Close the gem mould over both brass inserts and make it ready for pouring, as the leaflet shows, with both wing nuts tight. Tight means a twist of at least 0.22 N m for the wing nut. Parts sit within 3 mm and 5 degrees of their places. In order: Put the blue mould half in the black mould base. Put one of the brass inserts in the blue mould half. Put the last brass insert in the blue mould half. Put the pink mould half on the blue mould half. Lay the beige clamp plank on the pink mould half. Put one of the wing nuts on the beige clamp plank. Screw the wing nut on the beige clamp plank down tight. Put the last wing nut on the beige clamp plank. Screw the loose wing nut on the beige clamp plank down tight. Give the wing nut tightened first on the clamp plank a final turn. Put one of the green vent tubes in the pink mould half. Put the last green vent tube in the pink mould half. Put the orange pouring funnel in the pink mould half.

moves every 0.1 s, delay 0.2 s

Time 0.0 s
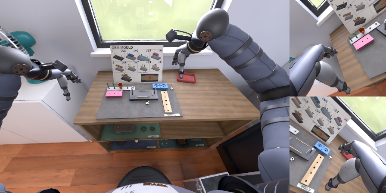C547 R540566358500600500494500600096t515488623i521606624m504606625r487607622l472604602e607557306 L415582338500600500506500400096t515512623i521394624m504394625r487393622l472396602e373581265 E497548

hold
E510501
E535502
E569504
E598506
E613507
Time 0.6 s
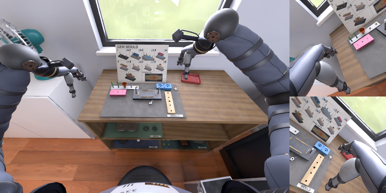C548 R555566352500600500506500600096t515488623i521606624m504606625r487607622l472604602e615557292 L429581348500600500494500400096t515512623i521394624m504394625r487393622l472396602e378581281 E504548

E609506
E585505
E551503
hold
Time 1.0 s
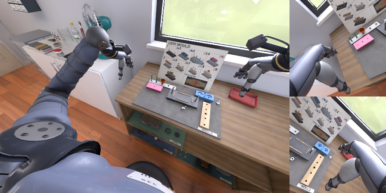C549 R602566316500600500550500587096t515488623i521606624m504606625r487607622l472604602e630556236 L487581368500600500450500413096t515512623i521394624m504394625r487393622l472396602e412580331 E530550

hold
hold
hold
hold
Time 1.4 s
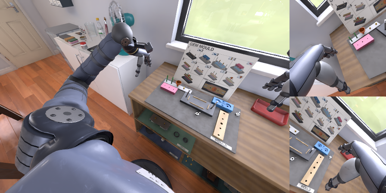C550 R609566307500600500557500582096t515488623i521606624m504606625r487607622l472604602e630556225 L498581369500600500443500418096t515512623i521394624m504394625r487393622l472396602e421580338 E535550

hold
B501500498
B503500490
B507500475
L502500500 B512500459
R503501499 B516499447
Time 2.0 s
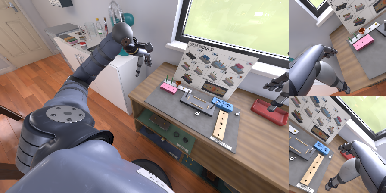C550 R609565307500600500557500582096t515488623i521606624m504606625r487607622l472604602e631556225 L499581369500600500443500418096t515512623i521394624m504394625r487393622l472396602e421580338 E535550

B518499437
R502500499 L502500500 B520499432
B521499430
R500500499 B520499430
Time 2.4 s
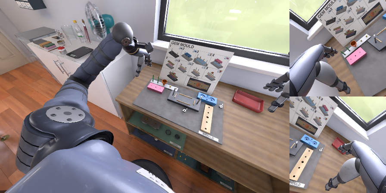C550 R609566307500600500557500582096t515488623i521606624m504606625r487607622l472604602e630556222 L499581369500600500443500418096t515512623i521394624m504394625r487393622l472396602e425580340 E535550

B518499435
B516499444
B513499456
R498499500 B509499470
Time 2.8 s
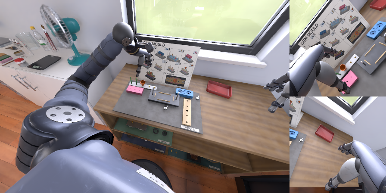C550 R609566307500600500557500582096t515488623i521606624m504606625r487607622l472604602e630556222 L499581369500600500443500418096t515512623i521394624m504394625r487393622l472396602e424580340 E535550

B505500486
R497499501 L497500499
hold
hold
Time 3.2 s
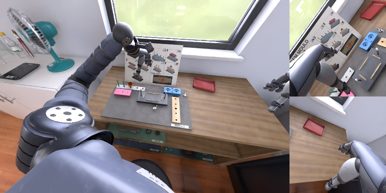C550 R609566307500600500557500582096t515488623i521606624m504606625r487607622l472604602e629556225 L499581369500600500443500418096t515512623i521394624m504394625r487393622l472396602e420580338 E535550

L500499500
hold
hold
hold
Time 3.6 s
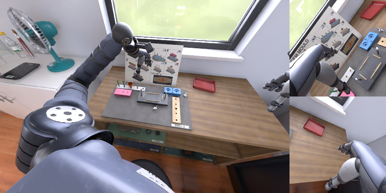C550 R609566307500600500557500582096t515488623i521606624m504606625r487607622l472604602e630556225 L498581369500600500443500418096t515512623i521394624m504394625r487393622l472396602e421580338 E535550

L509500501500498500500t500495501i500505501m500506500r500506500l500504502
L520502503500496500500t500489501i500512501m500512500r500512500l500509505
L530510505500494500500t500489501i500513501m500512500r500512500
L537518506500493500500t500488500i500511500m500512500r500512500l500506503
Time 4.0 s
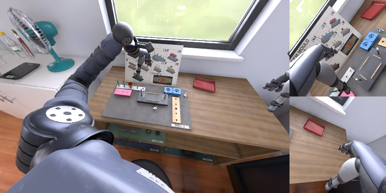C550 R609565307500600500557500582096t515488623i521606624m504606625r487607622l472604602e630556225 L501581369500600500445500417096t515509624i521398625m504397625r488396622l472398603e426581340 E535550

L540524507500492500500t500494501i500501500m500501500r500506500l501505502
L541527507501492500500t500482500i500508500m500505500r500505500l501505502
L540529506501492500500t500496500i500502500m500501500
L540530506500492500500t501485499i500509500m500506500
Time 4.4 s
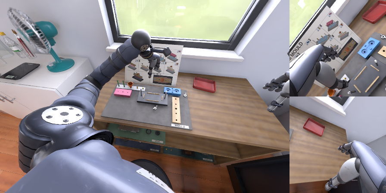C550 R609566307500600500557500582096t515488623i521606624m504606625r487607622l472604602e630556225 L517589372500600499454499411073t515497625i521409626m504408625r488410622l472406608e441586343 E535550

L539531507500492499500t500506500i500499500m500502500
L538532506501491499500t500506500
L536534506501491500500
L534535506501492500500
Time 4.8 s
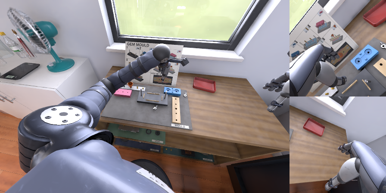C550 R609566307500600500557500582096t515488623i521606624m504606625r487607622l472604602e630556225 L534603375500600499466499406060t515488625i521415626m504412625r488411622l473409609e457592341 E535550

L531536505501492499500
L526536504500492499500
L517532503500494500500
L508525501501496500500
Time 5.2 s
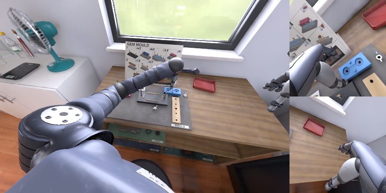C550 R609566307500600500557500582096t515488623i521606624m504606625r487607622l472604602e630556225 L550620378500600500479500402067t515494625i521412626m504412625r488411622l473409609e470597338 E535550

L502514500
hold
hold
hold
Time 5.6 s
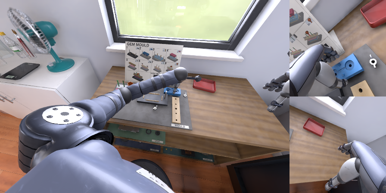C550 R609566307500600500557500582096t515488623i521606624m504606625r487607622l472604602e630556225 L553627378500600500483500402067t515494625i521412626m504412625r488411622l473409609e472599336 E535550

L500507501
L501513501499499500500e499502499
L501515500e498502499
L500513500
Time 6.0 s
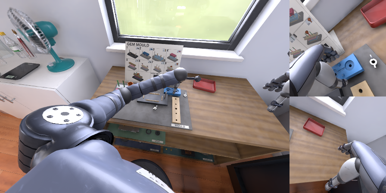C550 R609566307500600500557500582096t515488623i521606624m504606625r487607622l472604602e630556225 L552629379500600500483500401067t515494625i521412626m504412625r488411622l473409609e472600335 E535550

hold
L500502500
hold
hold
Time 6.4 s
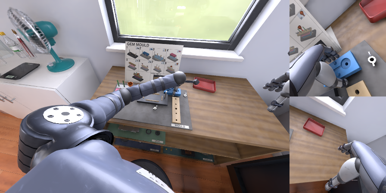C550 R609566307500600500557500582096t515488623i521606624m504606625r487607622l472604602e630556225 L553633379500600500483500401067t515494625i521412626m504412625r488411622l473409609e471601335 E535550

Lt500497500i500503500m500504500r500504500l500504500
Li500504500m500505500r500505500l500505501
Lt500496500m500505500r500505500l500505500
Lt500497500i500504500m500505500r500505500l500505500
Lt500497500i500504500m500505500r500505500
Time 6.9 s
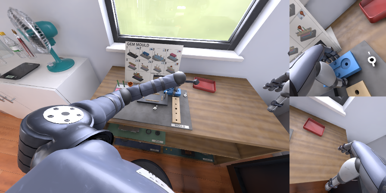C550 R609566307500600500557500582096t515488623i521606624m504606625r487607622l472604602e630556225 L553633379500600500483500401061t515492625i521416626m504416625r488416622l473414609e471601335 E535550

Lt500497500i500505500m500505500r500505500l500504500
Lt500496500i500505500m500505500r500505500l500504500
Lt500501500i500505500m500501500r500505500l500504500
Li500505500r500499500l500504500
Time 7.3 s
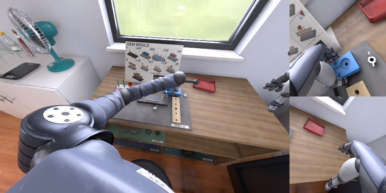C550 R609566307500600500557500582096t515488623i521606624m504606625r487607622l472604602e630556225 L553633379500600500483500401054t515490625i521421626m504421626r488421622l473421609e471601335 E535550

Lt500492499i500503499m500502499r500501500l500503500
Lt501481498i500506499m500505499r500502500
L500498499t501474496i500510498m500506499
L500495500i500511498r500503499
L500486500t501475496i500514498m500509498r500504499l500503500
L499477500t500476496
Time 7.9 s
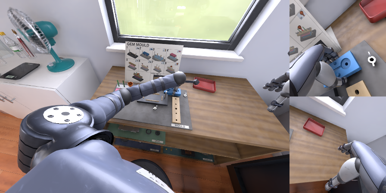C550 R609566307500600500557500582096t515488623i521606624m504606625r487607622l472604602e630556225 L553633378500600499483499401051t516488624i521422625m504422625r487422622l473424609e471600335 E535550

L494467498
L488462495
L478463490
L468467486
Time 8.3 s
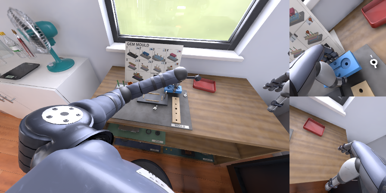C550 R609566307500600500557500582096t515488623i521606624m504606625r487607622l472604602e630556225 L550620377500600500483500401051t516488624i521422625m504422625r487422621l473427609e470597337 E535550

L462472484
L459476484500500500500e467496504
L458482483e464497502
L457490482e462500498
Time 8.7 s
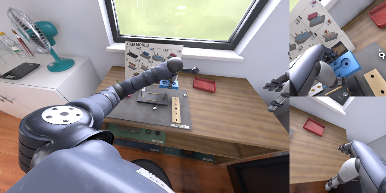C550 R609566307500600500557500582096t515488623i521606624m504606625r487607622l472604602e630556225 L535607371501600500483501401051t516488624i521423625m504422625r487422621l473427609e458596339 E535550

L460505483e460505493
L465521485
L478534491
L492540497
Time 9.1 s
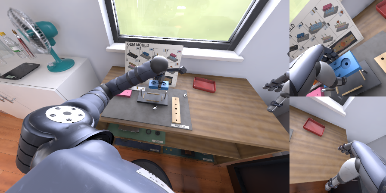C550 R609566307500600500557500582096t515488623i521606624m504606625r487607622l472604602e630556225 L518609364501600500483501401051t516488624i521423625m504422625r487422621l473427609e441597336 E535550

L499536499
L500526499
L500513499
hold
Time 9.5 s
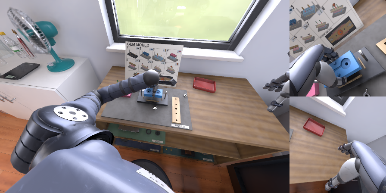C550 R609566307500600500557500582096t515488623i521606624m504606625r487607622l472604602e630556225 L515624363500600500483500401051t516488624i521423625m504422625r487422621l473427609e435602331 E535550

L500500500
hold
hold
L500500499500501500500
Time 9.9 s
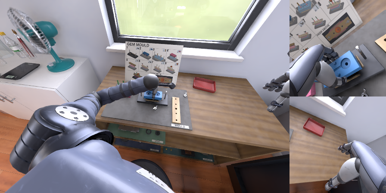C550 R609566307500600500557500582096t515488623i521606624m504606625r487607622l472604602e630556225 L516625363500600500483500401051t516488624i521423625m504422625r487422621l473427609e435603330 E535550

L500501498500502500500
L500501498t499475496i499513498r501503500
L500502499
L500503499
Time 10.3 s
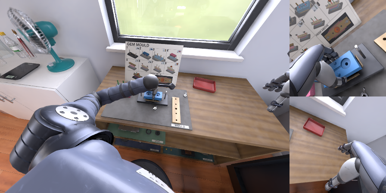C550 R609566307500600500557500582096t515488623i521606624m504606625r487607622l472604602e630556225 L516626362500600500482500402051t515488624i521422625m504422625r488422622l473427609e434603330 E535550

L500504499
L500504500
L500504500
L500503500
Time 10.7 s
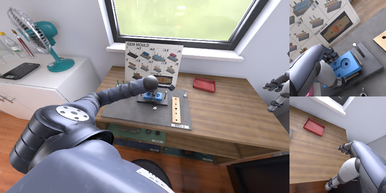C550 R609566307500600500557500582096t515488623i521606624m504606625r487607622l472604602e630556225 L516628362500600500482500402051t515488624i521423625m504422625r488422622l473427609e434603330 E535550

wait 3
Lt500487499i500507499m500504499r500502500
L500500500t500499500i500500501m500500501r500500501
Lt500501500i500498500m500498500r500498500l500498500
Lt500502500i500497500m500497500r500497500l500497500
L500500500t500503500i500496500m500495500r500496499l500495500
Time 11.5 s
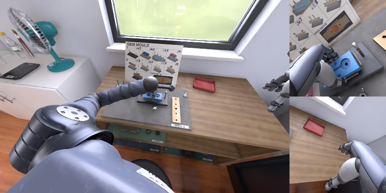C550 R609566307500600500557500582096t515488623i521606624m504606625r487607622l472604602e630556225 L516628362500600500482500402053t515490625i521421626m504422625r488421622l473427609e434603330 E535550

L500498500t500506500i500492500m500491500r500491500l500488500
L500496500t500505500m500491500r500493500l500486500
L500493500t500502500m500495500r500495500
L500490500t500499500
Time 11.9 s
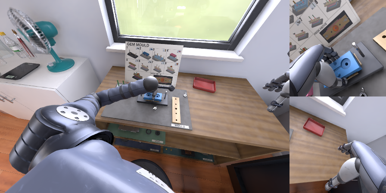C550 R609566307500600500557500582096t515488623i521606624m504606625r487607622l472604602e630556225 L516628362500600500482500402064t515494625i521415626m504415625r488415622l473417610e434603330 E535550

L500488500
L500488500m500501500
L500489500
L500493500
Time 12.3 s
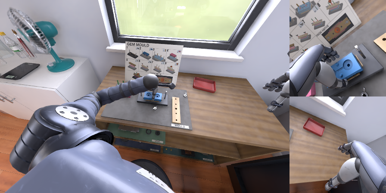C550 R609566307500600500557500582096t515488623i521606624m504606625r487607622l472604602e630556225 L516623362500600500482500402067t515494625i521413626m504412625r488412622l473410609e435602331 E535550

hold
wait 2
Lt500502500i500497500m500505499r500501500
Lt500507500i498491500m501522490r500516496l501508502
Lt500514499i496486499m501536472r501540478l504533497
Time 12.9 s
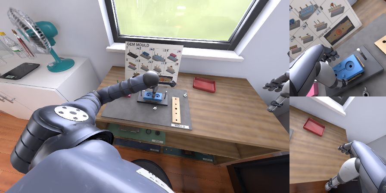C550 R609566307500600500557500582096t515488623i521606624m504606625r487607622l472604602e630556225 L516621362500600500482500402066t515494625i521412626m504414625r488412622l473410609e435602332 E535550

Lt500516499i495487499m502537459r502543459l507550476
Li496490498m503522461r502529450l505541454
Lt500506499m502508480r501511469l502519456
Lm500501490r501502488l500501476
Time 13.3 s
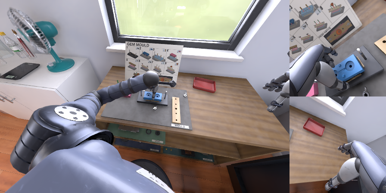C550 R609566307500600500557500582096t515488623i521606624m504606625r487607622l472604602e630556225 L516621362500600500482500402070t515511623i516396624m506455585r489458582l479460587e435602332 E535550

Lm500500496r500500498l500498491
L500498500t500496501i500504501r500500496l501499496
L497492504501503500500t500488502i500512502
L492487511501507500500t500489501r500500497
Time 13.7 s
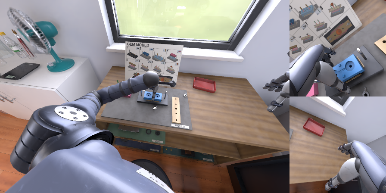C550 R609566307500600500557500582096t515488623i521606624m504606625r487607622l472604602e630556225 L516621362500600500482500402071t515512623i515395624m506456575r490460569l479461561e435602332 E535550

L483487521500511500500t500487500i500514500e473480504
L477490529501514500500t500490500i500511500
L473495534501515499500t500488500i500511500
L472502535501516499500t500487500i500512500
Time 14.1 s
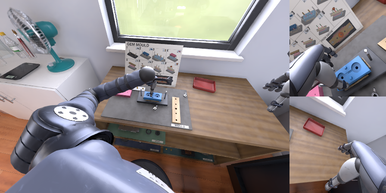C550 R609566307500600500557500582096t515488623i521606624m504606625r487607622l472604602e630556225 L509616371500600501467501406047t515496624i515412625m506456575r490460566l479461560e425594333 E535550

L475512532501516499500t500488500i500512500
L479520526501515499500t500490500i500512500
L486523517501511499500t500491500i500512500
L493521508501507499500t500491500i500511500
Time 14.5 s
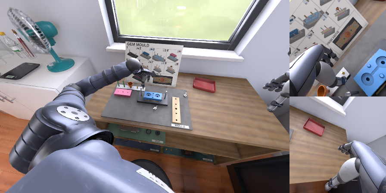C550 R609566307500600500557500582096t515488623i521606624m504606625r487607622l472604602e630556225 L498620384501600502445502416026t515482625i515426625m506456575r490460566l479461560e412587329 E535550

L498513502t500490500i500506500
L500504500501501500500t500497499i500504499
Lt501487496i502515495m500500498r500500498l500499498
Lt500499499i500502499m500500499r500499500l500499500
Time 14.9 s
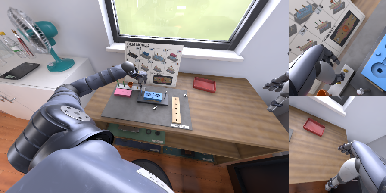C550 R609566307500600500557500582096t515488623i521606624m504606625r487607622l472604602e630556225 L497626386502600503440504420011t515472625i515436625m506456575r490460566l479461560e410587328 E535550

Lt501489498i502509498m500500498r500500498l500500499
L499501499t501484495i502512495m500500497r500500497l500500498
L499502498t502480493i503518493r500500497
L499504497t499508503i498489503m500500502r500500502l500500501
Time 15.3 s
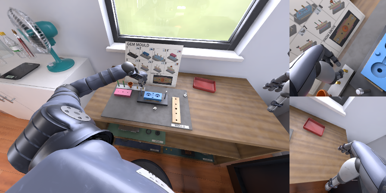C550 R609566307500600500557500582096t515488623i521606624m504606625r487607622l472604602e630556225 L497626386502600503440504420000t516465623i517444623m506456573r490460565l479461559e410587327 E535550

L500506497m500500502r500500502l500500502
L500508497m500500502r500500502
L500509498m500500501r500500501l500500501
L500508499
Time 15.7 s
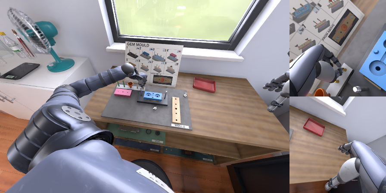C550 R609566307500600500557500582096t515488623i521606624m504606625r487607622l472604602e630556225 L496628385502600503440504420004t515467624i516439625m507456573r490460565l478461559e410587327 E535550

L500505500
hold
hold
Lt500498500
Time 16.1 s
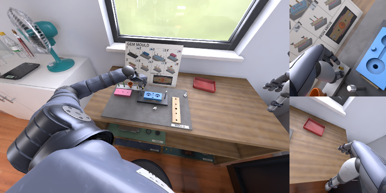C550 R609566307500600500557500582096t515488623i521606624m504606625r487607622l472604602e630556225 L496631385502600503440504420008t515470625i515437625m507456574r490460566l478461559e410588326 E535550

Lt500494500i500504501
Lt500494500
Lt500494500i501505500
Lt500494500i501507500
Lt500495500i501507500
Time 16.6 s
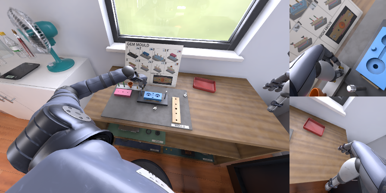C550 R609566307500600500557500582096t515488623i521606624m504606625r487607622l472604602e630556225 L496631385502600503440504420001t515464625i516440626m507456574r490460566l478461559e410588326 E535550

Lt500498499i500503499
Lt500494498i501506497m500500499r500500499
Lt501490496i502510495m500500497r500500497l501500497
Lt502487495
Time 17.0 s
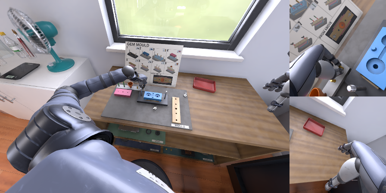C550 R609566307500600500557500582096t515488623i521606624m504606625r487607622l472604602e630556225 L496631385502600503440504420000t515463625i516444627m507456574r490460566l478461559e410588326 E535550

Lt502486496i502511496m500500497r500500497
L500499500t501488496m500500497r500500497l501499498
L500497500t501489497m500500497l501499498
L500489499m500500497r500500497l500499498
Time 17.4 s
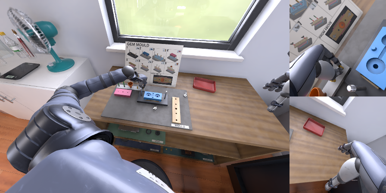C550 R609566307500600500557500582096t515488623i521606624m504606625r487607622l472604602e630556225 L496631385502600503440504420000t515461624i516443626m507456570r490460562l479460556e410588326 E535550

L501479498
L509472492m500500497r500499497l500500498
L520470481499500500500
L530475471t502488496m500500497r500499498l500499498
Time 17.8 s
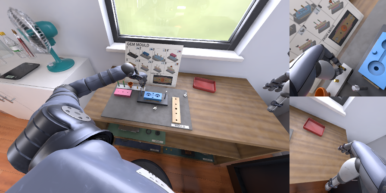C550 R609566307500600500557500582096t515488623i521606624m504606625r487607622l472604602e630556225 L499622382502600503440504420000t515461625i516444626m507456566r490460559l479460553e410586328 E535550

L535483466
L537492464m500499498r500499498l500499498
L537501464
L529510471
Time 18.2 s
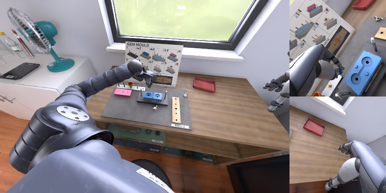C550 R609566307500600500557500582096t515488623i521606624m504606625r487607622l472604602e630556225 L514616368502600503440504420000t515461625i516444626m507456564r490459557l478458551e421592332 E535550

L517517483m500500499r499498499
L507515492
L502507497
L500502500
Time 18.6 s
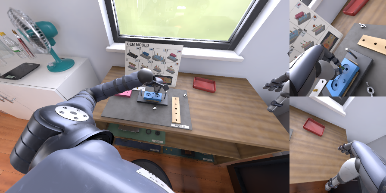C550 R609566307500600500557500582096t515488623i521606624m504606625r487607622l472604602e630556225 L521621361502600503440503420000t515461625i516444626m507455563r490457556l478458551e428598331 E535550

hold
hold
L499500499500501499500
L498501499501501497500
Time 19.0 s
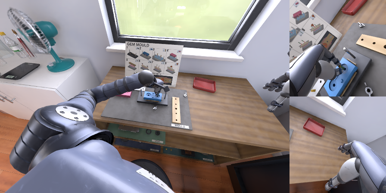C550 R609566307500600500557500582096t515488623i521606624m504606625r487607622l472604602e630556225 L521622361502600503440503420000t515461625i516444626m507455563r490457556l478458551e428599331 E535550

L498501499502500495500
L498501499502499495500
L499502499501500497500
L500502500501500498500
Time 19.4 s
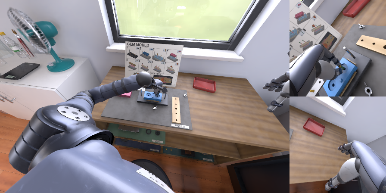C550 R609566307500600500557500582096t515488623i521606624m504606625r487607622l472604602e630556225 L521622361508600505440509420000t515461625i516444626m507455563r490457556l478458551e425599329 E535550

L500503501
L500504500500500500500t503488496
L500505500
L500505500
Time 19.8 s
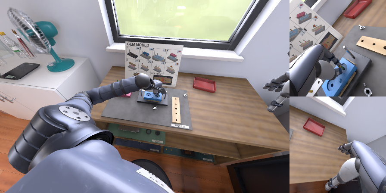C550 R609566307500600500557500582096t515488623i521606624m504606625r487607622l472604602e630556225 L521623361509599505440510420000t515461625i516444626m507455563r490457556l478458551e424599328 E535550

L500504500
hold
hold
Lt502489496
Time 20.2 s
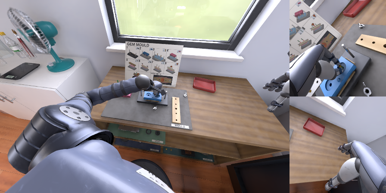C550 R609566307500600500557500582096t515488623i521606624m504606625r487607622l472604602e630556225 L521625361509599505440510420000t516461625i516444626m507455563r490457556l478458551e424600328 E535550

Lt501495498i501505498
L500499499t500501500i500499500
Lt500502500i500498500
L500499500t500503500i500498500
Lt500504500i499497499
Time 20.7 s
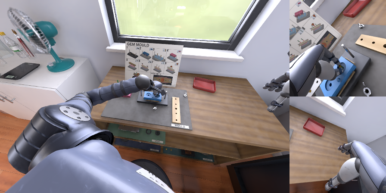C550 R609566307500600500557500582096t515488623i521606624m504606625r487607622l472604602e630556225 L521625361509599505440510420000t516462624i516441626m507455563r490457556l478458551e424600328 E535550

L499498500t500509500i499494499m500501503r500502502l500501502e499496502
L499496500t500509500i499495499m500500504r500501504l500501503
L499492500t499510500i499498500m500503506r500502507l501503504
L499485501m500501506r500501506l501501505
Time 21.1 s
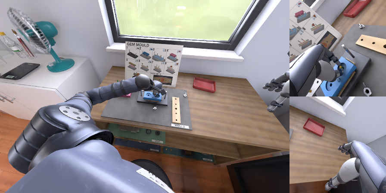C550 R609566307500600500557500582096t515488623i521606624m504606625r487607622l472604602e630556225 L520624361509599505440510420006t516467624i516436625m507456565r490458557l478459552e423599328 E535550

L495477504500500501500t499500500m500500504r500501503
L483476514t500497500m499499504r500500502l500500503
L471479523499500502500m499499504r500500502
L463487529499500502500m500500502l500500502
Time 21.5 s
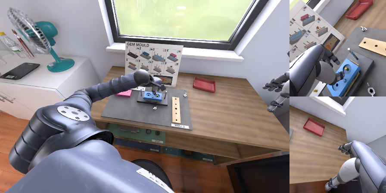C550 R609566307500600500557500582096t515488623i521606624m504606625r487607622l472604602e629556225 L515614365508600505440509420009t515471624i515436625m506457571r490459563l478461558e421594331 E535550

L460496532499500502500m500500502r500500502
L459505533499500502500m500500501
L460511532499500502500
L463518530
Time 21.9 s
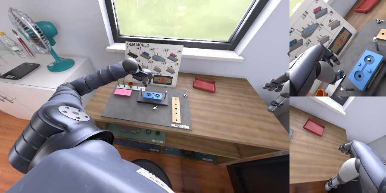C550 R609566307500600500557500582096t515488623i521606624m504606625r487607622l472604602e630556225 L500613377505600504440506420008t515470624i515437625m506457574r490459565l478461559e409583328 E535550

L468524526500500502500
L479526517
L490524508
L497515502
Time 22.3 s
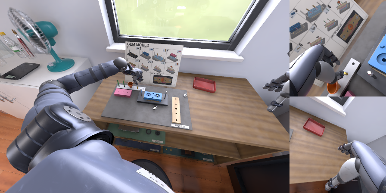C550 R609566307500600500557500582096t515488623i521606624m504606625r487607622l472604602e630556225 L486624388503600503439504421008t515470624i515437625m506457574r490459566l478461559e402578325 E535550

hold
hold
hold
L500502498499499501500
L501504497
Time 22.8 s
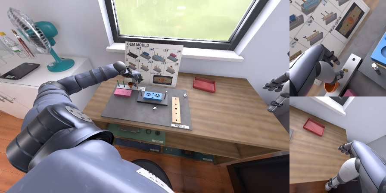C550 R609566307500600500557500582096t515488623i521606624m504606625r487607622l472604602e630556225 L486627388503600503440504420008t515470624i515437625m506457574r490459566l478461559e402579324 E535550

L501506497
L500508497
L500508498
L500508499
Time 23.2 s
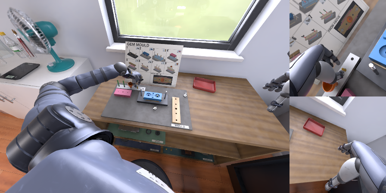C550 R609566307500600500557500582096t515488623i521606624m504606625r487607622l472604602e630556225 L486629387502600502440503420008t515470624i515437625m506457574r490459566l478461559e402580324 E535550

hold
hold
L500500500
hold
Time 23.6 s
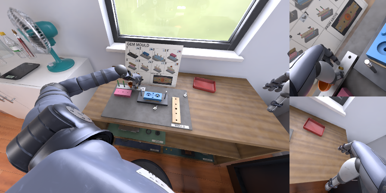C550 R609566307500600500557500582096t515488623i521606624m504606625r487607622l472604602e630556225 L486631387502600502440503420008t515470624i515437625m506457574r490459566l478461559e402581323 E535550

Lt500497500i501504500
Lt500496500i501505500
hold
Lt500496500i500505500
Lt500497500i500505500
Lt499497500i500505500
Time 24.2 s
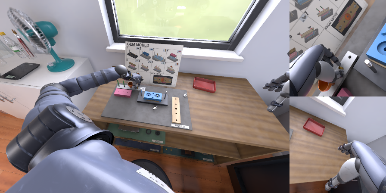C550 R609566307500600500557500582096t515488623i521606624m504606625r487607622l472604602e630556225 L486631387502600502440503420003t515466624i516441625m506457574r490459566l478461559e402581323 E535550

Lt500501500i501504500
Lt500496499i501504498
Lt501492497i501508496m500500497r500500498l501500498
Lt501489496i501508496r500500497
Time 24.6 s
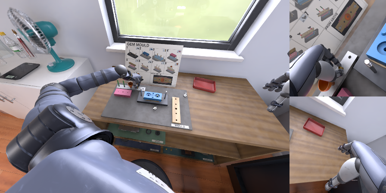C550 R609566307500600500557500582096t515488623i521606624m504606625r487607622l472604602e630556225 L486631387502600502440503420000t515466624i516445626m506457574r490459566l478461559e402581323 E535550

Lm500500497l501499497
Lt501491497m500500497r500500497
Li501509497m500500497r500500497l501500498
L500498500m500500497l500500498
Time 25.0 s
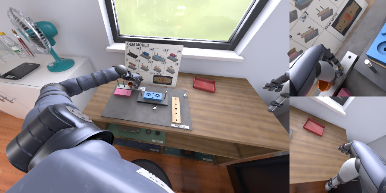C550 R609566307500600500557500582096t515488623i521606624m504606625r487607622l472604602e630556225 L486631387502600502440503420000t515464623i516445625m506457571r490459562l479460556e402581323 E535550

L500495500m500500497r500500497l500500498
L500487500
L500478499m500500497r500499497l500499498
L504468494
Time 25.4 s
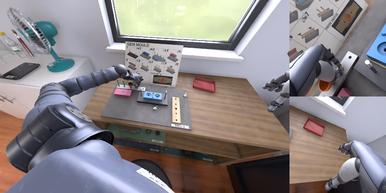C550 R609566307500600500557500582096t515488623i521606624m504606625r487607622l472604602e630556225 L486629387502600502440503420000t515464623i516445625m506456567r490459559l479460554e402580324 E535550

L510461489m500500497r500499498l500499498
L517463481
L524471473
L529485467500501500500m500499499r500499499l500500499
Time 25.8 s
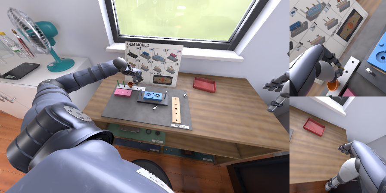C550 R609566307500600500557500582096t515488623i521606624m504606625r487607622l472604602e630556225 L490614382502600503440503420000t515464623i516445625m506456564r490458557l478459552e403577326 E535550

L530498465
L528513468
L523524475500500500500
L513527485
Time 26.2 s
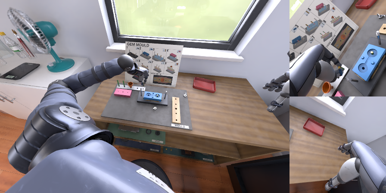C550 R609566307500600500557500582096t515488623i521606624m504606625r487607622l472604602e630556225 L503612368502600503440503420000t515464623i516445625m506455563r490458556l478459551e410585329 E535550

L505524493
L501514498
L500505500
hold
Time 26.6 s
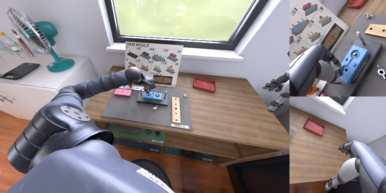C550 R609566307500600500557500582096t515488623i521606624m504606625r487607622l472604602e630556225 L506621364502600503440503420000t515464623i516445625m506455563r490458556l478459551e412590327 E535550

hold
L500499500502500502500
L501500500504500504500
L502500500505500504500
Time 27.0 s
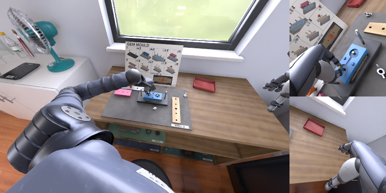C550 R609566307500600500557500582096t515488623i521606624m504606625r487607622l472604602e630556225 L506622364501600503440503420000t515464623i516445625m506455563r490458556l478459551e413590327 E535550

L502500500505500504500
L501501500503500503500
L500502500
L500503500
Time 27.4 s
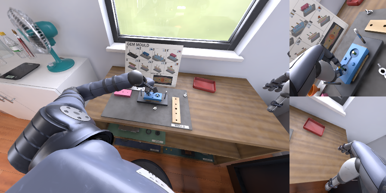C550 R609566307500600500557500582096t515488623i521606624m504606625r487607622l472604602e630556225 L507622364495599510439505421000t515464623i516445625m506455563r490458556l478459551e415592328 E535550

L500505500
L500505500
L500505500
hold
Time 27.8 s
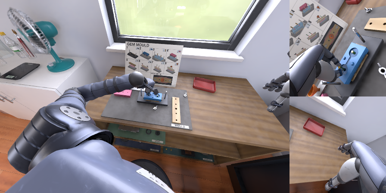C550 R609566307500600500557500582096t515488623i521606624m504606625r487607622l472604602e630556225 L507623364495599510439505421000t515464623i516445625m506455563r490458556l478459551e416593328 E535550

hold
Lt502491498r499499499
hold
hold
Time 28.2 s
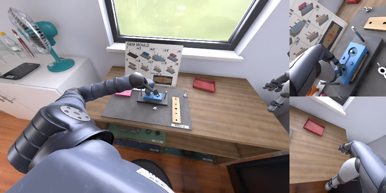C550 R609566307500600500557500582096t515488623i521606624m504606625r487607622l472604602e630556225 L507624364495599510439505421000t515462623i517448624m506455563r490457556l478459551e415593328 E535550

L500498500
L500495500
L500495500
hold
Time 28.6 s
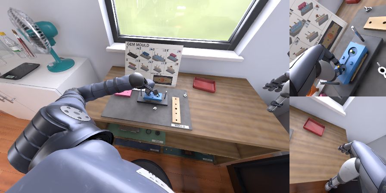C550 R609566307500600500557500582096t515488623i521606624m504606625r487607622l472604602e630556225 L507624364495599510439505421000t516461623i517448624m506455563r489457556l478459551e416593328 E535550

hold
hold
L499500500499500497500
L498501499499500495500e489493497
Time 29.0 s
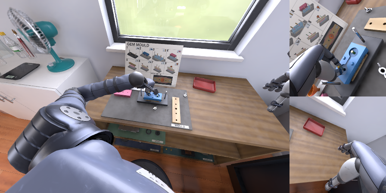C550 R609566307500600500557500582096t515488623i521606624m504606625r487607622l472604602e630556225 L507623364495599510439505421000t516462624i516447625m506455563r489457556l478459551e416593328 E535550

L498502498499500494500
L498501499499500494500
L499501499499500496500
hold
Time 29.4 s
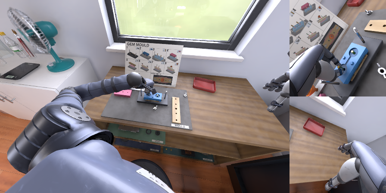C550 R609566307500600500557500582096t515488623i521606624m504606625r487607622l472604602e630556225 L506623364502600509440508421000t516463624i516445625m506455563r489457556l478459551e411590326 E535550

L500500500
hold
hold
L500501500
L500503500
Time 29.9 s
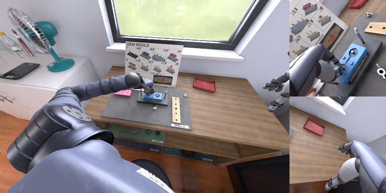C550 R609566307500600500557500582096t515488623i521606624m504606625r487607622l472604602e630556225 L506624364505600508440509420000t516464624i516445625m506455563r489457556l478459551e410590326 E535550

L500504499t502490497
L500503500
L500504500
L500505500
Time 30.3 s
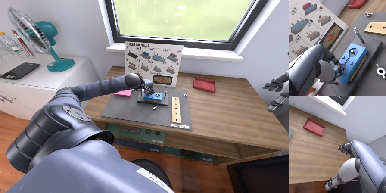C550 R609566307500600500557500582096t515488623i521606624m504606625r487607622l472604602e630556225 L506624364505600508440510420000t516464624i516445625m506455563r489457556l478459551e410590326 E535550

hold
hold
hold
hold
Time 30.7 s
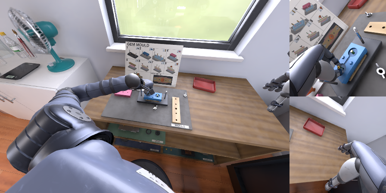C550 R609566307500600500557500582096t515488623i521606624m504606625r487607622l472604602e630556225 L506624364505600509440510420000t516464624i516446625m506455563r489457556l478459551e410590326 E535550

L500504501499500501500
L500504502497500503500
L501504502494500504500
L501505501495500503500
L500506500
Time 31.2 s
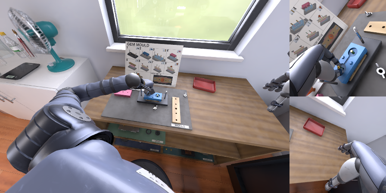C550 R609566307500600500557500582096t515488623i521606624m504606625r487607622l472604602e630556225 L506624364502600504440505420000t516464624i516446625m506455563r489457556l478459551e412590327 E535550

L500506500
L500504500
hold
hold
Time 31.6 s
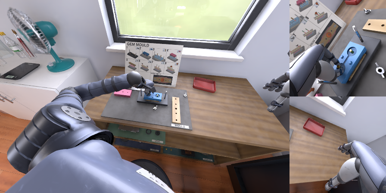C550 R609566307500600500557500582096t515488623i521606624m504606625r487607622l472604602e630556225 L507626364501600503440503420000t517462624i516447625m506455563r489457556l478459551e413591327 E535550

L500500501
L499496500
L499492500
L500489500
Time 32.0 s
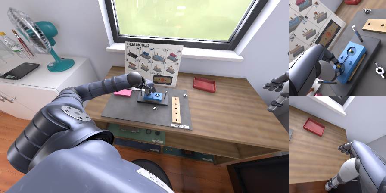C550 R609566307500600500557500582096t515488623i521606624m504606625r487607622l472604602e630556225 L506626364501600503440502420000t517461624i517448624m506455563r489457556l478459551e413591327 E535550

L501487500
L500487500
L500492500
hold
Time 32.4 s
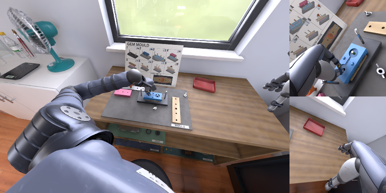C550 R609566307500600500557500582096t515488623i521606624m504606625r487607622l472604602e630556225 L507621364501600503440503420000t517462624i516446625m506455563r489457556l478459551e413589328 E535550

hold
L498490504499500499500
L496480510498500497500
L490482521497500495500
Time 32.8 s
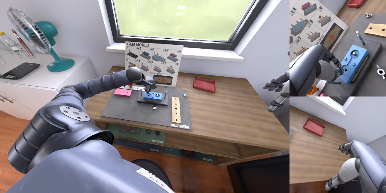C550 R609566307500600500557500582096t515488623i521606624m504606625r487607622l472604602e630556225 L506619364501600502440502420000t517463624i516445625m506455563r489457556l478459551e413588329 E535550

L485491530496500494500
L483503534496500494500
L484513534496500494500t500490497
L486523530497500494500
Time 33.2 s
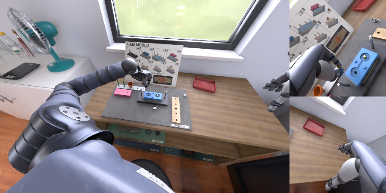C550 R609566307500600500557500582096t515488623i521606624m504606625r487607622l472604602e630556225 L502613374508600497440503420000t517463624i516445625m506455563r489457556l478459551e408583328 E535550

L489528524497500494500
L492529515497499495500
L496526507498499497500
L499516502
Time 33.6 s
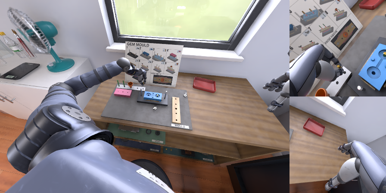C550 R609566307500600500557500582096t515488623i521606624m504606625r487607622l472604602e630556225 L497623386517598492440504420000t516463624i516445625m506455563r489457556l478459551e407585326 E535550

hold
L500500499501500500500
hold
hold
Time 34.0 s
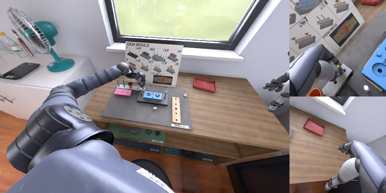C550 R609566307500600500557500582096t515488623i521606624m504606625r487607622l472604602e630556225 L496629387519598491441504420000t516463624i516445625m506455563r489457556l478459551e407586325 E535550

L500502498499500500500
L500504497
L500505497499500500500
L501504498
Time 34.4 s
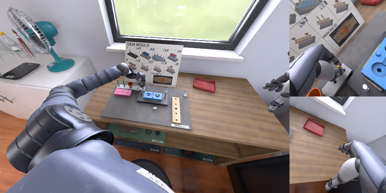C550 R609566307500600500557500582096t515488623i521606624m504606625r487607622l472604602e630556225 L496630386519598490441504420000t516463624i516445625m506455563r489457556l478459551e407586325 E535550

L500504499
L500503499
L500503500
L500503500
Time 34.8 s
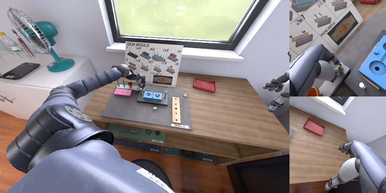C550 R609566307500600500557500582096t515488623i521606624m504606625r487607622l472604602e630556225 L496632385519598490441503420000t516463624i516445625m506455563r489457556l478459551e407587324 E535550

hold
Lt499490496
hold
hold
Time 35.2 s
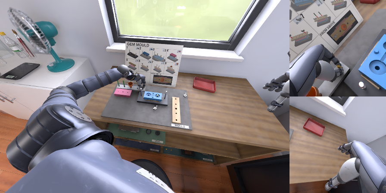C550 R609566307500600500557500582096t515488623i521606624m504606625r487607622l472604602e630556225 L496632385519598490441503420000t516463624i516445625m506455563r489457556l478459551e407587325 E535550

L500500500t500495499i501505499
Lt500500501i500500501
Lt501502501i500499500
L500500500t501503500i500498499
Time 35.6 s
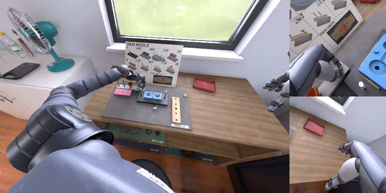C550 R609566307500600500557500582096t515488623i521606624m504606625r487607622l472604602e630556225 L496632385519598490441503420000t516463624i516444626m506455563r489457556l478459551e407587324 E535550

Lt500505500i499497499
Lt499506499i499494499m500500502r500501502l500501501
L500498500t499506500m500501505r501504503l501503503
L500497500t499506500m500501504r500501505l501502505
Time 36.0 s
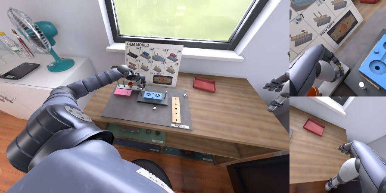C550 R609566307500600500557500582096t515488623i521606624m504606625r487607622l472604602e630556225 L496632385519598490441503420006t516468624i516439625m506455564r490458556l478459551e407587324 E535550

L500497500t499502500m500501507r500501504
Lt500499500m500499504r500500507
Lt500498500m500499504r500501505l500499503
Lm500500502r500500504
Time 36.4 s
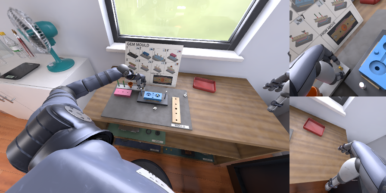C550 R609566307500600500557500582096t515488623i521606624m504606625r487607622l472604602e630556225 L496631385519598490441503420010t515471624i515437625m507456571r490459562l478461556e407587325 E535550

Lm500500502l500500502
L501500499503500505500r500500501l500500502
L502500498507500509500m500500502
L503499498509501511500l501500501
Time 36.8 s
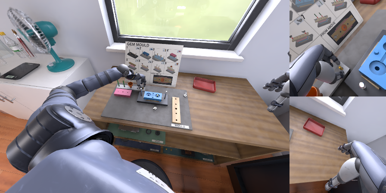C550 R609566307500600500557500582096t515488623i521606624m504606625r487607622l472604602e630556225 L496631385514599493440503420009t515470624i515437625m507456573r490460566l478460559e407587325 E535550

L503499498508501510500
L502499499505500506500
hold
hold
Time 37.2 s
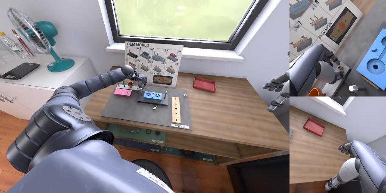C550 R609566307500600500557500582096t515488623i521606624m504606625r487607622l472604602e630556225 L497631385503600502440504420009t515470624i515437625m507456574r490460566l479460559e410588326 E535550

L499501501
L498501501
hold
hold
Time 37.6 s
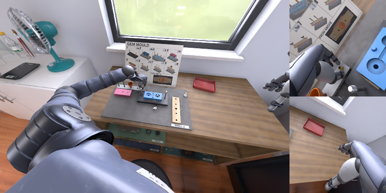C550 R609566307500600500557500582096t515488623i521606624m504606625r487607622l472604602e630556225 L496631385502600502440503420009t515470624i515437625m507456574r490460566l479460559e410588326 E535550

hold
Lt499496500i500503500
hold
Lt500496500
Lt500496500i500504500
hold
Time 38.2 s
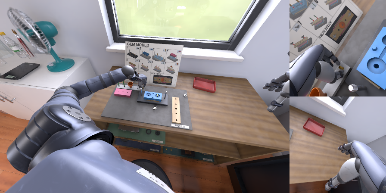C550 R609566307500600500557500582096t515488623i521606624m504606625r487607622l472604602e630556225 L496631385503600502440503420004t515467624i515439625m507456574r490460566l479460559e409588326 E535550

Lt500497500i500504500
Lt500497500i500504500
Lt500496500i500504500
Lt500498499i500502499
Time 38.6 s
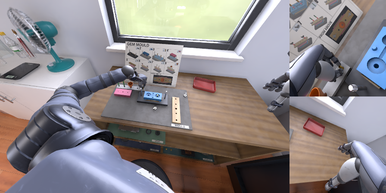C550 R609566307500600500557500582096t515488623i521606624m504606625r487607622l472604602e630556225 L496631385503600502440503420000t515464624i516442625m507456574r490460566l479460559e409588326 E535550

Lt501494498i501506498m500500497r500500497l500500498
L500499500i501506497
L500497500t501493498i501507498m500500497r500500497l501500497
L500491500t501493498m500500497r500500497
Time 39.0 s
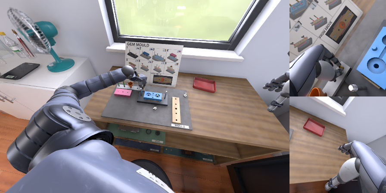C550 R609566307500600500557500582096t515488623i521606624m504606625r487607622l472604602e630556225 L496631385503600502440503420000t515463624i516444625m507456572r490460564l479460558e409588326 E535550

L500483499m500500497r500500497l501499498
L503475494t501494498i501505498m500500497r500500497l500500498
L507468486t500496499i500503499m500500497l500500498
L511468476r500499498l500500499
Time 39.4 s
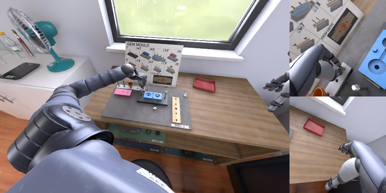C550 R609566307500600500557500582096t515488623i521606624m504606625r487607622l472604602e630556225 L496626385503600502440503420000t515462624i516444625m507456569r490460561l479460555e409586327 E535550

L515474467500500501500i501504499
L517487463t501495498i501506498
L517504464t501494498i501507498m500500499r500499499l500499499
L512516473500500500500t501492498m500500498
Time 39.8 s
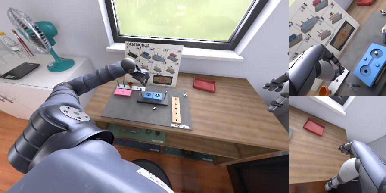C550 R609566307500600500557500582096t515488623i521606624m504606625r487607622l472604602e630556225 L503614371502600503440504420000t515462624i516444625m507456567r490459559l479460554e411586329 E535550

L506521486i501508497m500500497r500499498l500499498
L502517496i501507498
L500509500t501496499i501504499m500500499
L500502500i500503499m500500501r500500501l500501501
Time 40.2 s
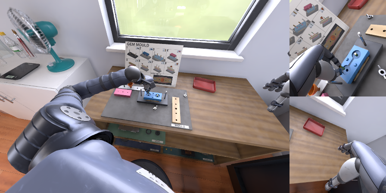C550 R609566307500600500557500582096t515488623i521606624m504606625r487607622l472604602e630556225 L506621364502600503440503420000t515462624i516445625m507456564r490458558l478459552e412590327 E535550

Lm500500503
Lt500496499r500500502l501501502
L499500500500500499500
L499500500501500497500
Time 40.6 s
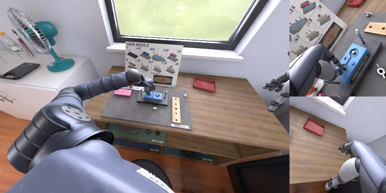C550 R609566307500600500557500582096t515488623i521606624m504606625r487607622l472604602e630556225 L506622364502600503440504420000t515462624i516444625m507456566r490458558l478460553e412590327 E535550

L498501499502500496500
L497501499502500495500
L498501500501500496500
L499501500
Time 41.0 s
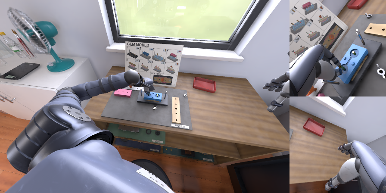C550 R609566307500600500557500582096t515488623i521606624m504606625r487607622l472604602e630556225 L505622364507600505440509420000t515462624i516444625m507456567r490458560l479460554e409589325 E535550

L500502500
L500504500
L500506500
L500506499
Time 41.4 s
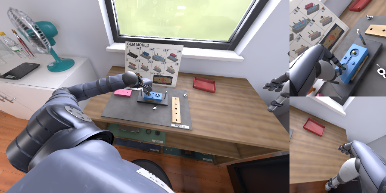C550 R609566307500600500557500582096t515488623i521606624m504606625r487607622l472604602e630556225 L505623364509599505440510421000t515462624i516444625m507456567r490458560l479460554e408589324 E535550

L500505499
Lt500498499i500503499m500500501
Li500502499
Li500502500
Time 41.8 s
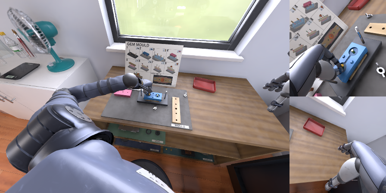C550 R609566307500600500557500582096t515488623i521606624m504606625r487607622l472604602e630556225 L505625364509599505440510420000t515459624i517447624m507456567r490458560l479460554e408590324 E535550

hold
L500498501
L500497501
L499495501
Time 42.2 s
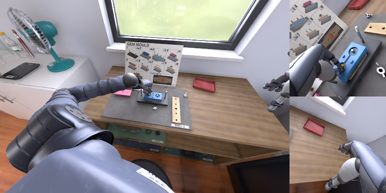C550 R609566307500600500557500582096t515488623i521606624m504606625r487607622l472604602e630556225 L505625364509599505440510420000t515459623i517447625m507456568r490458560l479460554e408590324 E535550

L499492500t500500501i500501500m499501507r500502507l500501506
L500490500499500502500t500499501i500502500
L502490500496500507500t500498501
L503492500495500508500t500499500l500500501
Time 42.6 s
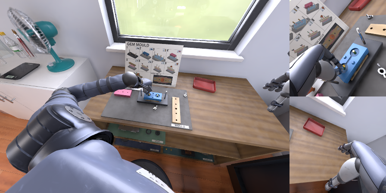C550 R609566307500600500557500582096t515488623i521606624m504606625r487607622l472604602e630556225 L505622364508600505440509420000t515460624i516447625m506457573r491460565l479461558e408589325 E535550

Lt501494498i501507498m500500498r500499498l500500499
Lt501489496i502512496m500500497r500500497l500500497
L499500499i502511496m500500497l501500497
Lm500500497r500500497
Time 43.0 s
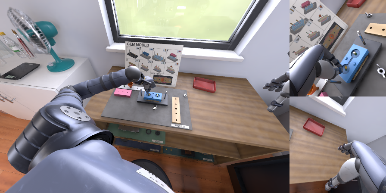C550 R609566307500600500557500582096t515488623i521606624m504606625r487607622l472604602e629556225 L505620364501600500440501420000t515459624i516448626m506457574r490460565l479461559e412589328 E535550

Lm500500497r500500497l501499497
L501500500500501501500m500500497
L503499496500506501500m500500497r500500497l500500498
L506497493500512500500m500500497r499500497l500500498
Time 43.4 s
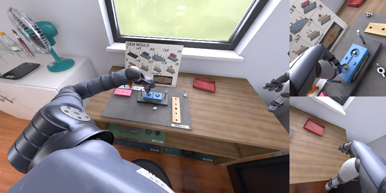C550 R609566307500600500557500582096t515488623i521606624m504606625r487607622l472604602e630556225 L505620364501600500440501420000t514459624i517449625m506457570r491460562l479460556e413589328 E535550

L507498492500514500500m501500497l500500498
L507501492500514500500m501500497r500499498l500499498
L506505493500513500500m500500497r500499498l500499498
L504508495500511500500m500499498
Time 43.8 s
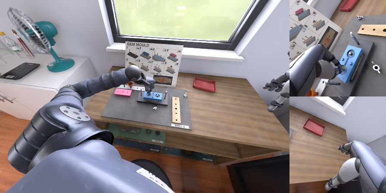C550 R609566307500600500557500582096t515488623i521606624m504606625r487607622l472604602e630556225 L508619361500600500427500432000t514459624i517449625m506457566r490460559l479460553e413588329 E535550

L502509497500507500500m500499498r500499499l500499499
L500508499m500499499l500499499
L499505501m500499499r500498499
L498503502
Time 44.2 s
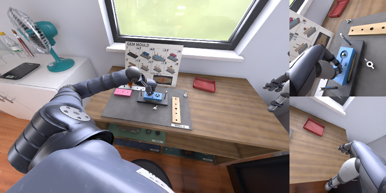C550 R609566307500600500557500582096t515488623i521606624m504606625r487607622l472604602e630556225 L509623359500600501418500442000t514459624i517449625m507456563r490459557l478458551e412589328 E535550

L498501502
L498500503
L498500503r499499500
L498500503
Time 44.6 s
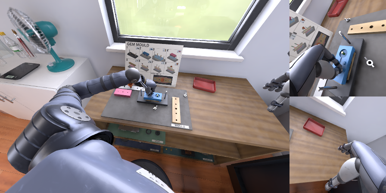C550 R609566307500600500557500582096t515488623i521606624m504606625r487607622l472604602e630556225 L509624360500600501418500442000t514459624i517449625m507455563r490457556l478458551e411588328 E535550

L498500503
L498500503
L498500502
hold
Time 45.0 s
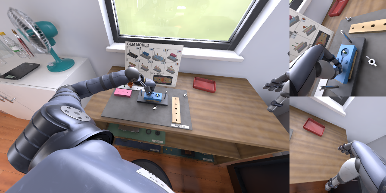C550 R609566307500600500557500582096t515488623i521606624m504606625r487607622l472604602e630556225 L508624361500600501418500442000t514459624i517449625m507455563r490457556l478458551e411588328 E535550

L499500501
hold
hold
hold
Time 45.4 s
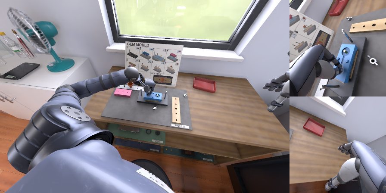C550 R609566307500600500557500582096t515488623i521606624m504606625r487607622l472604602e630556225 L507624362500600501418500442000t515459624i517449625m507455563r490457556l478458551e411587328 E535550

L501498499
L501496499
L500490499500498500500
L499486500500495500500
L497488503500490500500
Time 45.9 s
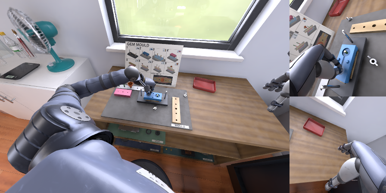C550 R609566307500600500557500582096t515488623i521606624m504606625r487607622l472604602e630556225 L508622362500600501419500441000t514459624i517449625m507455563r490457556l478458551e411587328 E535550

L496493504499485500500
L495496504499482500500
L495498504500483500500e504502502
L497499503500489500500
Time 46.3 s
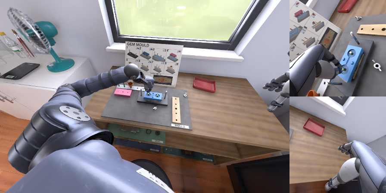C550 R609566307500600500557500582096t515488623i521606624m504606625r487607622l472604602e630556225 L506618363500600500435500424000t514459624i517449625m507455563r490457556l478458551e412588329 E535550

hold
hold
hold
L497506504501504501500
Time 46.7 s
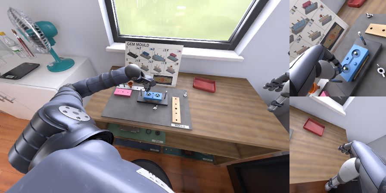C550 R609565307500600500557500582096t515488623i521606624m504606625r487607622l472604602e630556225 L505617364500600499440500420000t514459624i517449625m507455563r490457556l478458551e413588329 E535550

L495512508501507501500
L495513506
L497511502
L500508500
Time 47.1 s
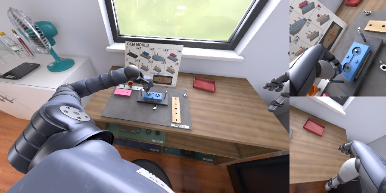C550 R609565307500600500557500582096t515488623i521606624m504606625r487607622l472604602e630556225 L503622366499600500435500424000t514459624i517449625m507455563r490457556l478458551e411587328 E535550

L501505499
L501502499
L502501499
L502500498
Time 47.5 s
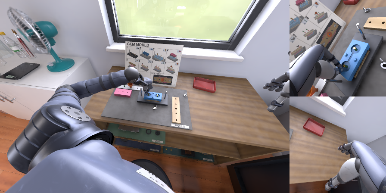C550 R609565307500600500557500582096t515488623i521606624m504606625r487607622l472604602e630556225 L504624366499600500435500424000t514459624i517449625m507455563r490457556l478458551e410588327 E535550

L502500498
hold
hold
hold
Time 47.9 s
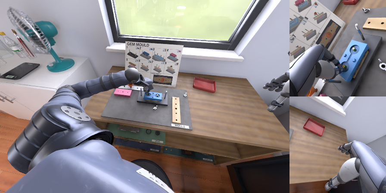C550 R609565307500600500557500582096t515488623i521606624m504606625r487607622l472604602e630556225 L504624365499600500436500424000t514459624i517449625m507455563r490457556l478458551e411588327 E535550

L499497500
L499494501
L499492501500497500500
L500490500500493499500
L501489499500491499500
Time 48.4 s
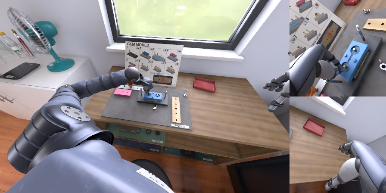C550 R609565307500600500557500582096t515488623i521606624m504606625r487607622l472604602e630556225 L504621366499600500438500421000t514459624i517449625m507455563r490457556l478458551e411588328 E535550

L501490499499491500500
L500494500500494500500
L500498500500498500500
hold
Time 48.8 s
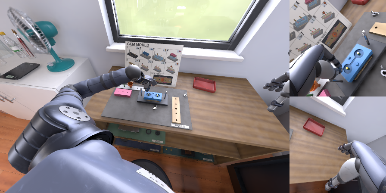C550 R609566307500600500557500582096t515488623i521606624m504606625r487607622l472604602e630556225 L504618365501600500447500415000t514459624i517449625m507455563r490457556l478458551e413589329 E535550

hold
Lt502492498i501507498m500500501
Lt501505501i500491502m499504510
Lt500525504i501470504m498494540r500502502l500501501
Lt499537502i505453500m499461559r500501504l501501504
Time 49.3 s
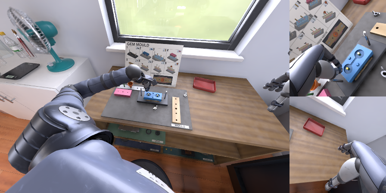C550 R609565307500600500557500582096t515488623i521606624m504606625r487607622l472604602e630556225 L504618365500600500447500415000t515460625i517446626m506458568r490457556l478458551e414589329 E535550

Lt501541499i504457498m500444551r500502505l501502506
Lt501529496i505474496m501448524r500502508l501502507
Lt501521496i504487497
Li503490497m501485499
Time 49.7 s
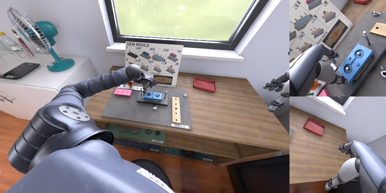C550 R609565307500600500557500582096t515488623i521606624m504606625r487607622l472604602e630556225 L504618365500600500447500415079t515501626i521405627m506409626r490459562l479460556e414589329 E535550

Ll500500501
hold
hold
L492494501500498500500t500490501i500504500m500507500
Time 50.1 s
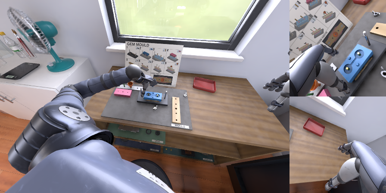C550 R609565307500600500557500582096t515488623i521606624m504606625r487607622l472604602e630556225 L504618365500600500447500415096t515512623i524398626m506394625r490460566l479461559e414589329 E535550

L482488503500495500500t500484501i500510500m500512500
L469489505500493500500m500512500
L459494507500491500500t500495500m500511500
L453498509500490500500t500497500m500505500
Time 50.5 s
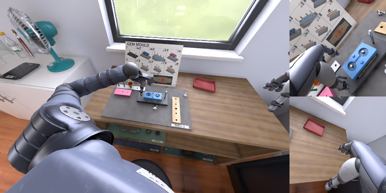C550 R609566307500600500557500582096t515488623i521606624m504606625r487607622l472604602e630556225 L497614367500600500452500412077t515498624i523408627m506404625r490460566l478461559e407583327 E535550

L451502509500489500500i500503500m500505500
L452506509500489501500t500494500i500501500m499500500
L455510508500490501500t500488500i500504500m500503500r500499498l500500499e490408489
L457516508500490500500t500498500i500499500m500501500r500499500l501500500
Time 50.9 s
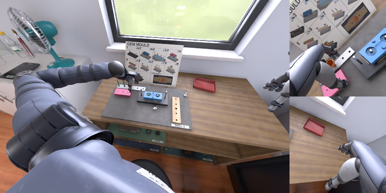C550 R609565307500600500557500582096t515488623i521606624m504606625r487607622l472604602e630556225 L474616371500600500468500405068t515493624i523410626m506411625r490460566l478461559e393553320 E535550

L461520508500490500500t500503500i500502500r500500501
L474524505500492500500
L488522503500495500500
L496514501
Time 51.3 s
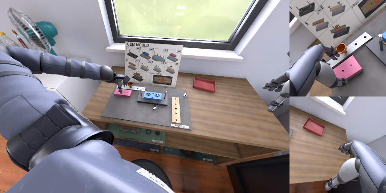C550 R609566307500600500557500582096t515488623i521606624m504606625r487607622l472604602e630556225 L460624373500600500480500402067t515493624i523411626m506412625r490460566l479461559e392536317 E535550

L499504500500499501500t500501500
L500500499
hold
hold
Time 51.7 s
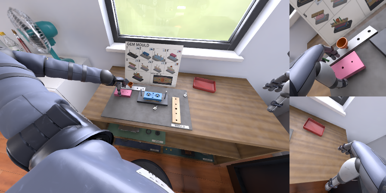C550 R609566307500600500557500582096t515488623i521606624m504606625r487607622l472604602e630556225 L459628374500600500483500402068t515494624i523412626m506412625r490460566l479461559e392539318 E535550

L500502498500499500500
L500504496
L500506496
L500507497
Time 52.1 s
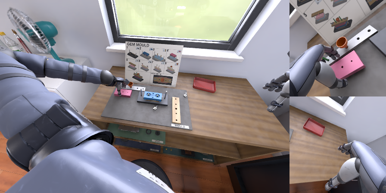C550 R609566307500600500557500582096t515488623i521606624m504606625r487607622l472604602e630556225 L459629373500600500483500401068t515495624i523412626m506412625r490460566l479461559e392540318 E535550

L500505497
L499503497
L499504498
L500505499
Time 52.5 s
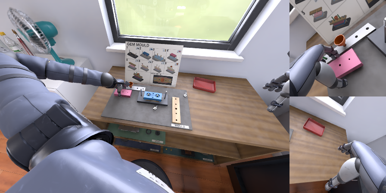C550 R609566307500600500557500582096t515488623i521606624m504606625r487607622l472604602e630556225 L459631372500600500483500401069t515495624i523411625m506411625r490460566l479461559e392541318 E535550

L500507499
L500507499m500502500
L500505500
L500504501i501502500
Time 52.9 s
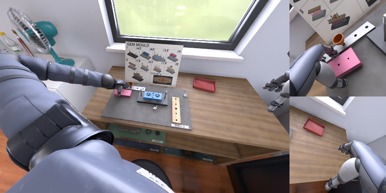C550 R609566307500600500557500582096t515488623i521606624m504606625r487607622l472604602e630556225 L459633371500600500483500401069t515495624i523411626m506411625r490460566l479461559e392543318 E535550

Lm500502500
Li500502500
hold
hold
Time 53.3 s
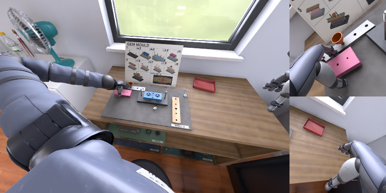C550 R609566307500600500557500582096t515488623i521606624m504606625r487607622l472604602e630556225 L459634372500600500483500401068t515495624i524412625m506412625r490460566l479461559e392544319 E535550

Lt500495500i499500500m500501500
Li500499500m500500501
Lm500500501
Lt500496500m500500499
Lt500496500m500500499
Lt500496500
Lt500496500
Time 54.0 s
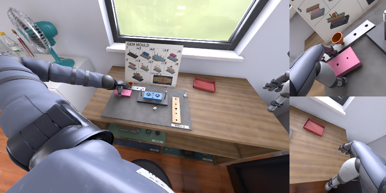C550 R609566307500600500557500582096t515488623i521606624m504606625r487607622l472604602e630556225 L459634372500600500483500401063t515488625i524411625m506411625r490460566l479461559e392544319 E535550

hold
Lt500497500
Lt499497500
hold
Lt500497500
hold
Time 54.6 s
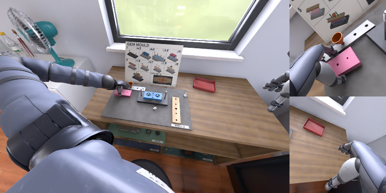C550 R609566307500600500557500582096t515488623i521606624m504606625r487607622l472604602e630556225 L459634372500600500483500401056t515482625i524411625m506411625r490460566l479461559e392544319 E535550

Lt500498500
Lt500498500
Lt500497500
hold
Lt500495499i500504500m500504500r500500499
L500499500t501486497i499508500m500509499r500500497l500500498
L500497500t502479495i499512500m500512499l500500497
L500491500r500500497
L500481500t501479495i499512500m500512499r500500497l501499497
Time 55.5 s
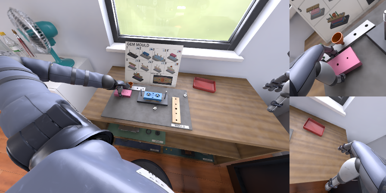C550 R609566307500600500557500582096t515488623i521606624m504606625r487607622l472604602e630556225 L459634372500600500483500401051t515479624i523413625m506413625r490460564l479461558e392544319 E535550

L502470499t501478494r500500497
L506459498r500500497l501499498
L513454497r500500497l500500498
L521456496500500499500
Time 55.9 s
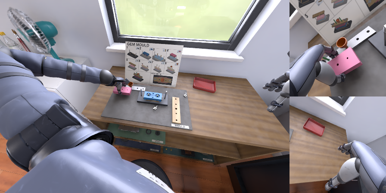C550 R609566307500600500557500582096t515488623i521606624m504606625r487607622l472604602e630556225 L460621372500600500483500401051t515479624i523413626m506413625r490460561l479460555e392534316 E535550

L525465495r500499497l500500498e502504504
L523479496e502517509
L520488497e501528511
L517490497t502479495r500499499l500499499e503528511
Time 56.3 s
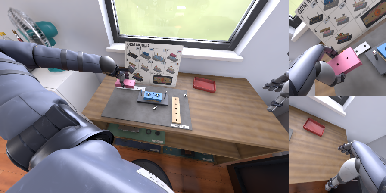C550 R609566307500600500557500582096t515488623i521606624m504606625r487607622l472604602e630556225 L470606370500600500484500401051t515479624i523413626m506413625r490460558l479460552e393535318 E535550

L516490497e509509512
L523490496e522471517
L536490494r500499499l500499499e539449524
L546493492e550451527
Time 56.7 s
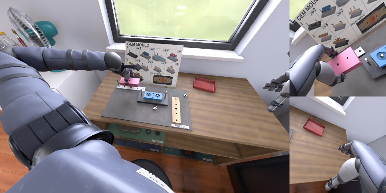C550 R609566307500600500557500582096t515488623i521606624m504606625r487607622l472604602e630556225 L478603368500600500484500401051t515479624i523413626m506413625r490459557l478459551e398536323 E535550

L550499491500501500500e557461527
L550504492
L549509491
L543516492
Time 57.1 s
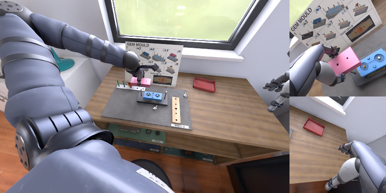C550 R609566307500600500557500582096t515488623i521606624m504606625r487607622l472604602e630556225 L499602365499600500483500401051t515479624i523413626m506413625r490458556l478458551e422518335 E535550

L531527494
L518533497
L506531499
L500522500
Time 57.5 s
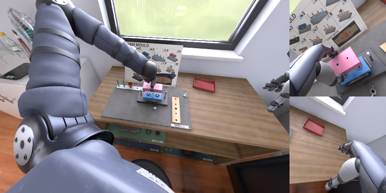C550 R609566307500600500557500582096t515488623i521606624m504606625r487607622l472604602e629556225 L513613362499600500483500401051t515479624i523413626m506413625r490458556l478458551e443518343 E535550

L499510500
hold
L500499500
hold
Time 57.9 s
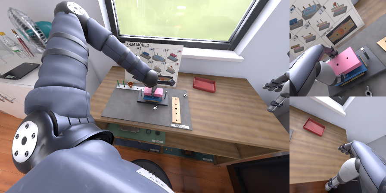C550 R609566307500600500557500582096t515488623i521606624m504606625r487607622l472604602e630556225 L514619362500600500483500401051t515479624i523413626m506413625r490458556l478458551e446522345 E535550

L499500499500501499500
L499501497
L498501496501501500500
L499501495
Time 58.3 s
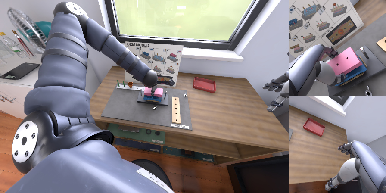C550 R609566307500600500557500582096t515488623i521606624m504606625r487607622l472604602e630556225 L514620361501600500482500402051t515479624i523413626m506413625r490458556l478458551e445522345 E535550

L499501496
hold
hold
hold
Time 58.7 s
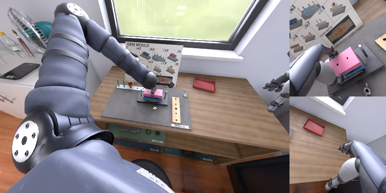C550 R609566307500600500557500582096t515488623i521606624m504606625r487607622l472604602e630556225 L513620360501600501481501402051t515479624i523413626m506413625r490458556l478458551e445523345 E535550

L500499499
hold
L501500499
L500502499
L500503500
L500504500
L500505500
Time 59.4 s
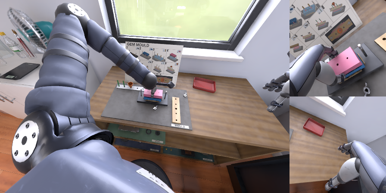C550 R609566307500600500557500582096t515488623i521606624m504606625r487607622l472604602e630556225 L513621360501600501481501402051t515479624i523413626m506413625r490458556l478458551e445523346 E535550

L500505500
hold
hold
Lt501484497i500508500m499509499r499499500
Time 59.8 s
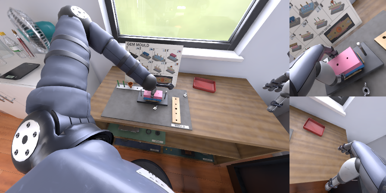C550 R609566307500600500557500582096t515488623i521606624m504606625r487607622l472604602e630556225 L513623360501600501481501402051t515479624i523413626m506413625r490458556l478458551e446524346 E535550

Lt500495499i500503500m500503500r500499500
Lt500501500i500499500m500499500r500501500
Lt500502500i500498500m500498500r500501500
L500499499t500503500i500497500m500497500
L500498499t500504500i500496500m500496500
L500496500
L499493500t500508500i500499500m500499500r500500502l500501502
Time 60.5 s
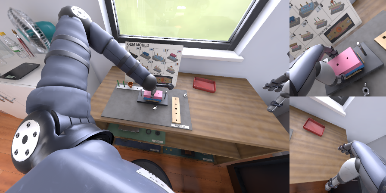C550 R609566307500600500557500582096t515488623i521606624m504606625r487607622l472604602e630556225 L513623360501600501481501402057t515482624i524410626m506410626r490458556l478458551e446524346 E535550

L500490500t500508500i500502500m500502500r500501503l500501503
L500488499t500507500i500504500m500505500r500501508l501502506
L500487499i500505500r500501506l501501503
L500488500
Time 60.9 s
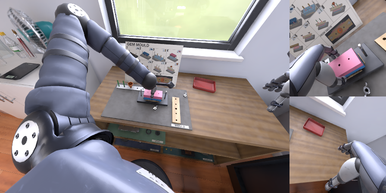C550 R609566307500600500557500582096t515488623i521606624m504606625r487607622l472604602e630556225 L513619360501600501481501402066t515491624i524410626m506410626r490459560l478460554e445522345 E535550

L500493500r500500502l500500502
Lr500500502
Lr500500502
Ll500500502
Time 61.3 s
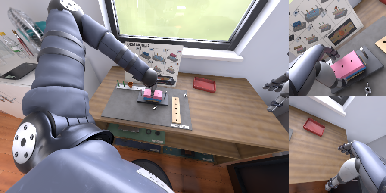C550 R609566307500600500557500582096t515488623i521606624m504606625r487607622l472604602e630556225 L513615360501600501481501402064t515492624i523413626m506413626r490460565l478460557e443520344 E535550

Lr500500501
Le492511503
Le485521505
Ll501501501e485523505
Le486524505
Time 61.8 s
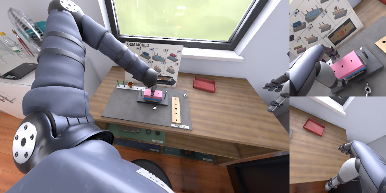C550 R609566307500600500557500582096t515488623i521606624m504606625r487607622l472604602e630556225 L513615360501600501481501402064t515492624i523413626m506413626r490460566l478460559e440524345 E535550

Le490517503
L500500500
hold
hold
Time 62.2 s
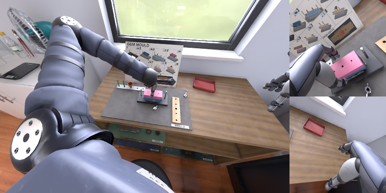C550 R609565307500600500557500582096t515488623i521606624m504606625r487607622l472604602e630556225 L513615360501600501481501402064t515492624i523413626m506413626r490460566l479461560e437531346 E535550

hold
L499492499e497492498
L498482498e497481494
L496473496e496471489
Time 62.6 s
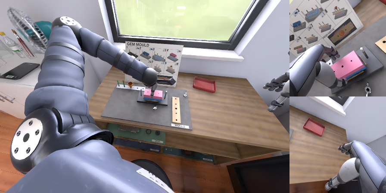C550 R609566307500600500557500582096t515488623i521606624m504606625r487607622l472604602e630556225 L513613360501600501481501402064t515492624i523413626m506413626r490460566l479461560e436530346 E535550

L496467494e493472487
L496464494e488478487
L495466495500500500500
L496472497
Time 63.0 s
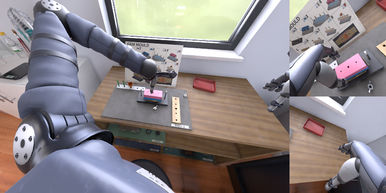C550 R609566307500600500557500582096t515488623i521606624m504606625r487607622l472604602e630556225 L511599358501600501481501402064t515492624i524413626m506413626r490460566l479461560e433519341 E535550

L497479497
L499489498
hold
hold
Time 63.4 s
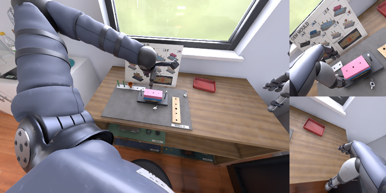C550 R609566307500600500557500582096t515488623i521606624m504606625r487607622l472604602e630556225 L510591357501600501481501402064t515492624i524413626m506413626r490460566l479461560e429515337 E535550

L500500500
hold
L498499501
L495498503501501501500
L491498505502501502500
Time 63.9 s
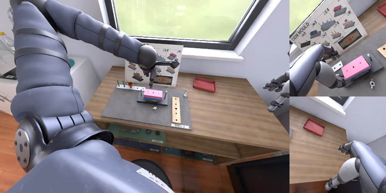C550 R609566307500600500557500582096t515488623i521606624m504606625r487607622l472604602e630556225 L510591357501600501481501402064t515492624i524413626m506413626r490460566l479461560e429515337 E535550

L486498507502502503500
L481497509502502504500
L476496511503503504500
L472496511503503505500
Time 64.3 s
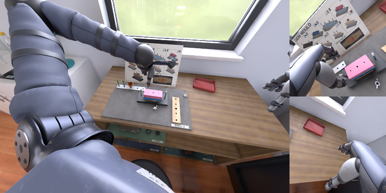C550 R609566307500600500557500582096t515488623i521606624m504606625r487607622l472604602e630556225 L505590359497600504479503402064t515492624i524413626m506413626r490460566l479461560e423517335 E535550

L469497511502503506500
L467499511502504506500
L467500510502504506500
L467501508501504505500
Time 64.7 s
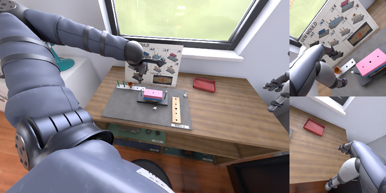C550 R609566307500600500557500582096t515488623i521606624m504606625r487607622l472604602e630556225 L490589365489599508473505404064t515492624i524413626m506413626r490460566l479461560e410524330 E535550

L468503507499504504500e471532484
L472506505498504502500e475534484
L479509504497504500500e478540486
L487511502495504498500e483546490
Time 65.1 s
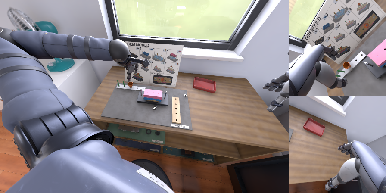C550 R609566307500600500557500582096t515488623i521606624m504606625r487607622l472604602e630556225 L477590368484598508467502406064t515492624i524413626m506413626r490460566l479461560e397538323 E535550

L495512501494505496500
L504512500494507494500
L514512498494510493500
L524511496495513492500
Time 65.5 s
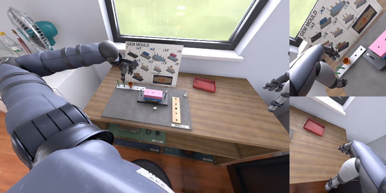C550 R609565307500600500557500582096t515488623i521606624m504606625r487607622l472604602e630556225 L474595368491600501459497409064t515492624i524413626m506413626r490460566l479461560e392554320 E535550

L532509494495515492500
L540507492495518492500
L546504491496520493500
L550500490497521493500
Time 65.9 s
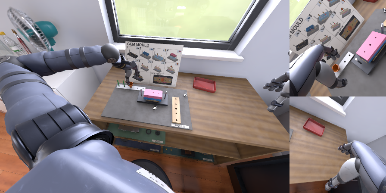C550 R609565307500600500557500582096t515488623i521606624m504606625r487607622l472604602e630556225 L488600366501600494439496421064t515492624i524413626m506413626r490460566l479461560e396540323 E535550

L552497488498522494500
L553494485498523495500
L552492483499523496500
L550489482501523497500
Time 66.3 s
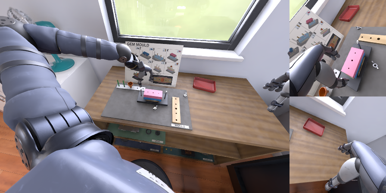C550 R609566307500600500557500582096t515488623i521606624m504606625r487607622l472604602e630556225 L510599360506599488416498446064t515492624i524413626m506413626r490460566l479461560e414523333 E535550

L547487481502523497500
L543486480502522498500
L539486480503520499500
L535486480504519500500
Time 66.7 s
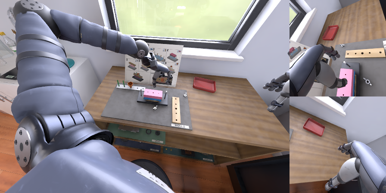C550 R609566307500600500557500582096t515488623i521606624m504606625r487607622l472604602e630556225 L528595354505599489404501473064t515492624i524413626m506413626r490460566l479461560e430521341 E535550

L531487481505517500500
L526488483504515500500
L521490485504513500500
L516492488504511500500
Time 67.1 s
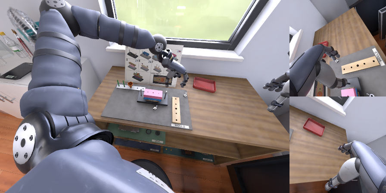C550 R609566307500600500557500582096t515488623i521606624m504606625r487607622l472604602e630556225 L543589346502600494400502500064t515492624i524413626m506413626r490460566l479461560e443519344 E535550

L512493490503508501500
L509495493502505501500
L506497495501503500500
L502499498
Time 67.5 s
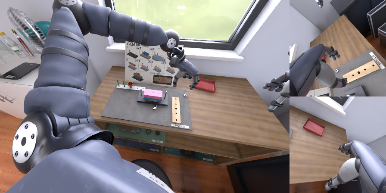C550 R609566307500600500557500582096t515488623i521606624m504606625r487607622l472604602e630556225 L549585341500600499401500515064t515492624i524413626m506413626r490460566l479461560e449518344 E535550

L500500500500501500500
hold
hold
hold
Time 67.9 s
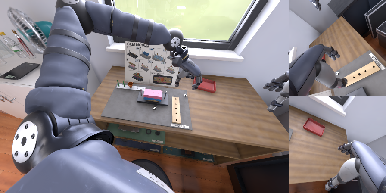C550 R609566307500600500557500582096t515488623i521606624m504606625r487607622l472604602e630556225 L551585340500600500402500518064t515492624i524413626m506413626r490460566l479461560e450518344 E535550

L499499501
L495498504501499500500
L490497510502498501500
L484496515503496502500
L477494520505495502500e481491493
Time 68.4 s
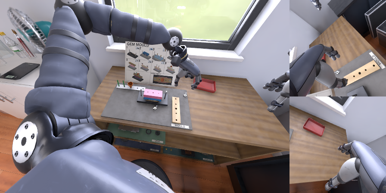C550 R609566307500600500557500582096t515488623i521606624m504606625r487607622l472604602e630556225 L547584344499600502401498516064t515492624i524413626m506413626r490460566l479461560e448518344 E535550

L470491524505495502500e476490491
L465490527505494503500e472491489
L459490528506492503500e469493487
L454489528505491504500e464495485
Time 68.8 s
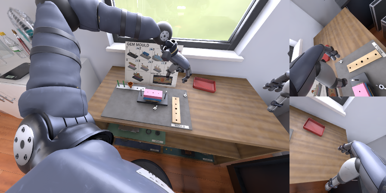C550 R609566307500600500557500582096t515488623i521606624m504606625r487607622l472604602e630556225 L536581353496600508400495508064t515492624i524413626m506413626r490460566l479461560e438515340 E535550

L449489526504491504500e461498483
L446491524504491503500e460502482
L445494520503491502500e459507480
L446497514501491502500e460513480
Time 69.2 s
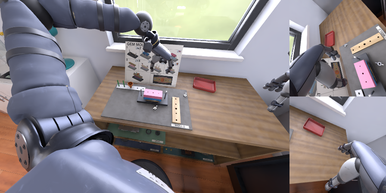C550 R609566307500600500557500582096t515488623i521606624m504606625r487607622l472604602e630556225 L514577365490599514401491494064t515492624i524413626m506413626r490460566l479461560e421514333 E535550

L449501509499492501500e461519481
L454506503498493500500e464523482
L460511498497495500500e468528484
L468514493496497499500e473533487
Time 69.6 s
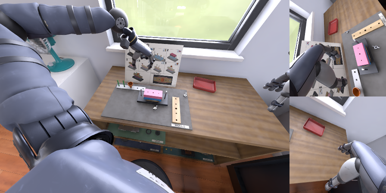C550 R609565307500600500557500582096t515488623i521606624m504606625r487607622l472604602e630556225 L491577369488599512402491482064t515492624i524413626m506413626r490460566l479461560e403523324 E535550

L477517490495499498500e478537490
L486519487495501498500e485538494
L495519484495504498500e490537497
L504518482496506497500e495538501
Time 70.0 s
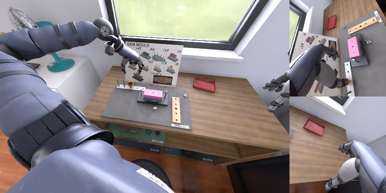C550 R609565307500600500557500582096t515488623i521606624m504606625r487607622l472604602e630556225 L481585364492600504402493481064t515492624i524413626m506413626r490460566l479461560e393539320 E535550

L510516481496507497500e500538504
L514514480496509497500e507535508
L517511481497509498500e509533509
L520508481499510498500e513529511
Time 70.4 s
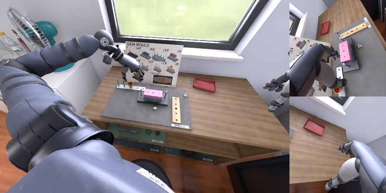C550 R609565307500600500557500582096t515488623i521606624m504606625r487607622l472604602e630556225 L486592355497600499400497493064t515492624i524413626m506413626r490460566l479461560e393556321 E535550

L521506482499510498500e515525512
L520504483500510499500e515520512
L518503485501509499500e516517511
L515502487500507499500e514512509
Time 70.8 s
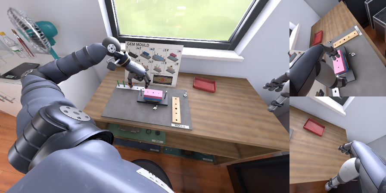C550 R609565307500600500557500582096t515488623i521606624m504606625r487607622l472604602e630556225 L494594348499600499400499507064t515492624i524413626m506413626r490460566l479461560e399567326 E535550

L512501489500506499500e510508507
L509500493501505499500e509504506
L506500495501503500500
hold
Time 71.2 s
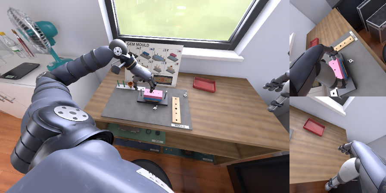C550 R609565307500600500557500582096t515488623i521606624m504606625r487607622l472604602e630556225 L500595344500600500401500517064t515492624i524413626m506413626r490460566l479461560e404571330 E535550

hold
hold
L509499499
L520501499
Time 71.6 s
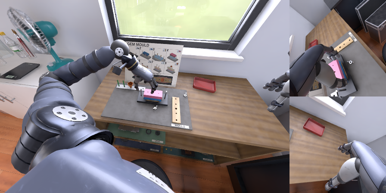C550 R609565307500600500557500582096t515488623i521606624m504606625r487607622l472604602e630556225 L500595343500600500401500517064t515492624i524413626m506413626r490460566l479461560e405571330 E535550

L531509499500501500500
L538518498
L541523497
L541525497
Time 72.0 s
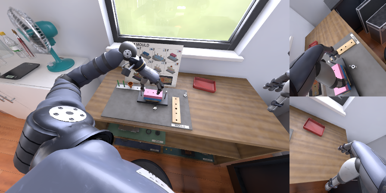C550 R609566307500600500557500582096t515488623i521606624m504606625r487607622l472604602e630556225 L515600343500600500402500518064t515492624i524413626m506413626r490460566l479461560e418580336 E535550

L541527496500500499500
L541528497
L540530497
L539531497
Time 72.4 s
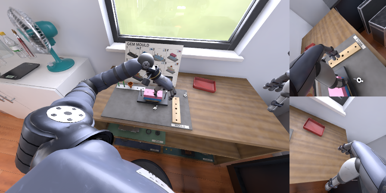C550 R609565307500600500557500582096t515488623i521606624m504606625r487607622l472604602e630556225 L530611341500600499402500518064t515492624i524413626m506413626r490460566l479461560e434590339 E535550

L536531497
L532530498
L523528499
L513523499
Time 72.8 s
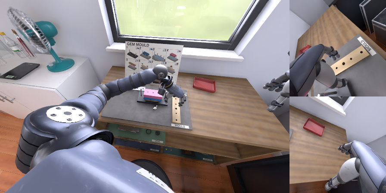C550 R609565307500600500557500582096t515488623i521606624m504606625r487607622l472604602e630556225 L546624340500600499402500518064t515492624i524413626m506413626r490460566l479461560e448598338 E535550

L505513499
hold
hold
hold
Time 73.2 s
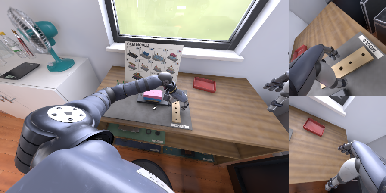C550 R609565307500600500557500582096t515488623i521606624m504606625r487607622l472604602e630556225 L550630340500600500402500518064t515492624i524413626m506413626r490460566l479461560e451600336 E535550

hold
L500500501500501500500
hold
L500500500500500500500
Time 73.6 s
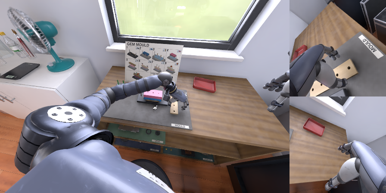C550 R609565307500600500557500582096t515488623i521606624m504606625r487607622l472604602e630556225 L550630340500600500402500519064t515492624i524413626m506413626r490460566l479461560e451600336 E535550

hold
L500493501
L501483505
L502477516
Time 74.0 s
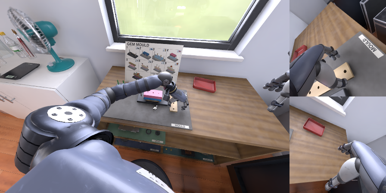C550 R609565307500600500557500582096t515488623i521606624m504606625r487607622l472604602e630556225 L550628341500600500402500519064t515492624i524413626m506413626r490460566l479461560e451600336 E535550

L504477528
L506484538
L507494545
L506506545
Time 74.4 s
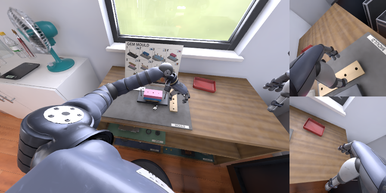C550 R609565307500600500557500582096t515488623i521606624m504606625r487607622l472604602e630556225 L552620352500600500402500519064t515492624i524413626m506413626r490460566l479461560e455594340 E535550

L506517539
L504523527
L502523515
L500517505
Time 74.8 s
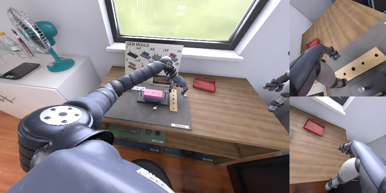C550 R609566307500600500557500582096t515488623i521606624m504606625r487607622l472604602e630556225 L554626368500600499402500519064t515492624i524413626m506413626r490460566l479461560e462593341 E535550

hold
hold
L500492498
L499486495501499500500
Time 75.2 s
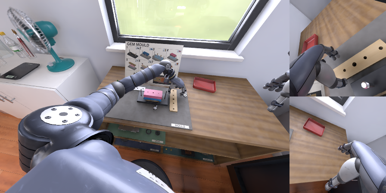C550 R609565307500600500557500582096t515488623i521606624m504606625r487607622l472604602e630556225 L554630370500600500402500519064t515492624i524413626m506413626r490460566l479461560e463594340 E535550

L498489485
L496499476500499501500
L496508478
L498512486
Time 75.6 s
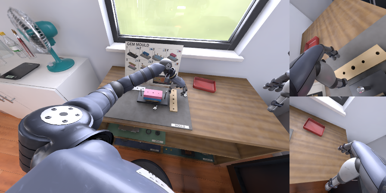C550 R609565307500600500557500582096t515488623i521606624m504606625r487607622l472604602e630556225 L553627364500600501402500517064t515492624i524413626m506413626r490460566l479461560e459594340 E535550

L500509493
hold
hold
hold
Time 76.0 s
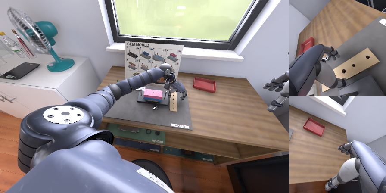C550 R609566307500600500557500582096t515488623i521606624m504606625r487607622l472604602e630556225 L553631360499600500401499517064t515492624i524413626m506413626r490460566l479461560e458597339 E535550

L499504499500500499500
L499508499
L500507500
L503504500
L504502499
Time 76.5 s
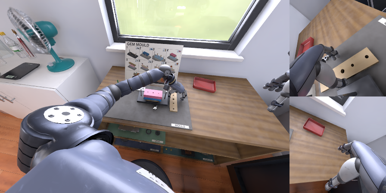C550 R609565307500600500557500582096t515488623i521606624m504606625r487607622l472604602e630556225 L553633359500600500401500517064t515492624i524413626m506413626r490460566l479461560e457598338 E535550

L504501499
L502502499
L501503500
L500504500
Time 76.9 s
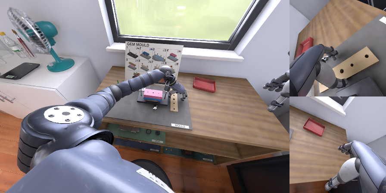C550 R609565307500600500557500582096t515488623i521606624m504606625r487607622l472604602e630556225 L554633359500600500401500517065t515493624i524413626m506413626r490460566l479461560e458598338 E535550

L499503500
L499502500
hold
hold
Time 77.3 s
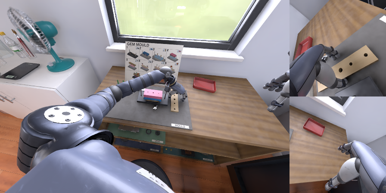C550 R609565307500600500557500582096t515488623i521606624m504606625r487607622l472604602e630556225 L554635359500600500401500517065t515493624i524413626m506413626r490460566l479461560e458598338 E535550

Lt500495500i500504500m500505500
hold
Li500504500m500505500
Lt500496500i500504500m500505500
Lt500496500i500505500m500505500
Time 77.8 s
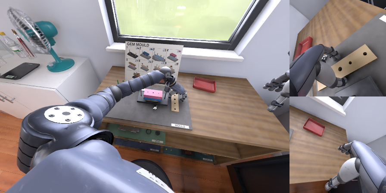C550 R609565307500600500557500582096t515488623i521606624m504606625r487607622l472604602e630556225 L554635359500600500401500517057t515489624i523417626m506418626r490460566l479461560e458598338 E535550

Lt500496500i500505500m500505500
Lt500496500i500505500m500505500
Lt500496500i500506500m500506500
Lt500496500i500506500m500506500
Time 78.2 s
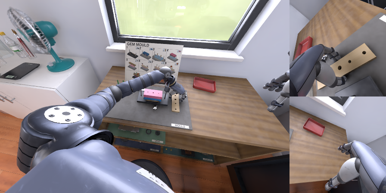C550 R609565307500600500557500582096t515488623i521606624m504606625r487607622l472604602e630556225 L554635359500600500401500517047t515485624i523423626m506424626r490460566l479461560e458598338 E535550

Li500502499m500502499
Lt501488498i500504499m500504498r500500498l500499498
Lt501479496i499508498m500508497r500500497l500500497
Lt502477495i499510498m500510497
Lt501477495i499512498m500512497r500500497l501500497
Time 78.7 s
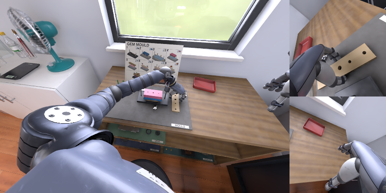C550 R609565307500600500557500582096t515488623i521606624m504606625r487607622l472604602e630556225 L554635359500600500401500517044t515484624i524425625m506425625r490460565l479461558e458598338 E535550

L500499500r500500497
L500497500m499512497l501499498
L499491500500496500500r500500497l500500498
L499483500500491500500
L499478500500486500500r500500497l500500498
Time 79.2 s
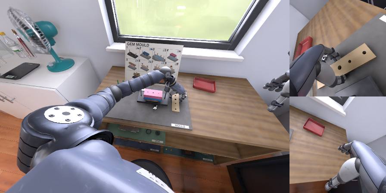C550 R609566307500600500557500582096t515488623i521606624m504606625r487607622l472604602e630556225 L554633359500600500401500515043t515483624i524426625m506425625r490460561l479460555e458598338 E535550

L498475500500483500500
L495475500500482500500
L494476500500482500500t502478496r499499498l500499499
L492477500500482500500
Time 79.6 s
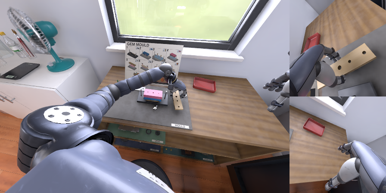C550 R609565307500600500557500582096t515488623i521606624m504606625r487607622l472604602e630556225 L553624359500600500400500494043t515483624i524426625m506425625r491460558l479460553e455596339 E535550

L490477501500482500500e492492504
L488478501500482500500t502477495r500498499l500499499
L486479501500482500500
L484481501500482500500
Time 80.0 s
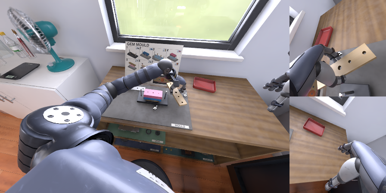C550 R609566307500600500557500582096t515488623i521606624m504606625r487607622l472604602e630556225 L549615360500600501405501467043t515483624i524426625m506426625r490459557l478459552e452594340 E535550

L482483501499482500500
L480486501499482501500
L478488501500482501500
L477490502500482500500
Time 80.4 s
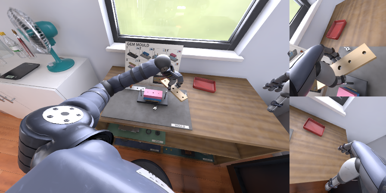C550 R609566307500600500557500582096t515488623i521606624m504606625r487607622l472604602e630556225 L541606360500600500420500440043t515483624i524426625m506426625r490458556l478459551e448592341 E535550

L477492502500482500500
L476495502500482501500
L475497502500482501500
L476500501500482500500
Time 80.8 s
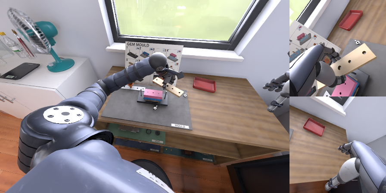C550 R609566307500600500557500582096t515488623i521606624m504606625r487607622l472604602e630556225 L530603361501600500440501420043t515483624i524426625m506426625r490458556l478459551e443591341 E535550

L476502501500482500500
L476504502499482501500
L477507502499482501500
L481511501500484501500
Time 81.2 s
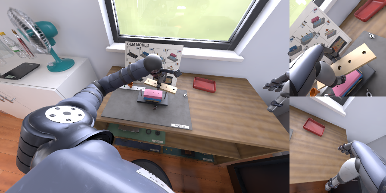C550 R609566307500600500557500582096t515488623i521606624m504606625r487607622l472604602e630556225 L521603362501600500461501408043t515483624i524426625m506426625r490458556l478459551e438592339 E535550

L487516501500487501500
L493515500500492500500
L498507500500497500500
L500501500
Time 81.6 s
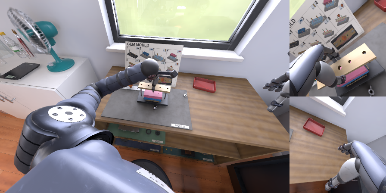C550 R609566307500600500557500582096t515488623i521606624m504606625r487607622l472604602e630556225 L514609362500600500482500402043t515483624i524426625m506426625r490458556l478459551e435595337 E535550

hold
hold
L501501499
L501503499
L501503500
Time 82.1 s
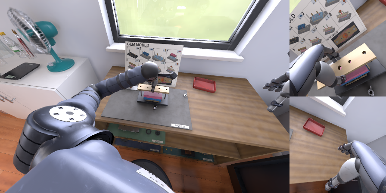C550 R609566307500600500557500582096t515488623i521606624m504606625r487607622l472604602e630556225 L514610362500600500484500401043t515483624i524426625m506426625r490458556l478459551e436595337 E535550

L501502500
L500502500
L500503500
L499503500
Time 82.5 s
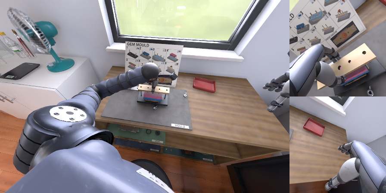C550 R609566307500600500557500582096t515488623i521606624m504606625r487607622l472604602e630556225 L514611362500600500483500401043t515483624i524426625m506426625r490458556l478459551e436595336 E535550

L500503500
hold
hold
hold
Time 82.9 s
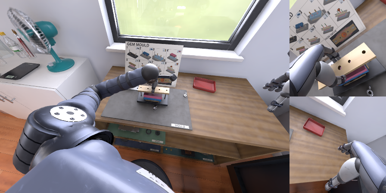C550 R609566307500600500557500582096t515488623i521606624m504606625r487607622l472604602e630556225 L514612362500600500484500401043t515483624i524426625m506426625r490458556l478459551e435596336 E535550

L500504500
L500509500e495500499
L499511500
L499511499
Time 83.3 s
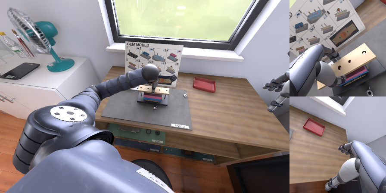C550 R609566307500600500557500582096t515488623i521606624m504606625r487607622l472604602e630556225 L514614362500600500483500401043t515483624i524426625m506426625r490458556l478459551e434596335 E535550

L500508499
L500504500
L500502500
hold
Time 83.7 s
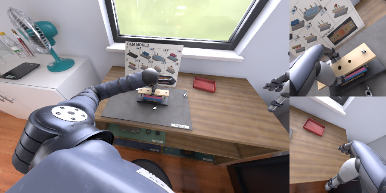C550 R609566307500600500557500582096t515488623i521606624m504606625r487607622l472604602e630556225 L514618362500600500483500401043t515483624i524426625m506426625r490458556l478459551e433597334 E535550

hold
Lt501488498i499506499m500505499
L500499500t500501500i500501500m500501500
Lt500502500i500498500m500499500
Lt500502500i500497500m500497500
Lt500503500i500496500m500496500
L500498500t500506500i500493500m500492500r500501502l500501501
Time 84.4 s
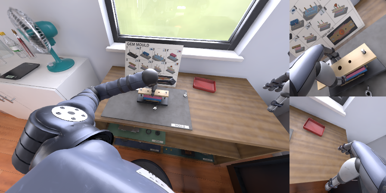C550 R609566307500600500557500582096t515488623i521606624m504606625r487607622l472604602e630556225 L514618362500600500483500401047t515486624i524424625m506424625r490458556l478459551e433597334 E535550

L500495500t500504500r500503503l501503503
L500493500t500502500r500501506l501502505
L500490500r500501504l500501503
L500489499t500499500r500500503l500500502
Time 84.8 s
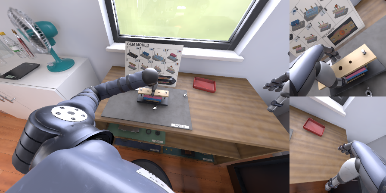C550 R609566307500600500557500582096t515488623i521606624m504606625r487607622l472604602e630556225 L514616362500600500483500401059t515491624i524417625m506417625r490460559l479461554e434596335 E535550

L500493499r500500502l500500502
Lr500500502
Lr500500502
Lr500500502l501500502
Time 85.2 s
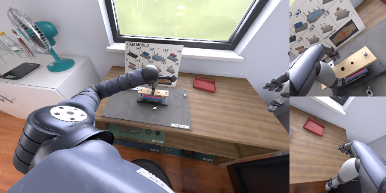C550 R609566307500600500557500582096t515488623i521606624m504606625r487607622l472604602e630556225 L514613362500600500483500401058t515490624i524417625m506416625r490460564l478461557e435595336 E535550

Lr500500502
Lt500502500i499496500m500505498
Lt500509501i497489501m499519489
Lt500517500i495485500m499537468
Lt500519498i494482498m500534460l500500501
Lt500514498i494488498m501519462r500500501
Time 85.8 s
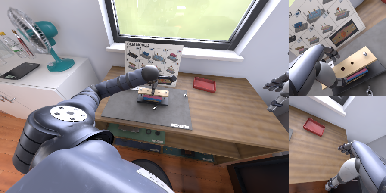C550 R609566307500600500557500582096t515488623i521606624m504606625r487607622l472604602e630556225 L514613362500600500483500401061t515498625i521407626m505437613r490460565l479461559e435595336 E535550

Li496493498
Lm501501491
Lm500500497
L501498500500501500500t500496501i500504501
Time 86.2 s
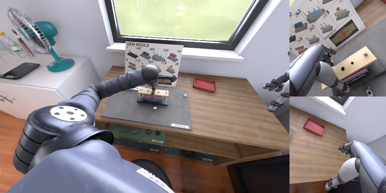C550 R609566307500600500557500582096t515488623i521606624m504606625r487607622l472604602e630556225 L514613362500600500483500401071t515512623i515396624m506456576r490460566l479461560e435595336 E535550

L505490501500506500500t500488501i500512501
L511483501500512500500t500484501i500511500
L519483502500516500500t500487500
L526487503501518500500t500488500i500508499
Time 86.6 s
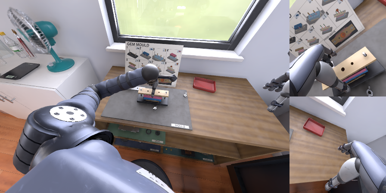C550 R609566307500600500557500582096t515488623i521606624m504606625r487607622l472604602e630556225 L516610362500600500477500403059t515504624i515406627m506456575r490460566l479461560e436594337 E535550

L530491503501518499500t500487500i500512500
L531494503500518499500t500486500i500513500
L531497503500518499500t500489500i500512500
L531499503501518499500t500491500i500511500
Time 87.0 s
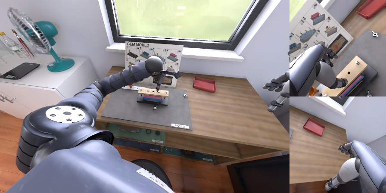C550 R609566307500600500557500582096t515488623i521606624m504606625r487607622l472604602e630556225 L529605364500600500449501414033t515486624i515420625m506456575r490460566l479461560e443592340 E535550

L531501504501518499500t500493500i500505500
L531503504500518499500t500498500i500504500
L531505503500518499500t500498500
L531506503501518499500t500496499i500507499m500500499r500500499l500500499
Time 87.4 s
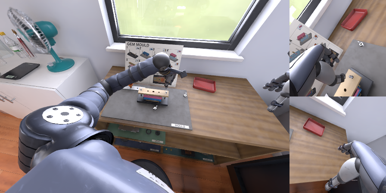C550 R609566307500600500557500582096t515488623i521606624m504606625r487607622l472604602e630556225 L541605365501600501430501429020t515477624i515429625m506456574r490460566l479461560e451591342 E535550

L530508503501518499500t500499500i500501500m500501500r500500499l500499500
L529510503500518499500t500494499i500506499m500500499l500500499
L529512503500517499500t500501500i500498500m500500501r500500501l500500501
L528514504501517499500r500500501
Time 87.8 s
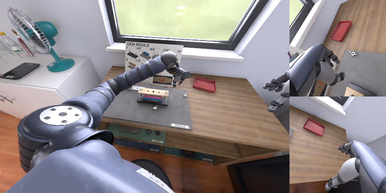C550 R609566307500600500557500582096t515488623i521606624m504606625r487607622l472604602e630556225 L554608367502600501413502450016t515475624i516432625m506457574r490460566l479461559e460591342 E535550

L526516503501518499500
L524519503500518499500
L520523502500518499500
L516526502500517499500
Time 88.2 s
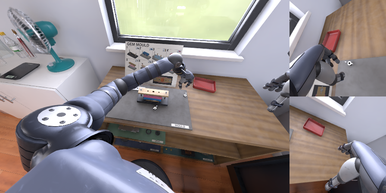C550 R609566307500600500557500582096t515488623i521606624m504606625r487607622l472604602e630556225 L568616369503600500402503479017t515475624i516431625m506457575r490460566l479461560e470590341 E535550

L510526501500515499500
L505523500501512499500
L501514500501507500500
L500505500
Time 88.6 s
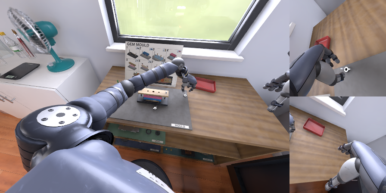C550 R609566307500600500557500582096t515488623i521606624m504606625r487607622l472604602e630556225 L573626369503600500400503500017t515476624i516431625m506457575r490460566l479461560e476592339 E535550

hold
hold
L501502501
L502505501500500499500
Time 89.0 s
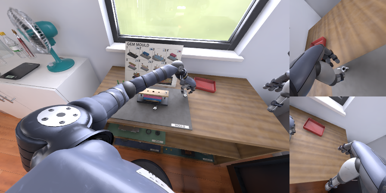C550 R609566307500600500557500582096t515488623i521606624m504606625r487607622l472604602e630556225 L573628369503600500400503504017t515476624i516431625m506457575r490460566l479461560e477592339 E535550

L502510500
L501513500
L501513500
L500510500
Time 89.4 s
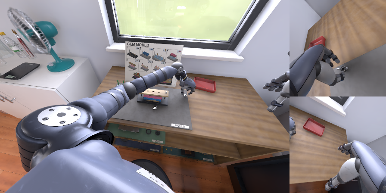C550 R609566307500600500557500582096t515488623i521606624m504606625r487607622l472604602e630556225 L574632369504600500400504504017t515476624i516431625m506457575r490460566l479461560e478593338 E535550

L500506499
hold
hold
L500501500t500500501
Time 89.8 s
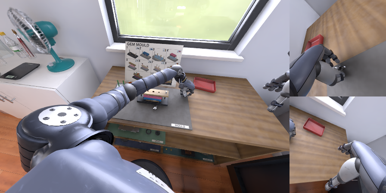C550 R609566307500600500557500582096t515488623i521606624m504606625r487607622l472604602e630556225 L574635369504600500400504504017t515476624i516431625m506457575r490460566l479461560e478594337 E535550

Lt500497501i499502501
Lt500496500i499503500
Lt500494500i499504500
Lt500493500i500506500
hold
Lt501494500i501505500
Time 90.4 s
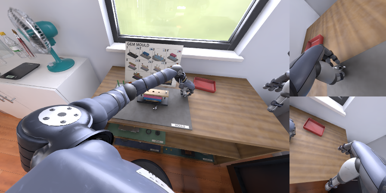C550 R609566307500600500557500582096t515488623i521606624m504606625r487607622l472604602e630556225 L574635369504600500400504504012t515472625i515434625m506457575r490460566l479461560e478594337 E535550

Lt501493499i501506500
Lt501493499i501506500
Lt500497499i500502500
Lt500493498i500505498m500500499r500500499l500500499
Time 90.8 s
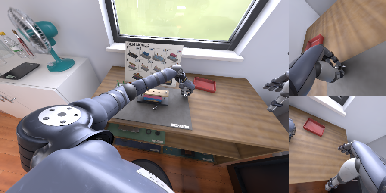C550 R609566307500600500557500582096t515488623i521606624m504606625r487607622l472604602e630556225 L574635369504600500400504504005t515468625i516440626m506457575r490460566l479461560e478594337 E535550

Lt501489496i501509496m500500497r500500497l501500497
Lt501486496i502512496
Lm500500497r500500497
Lm500500497r500500497l501500497
Lm500500497r500500497
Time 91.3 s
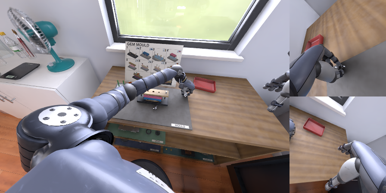C550 R609566307500600500557500582096t515488623i521606624m504606625r487607622l472604602e630556225 L574635369504600500400504504004t515467624i516441626m506456572r490460563l479461557e478594337 E535550

L500500500m500500497r500500497
L499497500m500500497r500500497l500500498
L496489499
L490479498m500500497r500499497l500500498
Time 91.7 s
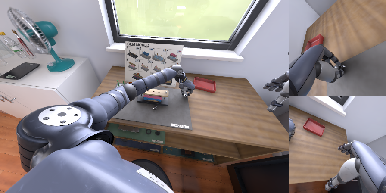C550 R609566307500600500557500582096t515488623i521606624m504606625r487607622l472604602e630556225 L574635369504600500400504504004t515467624i516440626m506456569r490460560l480461555e478594337 E535550

L479473495e477494509
L469470493499500500500m500500497l500499498e468494510
L463470491
L460471490m500499498r499499499
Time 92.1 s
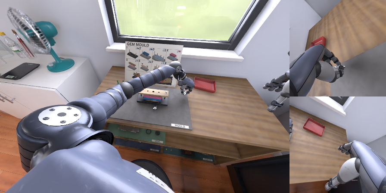C550 R609566307500600500557500582096t515488623i521606624m504606625r487607622l472604602e630556225 L565624367504600500400504504004t515467624i516440626m506456565r491459557l479461552e468592341 E535550

L459472489
L458474489499500501500i502512496m500499499r499499499l500499499
L458477489
L460483490
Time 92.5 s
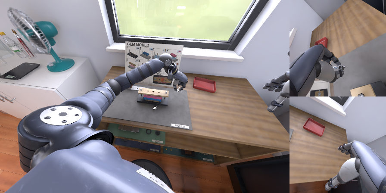C550 R609566307500600500557500582096t515488623i521606624m504606625r487607622l472604602e630556225 L550613363504600500400504504004t515467624i516440626m506455563r490459557l479460551e451590342 E535550

L470496492t502488497r500498499l500499500
L482506495
L492507498
L498503500
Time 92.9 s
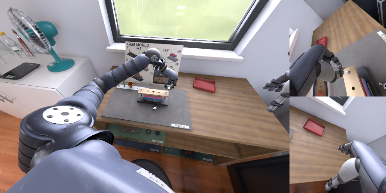C550 R609566307500600500557500582096t515488623i521606624m504606625r487607622l472604602e630556225 L535608359504600500400504504004t515467625i516440626m506455563r490457556l478458551e439589341 E535550

L500500500500500501500
L500500500
hold
L501501501
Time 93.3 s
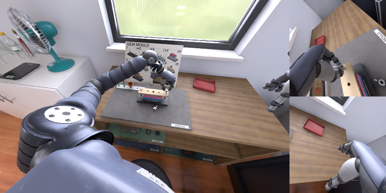C550 R609566307500600500557500582096t515488623i521606624m504606625r487607622l472604602e630556225 L534610359503600499400503504004t515467625i516440626m506455563r490457556l478458551e438589340 E535550

L502502501
L502502501
L501502500
L500503500
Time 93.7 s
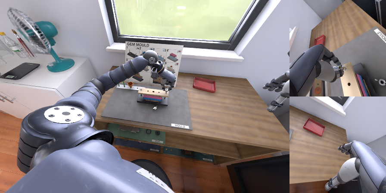C550 R609566307500600500557500582096t515488623i521606624m504606625r487607622l472604602e630556225 L534610359503600499400503504004t515467625i516440626m506455563r490457556l478458551e438590340 E535550

L499504499
L499505500
L500505500
L500505500
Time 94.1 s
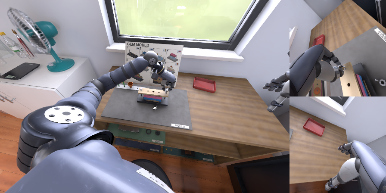C550 R609566307500600500557500582096t515488623i521606624m504606625r487607622l472604602e630556225 L534612359503600499400503504004t515467625i516440626m506455563r490457556l478458551e438590340 E535550

L500504500
L500502500
hold
L500500500
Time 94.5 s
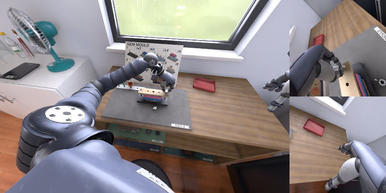C550 R609566307500600500557500582096t515488623i521606624m504606625r487607622l472604602e630556225 L534614359503600499400503504004t515467625i516440626m506455563r490457556l478458551e438591340 E535550

hold
Lt501491497i501509497
Lt500497499i500503499
Lt500501500i500499500
Lt500502500i500498500
Lt500503500i500497500
Lt500504500i499496500
Lt500510500i499489500m500502503r500502504l501502504
Lt500516500i499483500m500501503l500501503
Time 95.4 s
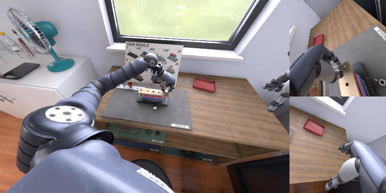C550 R609566307500600500557500582096t515488623i521606624m504606625r487607622l472604602e630556225 L534614359503600499400503504011t515471625i516436626m506455563r490457556l478458551e438591340 E535550

Li500486500m500501507r500502507l501502506
Lt500508499m500500506l500501503
Lm500500506r500500504l500500503
Lm500500505r500500502l500500502
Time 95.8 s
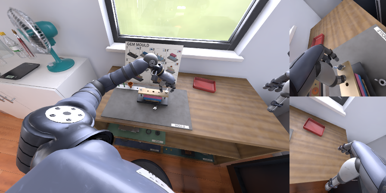C550 R609566307500600500557500582096t515488623i521606624m504606625r487607622l472604602e630556225 L534614359503600499400503504032t515486624i515421626m506456570r490459563l478460556e438591340 E535550

Lr500500502
hold
Lr500500502l501500501
Lr500501501
hold
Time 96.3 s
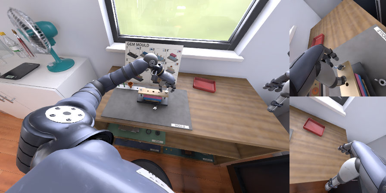C550 R609566307500600500557500582096t515488623i521606624m504606625r487607622l472604602e630556225 L534614359503600499400503504033t515486624i515420626m506456574r490460566l479460559e438591340 E535550

Ll500501501
L496498498
L492496496500500501500
L490497494501500502500
L490498493501500502500
L489499491
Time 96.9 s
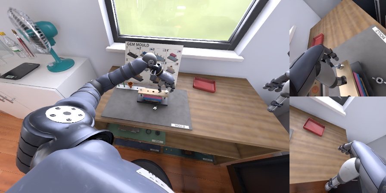C550 R609566307500600500557500582096t515488623i521606624m504606625r487607622l472604602e630556225 L531613357501600500400501504033t515486624i515420626m506456574r490460566l478461560e435590339 E535550

L488500491
L485500495
L484500500
L486500507
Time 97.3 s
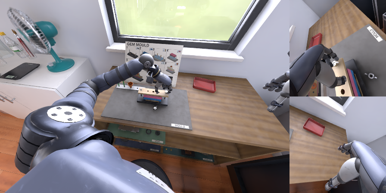C550 R609566307500600500557500582096t515488623i521606624m504606625r487607622l472604602e630556225 L526612355501600500400501504033t515486624i515420626m506456574r490460566l478461560e430589338 E535550

L488501512i500504499
L494501516i499505499
L499500518i499506499
L506500517
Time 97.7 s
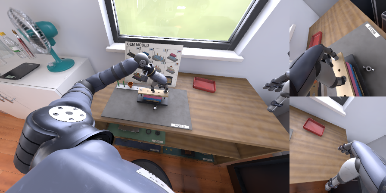C550 R609566307500600500557500582096t515488623i521606624m504606625r487607622l472604602e630556225 L522613359501600500400501504033t515486624i516419625m506456574r490460566l478461560e426588337 E535550

L513500513
L517501506i498499500
L517501500i498497500
L515501493i498495501
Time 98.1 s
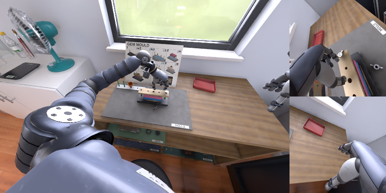C550 R609566307500600500557500582096t515488623i521606624m504606625r487607622l472604602e630556225 L527613364501600500400501504030t515486624i515426625m506456574r490460566l478461560e432588339 E535550

L512500488i499494501
L506500484i500493501
L500500482
L493500483i501495500
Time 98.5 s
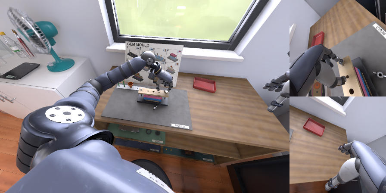C550 R609566307500600500557500582096t515488623i521606624m504606625r487607622l472604602e630556225 L531613358501600500400501503032t515486624i513421626m507456574r490460566l478461560e435590339 E535550

L488500487
L484500494i502500500
L483500500i502503500
L485500507i502506500
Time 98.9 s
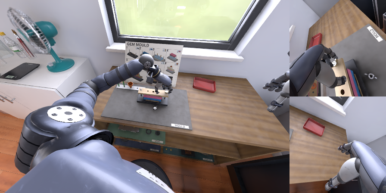C550 R609566307500600500557500582096t515488623i521606624m504606625r487607622l472604602e630556225 L526613354501600500400501504036t515486624i514414625m507456574r490460566l478461560e429589338 E535550

L488500513i501508500
L494500516i501509500
L500501519i499509500
L507501517
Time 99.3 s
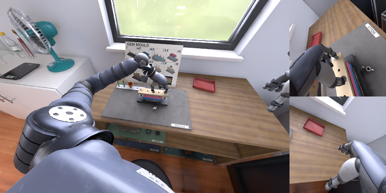C550 R609566307500600500557500582096t515488623i521606624m504606625r487607622l472604602e630556225 L522613359501600500400501504034t515486624i517418626m507456574r490460566l478461560e426588337 E535550

L512500514
L516500507i498499500
L517500500i498497500
L515500492i498495500
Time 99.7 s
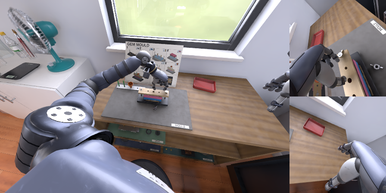C550 R609566307500600500557500582096t515488623i521606624m504606625r487607622l472604602e630556225 L527613364501600500400501504029t515486624i516428625m507456574r490460566l478461560e432589339 E535550

L512500487i498493500
L506500483i499492500
L500501482i500493500
L493500484i501495500
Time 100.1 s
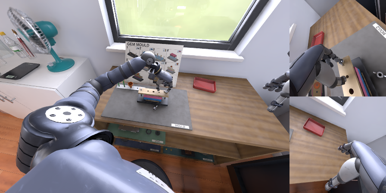C550 R609566307500600500557500582096t515488623i521606624m504606625r487607622l472604602e630556225 L531613359501600500400501503031t515486624i514423625m507456574r490460566l478461560e435590339 E535550

L488500487
L484500494i502500500
L483500500i502503500
L485500507i502505500
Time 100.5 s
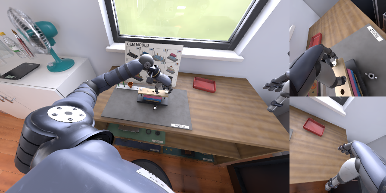C550 R609566307500600500557500582096t515488623i521606624m504606625r487607622l472604602e630556225 L526613355501600500400501504036t515486624i514415625m507456574r490460566l478461560e429589337 E535550

L488500512i501507500
L494501516i501509500
L500501519i499509500
L507500517i499507500
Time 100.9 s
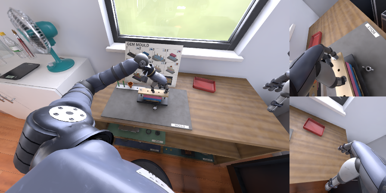C550 R609566307500600500557500582096t515488623i521606624m504606625r487607622l472604602e630556225 L522613359501600500400501504034t515486624i517417625m507456574r490460566l478461560e426588337 E535550

L513500514i498504500
L517500507i498500500
L517500499i498497500
L515501492i498494501
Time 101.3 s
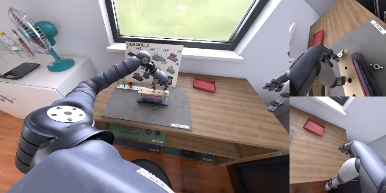C550 R609566307500600500557500582096t515488623i521606624m504606625r487607622l472604602e630556225 L526613364501600500400501504029t515486624i516428625m507456574r490460566l478461560e433589339 E535550

L511501487i498492501
L506500483i499491501
L500500482i500493500e494499499
L493500484
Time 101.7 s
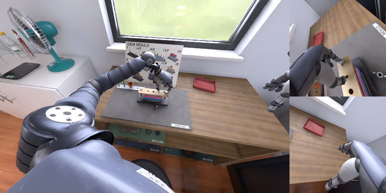C550 R609566307500600500557500582096t515488623i521606624m504606625r487607622l472604602e630556225 L531613359501600500400501503032t515486624i513422626m507456574r490460566l478461560e435590339 E535550

L487500488i501498500
L484500494i502501500
L483500501i502503500
L485500508i502506500
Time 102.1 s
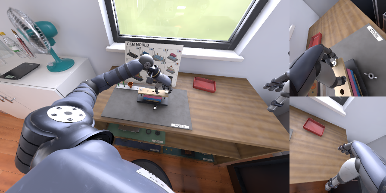C550 R609565307500600500557500582096t515488623i521606624m504606625r487607622l472604602e630556225 L526613354501600500400501504036t515486624i513414625m507456574r490460566l478461560e429589338 E535550

L488500512i502508500
L494500517i501509499
L500500520i499509499
L508500517i499507499
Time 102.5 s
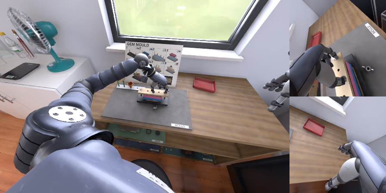C550 R609565307500600500557500582096t515488623i521606624m504606625r487607622l472604602e630556225 L522613359501600500400501504034t515486624i517418625m507456574r490460566l478461560e426587337 E535550

L513500513
L516501506i498499500
L517501499i498496501
L515501492i498494501
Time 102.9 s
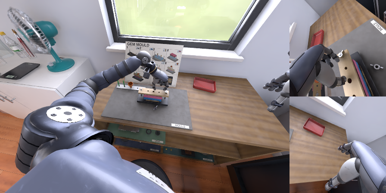C550 R609565307500600500557500582096t515488623i521606624m504606625r487607622l472604602e630556225 L526613364501600500400501504029t515486624i516428624m507456574r490460566l478461560e432588339 E535550

L512501487i498492501
L505500483i499492501
L499500481
L492500484i501495500
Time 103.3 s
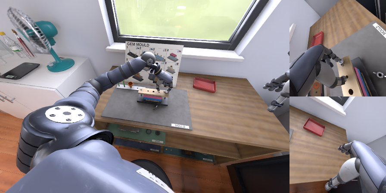C550 R609566307500600500557500582096t515488623i521606624m504606625r487607622l472604602e630556225 L530613358501600500400501503033t515486624i513421626m507456574r490460566l478461560e435589339 E535550

L487500489
L485500496i502501500
L485500502i502504500
L490500503i501506500
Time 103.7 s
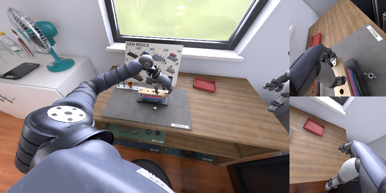C550 R609565307500600500557500582096t515488623i521606624m504606625r487607622l472604602e630556225 L525614355501600500400501504036t515486624i514414625m507456574r490460566l478461560e429589338 E535550

Li501508500
Li500509500
Li501510500
Li500510500
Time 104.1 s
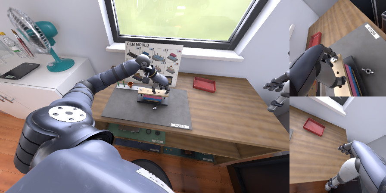C550 R609566307500600500557500582096t515488623i521606624m504606625r487607622l472604602e630556225 L524614355501600500400501504035t515486624i515416626m507456574r490460566l478461560e427588337 E535550

hold
Li500508499
hold
hold
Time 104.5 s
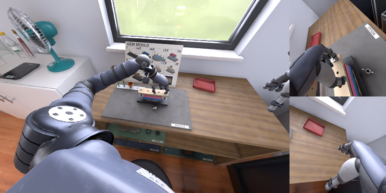C550 R609565307500600500557500582096t515488623i521606624m504606625r487607622l472604602e630556225 L524614355501600500400501504032t515486624i515421626m507456574r490460566l478461560e427588337 E535550

hold
Li499503500
Li499502500
hold
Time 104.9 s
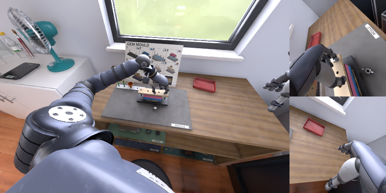C550 R609565307500600500557500582096t515488623i521606624m504606625r487607622l472604602e630556225 L524614355501600500400501504031t515486624i515423625m507456574r490460566l478461560e427588337 E535550

Lt500499501i500503500
L499494500t500491500i500501500
L499486499500501500500t500494500i500506500
L497489495500506500500t501483497i502518497m500500497r500499498l501499498
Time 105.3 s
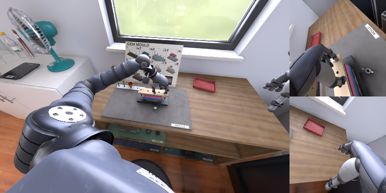C550 R609565307500600500557500582096t515488623i521606624m504606625r487607622l472604602e630556225 L524612355500600500400500504027t515482624i515423625m507456574r490460566l478461560e427588337 E535550

L493502489500512499500t503473492i504531491r500500497l501500497
L491512485500515499500t503466488i505534486m500500497r500500497l501500497
L491516485499516499500t499507503i498490503m500500502r500500502l500500502
L492518487499517500500t498516505r500500502l500500502
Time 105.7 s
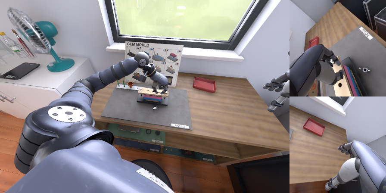C550 R609565307500600500557500582096t515488623i521606624m504606625r487607622l472604602e630556225 L521613350502600500402502522000t516459619i518450619m507456571r490460563l479461557e425588337 E535550

L492518488499517500500
L493518487499516499500i499493501r500500501l500500501
L493519488500516499500
L494519490500515500500
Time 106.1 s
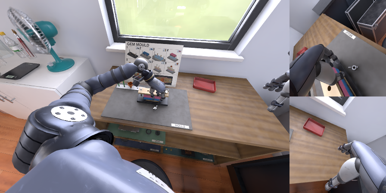C550 R609566307500600500557500582096t515488623i521606624m504606625r487607622l472604602e630556225 L518620345502600499410503543016t515475624i515431626m507456574r490460565l479461559e424590335 E535550

L495519493499513500500
L497514496499508500500
L499506498500503500500
hold
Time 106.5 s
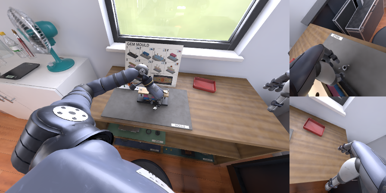C550 R609566307500600500557500582096t515488623i521606624m504606625r487607622l472604602e630556225 L516628342502600497419503559017t515476624i515431625m507456574r490460566l479461560e424592333 E535550

hold
L501500500
L503502499
L505505498
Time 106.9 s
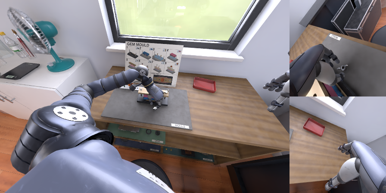C550 R609565307500600500557500582096t515488623i521606624m504606625r487607622l472604602e630556225 L516628342502600498420503559017t515476624i515431625m507456574r490460566l479461560e425593333 E535550

L504509498500500499500
L503513498
L501513499
L500511500
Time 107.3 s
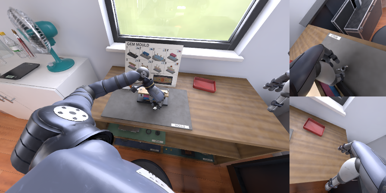C550 R609565307500600500557500582096t515488623i521606624m504606625r487607622l472604602e630556225 L518632341503600498420504559017t515476624i515431625m507456574r490460566l479461560e426595333 E535550

L500507500
hold
hold
hold
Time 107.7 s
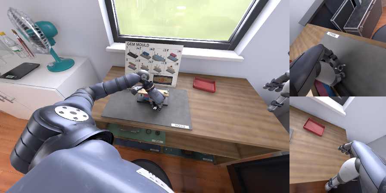C550 R609565307500600500557500582096t515488623i521606624m504606625r487607622l472604602e630556225 L518635341503600498420504559018t515476624i515431625m507456574r490460566l479461560e426595332 E535550

Lt500496500i500503500
Li500504500
Lt500495500i500504500
Lt500495500i500504500
Lt500495500i500504500
Lt500495500i500504500
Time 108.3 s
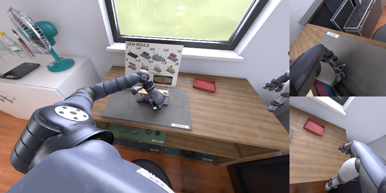C550 R609565307500600500557500582096t515488623i521606624m504606625r487607622l472604602e630556225 L518635341503600498420503559014t515475624i515434625m507456574r490460566l479461560e426595332 E535550

Lt500494500i500505500
Lt500494500i500505500
Lt500493499i500505500
Lt500492499i501505500
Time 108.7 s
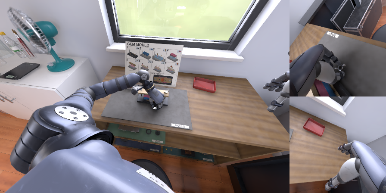C550 R609565307500600500557500582096t515488623i521606624m504606625r487607622l472604602e630556225 L518635341503600498420503559009t515472625i516440626m507456574r490460566l479461560e426595332 E535550

Lt500495499i500502499
Lt501491498i501506498m500500499r500500499l500500499
Lt501487496i502510496m500500497r500500497l501500497
L501500499t501485496i502512496
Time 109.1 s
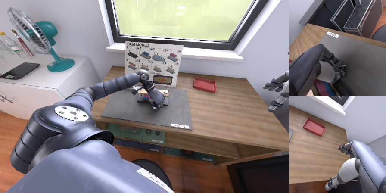C550 R609565307500600500557500582096t515488623i521606624m504606625r487607622l472604602e630556225 L518635341503600498420503559007t515471625i516442626m507456574r490460566l479461560e426595332 E535550

L501497499m500500497r500500497
L500487500t501489497i501510497m500500497r500500497l501500497
L499476501500498500500t501493498i501507498m500500497
L496465504500494500500t501494498i501506498m500500497r500500497
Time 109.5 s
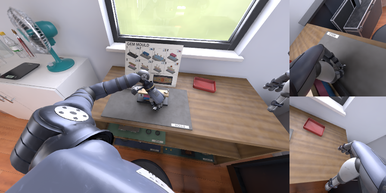C550 R609565307500600500557500582096t515488623i521606624m504606625r487607622l472604602e630556225 L518632341503600498420504559005t515469625i516442626m507456570r490460562l479461556e426595333 E535550

L491458509500491500500m500500497r500499498l500499499
L485458516500489500500
L478462523499488500500
L472470529499488500500
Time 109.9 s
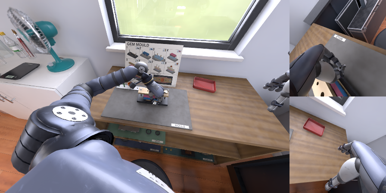C550 R609565307500600500557500582096t515488623i521606624m504606625r487607622l472604602e630556225 L514616345503600499413504549006t515469624i516442626m507456567r490459560l479460554e421588335 E535550

L469477532500488500500e477476496
L468487534500489501500e479479495
L470496533500490501500
L478508523500492500500
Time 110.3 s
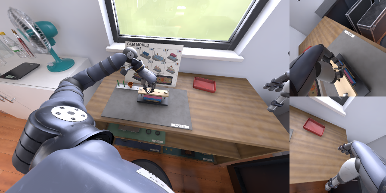C550 R609566307500600500557500582096t515488623i521606624m504606625r487607622l472604602e630556225 L503606357504600499406504534006t515469624i516442625m507456566r490459560l479460554e412578333 E535550

L488515512500495500500
L495511505
hold
hold
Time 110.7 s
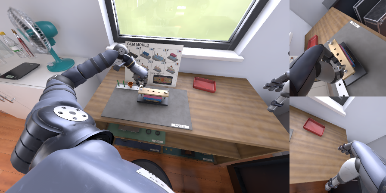C550 R609565307500600500557500582096t515488623i521606624m504606625r487607622l472604602e630556225 L495609365503600498403504525006t515469624i516442625m507456566r490459560l479460554e408576330 E535550

hold
L501501500498500499500
L501502500496500498500
L500502501
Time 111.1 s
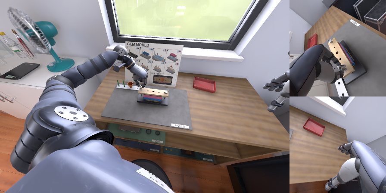C550 R609565307500600500557500582096t515488623i521606624m504606625r487607622l472604602e630556225 L495610366504600497403505525006t515469624i516442625m507456566r490459560l479460554e408577331 E535550

L500502500
L500503500
L500504500
L500505500
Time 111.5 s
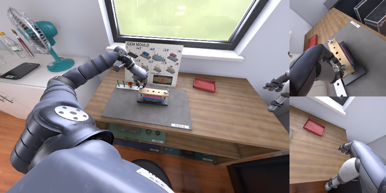C550 R609565307500600500557500582096t515488623i521606624m504606625r487607622l472604602e630556225 L495611366505600495403506525006t515469624i516442625m507456566r490459560l479460554e408577331 E535550

L500505500
L500504500
L500504499
hold
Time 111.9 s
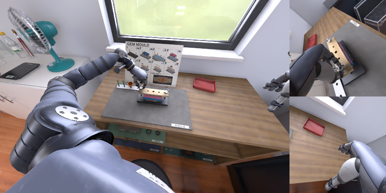C550 R609566307500600500557500582096t515488623i521606624m504606625r487607622l472604602e630556225 L495613366505600495403506525006t515469624i516442625m507456566r490459560l479460554e408578330 E535550

hold
Lt502493499r499499500
hold
Lt501494499i500505499r500499500
Lt500498500i500501500r501500500
Lt500501500i500499500
Lt500502500i500498500r500501500
Lt500503499i500497499
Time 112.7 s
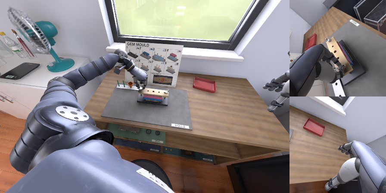C550 R609565307500600500557500582096t515488623i521606624m504606625r487607622l472604602e630556225 L495613366505600495403506525008t514471625i516441626m507456566r491459560l479460554e408578330 E535550

Lt500504500i499495500
Lt500511500i499486500m500501503r500500502l500500502
Lt500514500i499482500m500500505r500500504l500501504
Lt501510500
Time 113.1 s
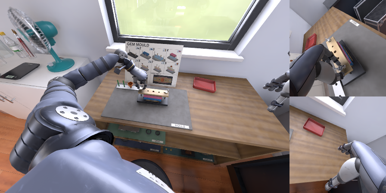C550 R609566307500600500557500582096t515488623i521606624m504606625r487607622l472604602e630556225 L495613366505600495403506525019t514478625i515432626m507457568r491459561l479460555e408578330 E535550

Lm499500505r499500504
Ll500500502
hold
Lr500500501
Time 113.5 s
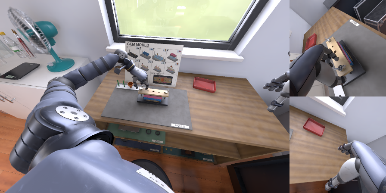C550 R609566307500600500557500582096t515488623i521606624m504606625r487607622l472604602e630556225 L495613366505600495403506525032t515486625i515421625m506457574r490460566l479461559e408578330 E535550

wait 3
L496498499501499501500
L492497498502499503500
L490497497503500503500
L489498495503501503500
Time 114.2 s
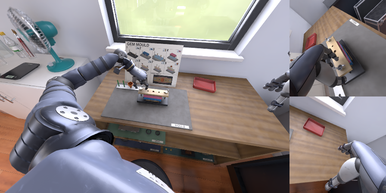C550 R609566307500600500557500582096t515488623i521606624m504606625r487607622l472604602e630556225 L493613365503600497403504524032t515486625i515421625m506457574r490460566l479461559e406577329 E535550

L487499494
L485500494
L484500498
L485500504
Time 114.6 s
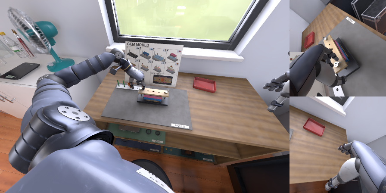C550 R609566307500600500557500582096t515488623i521606624m504606625r487607622l472604602e630556225 L487612363500600499403500525032t515486625i515421625m506457574r490460566l479461559e401571327 E535550

L488500510
L491500514
L497501518i500506500
L503501519i499506500
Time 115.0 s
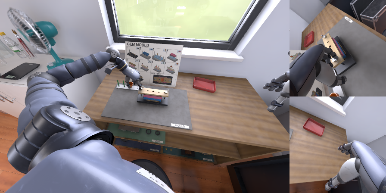C550 R609565307500600500557500582096t515488623i521606624m504606625r487607622l472604602e630556225 L482612366500600499403501525034t515486625i516417625m506457574r490460566l479461559e399569326 E535550

L510501515i499506500
L514501510
L517501503i498499500
L518501498i498493501
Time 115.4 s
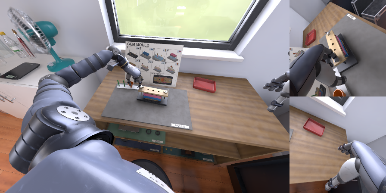C550 R609565307500600500557500582096t515488623i521606624m504606625r487607622l472604602e630556225 L486612372500600499403500525027t515486625i517431624m506457574r490460566l479461559e405575329 E535550

L517501492i497486502
R502501500 L515501487i497479503
L509502482i496473503
L502503481i497469503
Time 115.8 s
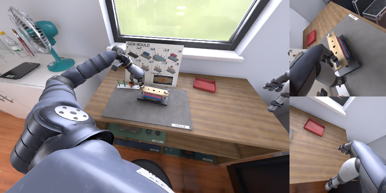C550 R609565307500600500557500582096t515488623i521606624m504606625r487607622l472604602e630556225 L491612368501600500403501524023t515486625i516438623m506457574r490460566l479461559e408576330 E535550

L493504486i499486500
R499499501 L486500492i501503500
L483499498i502508500
L484500503i501507500
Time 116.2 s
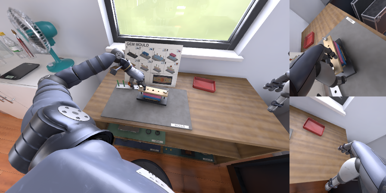C550 R609565307500600500557500582096t515488623i521606624m504606625r487607622l472604602e630556225 L487613363500600500403500525035t515486625i514415626m506457574r490460566l479461559e401572327 E535550

L487500509
L492500514
L498500516i500501500
L504501516
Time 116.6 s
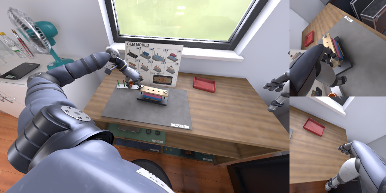C550 R609565307500600500557500582096t515488623i521606624m504606625r487607622l472604602e630556225 L482613367500600499403501525033t515486625i515420626m506457574r490460566l479461559e399570326 E535550

L510501512
L514500508
L516500504
L518500498i498492500
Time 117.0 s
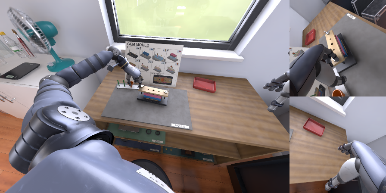C550 R609565307500600500557500582096t515488623i521606624m504606625r487607622l472604602e630556225 L486613372500600499403500525028t515486625i516428625m506457574r490460566l479461559e406575329 E535550

L516500490i498488501
L513499484i498485501
L507499482i499482501e493493497
L498500484i500494500
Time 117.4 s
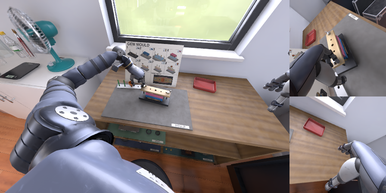C550 R609565307500600500557500582096t515488623i521606624m504606625r487607622l472604602e630556225 L491613369500600499403500525032t515486625i515421626m506457574r490460566l479461559e408577330 E535550

L490501487i501502500
L485500491i501506500
L484500497
L485500503
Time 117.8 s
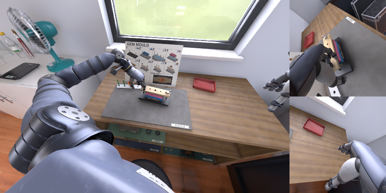C550 R609565307500600500557500582096t515488623i521606624m504606625r487607622l472604602e630556225 L487613363500600500403500525033t515486625i515419625m506457574r490460566l479461559e401572327 E535550

L487500509
L491500513
L497501516
L503501516
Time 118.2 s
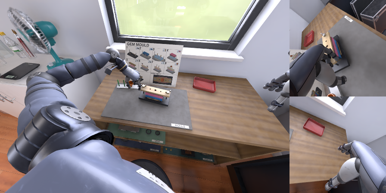C550 R609565307500600500557500582096t515488623i521606624m504606625r487607622l472604602e630556225 L482613366501600499403501525032t515486625i515421625m506457574r490460566l479461559e399569326 E535550

L509500513
L514499508
L516499502
L516500497
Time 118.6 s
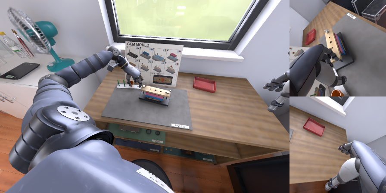C550 R609565307500600500557500582096t515488623i521606624m504606625r487607622l472604602e630556225 L485613372501600499403501525032t515486625i515421625m506457574r490460566l479461559e405575329 E535550

L513500491i499498500
L511500486i499492501
L506500483i499489501
L498500484i500497500
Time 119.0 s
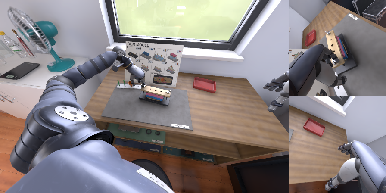C550 R609565307500600500557500582096t515488623i521606624m504606625r487607622l472604602e630556225 L491613368500600499403500525032t515486625i515421626m506457574r490460566l479461559e407577330 E535550

L491500487i500501500
L486500490i500502500
L484500497
L485500503
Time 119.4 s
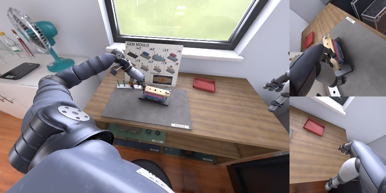C550 R609565307500600500557500582096t515488623i521606624m504606625r487607622l472604602e630556225 L487613363500600500403500525032t515486625i515421626m506457574r490460566l479461559e402572327 E535550

L487500509
L490500513
L496500515
L503501516
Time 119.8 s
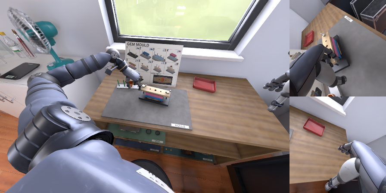C550 R609565307500600500557500582096t515488623i521606624m504606625r487607622l472604602e630556225 L482613367500600499403501525032t515486625i515421626m506457574r490460566l479461559e399569325 E535550

L509501513
L513500509
L516500503
L516500497
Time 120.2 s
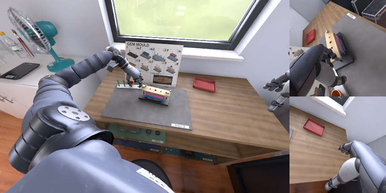C550 R609565307500600500557500582096t515488623i521606624m504606625r487607622l472604602e630556225 L486614372500600499403501525032t515486625i515422626m506457574r490460566l479461559e405575329 E535550

L514499492
L512500487i499492500
L507500484i499489501
L498500483i499496500
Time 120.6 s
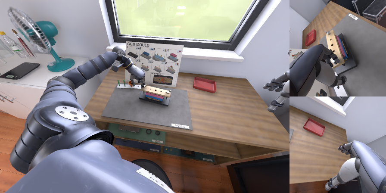C550 R609565307500600500557500582096t515488623i521606624m504606625r487607622l472604602e630556225 L491614369500600499403501525031t515486625i515423625m506457574r490460566l479461559e408578330 E535550

L491500486i500501500
L486500490
L485500497
L486500503
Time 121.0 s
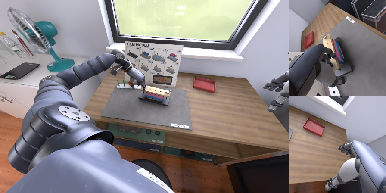C550 R609565307500600500557500582096t515488623i521606624m504606625r487607622l472604602e630556225 L487614363500600500403500525032t515486625i515421625m506457574r490460566l479461559e402573327 E535550

L491500504
hold
hold
hold
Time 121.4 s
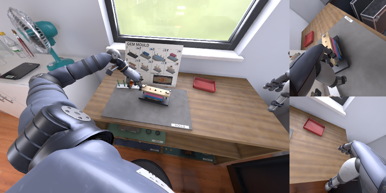C550 R609565307500600500557500582096t515488623i521606624m504606625r487607622l472604602e630556225 L484614364500600499403501525032t515486625i515421625m506457574r490460566l479461559e399570325 E535550

L501492499500498500500t500496500i500504500
L501484500500496500500t500488500i500512500
L505485500500491500500i500512500
L510491501500486500500t500488500i500511500
L512495502501483500500t500491498i501509498r500500499
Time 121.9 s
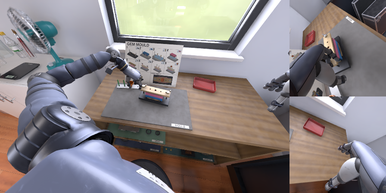C550 R609565307500600500557500582096t515488623i521606624m504606625r487607622l472604602e630556225 L485609364500600499402500517019t515477625i515430626m506457574r490460566l479461559e399568325 E535550

L513498502501483500500t500498500i500503500r500501500
L513500501500483500500t500492498i501508498r500500499
L513501501500483500500t501483494i502517494m500500497r500500497l500500498
L512503501500483500500t500497499i500503499m500499500r500499500l501500500
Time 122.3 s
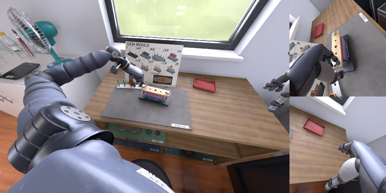C550 R609565307500600500557500582096t515488623i521606624m504606625r487607622l472604602e630556225 L490608365500600500400500492008t515470624i516437625m506457574r490460566l479461559e399568325 E535550

L510506501500481500500t500506501i499493502m500500501r500500501l500500501
L505505501500472500500t499510503i498489504
L501502500500463500500
L500499499501457500500
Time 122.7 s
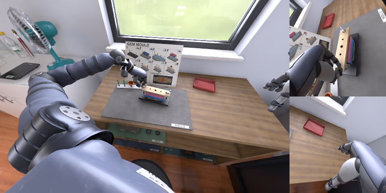C550 R609565307500600500557500582096t515488623i521606624m504606625r487607622l472604602e630556225 L494610365500600499408499460006t515468623i516438625m506457574r490460566l478461560e399569325 E535550

L500499499501454500500
L501500500500453500500
L501500501500454500500
L501499501500468500500
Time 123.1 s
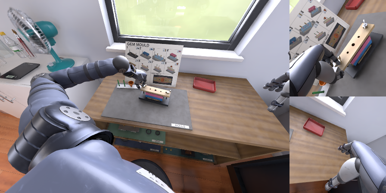C550 R609565307500600500557500582096t515488623i521606624m504606625r487607622l472604602e630556225 L494610365500600500445500416008t515470624i515437626m506457574r490460566l478461560e404576328 E535550

L500499500500487501500
L499500499
hold
hold
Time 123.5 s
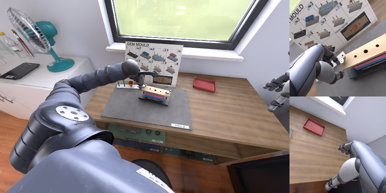C550 R609565307500600500557500582096t515488623i521606624m504606625r487607622l472604602e630556225 L494609365500600500480500402008t515470624i515437626m506457574r490460566l478461560e411582331 E535550

hold
L501498502500507500500
L502496504500515500500
L502497506500517500500
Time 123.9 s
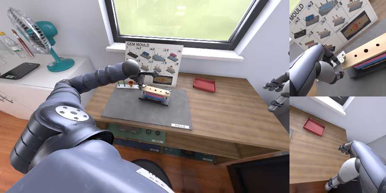C550 R609565307500600500557500582096t515488623i521606624m504606625r487607622l472604602e630556225 L495609365500600500478500402008t515470624i515437626m506457574r490460566l478461560e411582331 E535550

L502498507500517499500
L503499507500517499500
L503499507500517500500
L503500507500517500500
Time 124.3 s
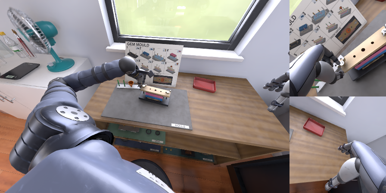C550 R609565307500600500557500582096t515488623i521606624m504606625r487607622l472604602e630556225 L496608369500600500451500413008t515470624i515437626m506457574r490460566l478461560e406577329 E535550

L503501507500517499500
L503503506500517499500
L502504506500516500500
L501503503500510500500e498495500
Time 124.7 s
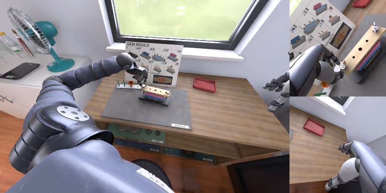C550 R609565307500600500557500582096t515488623i521606624m504606625r487607622l472604602e630556225 L497609371500600500430500428008t515470624i515437626m506457574r490460566l478461560e405575329 E535550

hold
hold
hold
L500504501500502500500
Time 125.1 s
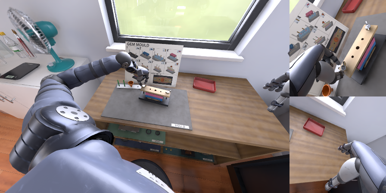C550 R609566307500600500557500582096t515488623i521606624m504606625r487607622l472604602e630556225 L497610372500600500424500435008t515470624i515437626m506457574r490460566l478461560e404574329 E535550

L500508501500504500500
L499510500500505500500
L499509500500508500500
L499506501500522500500
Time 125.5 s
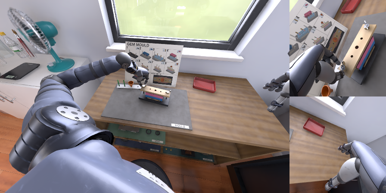C550 R609566307500600500557500582096t515488623i521606624m504606625r487607622l472604602e630556225 L497612372500600500421500439009t516471624i515437626m506457574r490460566l478461560e404574328 E535550

L500502501500536500500
L500500502500544500500t498499500
L500500502500547500500
L501500501500549499500t497499500
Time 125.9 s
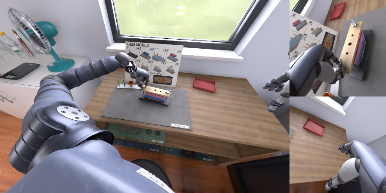C550 R609566307500600500557500582096t515488623i521606624m504606625r487607622l472604602e630556225 L497614372499600500404499472009t516471624i515436626m506457574r490460566l478461560e406576330 E535550

L502500500500549500500
L502500500500549500500i500502499e540505522
L501499499500549500500t499498500i500503499
L501499499500549501500
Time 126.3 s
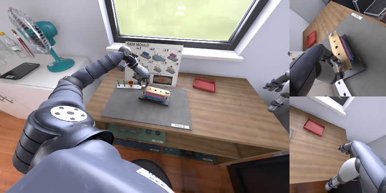C550 R609566307500600500557500582096t515488623i521606624m504606625r487607622l472604602e630556225 L498614373500600500414500551011t514471625i515434626m506457574r490460566l478461560e421581338 E535550

L501499498500547501500t501498500i501504499e539487519
L500499498500532501500i501504499
L498499499500513500500t502497499i501504499e508492505
Li501505499
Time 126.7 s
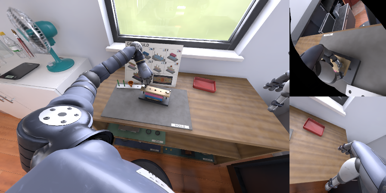C550 R609566307500600500557500582096t515488623i521606624m504606625r487607622l472604602e629556225 L498614373500600500462500592011t513472625i515434626m506457574r490460566l478461560e436577345 E535550

Lt502496499
hold
L497499500500493501500t503496499i501505499
L496499499500486500500t503495499
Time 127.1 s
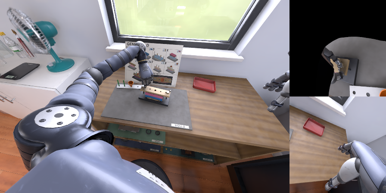C550 R609566307500600500557500582096t515488623i521606624m504606625r487607622l472604602e629556225 L498614373500600500464500593011t513472625i515435625m506457574r490460566l478461560e437577345 E535550

L495499499501483500500i501506499
L496499499500482500500
L497498499500481500500
L498496500500481500500t501497499i501507498
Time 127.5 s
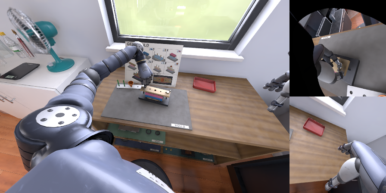C550 R609566307500600500557500582096t515488623i521606624m504606625r487607622l472604602e630556225 L498614372500600500445500583009t516469624i515434626m506457574r490460566l478461560e431577343 E535550

L498492500501483500500t500501500i501507498
L498488501501485499500t499503501
L499487501500490499500i500507498
L500490500i500502500
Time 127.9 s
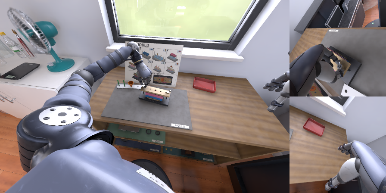C550 R609566307500600500557500582096t515488623i521606624m504606625r487607622l472604602e630556225 L497612372500600500428499570005t517467624i516437625m506457574r490460566l478461560e424576341 E535550

L501494500500493500500t499501500i499497501
L500499500500486500500i499495501e486495495
L499502500500482500500
L499503500500481500500
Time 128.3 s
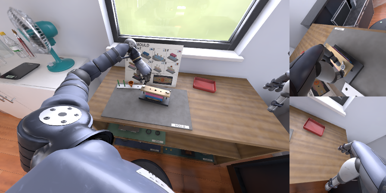C550 R609566307500600500557500582096t515488623i521606624m504606625r487607622l472604602e630556225 L497608372500600500418500557007t515470624i516439625m506457574r490460566l478461560e421575340 E535550

L500502501500481500500
L500502501500481500500
L500502500501471500500
L499501499501458500500
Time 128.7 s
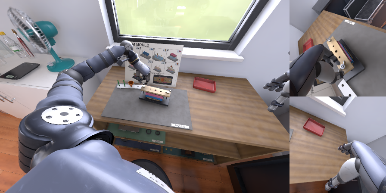C550 R609565307500600500557500582096t515488623i521606624m504606625r487607622l472604602e630556225 L497609373500600500406500535009t515470624i515437625m506457574r490460566l478461560e414573337 E535550

L499499499500454499500
L500499499500456499500
L501500500500457499500
L501500500500457499500
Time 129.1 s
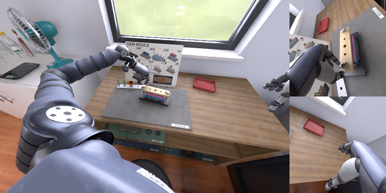C550 R609565307500600500557500582096t515488623i521606624m504606625r487607622l472604602e630556225 L497609373499600500403499476009t515470624i515437625m506457574r490460566l478461560e404567331 E535550

L501500500500457500500e506509503
L500500500500454500500
L500500500500450500500
L500500500500447500500
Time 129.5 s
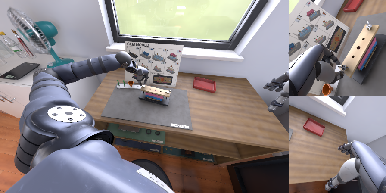C550 R609565307500600500557500582096t515488623i521606624m504606625r487607622l472604602e630556225 L497610373500600500437500422009t515470624i515437625m506457574r490460566l478461560e406570331 E535550

L500500501500447501500e547527520
L500500500500455501500i500499501
L501500499500467501500e535512513
L501500499499474501500e525494514
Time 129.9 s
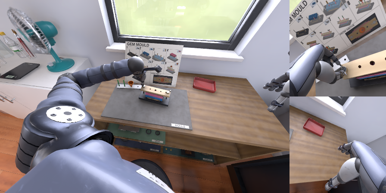C550 R609566307500600500557500582096t515488623i521606624m504606625r487607622l472604602e630556225 L497610373501600501516500401009t513471624i515437625m506457574r490460566l478461560e422581338 E535550

L502501499499476501500t504500500e518470518
L502501500499475501500e516455519
L500500500499472501500i500501499e519451517
L500500501499470501500t506500500e522454514
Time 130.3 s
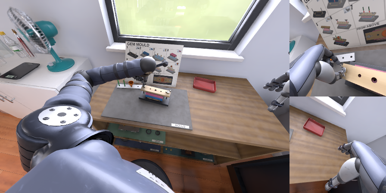C550 R609565307500600500557500582096t515488623i521606624m504606625r487607622l472604602e630556225 L497610373501600501552500414009t512470624i515436626m506457574r490460566l478461560e430570345 E535550

L500500501499470500500t506500501e525460511
L501500501499479500500
R500500501 Lt506500501e508493502
L500500501
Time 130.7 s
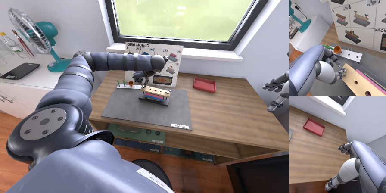C550 R609565307500600500557500582096t515488623i521606624m504606625r487607622l472604602e630556226 L497609373501600501579500439008t513470624i516437625m506457574r490460566l478461560e438555350 E535550

Lt506501500
Lt505501500
hold
L501500500499505501500e498494500
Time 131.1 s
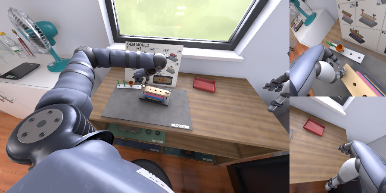C550 R609566307500600500557500582096t515488623i521606624m504606625r487607622l472604602e630556225 L497609373500600501581500442008t516470624i516437625m506457574r490460566l478461560e439555350 E535550

Re500499500 L500499499499511501500e495487499
L500499498499513500500e493486498
L500500498499514500500t501502500e490485497
L499500498500515500500t497501500
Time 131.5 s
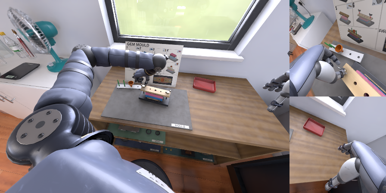C550 R609566307500600500557500582096t515488623i521606624m504606625r487607622l472604602e630556225 L497609372500600500573500432008t519470624i516437625m506457574r490460566l478461560e437551349 E535550

L499500497500515500500t496500500
L499500497499514500500
L499501498499515500500
L500501499500527500500e477498492
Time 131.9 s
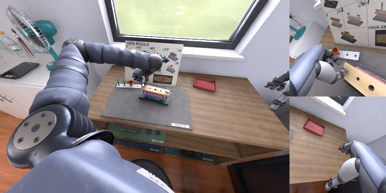C550 R609564307500600500557500582096t515488623i521606624m504606625r487607622l472604602e630555225 L497608371500600499556500417009t516471624i516437625m506457574r490460566l478461560e432547348 E535550

L500501500500541500500
L499500499500548499500
L499500499500549499500
L499499500500534499500
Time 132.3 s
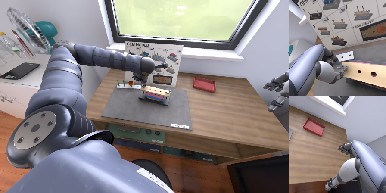C550 R609566307500600500557500582096t515488623i521606624m504606625r487607622l472604602e630556225 L497610371499600499505499400009t516471624i516437625m506457574r490460566l478461560e418549342 E535550

L500499501500514499500
L501500500
hold
hold
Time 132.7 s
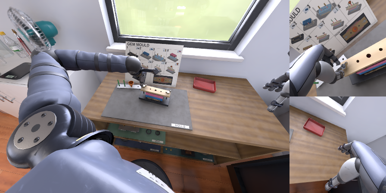C550 R609566307500600500557500582096t515488623i521606624m504606625r487607622l472604602e630556225 L497610371500600499474499404009t516471624i516437625m506457574r490460566l478461560e410550337 E535550

L499503500501501500500
L500507500501504500500
L500509499500506500500
L500509500500507500500
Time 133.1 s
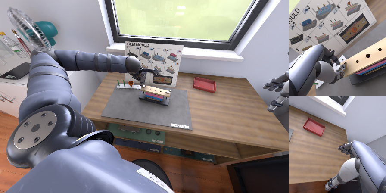C550 R609565307500600500557500582096t515488623i521606624m504606625r487607622l472604602e630556225 L497611371500600500472500404009t516471624i516437625m506457574r490460566l478461560e410550337 E535550

L500507500500519500500
L500504499499535500500
L499501499500540500500i500501500
L499499499500539499500
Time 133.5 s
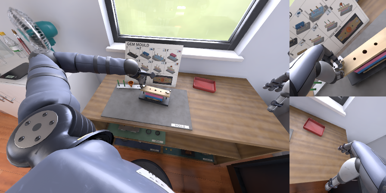C550 R609566307500600500557500582096t515488623i521606624m504606625r487607622l472604602e630556225 L497614371499600500451499413010t516470624i515435625m506457574r490460566l478461560e405552333 E535550

L500499499500537499500
L501499499500536499500i500504500
L500500499500536500500i500505500
L500500500500537500500i500506499
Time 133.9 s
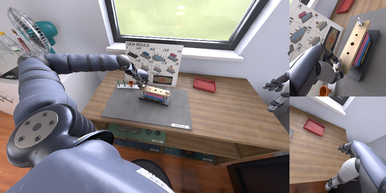C550 R609566307500600500557500582096t515488623i521606624m504606625r487607622l472604602e630556225 L497614371499600500409499460011t515471624i515433626m506457574r490460566l478461560e402552331 E535550

Re500500501 L500500499499539500500e515497512
L500500499499541500500i501507498
L500499500500544500500
L500499499500546500500i501507498
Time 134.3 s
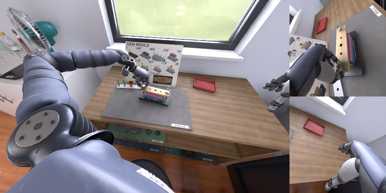C550 R609565307500600500557500582096t515488623i521606624m504606625r487607622l472604602e630556225 L497614371499600500401499516010t515471624i515434626m506457574r490460566l478461560e409551336 E535550

L501499499500546500500
L501500500500546500500i501506498e539500520
L500499499500546500500
L500499499500537501500
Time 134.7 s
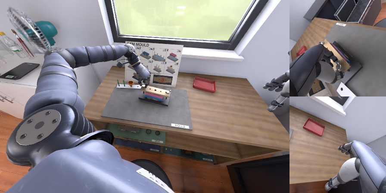C550 R609565307500600500557500582096t515488623i521606624m504606625r487607622l472604602e630556225 L497614371500600501428500570009t515471624i515437625m506457574r490460566l478461560e423553344 E535550

L500499499500519501500
L499499500i500503500
Li500502500
Li500502500
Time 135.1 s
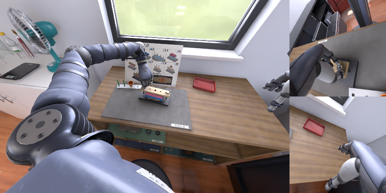C550 R609566307500600500557500582096t515488623i521606624m504606625r487607622l472604602e629556225 L498614371500600500464500593008t515471625i515438624m506457574r490460566l478461560e432553348 E535550

L499500500i500502500
Li500501500
L499500500500496500500
L498500499500489500500
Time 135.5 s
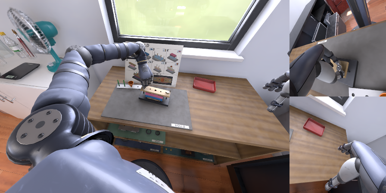C550 R609566307500600500557500582096t515488623i521606624m504606625r487607622l472604602e630556225 L498614371500600500464500593008t515471625i515438625m506457574r490460566l478461560e432553348 E535550

L497500499500484500500e484498495
L497500499500483500500i500500499
L498499499500482500500
L499497499500482500500
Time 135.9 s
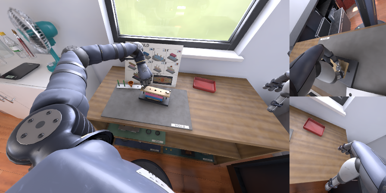C550 R609566307500600500557500582096t515488623i521606624m504606625r487607622l472604602e630556225 L497614371500600500448500586008t515471625i515438625m506457574r490460566l478461560e427553346 E535550

L499493500500483499500i500499500
L500490500500486499500
L500488500500490500500
L500488500
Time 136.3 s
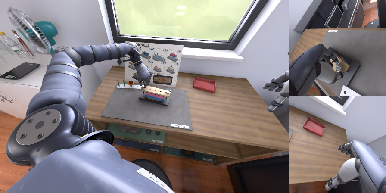C550 R609566307500600500557500582096t515488623i521606624m504606625r487607622l472604602e630556225 L497611371500600500427500568009t515471625i515437625m506457574r490460566l478461560e420552343 E535550

L501492500500495500500
L501498500500488500500e492496495
L500502500500483499500
L500502500500482499500
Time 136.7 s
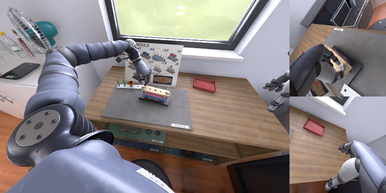C550 R609566307500600500557500582096t515488623i521606624m504606625r487607622l472604602e630556225 L497608371500600500421500561009t515471625i516437625m506457574r490460566l478461560e417551341 E535550

L500503500500482500500
L500503500500482500500
L500502500500476500500
L500501500500466500500
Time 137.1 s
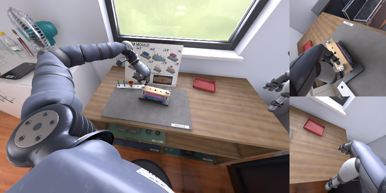C550 R609565307500600500557500582096t515488623i521606624m504606625r487607622l472604602e630556225 L497609371500600500406500534009t515471625i516437625m506457574r490460566l478461560e411551338 E535550

L500500500500461500500
L500499499501461500500
L500499499500462500500
L500500500500463499500
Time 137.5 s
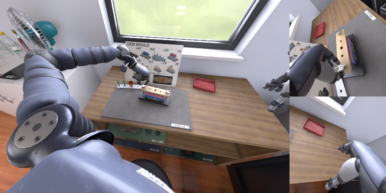C550 R609565307500600500557500582096t515488623i521606624m504606625r487607622l472604602e630556225 L497610371499600500401499487009t515471625i516437625m506457574r490460566l478461560e404551332 E535550

L500500500500463500500e499497498
L500500500500462500500
L501499501501460500500
L500500501500456500500i499499501
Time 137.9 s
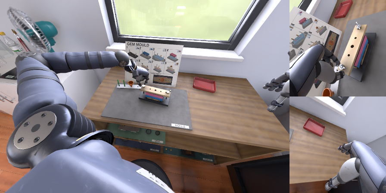C550 R609566307500600500557500582096t515488623i521606624m504606625r487607622l472604602e630556225 L497610370500600500423499437009t515471625i516437625m506457574r490460566l478461560e403551331 E535550

L500500502500452500500
L499500502500449500500
L499501500500447500500
L499501500500447501500e548495524
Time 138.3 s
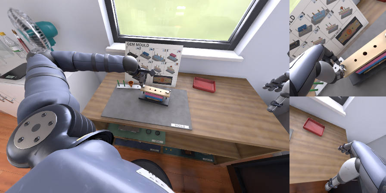C550 R609566307500600500557500582096t515488623i521606624m504606625r487607622l472604602e630556225 L497610371500600500479500402009t515471624i515436626m506457574r490460566l478461560e414550339 E535550

L500501500500447501500
L499500500500447501500e546496516
L499500499499452501500i499499500e539488511
L499500499500471501500
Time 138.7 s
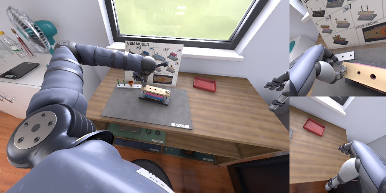C550 R609564307500600500557500582096t515488623i521606624m504606625r487607622l472604602e629555225 L497608371501600500564500423009t515470624i515437626m506457574r490460566l478461560e434548348 E535550

hold
L499500499500499500500
hold
L499500500500501500500
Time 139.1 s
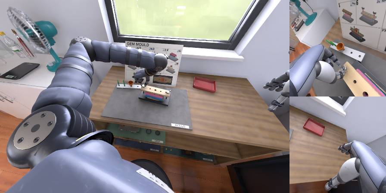C550 R609565307500600500557500582096t515488623i521606624m504606625r487607622l472604602e630556225 L497609371500600501581501442009t515470624i515437626m506457574r490460566l478461560e440546350 E535550

L500500500500506500500i499498500e497492499
L499500500499511500500e495488498
L499499500500514500500
L499500500500514499500i499500500
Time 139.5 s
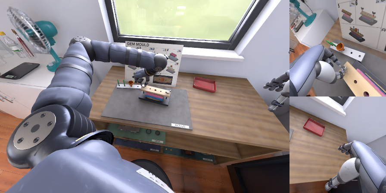C550 R609566307500600500557500582096t515488623i521606624m504606625r487607622l472604602e630556225 L497610371500600500578500437009t515470624i515436625m506457574r490460566l478461560e439544349 E535550

L499500500500514499500i500501500
L499500500500514500500
L499500500500514500500e489496496
L500500500500518500500
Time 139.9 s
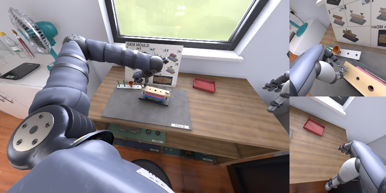C550 R609566307500600500557500582096t515488623i521606624m504606625r487607622l472604602e630556225 L497610371500600500560500420009t516470624i515436626m506457574r490460566l478461560e434544348 E535550

L500499500500530500500
L499500500500541500500
L498500500500546499500
L499499499500548499500
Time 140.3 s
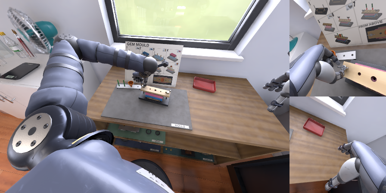C550 R609566307500600500557500582096t515488623i521606624m504606625r487607622l472604602e629556225 L496610371500600499529500404009t516470624i515436626m506457574r490460566l478461560e422544344 E535550

L500499499500548499500
L500500500500547499500
L500500501500543499500
L500499501500539499500
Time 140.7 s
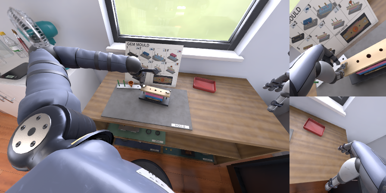C550 R609566307500600500557500582096t515488623i521606624m504606625r487607622l472604602e630556225 L497610371499600499451499413009t516470624i515437626m506457574r490460566l478461560e406548334 E535550

L500499501500528498500
L500499501500513498500
hold
hold
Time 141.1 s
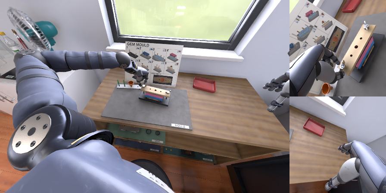C550 R609566307500600500557500582096t515488623i521606624m504606625r487607622l472604602e630556225 L497609371500600500421500439009t516470624i515437626m506457574r490460566l478461560e402549330 E535550

L500501500
L500505500500502501500
L500508500500504501500
L500509499500505500500
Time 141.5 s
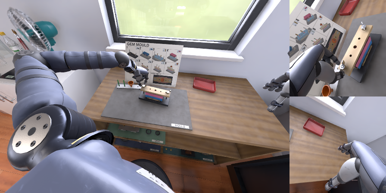C550 R609566307500600500557500582096t515488623i521606624m504606625r487607622l472604602e630556225 L497610371500600500420500441009t516470624i515437626m506457574r490460566l478461560e402550330 E535550

L500509499500507500500
L499508499500518501500
L499507498499529501500e505498503
L499503499499534500500e509497507
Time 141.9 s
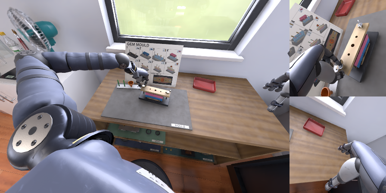C550 R609566307500600500557500582096t515488623i521606624m504606625r487607622l472604602e630556225 L497613371500600500414500449010t516470624i515434626m506457574r490460566l478461560e402550331 E535550

L499500500500537500500i501504499
L500500498500539500500i501505499
L500500498499541500500i501506499
L500500498499544500500i501506499
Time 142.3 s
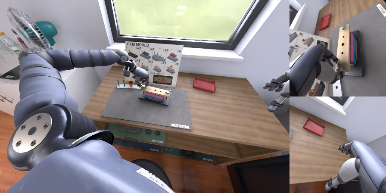C550 R609566307500600500557500582096t515488623i521606624m504606625r487607622l472604602e630556225 L497614371499600501400499506011t515471624i515433626m506457574r490460566l478461560e407549335 E535550

L500500498499546500500i501507498
L499500499500546500500
L499499499500545500500
L499499499500545500500
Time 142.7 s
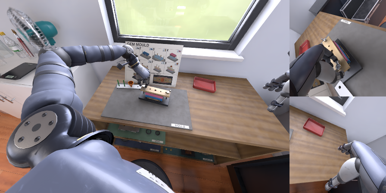C550 R609566307500600500557500582096t515488623i521606624m504606625r487607622l472604602e630556225 L497614371500600500420500561009t515471624i515436625m506457574r490460566l478461560e420551343 E535550

L499499500500545501500e540499514
L499500500500545501500e540494512
L499500500500545501500
L499500500500545501500e532496506
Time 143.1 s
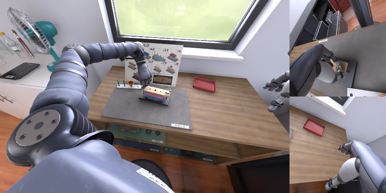C550 R609566307500600500557500582096t515488623i521606624m504606625r487607622l472604602e630556225 L497614371500600500476500597009t515471624i515438625m506457574r490460566l478461560e437550349 E535550

L499500499500545500500i500502500
L499499500500545500500i500501500e522495503
L500500500500545500500t499499500
L501500499500542501500i500500501e514493501
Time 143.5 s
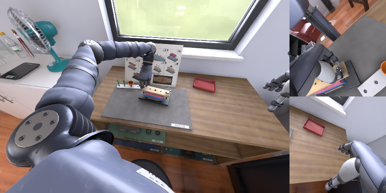C550 R609565307500600500557500582096t515488623i521606624m504606625r487607622l472604602e630556225 L496614371500600500551500586009t516472625i515438625m506457574r490460566l478461560e448549351 E535550

L501499499500526501500
L500500499500509500500t497497499
L500500499t497496499i500500499
L500500499t496496498i500500499
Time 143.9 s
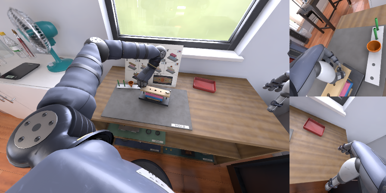C550 R609566307500600500557500582096t515488623i521606624m504606625r487607622l472604602e630556225 L496614371499600500581500559011t517473625i515437626m506457574r490460566l478461560e451547351 E535550

L500500499500498500500t496498498i500497499
L500500498500492500500t496507499i500487500
L500499498500486500500t496514499i500480499
L500500499500483500500t497515499i500485500
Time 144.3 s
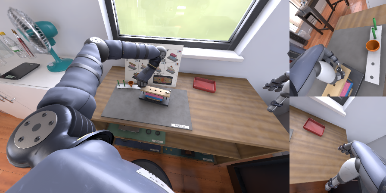C550 R609566307500600500557500582096t515488623i521606624m504606625r487607622l472604602e630556225 L496614371499600500578501563014t515474624i516434625m506457574r490460566l478461560e451547351 E535550

L500500500500482499500t501509500i500494500
L500498501500482499500t502502501
L500495500500483500500e494498499
L500492500500485500500e495494499
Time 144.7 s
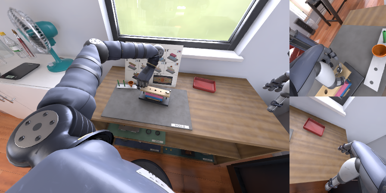C550 R609566307500600500557500582096t515488623i521606624m504606625r487607622l472604602e630556225 L497614371500600500561500579034t513487623i515419625m506457574r490460566l478461560e449549351 E535550

L500489500500488500500t501499500e495494499
L500488500500493500500e495497499
L500490500500494500500e495499499
L500495500500478500500e490499499
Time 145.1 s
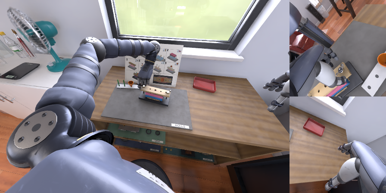C550 R609565307500600500557500582096t515488623i521606624m504606625r487607622l472604602e630556225 L497610371500600500544500590032t515486624i515420625m506457574r490460566l478461560e447547351 E535550

L500498500500459500500e478502497
L499499500500450500500
L499500500500449500500e462502491
L499500500500449499500
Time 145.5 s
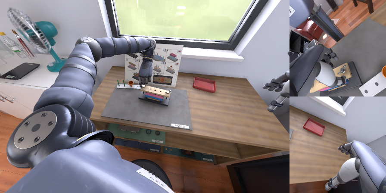C550 R609566307500600500557500582096t515488623i521606624m504606625r487607622l472604602e630556225 L497608371499600500503500600032t515485624i515420625m506457574r490460566l478461560e438548350 E535550

L500499499501448499500
L500500499500448499500e454500480
L500499500500448499500
L499500500500449500500
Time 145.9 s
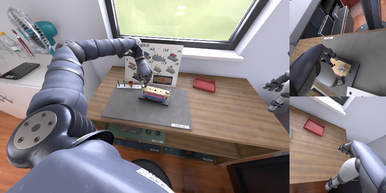C550 R609566307500600500557500582096t515488623i521606624m504606625r487607622l472604602e630556225 L497608371499600500432499573032t515485624i515420625m506457574r490460566l478461560e420548343 E535550

L500500499501451500500
L500500499501455499500
L500499499501460499500
L501499499501462499500
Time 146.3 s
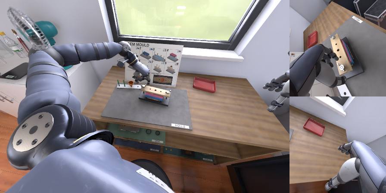C550 R609565307500600500557500582096t515488623i521606624m504606625r487607622l472604602e630556225 L496608371499600499400499499032t515485624i515420625m506457574r490460566l478461560e406549334 E535550

L501500499500462500500
L500500500500463500500e498496497
L500500500500462500500
L501499500501460500500e507501507
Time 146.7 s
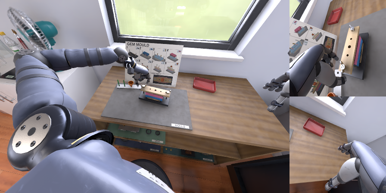C550 R609565307500600500557500582096t515488623i521606624m504606625r487607622l472604602e630556225 L496608371499600499416499446032t515485624i515420625m506457574r490460566l478461560e402548330 E535550

L501500500501461500500
L499499496500474500500
L496498491500490500500
L496499491
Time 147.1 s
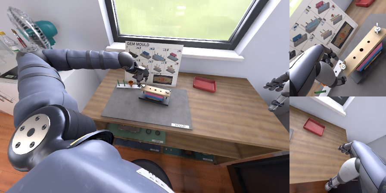C550 R609565307500600500557500582096t515488623i521606624m504606625r487607622l472604602e630556225 L497607370500600500451500413032t515485624i515420625m506457574r490460566l478461560e405548333 E535550

hold
hold
hold
hold
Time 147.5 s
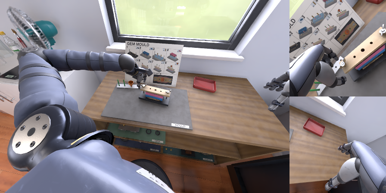C550 R609565307500600500557500582096t515488623i521606624m504606625r487607622l472604602e630556225 L496607368500600500455500411032t515485624i515420625m506457574r490460566l478461560e405548333 E535550

hold
L499504501
L499509502
L500512502
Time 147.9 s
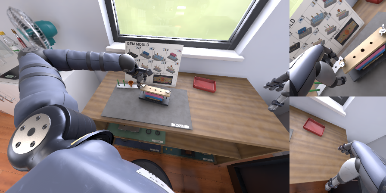C550 R609565307500600500557500582096t515488623i521606624m504606625r487607622l472604602e630556225 L495607368500600500455500411032t515485624i515420625m506457574r490460566l478461560e405548333 E535550

L501511500
L506506496
L510502492
L509500488
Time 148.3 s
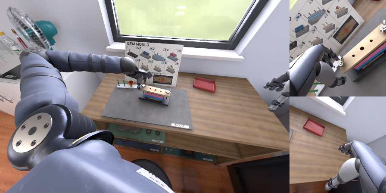C550 R609565307500600500557500582096t515488623i521606624m504606625r487607622l472604602e630556225 L496611368500600500455499411032t515485624i515420625m506457574r490460566l478461560e406549334 E535550

L505500485
L499500484i500502500
L493500485i500504500
L488500488i500505500
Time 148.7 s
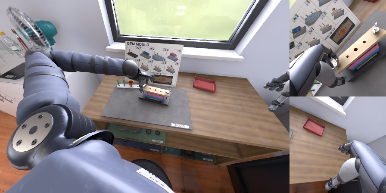C550 R609565307500600500557500582096t515488623i521606624m504606625r487607622l472604602e630556225 L499612362500600500455500411034t515485624i515417625m506457574r490460566l478461560e407549335 E535550

L485500493i500506500
L484500499500500500500i500507500
L484500505i500507500
L487500511i500505500
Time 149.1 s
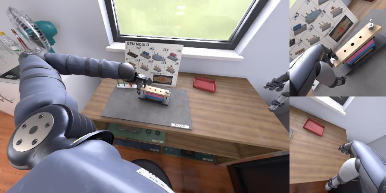C550 R609565307500600500557500582096t515488623i521606624m504606625r487607622l472604602e630556225 L493612359500600500455500411032t515485624i515420625m506457574r490460566l478461560e401550330 E535550

L492500516
L498501517i499500500
L504501516i499497500
L510501512i499495500
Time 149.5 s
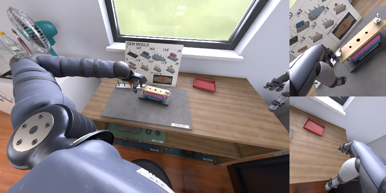C550 R609565307500600500557500582096t515488623i521606624m504606625r487607622l472604602e630556225 L490612364500600500455500411029t515485624i516426625m506457574r490460566l478461560e399551328 E535550

L513500508i499493500
L509500504i499492500
L505500501i499492500
Li500493500
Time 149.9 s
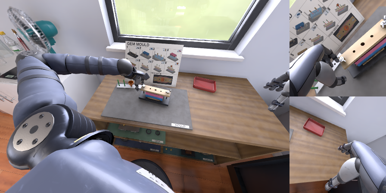C550 R609565307500600500557500582096t515488623i521606624m504606625r487607622l472604602e630556225 L494612368500600500455500411030t515485624i515425625m506457574r490460566l478461560e404550332 E535550

hold
Li501496501
hold
hold
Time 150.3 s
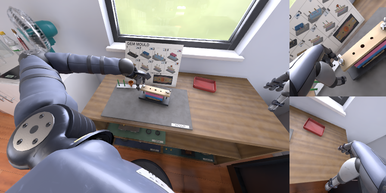C550 R609565307500600500557500582096t515488623i521606624m504606625r487607622l472604602e630556225 L494612368500600500455500411032t515485624i514419625m506457574r490460566l478461560e404550332 E535550

Li501499500
Li501500500
hold
Li501501500
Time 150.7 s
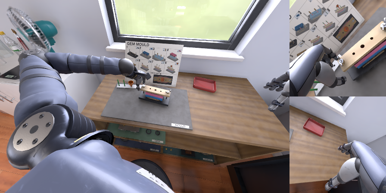C550 R609565307500600500557500582096t515488623i521606624m504606625r487607622l472604602e630556225 L494612368500600500455500411033t515486624i515418626m506457574r490460566l478461560e404550332 E535550

L507500499
L513500498i501502500
L514500493
L511500487
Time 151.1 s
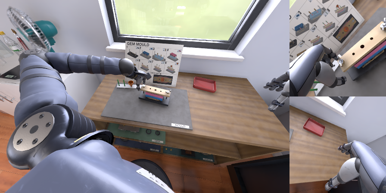C550 R609565307500600500557500582096t515488623i521606624m504606625r487607622l472604602e630556225 L496612368500600500455500411032t515486624i515420626m506457574r490460566l478461560e406550334 E535550

L505500483
L498500482
L491500485i501503499
L486500489i500505499
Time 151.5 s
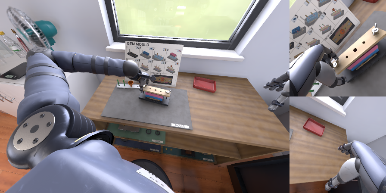C550 R609565307500600500557500582096t515488623i521606624m504606625r487607622l472604602e630556225 L499612363500600500455500411033t515486624i515418626m506457574r490460566l478461560e407550335 E535550

L484500496i500506499
L483500502i499506500
L485500509i499506500
L489501514
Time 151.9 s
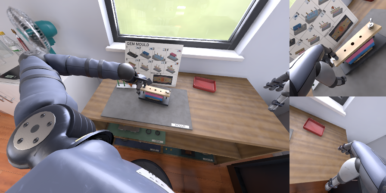C550 R609565307500600500557500582096t515488623i521606624m504606625r487607622l472604602e630556225 L493612359500600500455500411033t515486624i516419625m506457574r490460566l478461560e401551330 E535550

L496501518
L502501518i499499500
L508500516i499496500
L513500512i498494501
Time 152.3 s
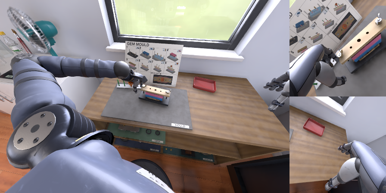C550 R609565307500600500557500582096t515488623i521606624m504606625r487607622l472604602e630556225 L491612365500600500454500411029t515486624i516427625m506457574r490460566l478461560e400551329 E535550

L516501505i498492501
L518501498i499491501
L516500491i500492500
L511500486
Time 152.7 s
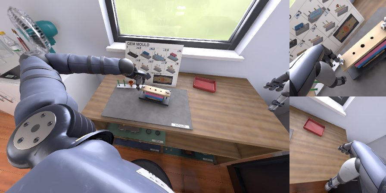C550 R609565307500600500557500582096t515488623i521606624m504606625r487607622l472604602e630556225 L497612368500600500455500411031t515485624i514422625m506457574r490460566l478461560e406551334 E535550

L504500483i501498500e501496501
L497499483i502501500
L491500486i502504500
L487500490i502507500
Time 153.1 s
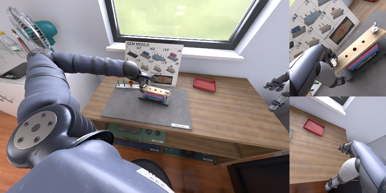C550 R609565307500600500557500582096t515488623i521606624m504606625r487607622l472604602e630556225 L498613361500600500455500411035t515485624i514413625m506457574r490460566l478461560e407550335 E535550

L484500497i501509500
L483500503i501510500
L485500510i500509500
L489500515i499506500
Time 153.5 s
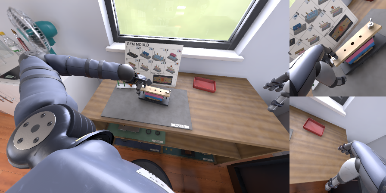C550 R609565307500600500557500582096t515488623i521606624m504606625r487607622l472604602e630556225 L492613360500600500454500411033t515486624i517419625m506457574r490460566l478461560e401551330 E535550

L496501518
L503501518i498499500
L509501515i498496500
L513501511i498493500
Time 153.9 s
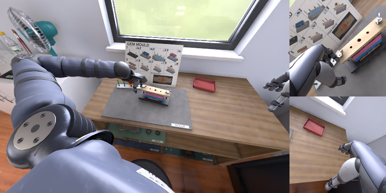C550 R609565307500600500557500582096t515488623i521606624m504606625r487607622l472604602e630556225 L491613366500600500454500411028t515485624i516428625m506457574r490460566l478461560e401551330 E535550

L516501504i498491501
L517501497i499489501
L512501496i500491501
Li501495500
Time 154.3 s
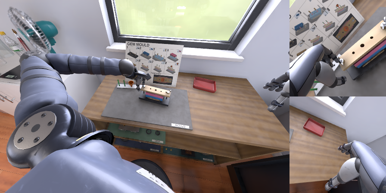C550 R609565307500600500557500582096t515488623i521606624m504606625r487607622l472604602e630556225 L497613367500600500455500411031t515485624i513422625m506457574r490460566l478461560e406551334 E535550

L501499499
Li502500500
Li502502500
L501498500t500495500i501498500
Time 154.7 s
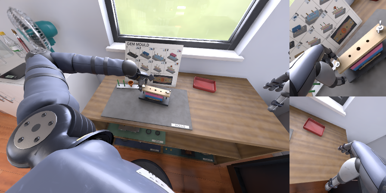C550 R609565307500600500557500582096t515488623i521606624m504606625r487607622l472604602e630556225 L497613367500600500455500411034t515485624i514416625m506457574r490460566l478461560e407551335 E535550

L501492499t500488500i501499500
L501486500500499499500
L501488503500495499500t500490500
L501493507500490500500t500499500i500506500l501500499
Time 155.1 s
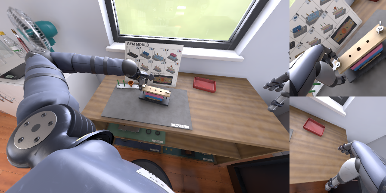C550 R609565307500600500557500582096t515488623i521606624m504606625r487607622l472604602e630556225 L498610367500600500456500410026t515477624i515415625m506457574r490460566l478461560e406550334 E535550

L502498510500487500500t501489497i501518498m500500498r500500498l501500498
L502501510500487500500t500498500i500506500m500499500r500500501l501500500e511494508
L501502506500492500500i500509500r500500501e507495505
Lt499504501i499506501m500500501l500500501e503499502
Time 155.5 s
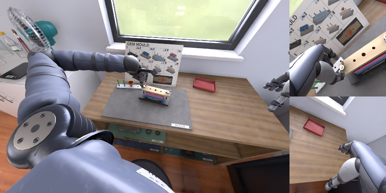C550 R609565307500600500557500582096t515488623i521606624m504606625r487607622l472604602e630556225 L498608370501600500472500404011t516468623i516428625m506457573r490460565l479461559e411549337 E535550

Lt501488497i501516497m500500499r500500498l500500499
Lt500499500i500502500m500500501r500500499l499500500
Li500502500m500500501r500500501l501500500
Lt500492497i501511497m500500499r500500499l500500499
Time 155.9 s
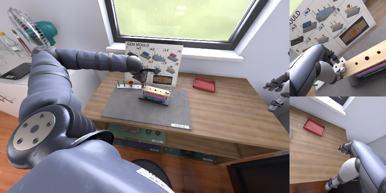C550 R609566307500600500557500582096t515488623i521606624m504606625r487607622l472604602e630556225 L499609371501600500474500403003t516464623i516437624m506456573r490460565l479461559e411549338 E535550

L500500500500501500500t499503501i499502500m500500501r500500501l501500500
L499504499500503501500t500494499i500505499m500500499r500500499
L498509499500506501500t501490497i501509497m500500497r500499498l500499498
L498511500500507500500t500505501i499497501m500500501r500500501l500500501
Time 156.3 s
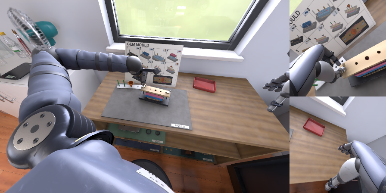C550 R609566307500600500557500582096t515488623i521606624m504606625r487607622l472604602e630556225 L498609371501600500473500404001t515464623i516441624m506457574r490460565l479461559e411549338 E535550

L499509500500510500500i499494502m500500501l500500501
L500505500500524500500r500500502
L500505500499537501500t499508502i498489503
L500505500499540501500t500502500i498488503
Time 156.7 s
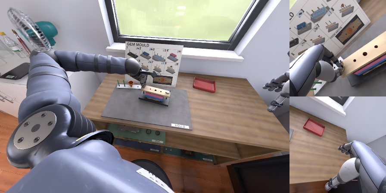C550 R609566307500600500557500582096t515488623i521606624m504606625r487607622l472604602e630556225 L498612371500600500458500409002t516467624i516444623m506457574r490460566l479461560e407551335 E535550

L501505500500538500500i498488503
L502505500500537500500t500499500i498487503
L502505499499536500500i498485503
L502505499499536500500i498484503
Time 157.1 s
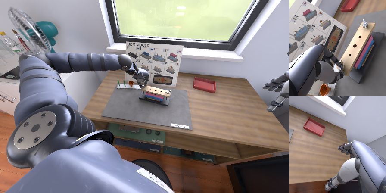C550 R609566307500600500557500582096t515488623i521606624m504606625r487607622l472604602e630556225 L498612372499600501412500452006t515471624i516442624m506456574r490460566l479461560e403551332 E535550

L502505499499537501500i498483504e514499510
L503505499499539501500i498483504e520499515
L504505499499542500500i498482504e525500518
L503502500500545500500e530501520
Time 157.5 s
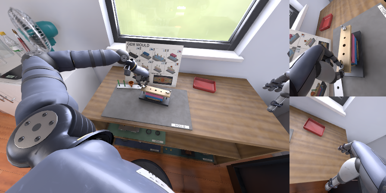C550 R609566307500600500557500582096t515488623i521606624m504606625r487607622l472604602e630556225 L497613372499600501400499498008t515470625i515439625m506456574r490460566l479461560e408551335 E535550

L502499501500546500500i500506499
L502499500499546500500t498499499i501511498
L503499500499546500500i501511498
L503499500500546500500t497498499e542500517
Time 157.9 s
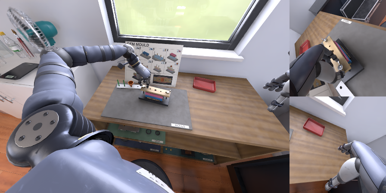C550 R609565307500600500557500582096t515488623i521606624m504606625r487607622l472604602e630556225 L498613372500600501420499560014t517471625i514428627m506456574r490460566l479461560e422552344 E535550

L502499499500534500500i500504499
L502498499500516501500i500502499
Lt497497499
L500499499
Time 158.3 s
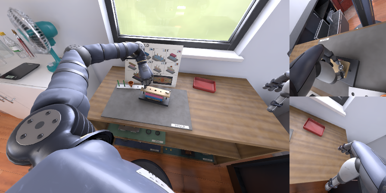C550 R609566307500600500557500582096t515488623i521606624m504606625r487607622l472604602e630556225 L498614371500600500464500593010t516472624i515436626m506457574r490460566l479461560e433553348 E535550

hold
L500499499500495500500
L500499499500488500500t500496499i500503499
L499499499500484500500t501492498i501507498m500500498r500500497l500500498
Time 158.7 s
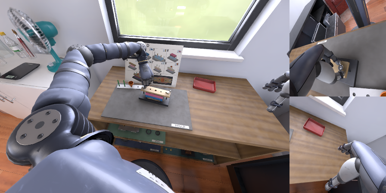C550 R609566307500600500557500582096t515488623i521606624m504606625r487607622l472604602e630556225 L498614371500600500462500593010t515471624i515437625m506457574r490460566l479461560e433552348 E535550

L498499499500483500500t501490498i501509498m500500497l501500497
L498499499500483500500t501492498i501507498m500500497r500500497e483497494
L499497500500482500500t500498500i500503500m500500497r500500497l501499497
L499494500500484500500t500502501i500500501m500500497r500500497
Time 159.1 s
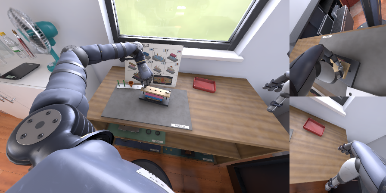C550 R609566307500600500557500582096t515488623i521606624m504606625r487607622l472604602e630556225 L498614371499600500440500580000t515464623i516442624m506457571r490460563l479461557e426553346 E535550

L499490500500487499500t500508502i499492502m500500502r500500502l500500502
L500488500500491499500m500500502r500501503l500500503
L500489500i499495501
L500493500500494500500t500501500m500500502r500500502l500500502
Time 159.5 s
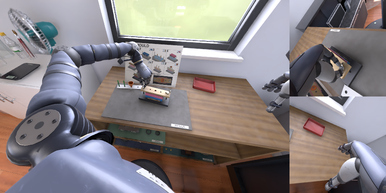C550 R609566307500600500557500582096t515488623i521606624m504606625r487607622l472604602e630556225 L498611371500600500426500568005t515467624i516439625m506457570r490460563l479460557e421552343 E535550

L500498500500488500500m500500502
L500502500500483500500m500500502l500501501
L499503500500482500500m500500502
L499503499500482500500
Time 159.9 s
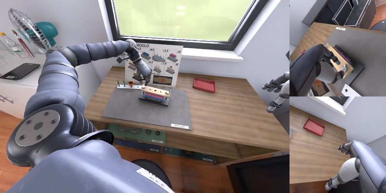C550 R609567307500600500557500582096t515488623i521606624m504606625r487607622l472604602e630556225 L498609371500600500416500554009t515470624i515436626m506457573r490460565l479460560e417551341 E535550

L500503499500481500500
L500502500501475500500
L499500500501464500500
L499499500500459500500
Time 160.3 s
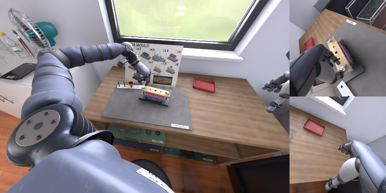C550 R609566307500600500557500582096t515488623i521606624m504606625r487607622l472604602e630556225 L498610371499600500405499530009t515470624i515436626m506457575r490460566l479461560e410552337 E535550

L500499499500460499500
L501500499500462499500
Re501500500 L501500500500463500500e494496495
L500500501500464500500
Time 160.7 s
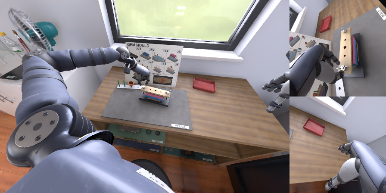C550 R609566307500600500557500582096t515488623i521606624m504606625r487607622l472604602e630556225 L498610371499600500404499472009t515470624i515436626m506457575r490460566l479461560e403552332 E535550

L500499500501463500500
L500500500500460500500
L501500500500457500500
L501500500500455500500
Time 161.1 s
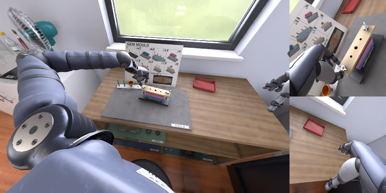C550 R609566307500600500557500582096t515488623i521606624m504606625r487607622l472604602e630556225 L498609371500600500439500420009t515470624i515436626m506457575r490460566l479461560e405550333 E535550

L501500501500453501500
L500500501500452501500
L500500500500453501500e543495522
L500501500500453501500
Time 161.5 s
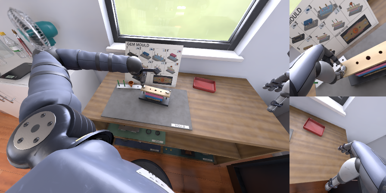C550 R609566307500600500557500582096t515488623i521606624m504606625r487607622l472604602e630556225 L498609371501600500504500400009t515470624i515436626m506457575r490460566l479461560e418549342 E535550

L500500500500458501500
L500500499500476501500
hold
L499500499499499501500
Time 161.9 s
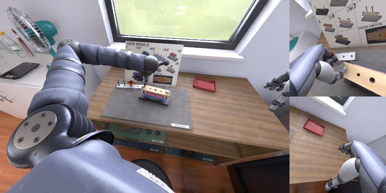C550 R609565307500600500557500582096t515488623i521606624m504606625r487607622l472604602e630555225 L498608371501600501555500417009t515470624i515436626m506457575r490460566l479461560e432548348 E535550

hold
hold
L501505500500502500500
L501508500500504500500e499500500
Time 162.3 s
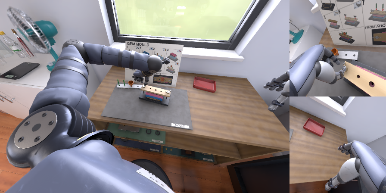C550 R609565307500600500557500582096t515488623i521606624m504606625r487607622l472604602e630555225 L498608371500600500557500418009t515470624i515436626m506457575r490460566l479461560e433548348 E535550

L501510500499505500500e499500500
L501509500499509500500e495501498
L500506500500524499500e479501493
L500501500500541499500e463500486
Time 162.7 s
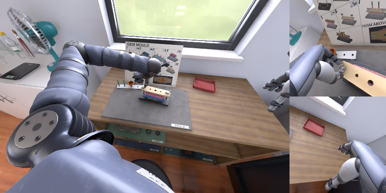C550 R609565307500600500557500582096t515488623i521606624m504606625r487607622l472604602e630555225 L498612371499600499550500413009t515470624i515436626m506457575r490460566l479461560e432548348 E535550

Re500501500 L499499500500549499500
L499500499500551499500i500501499e456503476
L500499499500551500500t499500500
L501499500500549499500i500502499
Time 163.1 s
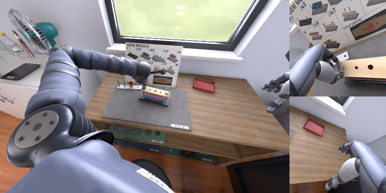C550 R609565307500600500557500582096t515488623i521606624m504606625r487607622l472604602e630556225 L498613371499600499484499401009t517470624i515435626m506457575r490460566l479461560e415549340 E535550

L500499500500545498500t498501500
L500498500500540499500
L500499500500537499500
L500499500500536499500
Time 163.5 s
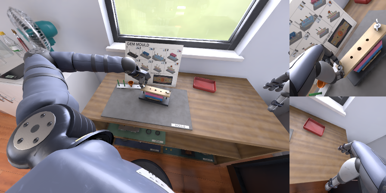C550 R609565307500600500557500582096t515488623i521606624m504606625r487607622l472604602e630556225 L498613371499600499425499433010t516470624i515435626m506457575r490460566l479461560e405551333 E535550

L500499501500535499500t498500500i501503499
L500499501500536499500e509497506
L500499501501538500500
L501499501501539500500t496499501
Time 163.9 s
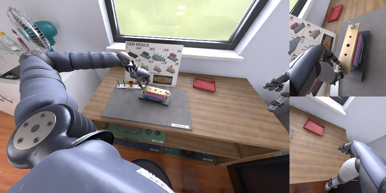C550 R609565307500600500557500582096t515488623i521606624m504606625r487607622l472604602e630556225 L498613371500600499402500481010t516471624i515436625m506457575r490460566l479461560e405551333 E535550

L501500500500543500500i500502500
L501500500500548500500t495498500
L501500501499551500500t495497499
L502500501499550500500t494497499
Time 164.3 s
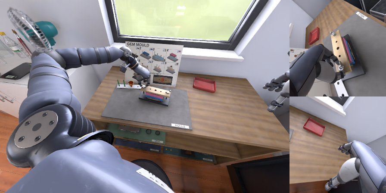C550 R609565307500600500557500582096t515488623i521606624m504606625r487607622l472604602e630556225 L499613372500600500410500543010t517472626i515436625m506457575r490460566l479461560e415552340 E535550

L502500500500535500500t492497499
L502500500500515501500
L501500499t489497498i500503499
hold
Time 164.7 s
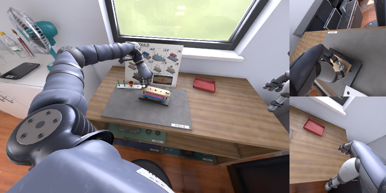C550 R609566307500600500557500582096t515488623i521606624m504606625r487607622l472604602e630556225 L499613372501600500441501581010t519471625i515436626m506457575r490460566l479461560e427553346 E535550

Lt488496497
hold
L501500500500507501500t488495498
L501500500501515501500t488495498
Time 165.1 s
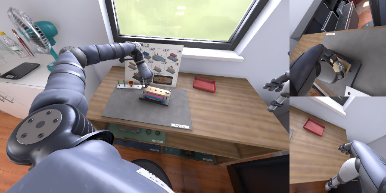C550 R609565307500600500557500582096t515488623i521606624m504606625r487607622l472604602e630556225 L499613372501600499441501581010t517472624i515436625m506457575r490460566l479461560e427553346 E535550

L502500499501519500500
L502500499500520501500
L502500498500520501500t485495497i500504499
L502499499500520501500i500504500
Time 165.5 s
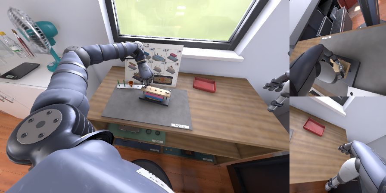C550 R609565307500600500557500582096t515488623i521606624m504606625r487607622l472604602e630556225 L499613372501600499461501592010t516471624i515436625m506457575r490460566l479461560e433554348 E535550

L502500499500514501500t488494497
hold
Lt487494498i501505499
Lt486493498
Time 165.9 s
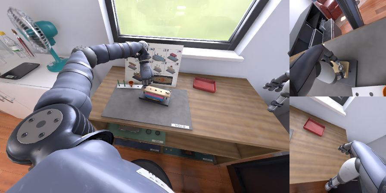C550 R609566307500600500557500582096t515488623i521606624m504606625r487607622l472604602e630556225 L499613372501600499478501598011t517472624i515435626m506457575r490460566l479461560e437554349 E535550

Li501505498
L501500498501496501500t486493497e497495500
L500500498501489501500t486492496
L500500498500486501500t486492496
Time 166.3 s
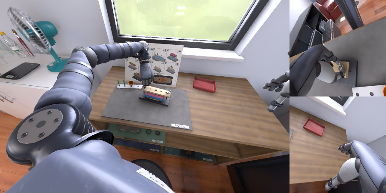C550 R609566307500600500557500582096t515488623i521606624m504606625r487607622l472604602e630556225 L499613372500600500475501597010t516471625i515436625m506457575r490460566l479461560e436553349 E535550

L500500498500484500500
L500498498500483500500
L501495498500483501500t492493497
L501491499500485501500
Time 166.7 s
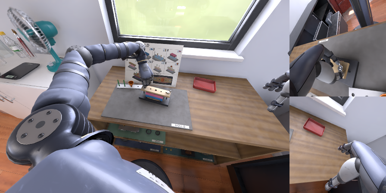C550 R609565307500600500557500582096t515488623i521606624m504606625r487607622l472604602e630556225 L498613371501600500451501587009t510470624i515437625m506457575r490460566l479461560e430553347 E535550

L501487499500488500500t497493498
L501486499501493500500t498494499
L500489499500497501500t503498500i499498500
L506489498500495500500t508504502i499497501
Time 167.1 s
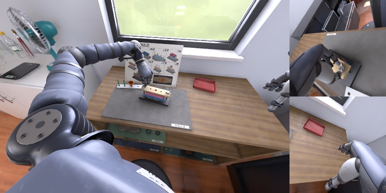C550 R609565307500600500557500582096t515488623i521606624m504606625r487607622l472604602e630556225 L498610371500600499437501578002t505465622i516440624m506457575r490460566l479461560e425552345 E535550

L513487496500489500500t509506502i500496501
L520489493500485500500i500498501e499492499
L525493490500483500500
L528496490500482500500
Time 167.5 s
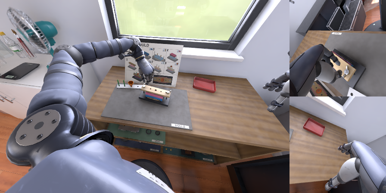C550 R609565307500600500557500582096t515488623i521606624m504606625r487607622l472604602e630556225 L504604369500600500426500567007t514469624i516437625m506457575r490460566l479461560e424550345 E535550

L529498490500482500500
L529500490500483500500
L529501490500483500500
L529502490500482499500
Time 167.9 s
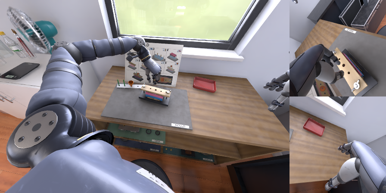C550 R609565307500600500557500582096t515488623i521606624m504606625r487607622l472604602e630556225 L515602366500600500412500548008t515470624i516437625m506457575r490460566l479461560e426548345 E535550

L529502490500482499500e509492503
L528504490500482500500
L527507490501482500500
L524511492501483500500
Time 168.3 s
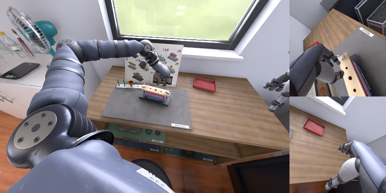C550 R609566307500600500557500582096t515488623i521606624m504606625r487607622l472604602e630556225 L529604361500600499402500519008t515470624i516437625m506457575r490460566l479461560e431546347 E535550

L519512494500484500500
L511509496500479499500
L503504498500472499500
L500500498500469500500e499501500
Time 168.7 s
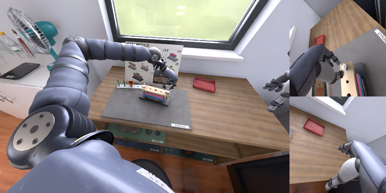C550 R609566307500600500557500582096t515488623i521606624m504606625r487607622l472604602e630556225 L537609358499600500400499492008t515470624i516437625m506457575r490460566l479461560e436544348 E535550

L500500499500464500500e501516502
L500500501500458500500e509519504
L501500502500454500500
L501499501501451500500
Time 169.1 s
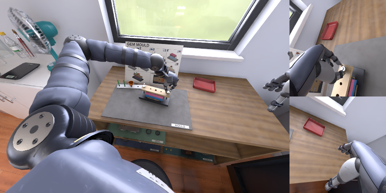C550 R609566307500600500557500582096t515488623i521606624m504606625r487607622l472604602e630556225 L537610358500600499419499442008t515470624i516437625m506457575r490460566l479461560e438548349 E535550

L500499500501459500500
L500500500501479501500
L500500500500494501500
L499500500
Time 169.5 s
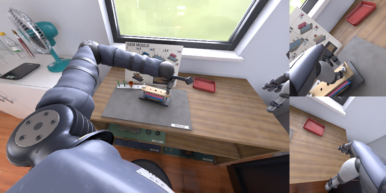C550 R609566307500600500557500582096t515488623i521606624m504606625r487607622l472604602e629556225 L537610358501600500461500408008t515470624i516437625m506457575r490460566l479461560e448550351 E535550

hold
L500502500500502500500
L500506499500505500500
L499509499500508501500
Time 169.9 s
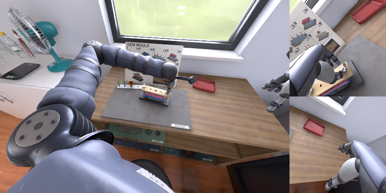C550 R609566307500600500557500582096t515488623i521606624m504606625r487607622l472604602e630556225 L538610358500600500461500408008t515470624i516437625m506457575r490460566l479461560e448550351 E535550

L498509499500509501500
L499508499500516500500
Re500499500 L500504499500531500500e477498496
Re500499501 L499501500500540500500e473494495
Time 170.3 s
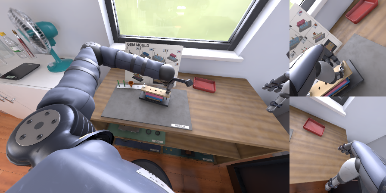C550 R609566307500600500557500582096t515488623i521606624m504606625r487607622l472604602e630556225 L537613358499600500450499414008t515470624i516437625m506457575r490460566l479461560e445552351 E535550

L499499500499541499500
L500499500499539499500e486491496
L500500500500537500500
L500500500500535500500
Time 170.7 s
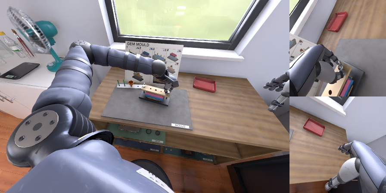C550 R609565307500600500557500582096t515488623i521606624m504606625r487607622l472604602e630555225 L537613358499600499408499461009t517470624i515435626m506457575r490460566l479461560e436547349 E535550

L500500500500535500500t496500500i500502499
L501499500500536499500t496500500e507519503
L501499500500537499500t495500500i500503499e513526503
L501500500499540500500t494500500
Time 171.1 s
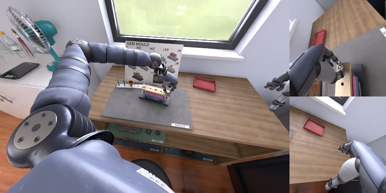C550 R609565307500600500557500582096t515488623i521606624m504606625r487607622l472604602e630555225 L537612358499600500400499506010t518470624i515435626m506457575r490460566l479461560e437551349 E535550

L501500500500544500500
L502500499500547500500t493499499i501504499
L502500499500546500500t492499499e542504503
L501500499500531500500t491498499
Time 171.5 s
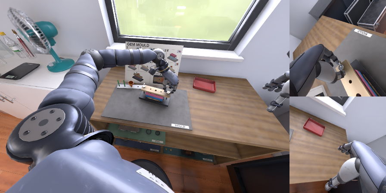C550 R609566307500600500557500582096t515488623i521606624m504606625r487607622l472604602e630556225 L537614359499600500422500562011t519471625i515435625m506457575r490460566l479461560e449560351 E535550

L500499500500513500500t489498499
L500499500t493496499m500500499
Lt495492498i501507498m500500498r500500499l500500498
L500500500501502500500t496490497i502509497m500500497r500500497l501500497
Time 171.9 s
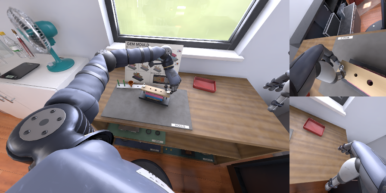C550 R609565307500600500557500582096t515488623i521606624m504606625r487607622l472604602e630555225 L538613358500600499449501586011t520472625i515435625m506457575r490460566l479461560e457559351 E535550

L500499499500508500500i501509498m500500497
L500499499500515500500m500500497r500500497l501499497
L501499499500518500500t494489497i502511497m500500497r500500497
L500499499500519501500t493490497m500500497l500500498
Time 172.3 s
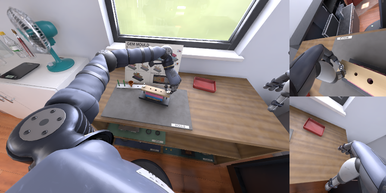C550 R609565307500600500557500582096t515488623i521606624m504606625r487607622l472604602e630555225 L538613358500600500455500589009t523470624i515436625m507456572r491460563l479461557e460559351 E535550

L500499498500520501500t492491498i502510497m500500497r500500497l500500498
L500499498500519500500t491493498i501509498m500500497l500500498
L500499499500513500500i501508498m500500497r500499497l500499498
Lm500500497l500499498
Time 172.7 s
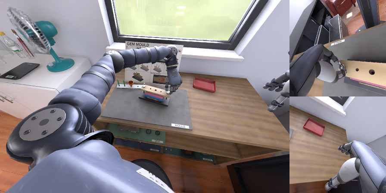C550 R609565307500600500557500582096t515488623i521606624m504606625r487607622l472604602e630555225 L538613358500600499484501599008t526469624i515436625m507456568r491460559l479460554e468560351 E535550

Lt490495499i501507498m500500497
Li501506498m500499498r499498499l500499499
Lt493496500m500499500r499499500l500499500
L498499500500496500500t493498500i501505499m500500502r499499501l500500501e494495501
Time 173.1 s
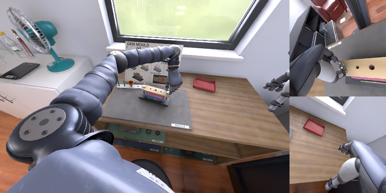C550 R609565307500600500557500582096t515488623i521606624m504606625r487607622l472604602e630555225 L538613358500600499487501599008t526469624i515436625m507456564r491459557l479459552e469560350 E535550

L497499500500489500500t493501500i501502500r500500504l501502503
L497500499500485500500t492504500i500499500m499500506r500503505l500501504
L496500499500483500500t492504500i500498500m499500505r500501507l500501503
L497498499500483500500t490504500m500500503
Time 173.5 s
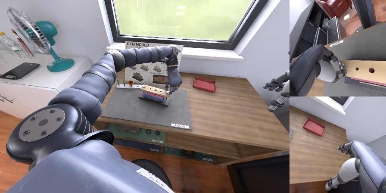C550 R609565307500600500557500582096t515488623i521606624m504606625r487607622l472604602e630555225 L538613358500600500470500595010t522470624i515435625m506456568r490460561l479460555e464559351 E535550

L498496499500483500500t491503500m500500502l500500502
L499492499500484500500t492502500m500500502r500500502
L500489500500487500500
L501488500500492500500m500500502l500500502
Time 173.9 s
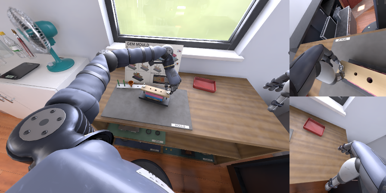C550 R609565307500600500557500582096t515488623i521606624m504606625r487607622l472604602e630555225 L537611358499600500448500585015t512474624i515433626m506456571r490460566l478460557e456559352 E535550

L500489500t502499500i500501500m500500502
L493490503500499500500t504499500m500500502l501500501
L484490507500498500500t504499500m500500502l501501501e484494499
L473492512499496499500e475494498
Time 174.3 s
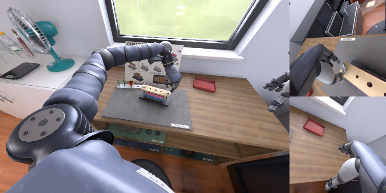C550 R609565307500600500557500582096t515488623i521606624m504606625r487607622l472604602e630555225 L535606359499600500443500582014t513474624i515433626m506456573r490460566l478460559e453557352 E535550

Re500503501 L463495517499495499500e468496496
L456498520499495500500e465499494
L454499520499495500500e464500492
L454501520500495500500e466499491
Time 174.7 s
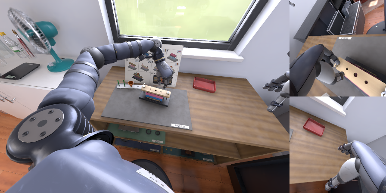C550 R609566307500600500557500582096t515488623i521606624m504606625r487607622l472604602e630556225 L521605365500600499438501578014t514473624i515433626m506456574r490460566l479461560e440556350 E535550

L454502520500495500500e470500491
L454502521499495500500e473501490
L454504521499494500500e475501490
L454505520500494500500e477501490
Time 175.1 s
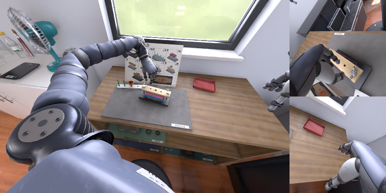C550 R609566307500600500557500582096t515488623i521606624m504606625r487607622l472604602e630556225 L498605375501600498431502572014t514473624i515433626m506456574r490460566l479461560e426556346 E535550

L455505520500495500500e480501490
L455506520499495500500e485500493
L455507520499495500500e488500494
L456508520500495500500
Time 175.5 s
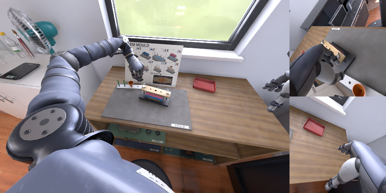C550 R609565307500600500557500582096t515488623i521606624m504606625r487607622l472604602e630556225 L478607384502600497425503566014t514473624i515433626m506456574r490460566l479461560e417555342 E535550

L458510519500495500500
L468513514500496500500
L479515509500497500500
L490510504
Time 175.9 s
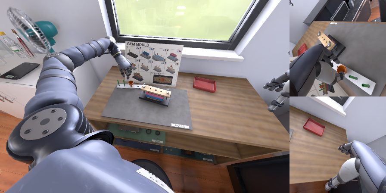C550 R609565307500600500557500582096t515488623i521606624m504606625r487607622l472604602e630556225 L462612391503600497421504561014t514473624i515433626m506456574r490460566l479461560e414557339 E535550

L497504501
hold
hold
L501504500
L502510500500499500500
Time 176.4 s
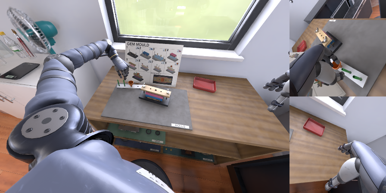C550 R609565307500600500557500582096t515488623i521606624m504606625r487607622l472604602e630556225 L460614392503600497420504560014t514473624i515433626m506456574r490460566l479461560e414558339 E535550

L501515500
L500517500
L500515500
L500511499
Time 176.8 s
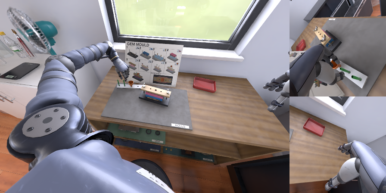C550 R609565307500600500557500582096t515488623i521606624m504606625r487607622l472604602e630556225 L461619392503600497420504560014t514473624i515433626m506456574r490460566l479461560e415560340 E535550

L500506500
hold
hold
hold
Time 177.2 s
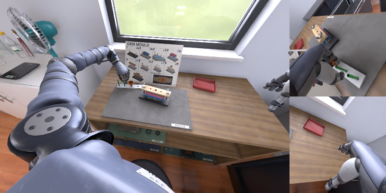C550 R609565307500600500557500582096t515488623i521606624m504606625r487607622l472604602e630556225 L461623392503600497420504560014t514473624i515433626m506456574r490460566l479461560e415561340 E535550

Lt500496500i500506500
hold
Lt500496500i500506500
Lt501496500i501506500
Li501506500
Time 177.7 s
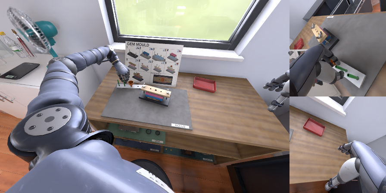C550 R609565307500600500557500582096t515488623i521606624m504606625r487607622l472604602e630556225 L461623392503600497420504560007t515469624i515439626m506456574r490460566l479461560e415561340 E535550

Lt500496500i501506500
Lt500496500i501506500
Lt500496500i501506499
Lt500499500i500503499
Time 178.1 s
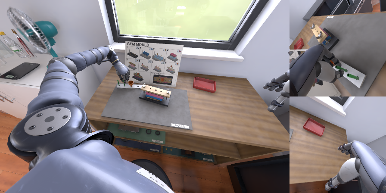C550 R609565307500600500557500582096t515488623i521606624m504606625r487607622l472604602e630556225 L461623392503600497420504560000t515466624i516445626m506456574r490460566l479461560e415561340 E535550

Lt501495498i501506497m500500499r500500499l500500499
Lt501490497i501509497m500500497r500500497l500500497
Lt501489496i502510496l501500497
Lt501490497m500500497r500500497l501499497
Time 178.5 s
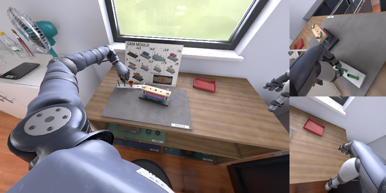C550 R609565307500600500557500582096t515488623i521606624m504606625r487607622l472604602e630556225 L461623392503600497420504560000t515465624i516447626m506456572r490460565l479461558e415561340 E535550

Li502511496m500500497r500500497l501499497
L500499499t501494498i501507498m500500497r500500497
L500497499t501496499i500504499m500500497r500500497l500500498
L500491500m500500497r500499498l500499499
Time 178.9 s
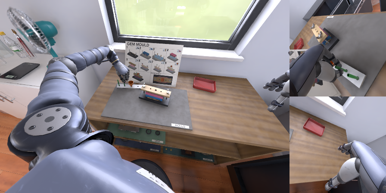C550 R609565307500600500557500582096t515488623i521606624m504606625r487607622l472604602e630556225 L461623392503600497420504560000t515464624i517447626m506456569r490460562l479460555e415561340 E535550

L501482500
L505473497m500500499e496489499
L512465494e496486499
L520463490
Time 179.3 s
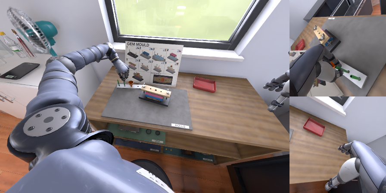C550 R609565307500600500557500582096t515488623i521606624m504606625r487607622l472604602e630556225 L462616391503600497420504560000t515465624i516447626m506456566r490459560l479459554e414558339 E535550

L529465485
L535470482m500500501r500499500l500501501
L538476481500501499500
L540482480
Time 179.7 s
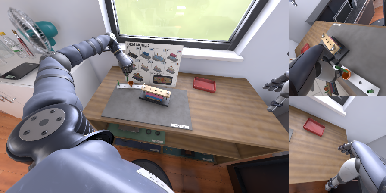C550 R609566307500600500557500582096t515488623i521606624m504606625r487607622l472604602e630556225 L475600384503600498420504560000t515465624i516447626m506456567r490459560l479460554e413554339 E535550

L542485479
L544490478e512496508
L544495478e514496508
L542502479e516500508
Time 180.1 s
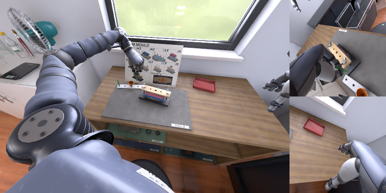C550 R609566307500600500557500582096t515488623i521606624m504606625r487607622l472604602e630556225 L494595375503600498421504561000t515465624i516447626m506456567r490458560l478460555e417553341 E535550

L539510480t502495499e516502508
L530517485
L516521492t502494498i501506498
L505518497t501493498i501507498m500500499l500499499
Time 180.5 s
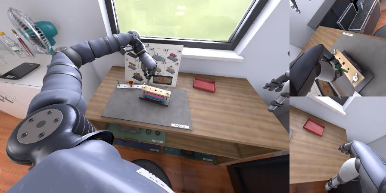C550 R609566307500600500557500582096t515488623i521606624m504606625r487607622l472604602e630556225 L508598368503600498421504561000t515465624i516447626m506456567r490458560l478460555e424553345 E535550

Lt501495499i501505499
L500501500m500499500
Li501505498m500500501l501500500
hold
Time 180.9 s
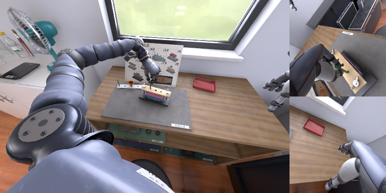C550 R609566307500600500557500582096t515488623i521606624m504606625r487607622l472604602e630556225 L510603367504600497421504561000t515465624i517446626m506456567r490458560l478459554e425555345 E535550

L500500500499500499500
L499501501497500498500
L499502501496500498500
L500502500496500498500
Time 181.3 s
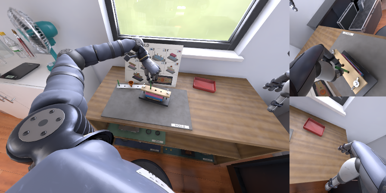C550 R609566307500600500557500582096t515488623i521606624m504606625r487607622l472604602e630556225 L510603368506600495421508560000t515465624i517447626m506456568r490458560l479459554e425556345 E535550

L501501501497500498500
hold
hold
hold
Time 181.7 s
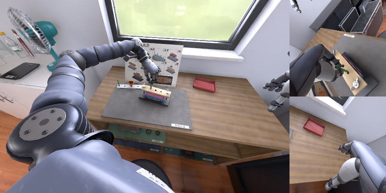C550 R609566307500600500557500582096t515488623i521606624m504606625r487607622l472604602e630556225 L510604368508599491421511560000t515465624i517447626m506456568r490458560l479459554e425557345 E535550

L500500499502500501500
L500500498504500502500
L500500498505500503500
L500500499505500502500
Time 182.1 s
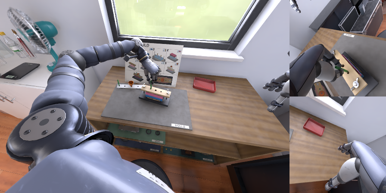C550 R609566307500600500557500582096t515488623i521606624m504606625r487607622l472604602e630556225 L510604367506600495421508560000t515465624i517447626m506456568r490458560l479459554e425556345 E535550

hold
hold
L499500500
L499499500
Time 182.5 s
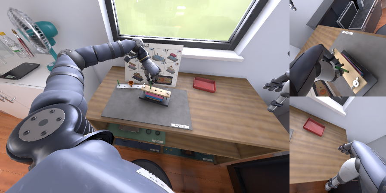C550 R609566307500600500557500582096t515488623i521606624m504606625r487607622l472604602e630556225 L510604367504600498421504561000t515465624i517447626m506456568r490458560l479459554e424556345 E535550

L499500499
L500501500
L500504500
L500505500
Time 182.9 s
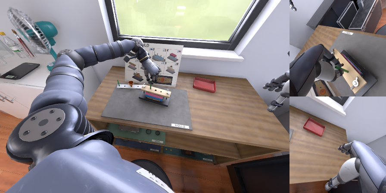C550 R609566307500600500557500582096t515488623i521606624m504606625r487607622l472604602e630556225 L510604367504600498421504561000t515465624i517447626m506456568r490458560l479459554e424556345 E535550

hold
hold
hold
L500502500
L500504501
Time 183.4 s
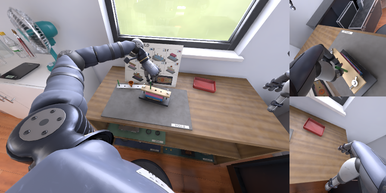C550 R609566307500600500557500582096t515488623i521606624m504606625r487607622l472604602e630556225 L510606367504600498421504561000t515465624i517447626m506456568r490458560l479459554e424556345 E535550

L500505501
L500504500
hold
hold
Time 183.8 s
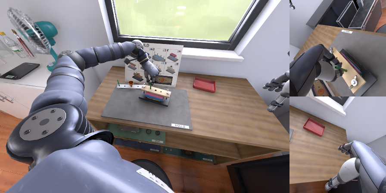C550 R609566307500600500557500582096t515488623i521606624m504606625r487607622l472604602e630556225 L510607368504600498421505561000t515465624i517447626m506456568r490458560l479459554e424557345 E535550

hold
L501500499t501497499i500502499
L501501499t500501500i500501500
Lt500502500i500499500
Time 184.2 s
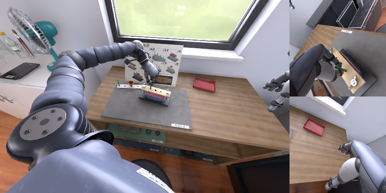C550 R609566307500600500557500582096t515488623i521606624m504606625r487607622l472604602e630556225 L510608367504600498421505561000t515465624i516446626m506456568r490458560l479459554e424557345 E535550

Lt500503500i500497500
Lt500504500i500496500
L500499500t500507500i499490500m500500502r500500502l500501501
L500497500i499490500m500501503l500502503
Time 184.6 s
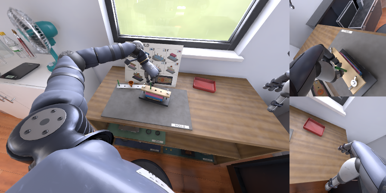C550 R609566307500600500557500582096t515488623i521606624m504606625r487607622l472604602e630556225 L510608367504600498421504561003t515468624i516444626m506456568r490458560l479459554e424557345 E535550

L500493500t500503500m500501504r500500503l500501504
L500485500m500501503l500501504
L498478501m500500502r500500502l500500502
L486478506500499501500m500500502r500500502l500500502e492490497
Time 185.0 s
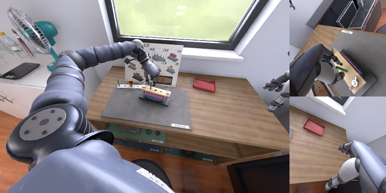C550 R609566307500600500557500582096t515488623i521606624m504606625r487607622l472604602e630556225 L510604367504600498421505561012t515473624i516434626m507457572r490458563l479461558e424556345 E535550

L471484511500497501500m500499502e484492493
L460493516500496500500r500501501e478495490
L455502519500496500500r500501501
L453507520499497500500
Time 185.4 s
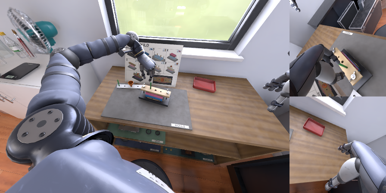C550 R609566307500600500557500582096t515488623i521606624m504606625r487607622l472604602e630556225 L499597372504600499418504558013t515473624i516434626m507457574r490459565l478461560e418553342 E535550

L453510519499497501500r500501501
L455511519500496501500
L455512519500496501500
L454513519500496500500
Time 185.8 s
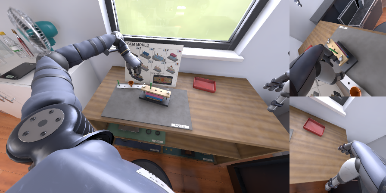C550 R609565307500600500557500582096t515488623i521606624m504606625r487607622l472604602e630556225 L479601380504600498415504553013t515473624i516434626m507456574r490460566l478461560e409554336 E535550

L455514519500496500500
L457516518500496501500
L461517516500497501500
L471518512500498501500
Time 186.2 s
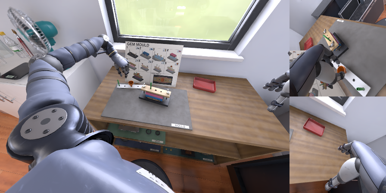C550 R609565307500600500557500582096t515488623i521606624m504606625r487607622l472604602e630556225 L459608388504600498412504548013t515473624i516434626m507456574r490460566l478461560e406556334 E535550

L483517507500498501500e501499501
L493511503e501499500
hold
hold
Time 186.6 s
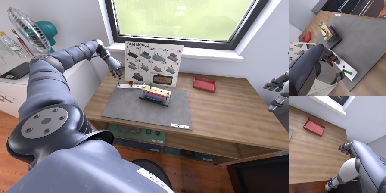C550 R609566307500600500557500582096t515488623i521606624m504606625r487607622l472604602e630556225 L450615392503600498411504545013t515473624i516434626m507456574r490460566l478461560e406556334 E535550

hold
hold
L499504500500500499500
L498509501
L499515501
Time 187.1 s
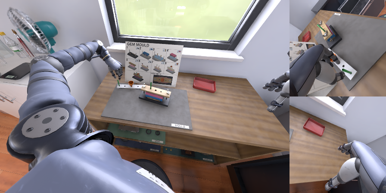C550 R609566307500600500557500582096t515488623i521606624m504606625r487607622l472604602e630556225 L450615392504600498411504545013t515473624i516434626m507456574r490460566l478461560e406557334 E535550

L500518500
L501516499
L500512500
L500506500
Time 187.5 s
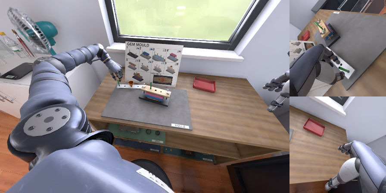C550 R609566307500600500557500582096t515488623i521606624m504606625r487607622l472604602e630556225 L450622392504600498411505545013t515473624i516434626m507456574r490460566l478461560e407559335 E535550

hold
hold
hold
Lt500495500i500506500
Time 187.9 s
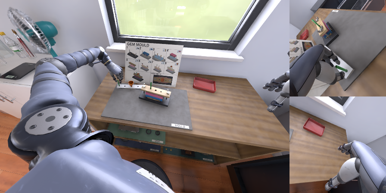C550 R609566307500600500557500582096t515488623i521606624m504606625r487607622l472604602e630556225 L450624392504600498411504545013t515473624i516434626m507456574r490460566l478461560e408559335 E535550

hold
Lt500495500i500506500
Lt500495500i501507500
Lt500496500i501506500
Lt500495500i501507500
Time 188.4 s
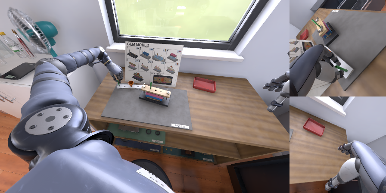C550 R609566307500600500557500582096t515488623i521606624m504606625r487607622l472604602e630556225 L450624392504600498411504545003t515467625i516442626m507456574r490460566l478461560e408559335 E535550

Lt500495500i501506499
Lt500499500i500503499
Lt500495498i501507497m500500499r500500499l501500499
Lt501490496i502510496m500500497r500500497l501500497
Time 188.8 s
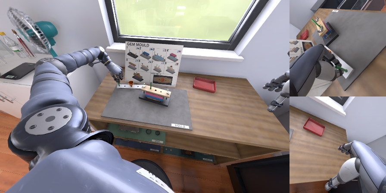C550 R609566307500600500557500582096t515488623i521606624m504606625r487607622l472604602e630556225 L450624392504600498411504545000t515465625i517445626m507456574r490460566l478461560e408559335 E535550

hold
Lt501489497m500500497r500500497
L500499500i501510497m500500497r500500497l501500497
L500497500m500500497
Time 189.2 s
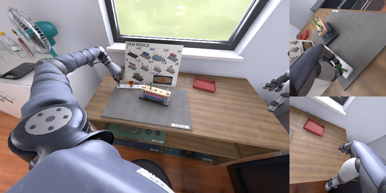C550 R609566307500600500557500582096t515488623i521606624m504606625r487607622l472604602e630556225 L450624392504600498411504545000t515464624i518446626m507456571r491460563l479461557e408559335 E535550

L501491500m500500497r500500497
L502483499i501511496m500500497r500500497l500500498
L508475496500499500500t502490497m500500497l500500498
L519469492m500500497r499499498
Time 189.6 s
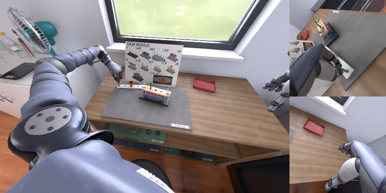C550 R609566307500600500557500582096t515488623i521606624m504606625r487607622l472604602e630556225 L450618392504600498411504545000t515464624i517447626m507456567r491460559l479461554e407558334 E535550

L529466488500498500500m500500497l500499498
L534467485500497500500
L537470484m500499498r500499499
L539473484500498499500e502493503
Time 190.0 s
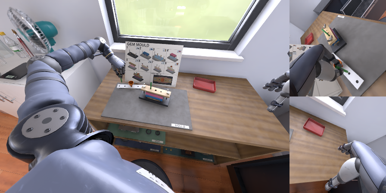C550 R609566307500600500557500582096t515488623i521606624m504606625r487607622l472604602e630556225 L463604387504600499409504542000t515464624i517447626m507456564r490460558l479460552e404555333 E535550

L541475484500497499500r500499499l500499499e504492505
L541477483499497500500
L542479482499498500500
L543481482500498499500r500498499l500499500
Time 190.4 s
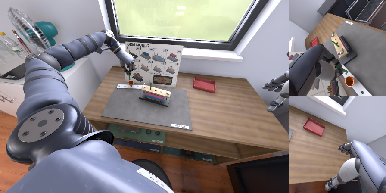C550 R609566307500600500557500582096t515488623i521606624m504606625r487607622l472604602e630556225 L481594379504600498408504539000t515464624i517447626m507455563r490459557l478459551e406553334 E535550

L544483482500498500500
L544485482500497500500
L545489482500497499500e519494511
L545493481500498499500e520493511
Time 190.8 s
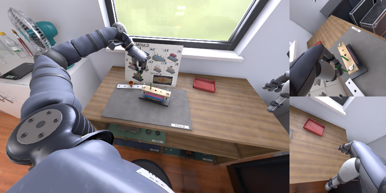C550 R609566307500600500557500582096t515488623i521606624m504606625r487607622l472604602e630556225 L501587372504600498407504535000t515464624i517447626m507455563r490457556l478458551e413552339 E535550

L545500481500498500500
L544510482500497500500
L538521484
L527532488500498499500
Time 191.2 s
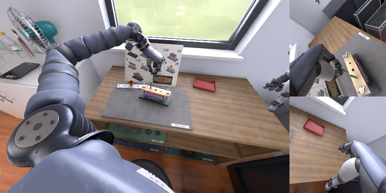C550 R609565307500600500557500582096t515488623i521606624m504606625r487607622l472604602e630556225 L518587365504600498405504532000t515464624i517447626m507455563r490457556l478458551e423549344 E535550

L516535493500498499500
L506531497
L501521499501499500500
L500509500
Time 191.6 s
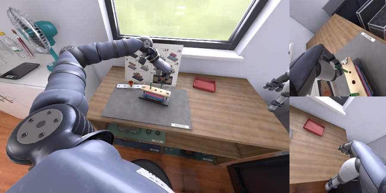C550 R609565307500600500557500582096t515488623i521606624m504606625r487607622l472604602e630556225 L526601361504600498405504530000t515464624i517447626m507455563r490457556l478458551e428554346 E535550

hold
hold
hold
L500500500499500498500t503489496i501510496
L500501500499500497500
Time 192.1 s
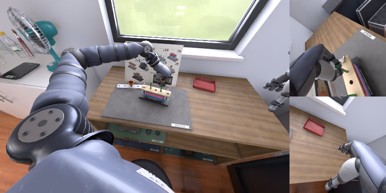C550 R609565307500600500557500582096t515488623i521606624m504606625r487607622l472604602e630556225 L526603361504600499405504530000t515464624i517447626m507455563r490457556l478458551e428555346 E535550

L500501501e497497499
L500500500500500499500e500497500
hold
hold
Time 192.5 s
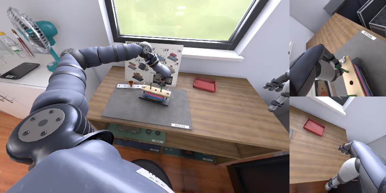C550 R609565307500600500557500582096t515488623i521606624m504606625r487607622l472604602e630556225 L527604361507600498405507530000t516463624i516446626m507455563r490457556l478458551e427555346 E535550

L500500500500500499500
L500501500500500498500
L500502499
L500502499t501490497
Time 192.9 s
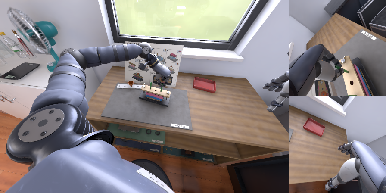C550 R609566307500600500557500582096t515488623i521606624m504606625r487607622l472604602e630556225 L527604361508600498405508530000t516463624i516446626m507455563r490457556l478458551e426556346 E535550

L500503500
L500505500
hold
hold
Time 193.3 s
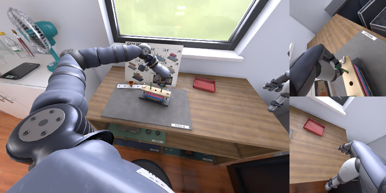C550 R609566307500600500557500582096t515488623i521606624m504606625r487607622l472604602e630556225 L527605361509600498405509530000t516464624i516447626m507455563r490457556l478458551e426556346 E535550

hold
L500502500
L500504501
L500504501
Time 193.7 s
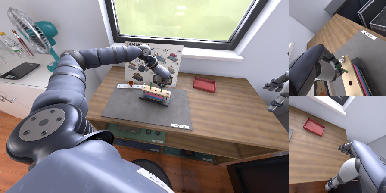C550 R609566307500600500557500582096t515488623i521606624m504606625r487607622l472604602e630556225 L527606361509600498405509530000t516464624i516447626m507455563r490457556l478458551e426556346 E535550

L500503500
hold
hold
hold
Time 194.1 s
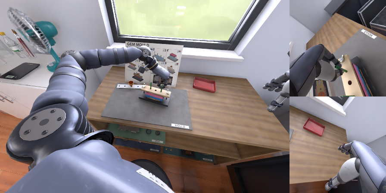C550 R609566307500600500557500582096t515488623i521606624m504606625r487607622l472604602e630556225 L527607361509600498405509530000t516464624i516447626m507455563r490457556l478458551e426557346 E535550

L500501500t500495498i501505498
Lt500501500i500501500
L500501499t500502500i500499500
Lt500503500i499497500
Lt500503500i499496500
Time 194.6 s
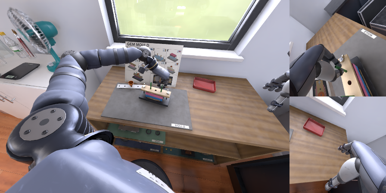C550 R609566307500600500557500582096t515488623i521606624m504606625r487607622l472604602e630556225 L527608361509600498405509530000t516465624i516446626m507455563r490457556l478458551e426557346 E535550

Lt500507500i499489500m500500502r500501502l500501501
L500497500t500515500i499483500m500503504r500503503l501503503
L500492500t499521500i499477499m500501507r500501505l500501504
L500484500t500515500m500500504r500501503l500501503
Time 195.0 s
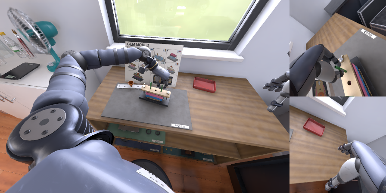C550 R609566307500600500557500582096t515488623i521606624m504606625r487607622l472604602e630556225 L527608361509600498405509530008t516470624i515439626m507455564r490458557l478459551e426557346 E535550

L498477501t499508500m500500506r500500502l500499504
L488474506501496501500t500502500i500497500m500500505r500499504l501501505
L477477513501492501500r500500504
L466488519500490501500
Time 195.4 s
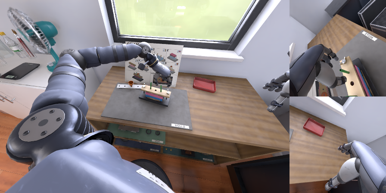C550 R609566307500600500557500582096t515488623i521606624m504606625r487607622l472604602e630556225 L525599362508600499404508527035t515487624i515419625m507457572r490459562l478460557e424554345 E535550

L459502523500490502500e472497486
L457512525500489502500m500500501r500501501e473498485
L458515525500489502500
L458517524500489502500r500501501
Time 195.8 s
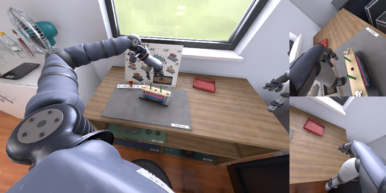C550 R609566307500600500557500582096t515488623i521606624m504606625r487607622l472604602e630556225 L508598372506600501401506512035t515488624i515419625m507457574r490459565l479461559e413553339 E535550

L459519524500489502500
L460521523500489502500
L461522523500489503500
L463524522499489502500
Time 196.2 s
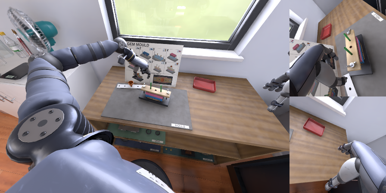C550 R609565307500600500557500582096t515488623i521606624m504606625r487607622l472604602e630556225 L492605381504600501400504497035t515488624i515419625m507457574r490460566l479461559e404554332 E535550

L466525520499490502500
L475524514500492502500
L485520508501494501500
L493512503
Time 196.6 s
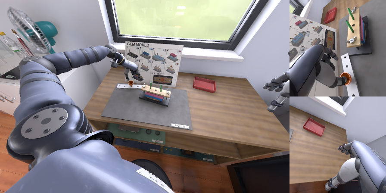C550 R609565307500600500557500582096t515488623i521606624m504606625r487607622l472604602e630556225 L475617390500600500402500480035t515488624i515419625m507457574r490460566l479461559e401555329 E535550

hold
L501500500
hold
hold
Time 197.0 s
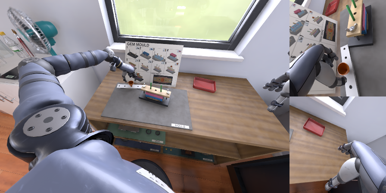C550 R609565307500600500557500582096t515488623i521606624m504606625r487607622l472604602e630556225 L473620391500600501403500478035t515488624i515419625m507457574r490460566l479461559e400556329 E535550

hold
L500505499499500500500
L500510499
L500511499
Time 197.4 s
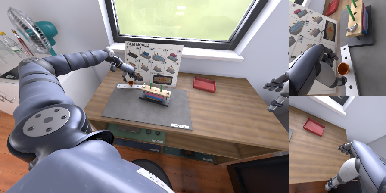C550 R609565307500600500557500582096t515488623i521606624m504606625r487607622l472604602e630556225 L474621391500600500403500478035t515488624i515419625m507457574r490460566l479461559e401556329 E535550

L500509500
L500506500
hold
hold
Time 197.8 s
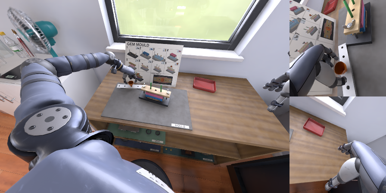C550 R609565307500600500557500582096t515488623i521606624m504606625r487607622l472604602e630556225 L474625391500600500402500478035t515488624i515419625m507457574r490460566l479461559e401557330 E535550

hold
Lt500495500i500505500
hold
Li500505500
Lt500496500i500505500
Lt500496500i500505500
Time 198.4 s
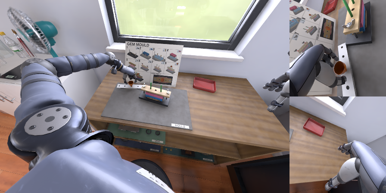C550 R609565307500600500557500582096t515488623i521606624m504606625r487607622l472604602e630556225 L474625391500600500402500478029t515484624i515423625m507457574r490460566l479461559e401557330 E535550

Lt500496500i500505500
Lt500496500i500505500
Lt500496500i500505500
Lt500499500i501502500
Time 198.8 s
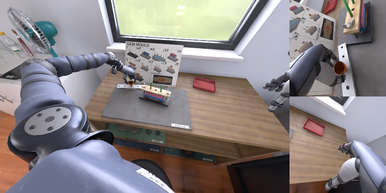C550 R609565307500600500557500582096t515488623i521606624m504606625r487607622l472604602e630556225 L474625391500600500402500478022t515480625i515429625m507457574r490460566l479461559e401557330 E535550

Lt500494499i501505499m500500499r500500499l500500499
Lt500490498i501509498m500500497r500500497l500500497
Ll501500497
Lt501489498i501511498m500500497r500500497
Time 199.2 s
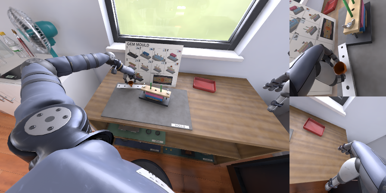C550 R609565307500600500557500582096t515488623i521606624m504606625r487607622l472604602e630556225 L474625391500600500402500478020t515478624i515430625m507457572r491460564l479461558e401557330 E535550

Lm500500497r500500497l501499498
L500499500m500500497l500500498
L500497500m500500497r500500497l500500498
L501491500m500500497r500500497l500500498
L502483499500499500500
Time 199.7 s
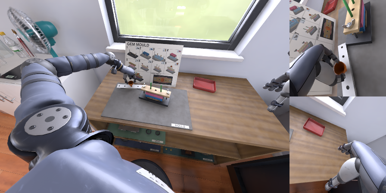C550 R609565307500600500557500582096t515488623i521606624m504606625r487607622l472604602e630556225 L474624391500600500402500478020t515478624i515430625m507457569r491460561l479460555e401557330 E535550

L507475495500498500500m500500497r499499498l500499498
L516468489500498500500
L523463486500497500500
L527463484500497500500m500499498r500499499l500499499e502492503
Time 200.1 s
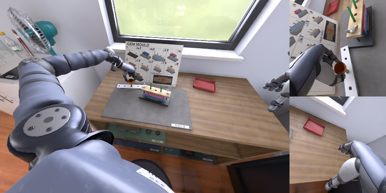C550 R609565307500600500557500582096t515488623i521606624m504606625r487607622l472604602e630556225 L477614389500600500403500476020t515478624i515430625m507456565r490460558l479460552e400555328 E535550

L530464482500497500500e506493507
L531466481499497500500e508494509
L532468480499497500500m500499499r500499499l500499499e512495510
L534469480500497500500e514493510
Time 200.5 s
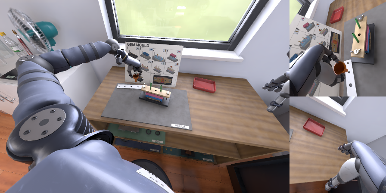C550 R609566307500600500557500582096t515488623i521606624m504606625r487607622l472604602e630556225 L488600382500600500404500472021t515478624i515430625m507456563r490459557l478459552e402553331 E535550

L536473479500497500500e517491513
L537477478500497500500r499498499e520493515
L537489477500497500500e522495515
L536507477500496500500
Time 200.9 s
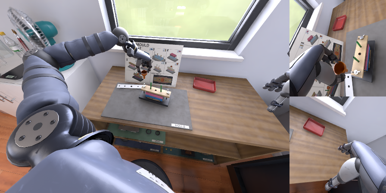C550 R609565307500600500557500582096t515488623i521606624m504606625r487607622l472604602e630556225 L503587374500600500406500467021t515478624i515430625m507455563r490458556l478458551e409549336 E535550

L529523482500496500500
L517537490
L507538496500498499500
L501532499
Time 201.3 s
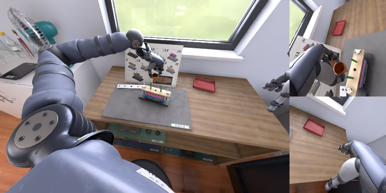C550 R609566307500600500557500582096t515488623i521606624m504606625r487607622l472604602e629556225 L518595365499600500408499462021t515478624i515430625m507455563r489457555l478458551e417551341 E535550

L499520499
L499508500
L500502500
L500500500
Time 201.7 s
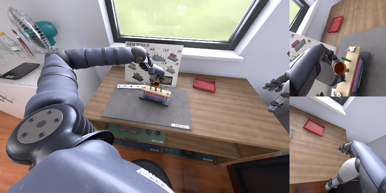C550 R609566307500600500557500582096t515488623i521606624m504606625r487607622l472604602e630556225 L518604365500600500408500461021t515478624i515430625m507455563r489457555l478458551e417554341 E535550

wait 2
L501500499
L501501499
L501502500
L500503500
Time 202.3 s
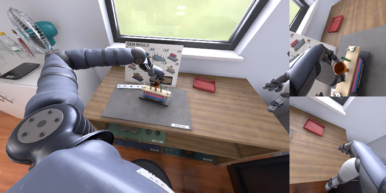C550 R609566307500600500557500582096t515488623i521606624m504606625r487607622l472604602e630556225 L518605364500600500408500461021t515478624i515430625m507455563r489457555l478458551e417554341 E535550

L500504500
L500505500
L500505500
L500505500
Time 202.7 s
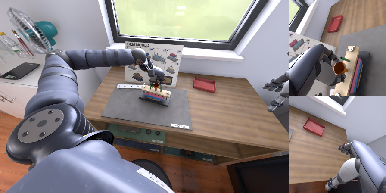C550 R609566307500600500557500582096t515488623i521606624m504606625r487607622l472604602e630556225 L518606365500600500408500461021t515478624i515430625m507455563r489457555l478458551e417554341 E535550

L500505500
L500504499
hold
hold
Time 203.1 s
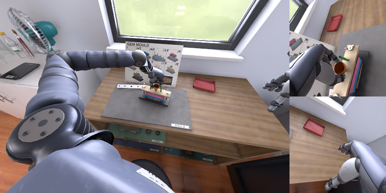C550 R609566307500600500557500582096t515488623i521606624m504606625r487607622l472604602e630556225 L518609365500600500408500461021t515478624i515430625m507455563r489457555l478458551e417555341 E535550

hold
hold
hold
hold
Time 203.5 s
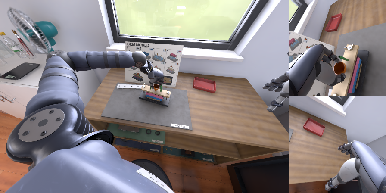C550 R609566307500600500557500582096t515488623i521606624m504606625r487607622l472604602e630556225 L518609364500600500408500461021t515478624i515430625m507455563r489457555l478458551e417555341 E535550

hold
hold
hold
Lt502489498
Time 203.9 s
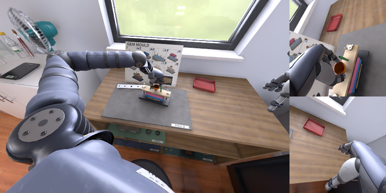C550 R609566307500600500557500582096t515488623i521606624m504606625r487607622l472604602e630556225 L518609364500600500408500461021t515478624i515430625m507455563r489457555l478458551e417555341 E535550

hold
hold
Lt501490498i501509498
L500501500t500496499i500504499
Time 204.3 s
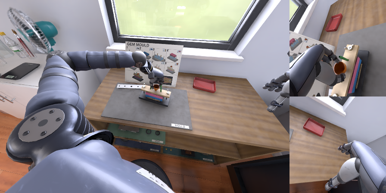C550 R609566307500600500557500582096t515488623i521606624m504606625r487607622l472604602e630556225 L518609364500600500408500461021t516478624i515430625m507455563r489457555l478458551e417555341 E535550

Lt500501500i500499500
Lt500502500i500498500
Lt500503500i501497500
L500499500t500504500i500496500
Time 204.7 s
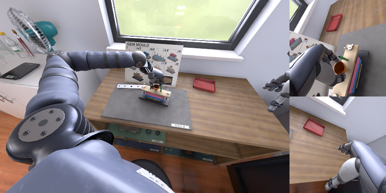C550 R609566307500600500557500582096t515488623i521606624m504606625r487607622l472604602e630556225 L518609364500600500408500461024t516480624i515428625m507455563r489457555l478458551e417555341 E535550

L500497500t500509500i500491500m500501504r500501502l500501501
L500493500t500507500m500501506r500502506l501502505
L500486500t499504500r500502504l501503505e500492501
L500479500m499500506r501503504l500501504
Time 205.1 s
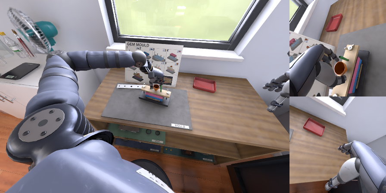C550 R609566307500600500557500582096t515488623i521606624m504606625r487607622l472604602e630556225 L518607364500600500408500461035t516488624i515420625m507456567r490458559l478459554e417555341 E535550

L500476500m499500505r501502504l500500503
L500478500m500501505l500500503
L500486500r500500502l501500502
Lr499499503l501501502
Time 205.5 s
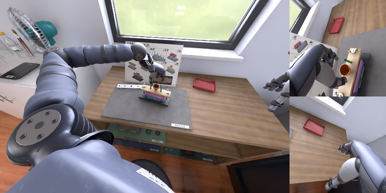C550 R609565307500600500557500582096t515488623i521606624m504606625r487607622l472604602e630556225 L518598365500600500408500461035t515488624i515419625m506456573r491461563l478460557e417551341 E535550

Lm500500501r500500502
Lr500500502
L501500499500501500500t500496500i500504500r500500501
L506497496500505500500t500488500i500512500
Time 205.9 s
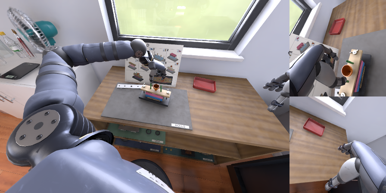C550 R609565307500600500557500582096t515488623i521606624m504606625r487607622l472604602e630556225 L518597365500600500408500461035t515488624i515419625m506457574r490461566l479461559e417551341 E535550

L512496493500510500500i500512500r500499500
L514500492500512500500t500489500i500512500
L513504493500512500500t500491500i500506500
L508503495500508500500t500497500i500506500
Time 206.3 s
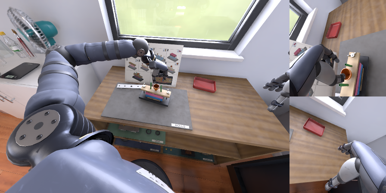C550 R609565307500600500557500582096t515488623i521606624m504606625r487607622l472604602e630556225 L523596362500600500404500472018t515476625i515431626m506457574r490460566l479461559e420551343 E535550

L503501498t500496500
Lt500497499i500505499
Lt501490497i502510497m500500498r500500498l500500498
Lt500499500i500501500m499500500r499500500l500500501
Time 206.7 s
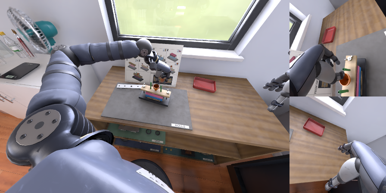C550 R609565307500600500557500582096t515488623i521606624m504606625r487607622l472604602e630556225 L525597361500600500402500479008t515470624i515438625m506457574r490460566l479461559e422551344 E535550

L500503500i500497501l500500501
L499507500m500500501r500500501l500500501
L499509500
L500510501500499500500
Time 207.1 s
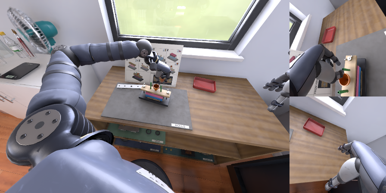C550 R609565307500600500557500582096t515488623i521606624m504606625r487607622l472604602e630556225 L525598361500600500402500479007t515469624i516438625m506457574r490460566l479461560e422552344 E535550

L500512500
L500511500
L502507500
L504502501
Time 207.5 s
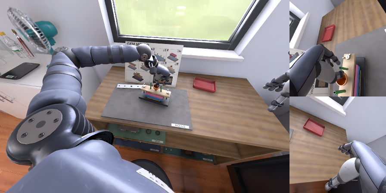C550 R609565307500600500557500582096t515488623i521606624m504606625r487607622l472604602e630556225 L525603361500600500402500478008t515470624i516437626m506457574r490460566l479461560e422553344 E535550

L504500501
L504500500
L504500500
L504499501
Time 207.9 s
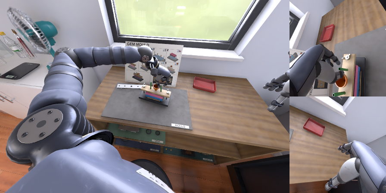C550 R609565307500600500557500582096t515488623i521606624m504606625r487607622l472604602e630556225 L527604361500600500402500478008t515470624i516437626m506457574r490460566l479461560e424554345 E535550

L504499501
L505500501
L505500501
L504500500
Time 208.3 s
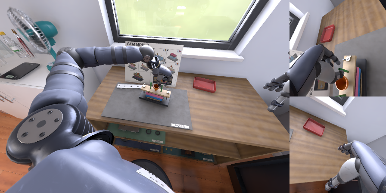C550 R609565307500600500557500582096t515488623i521606624m504606625r487607622l472604602e630556225 L528604362500600500402500478008t515470624i516437626m506457574r490460566l479461560e426554345 E535550

hold
hold
L498499500
L496499500
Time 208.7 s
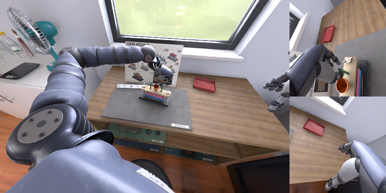C550 R609565307500600500557500582096t515488623i521606624m504606625r487607622l472604602e630556225 L529604362500600500402500478008t515470624i516437626m506457574r490460566l479461560e427554346 E535550

L495500499
L495500499
L496500499
L496500499
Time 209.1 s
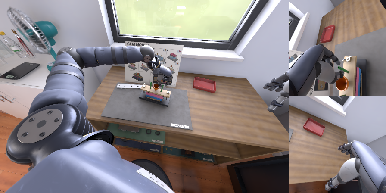C550 R609565307500600500557500582096t515488623i521606624m504606625r487607622l472604602e630556225 L527604362500600500402500478008t515470624i516437626m506457574r490460566l479461560e425554345 E535550

L496500499
L496500499
L496500499
L497499499
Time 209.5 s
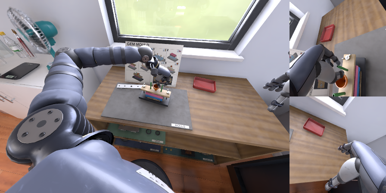C550 R609565307500600500557500582096t515488623i521606624m504606625r487607622l472604602e630556225 L526604361500600500402500478008t515470624i516437626m506457574r490460566l479461560e423554344 E535550

hold
L499500500
hold
hold
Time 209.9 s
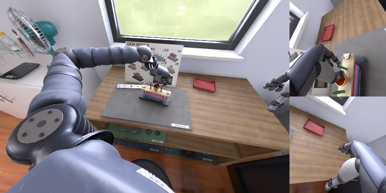C550 R609565307500600500557500582096t515488623i521606624m504606625r487607622l472604602e630556225 L525604361500600500402500478008t515470624i516437626m506457574r490460566l479461560e422554344 E535550

L501500500
L502500500e503495502
L503499500e504495501
L504496501
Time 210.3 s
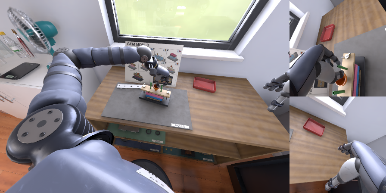C550 R609565307500600500557500582096t515488623i521606624m504606625r487607622l472604602e630556225 L525604361500600500402500478008t515470624i516437626m506457574r490460566l479461560e423553344 E535550

L503488500
L501481500
L500485500
hold
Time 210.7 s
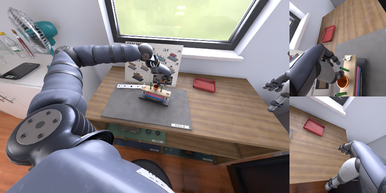C550 R609566307500600500557500582096t515488623i521606624m504606625r487607622l472604602e630556225 L526599361500600500402500478008t515470624i516437626m506457574r490460566l479461560e424552345 E535550

hold
hold
L498491500t500508500i499492500
L495482499t500516500i499484500
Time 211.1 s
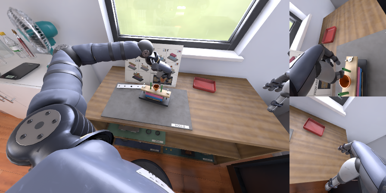C550 R609566307500600500557500582096t515488623i521606624m504606625r487607622l472604602e630556225 L526598361500600500402500478008t515470624i516437626m506457574r490460566l479461560e424551345 E535550

L482479499t500523500i499477500
L469482498t500519500i500481500
L462484498t500512500
L461488498
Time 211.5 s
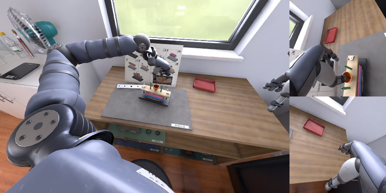C550 R609566307500600500557500582096t515488623i521606624m504606625r487607622l472604602e630556225 L517589361500600500402500478043t515492625i515413626m506457574r490460566l479461560e417549341 E535550

L467491498
L476493499
L488496500
hold
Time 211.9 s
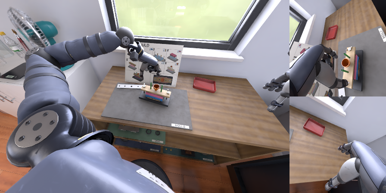C550 R609566307500600500557500582096t515488623i521606624m504606625r487607622l472604602e630556225 L504585360500600500402500478047t515496625i515411626m506457574r490460566l479461560e406550334 E535550

hold
hold
hold
hold
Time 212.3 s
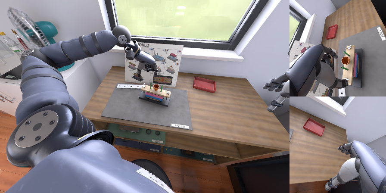C550 R609566307500600500557500582096t515488623i521606624m504606625r487607622l472604602e630556225 L504585360500600500402500478047t515496625i515411626m506457574r490460566l479461560e405550333 E535550

hold
hold
hold
hold
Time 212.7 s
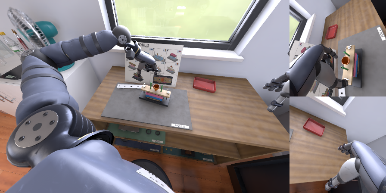C550 R609566307500600500557500582096t515488623i521606624m504606625r487607622l472604602e630556225 L504585360500600500402500478047t515496625i515411626m506457574r490460566l479461560e405550333 E535550

hold
hold
hold
hold
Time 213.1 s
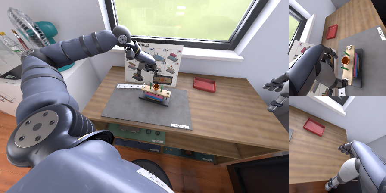C550 R609566307500600500557500582096t515488623i521606624m504606625r487607622l472604602e630556225 L504585360500600500402500478047t515496625i515411626m506457574r490460566l479461560e405550333 E535550

done
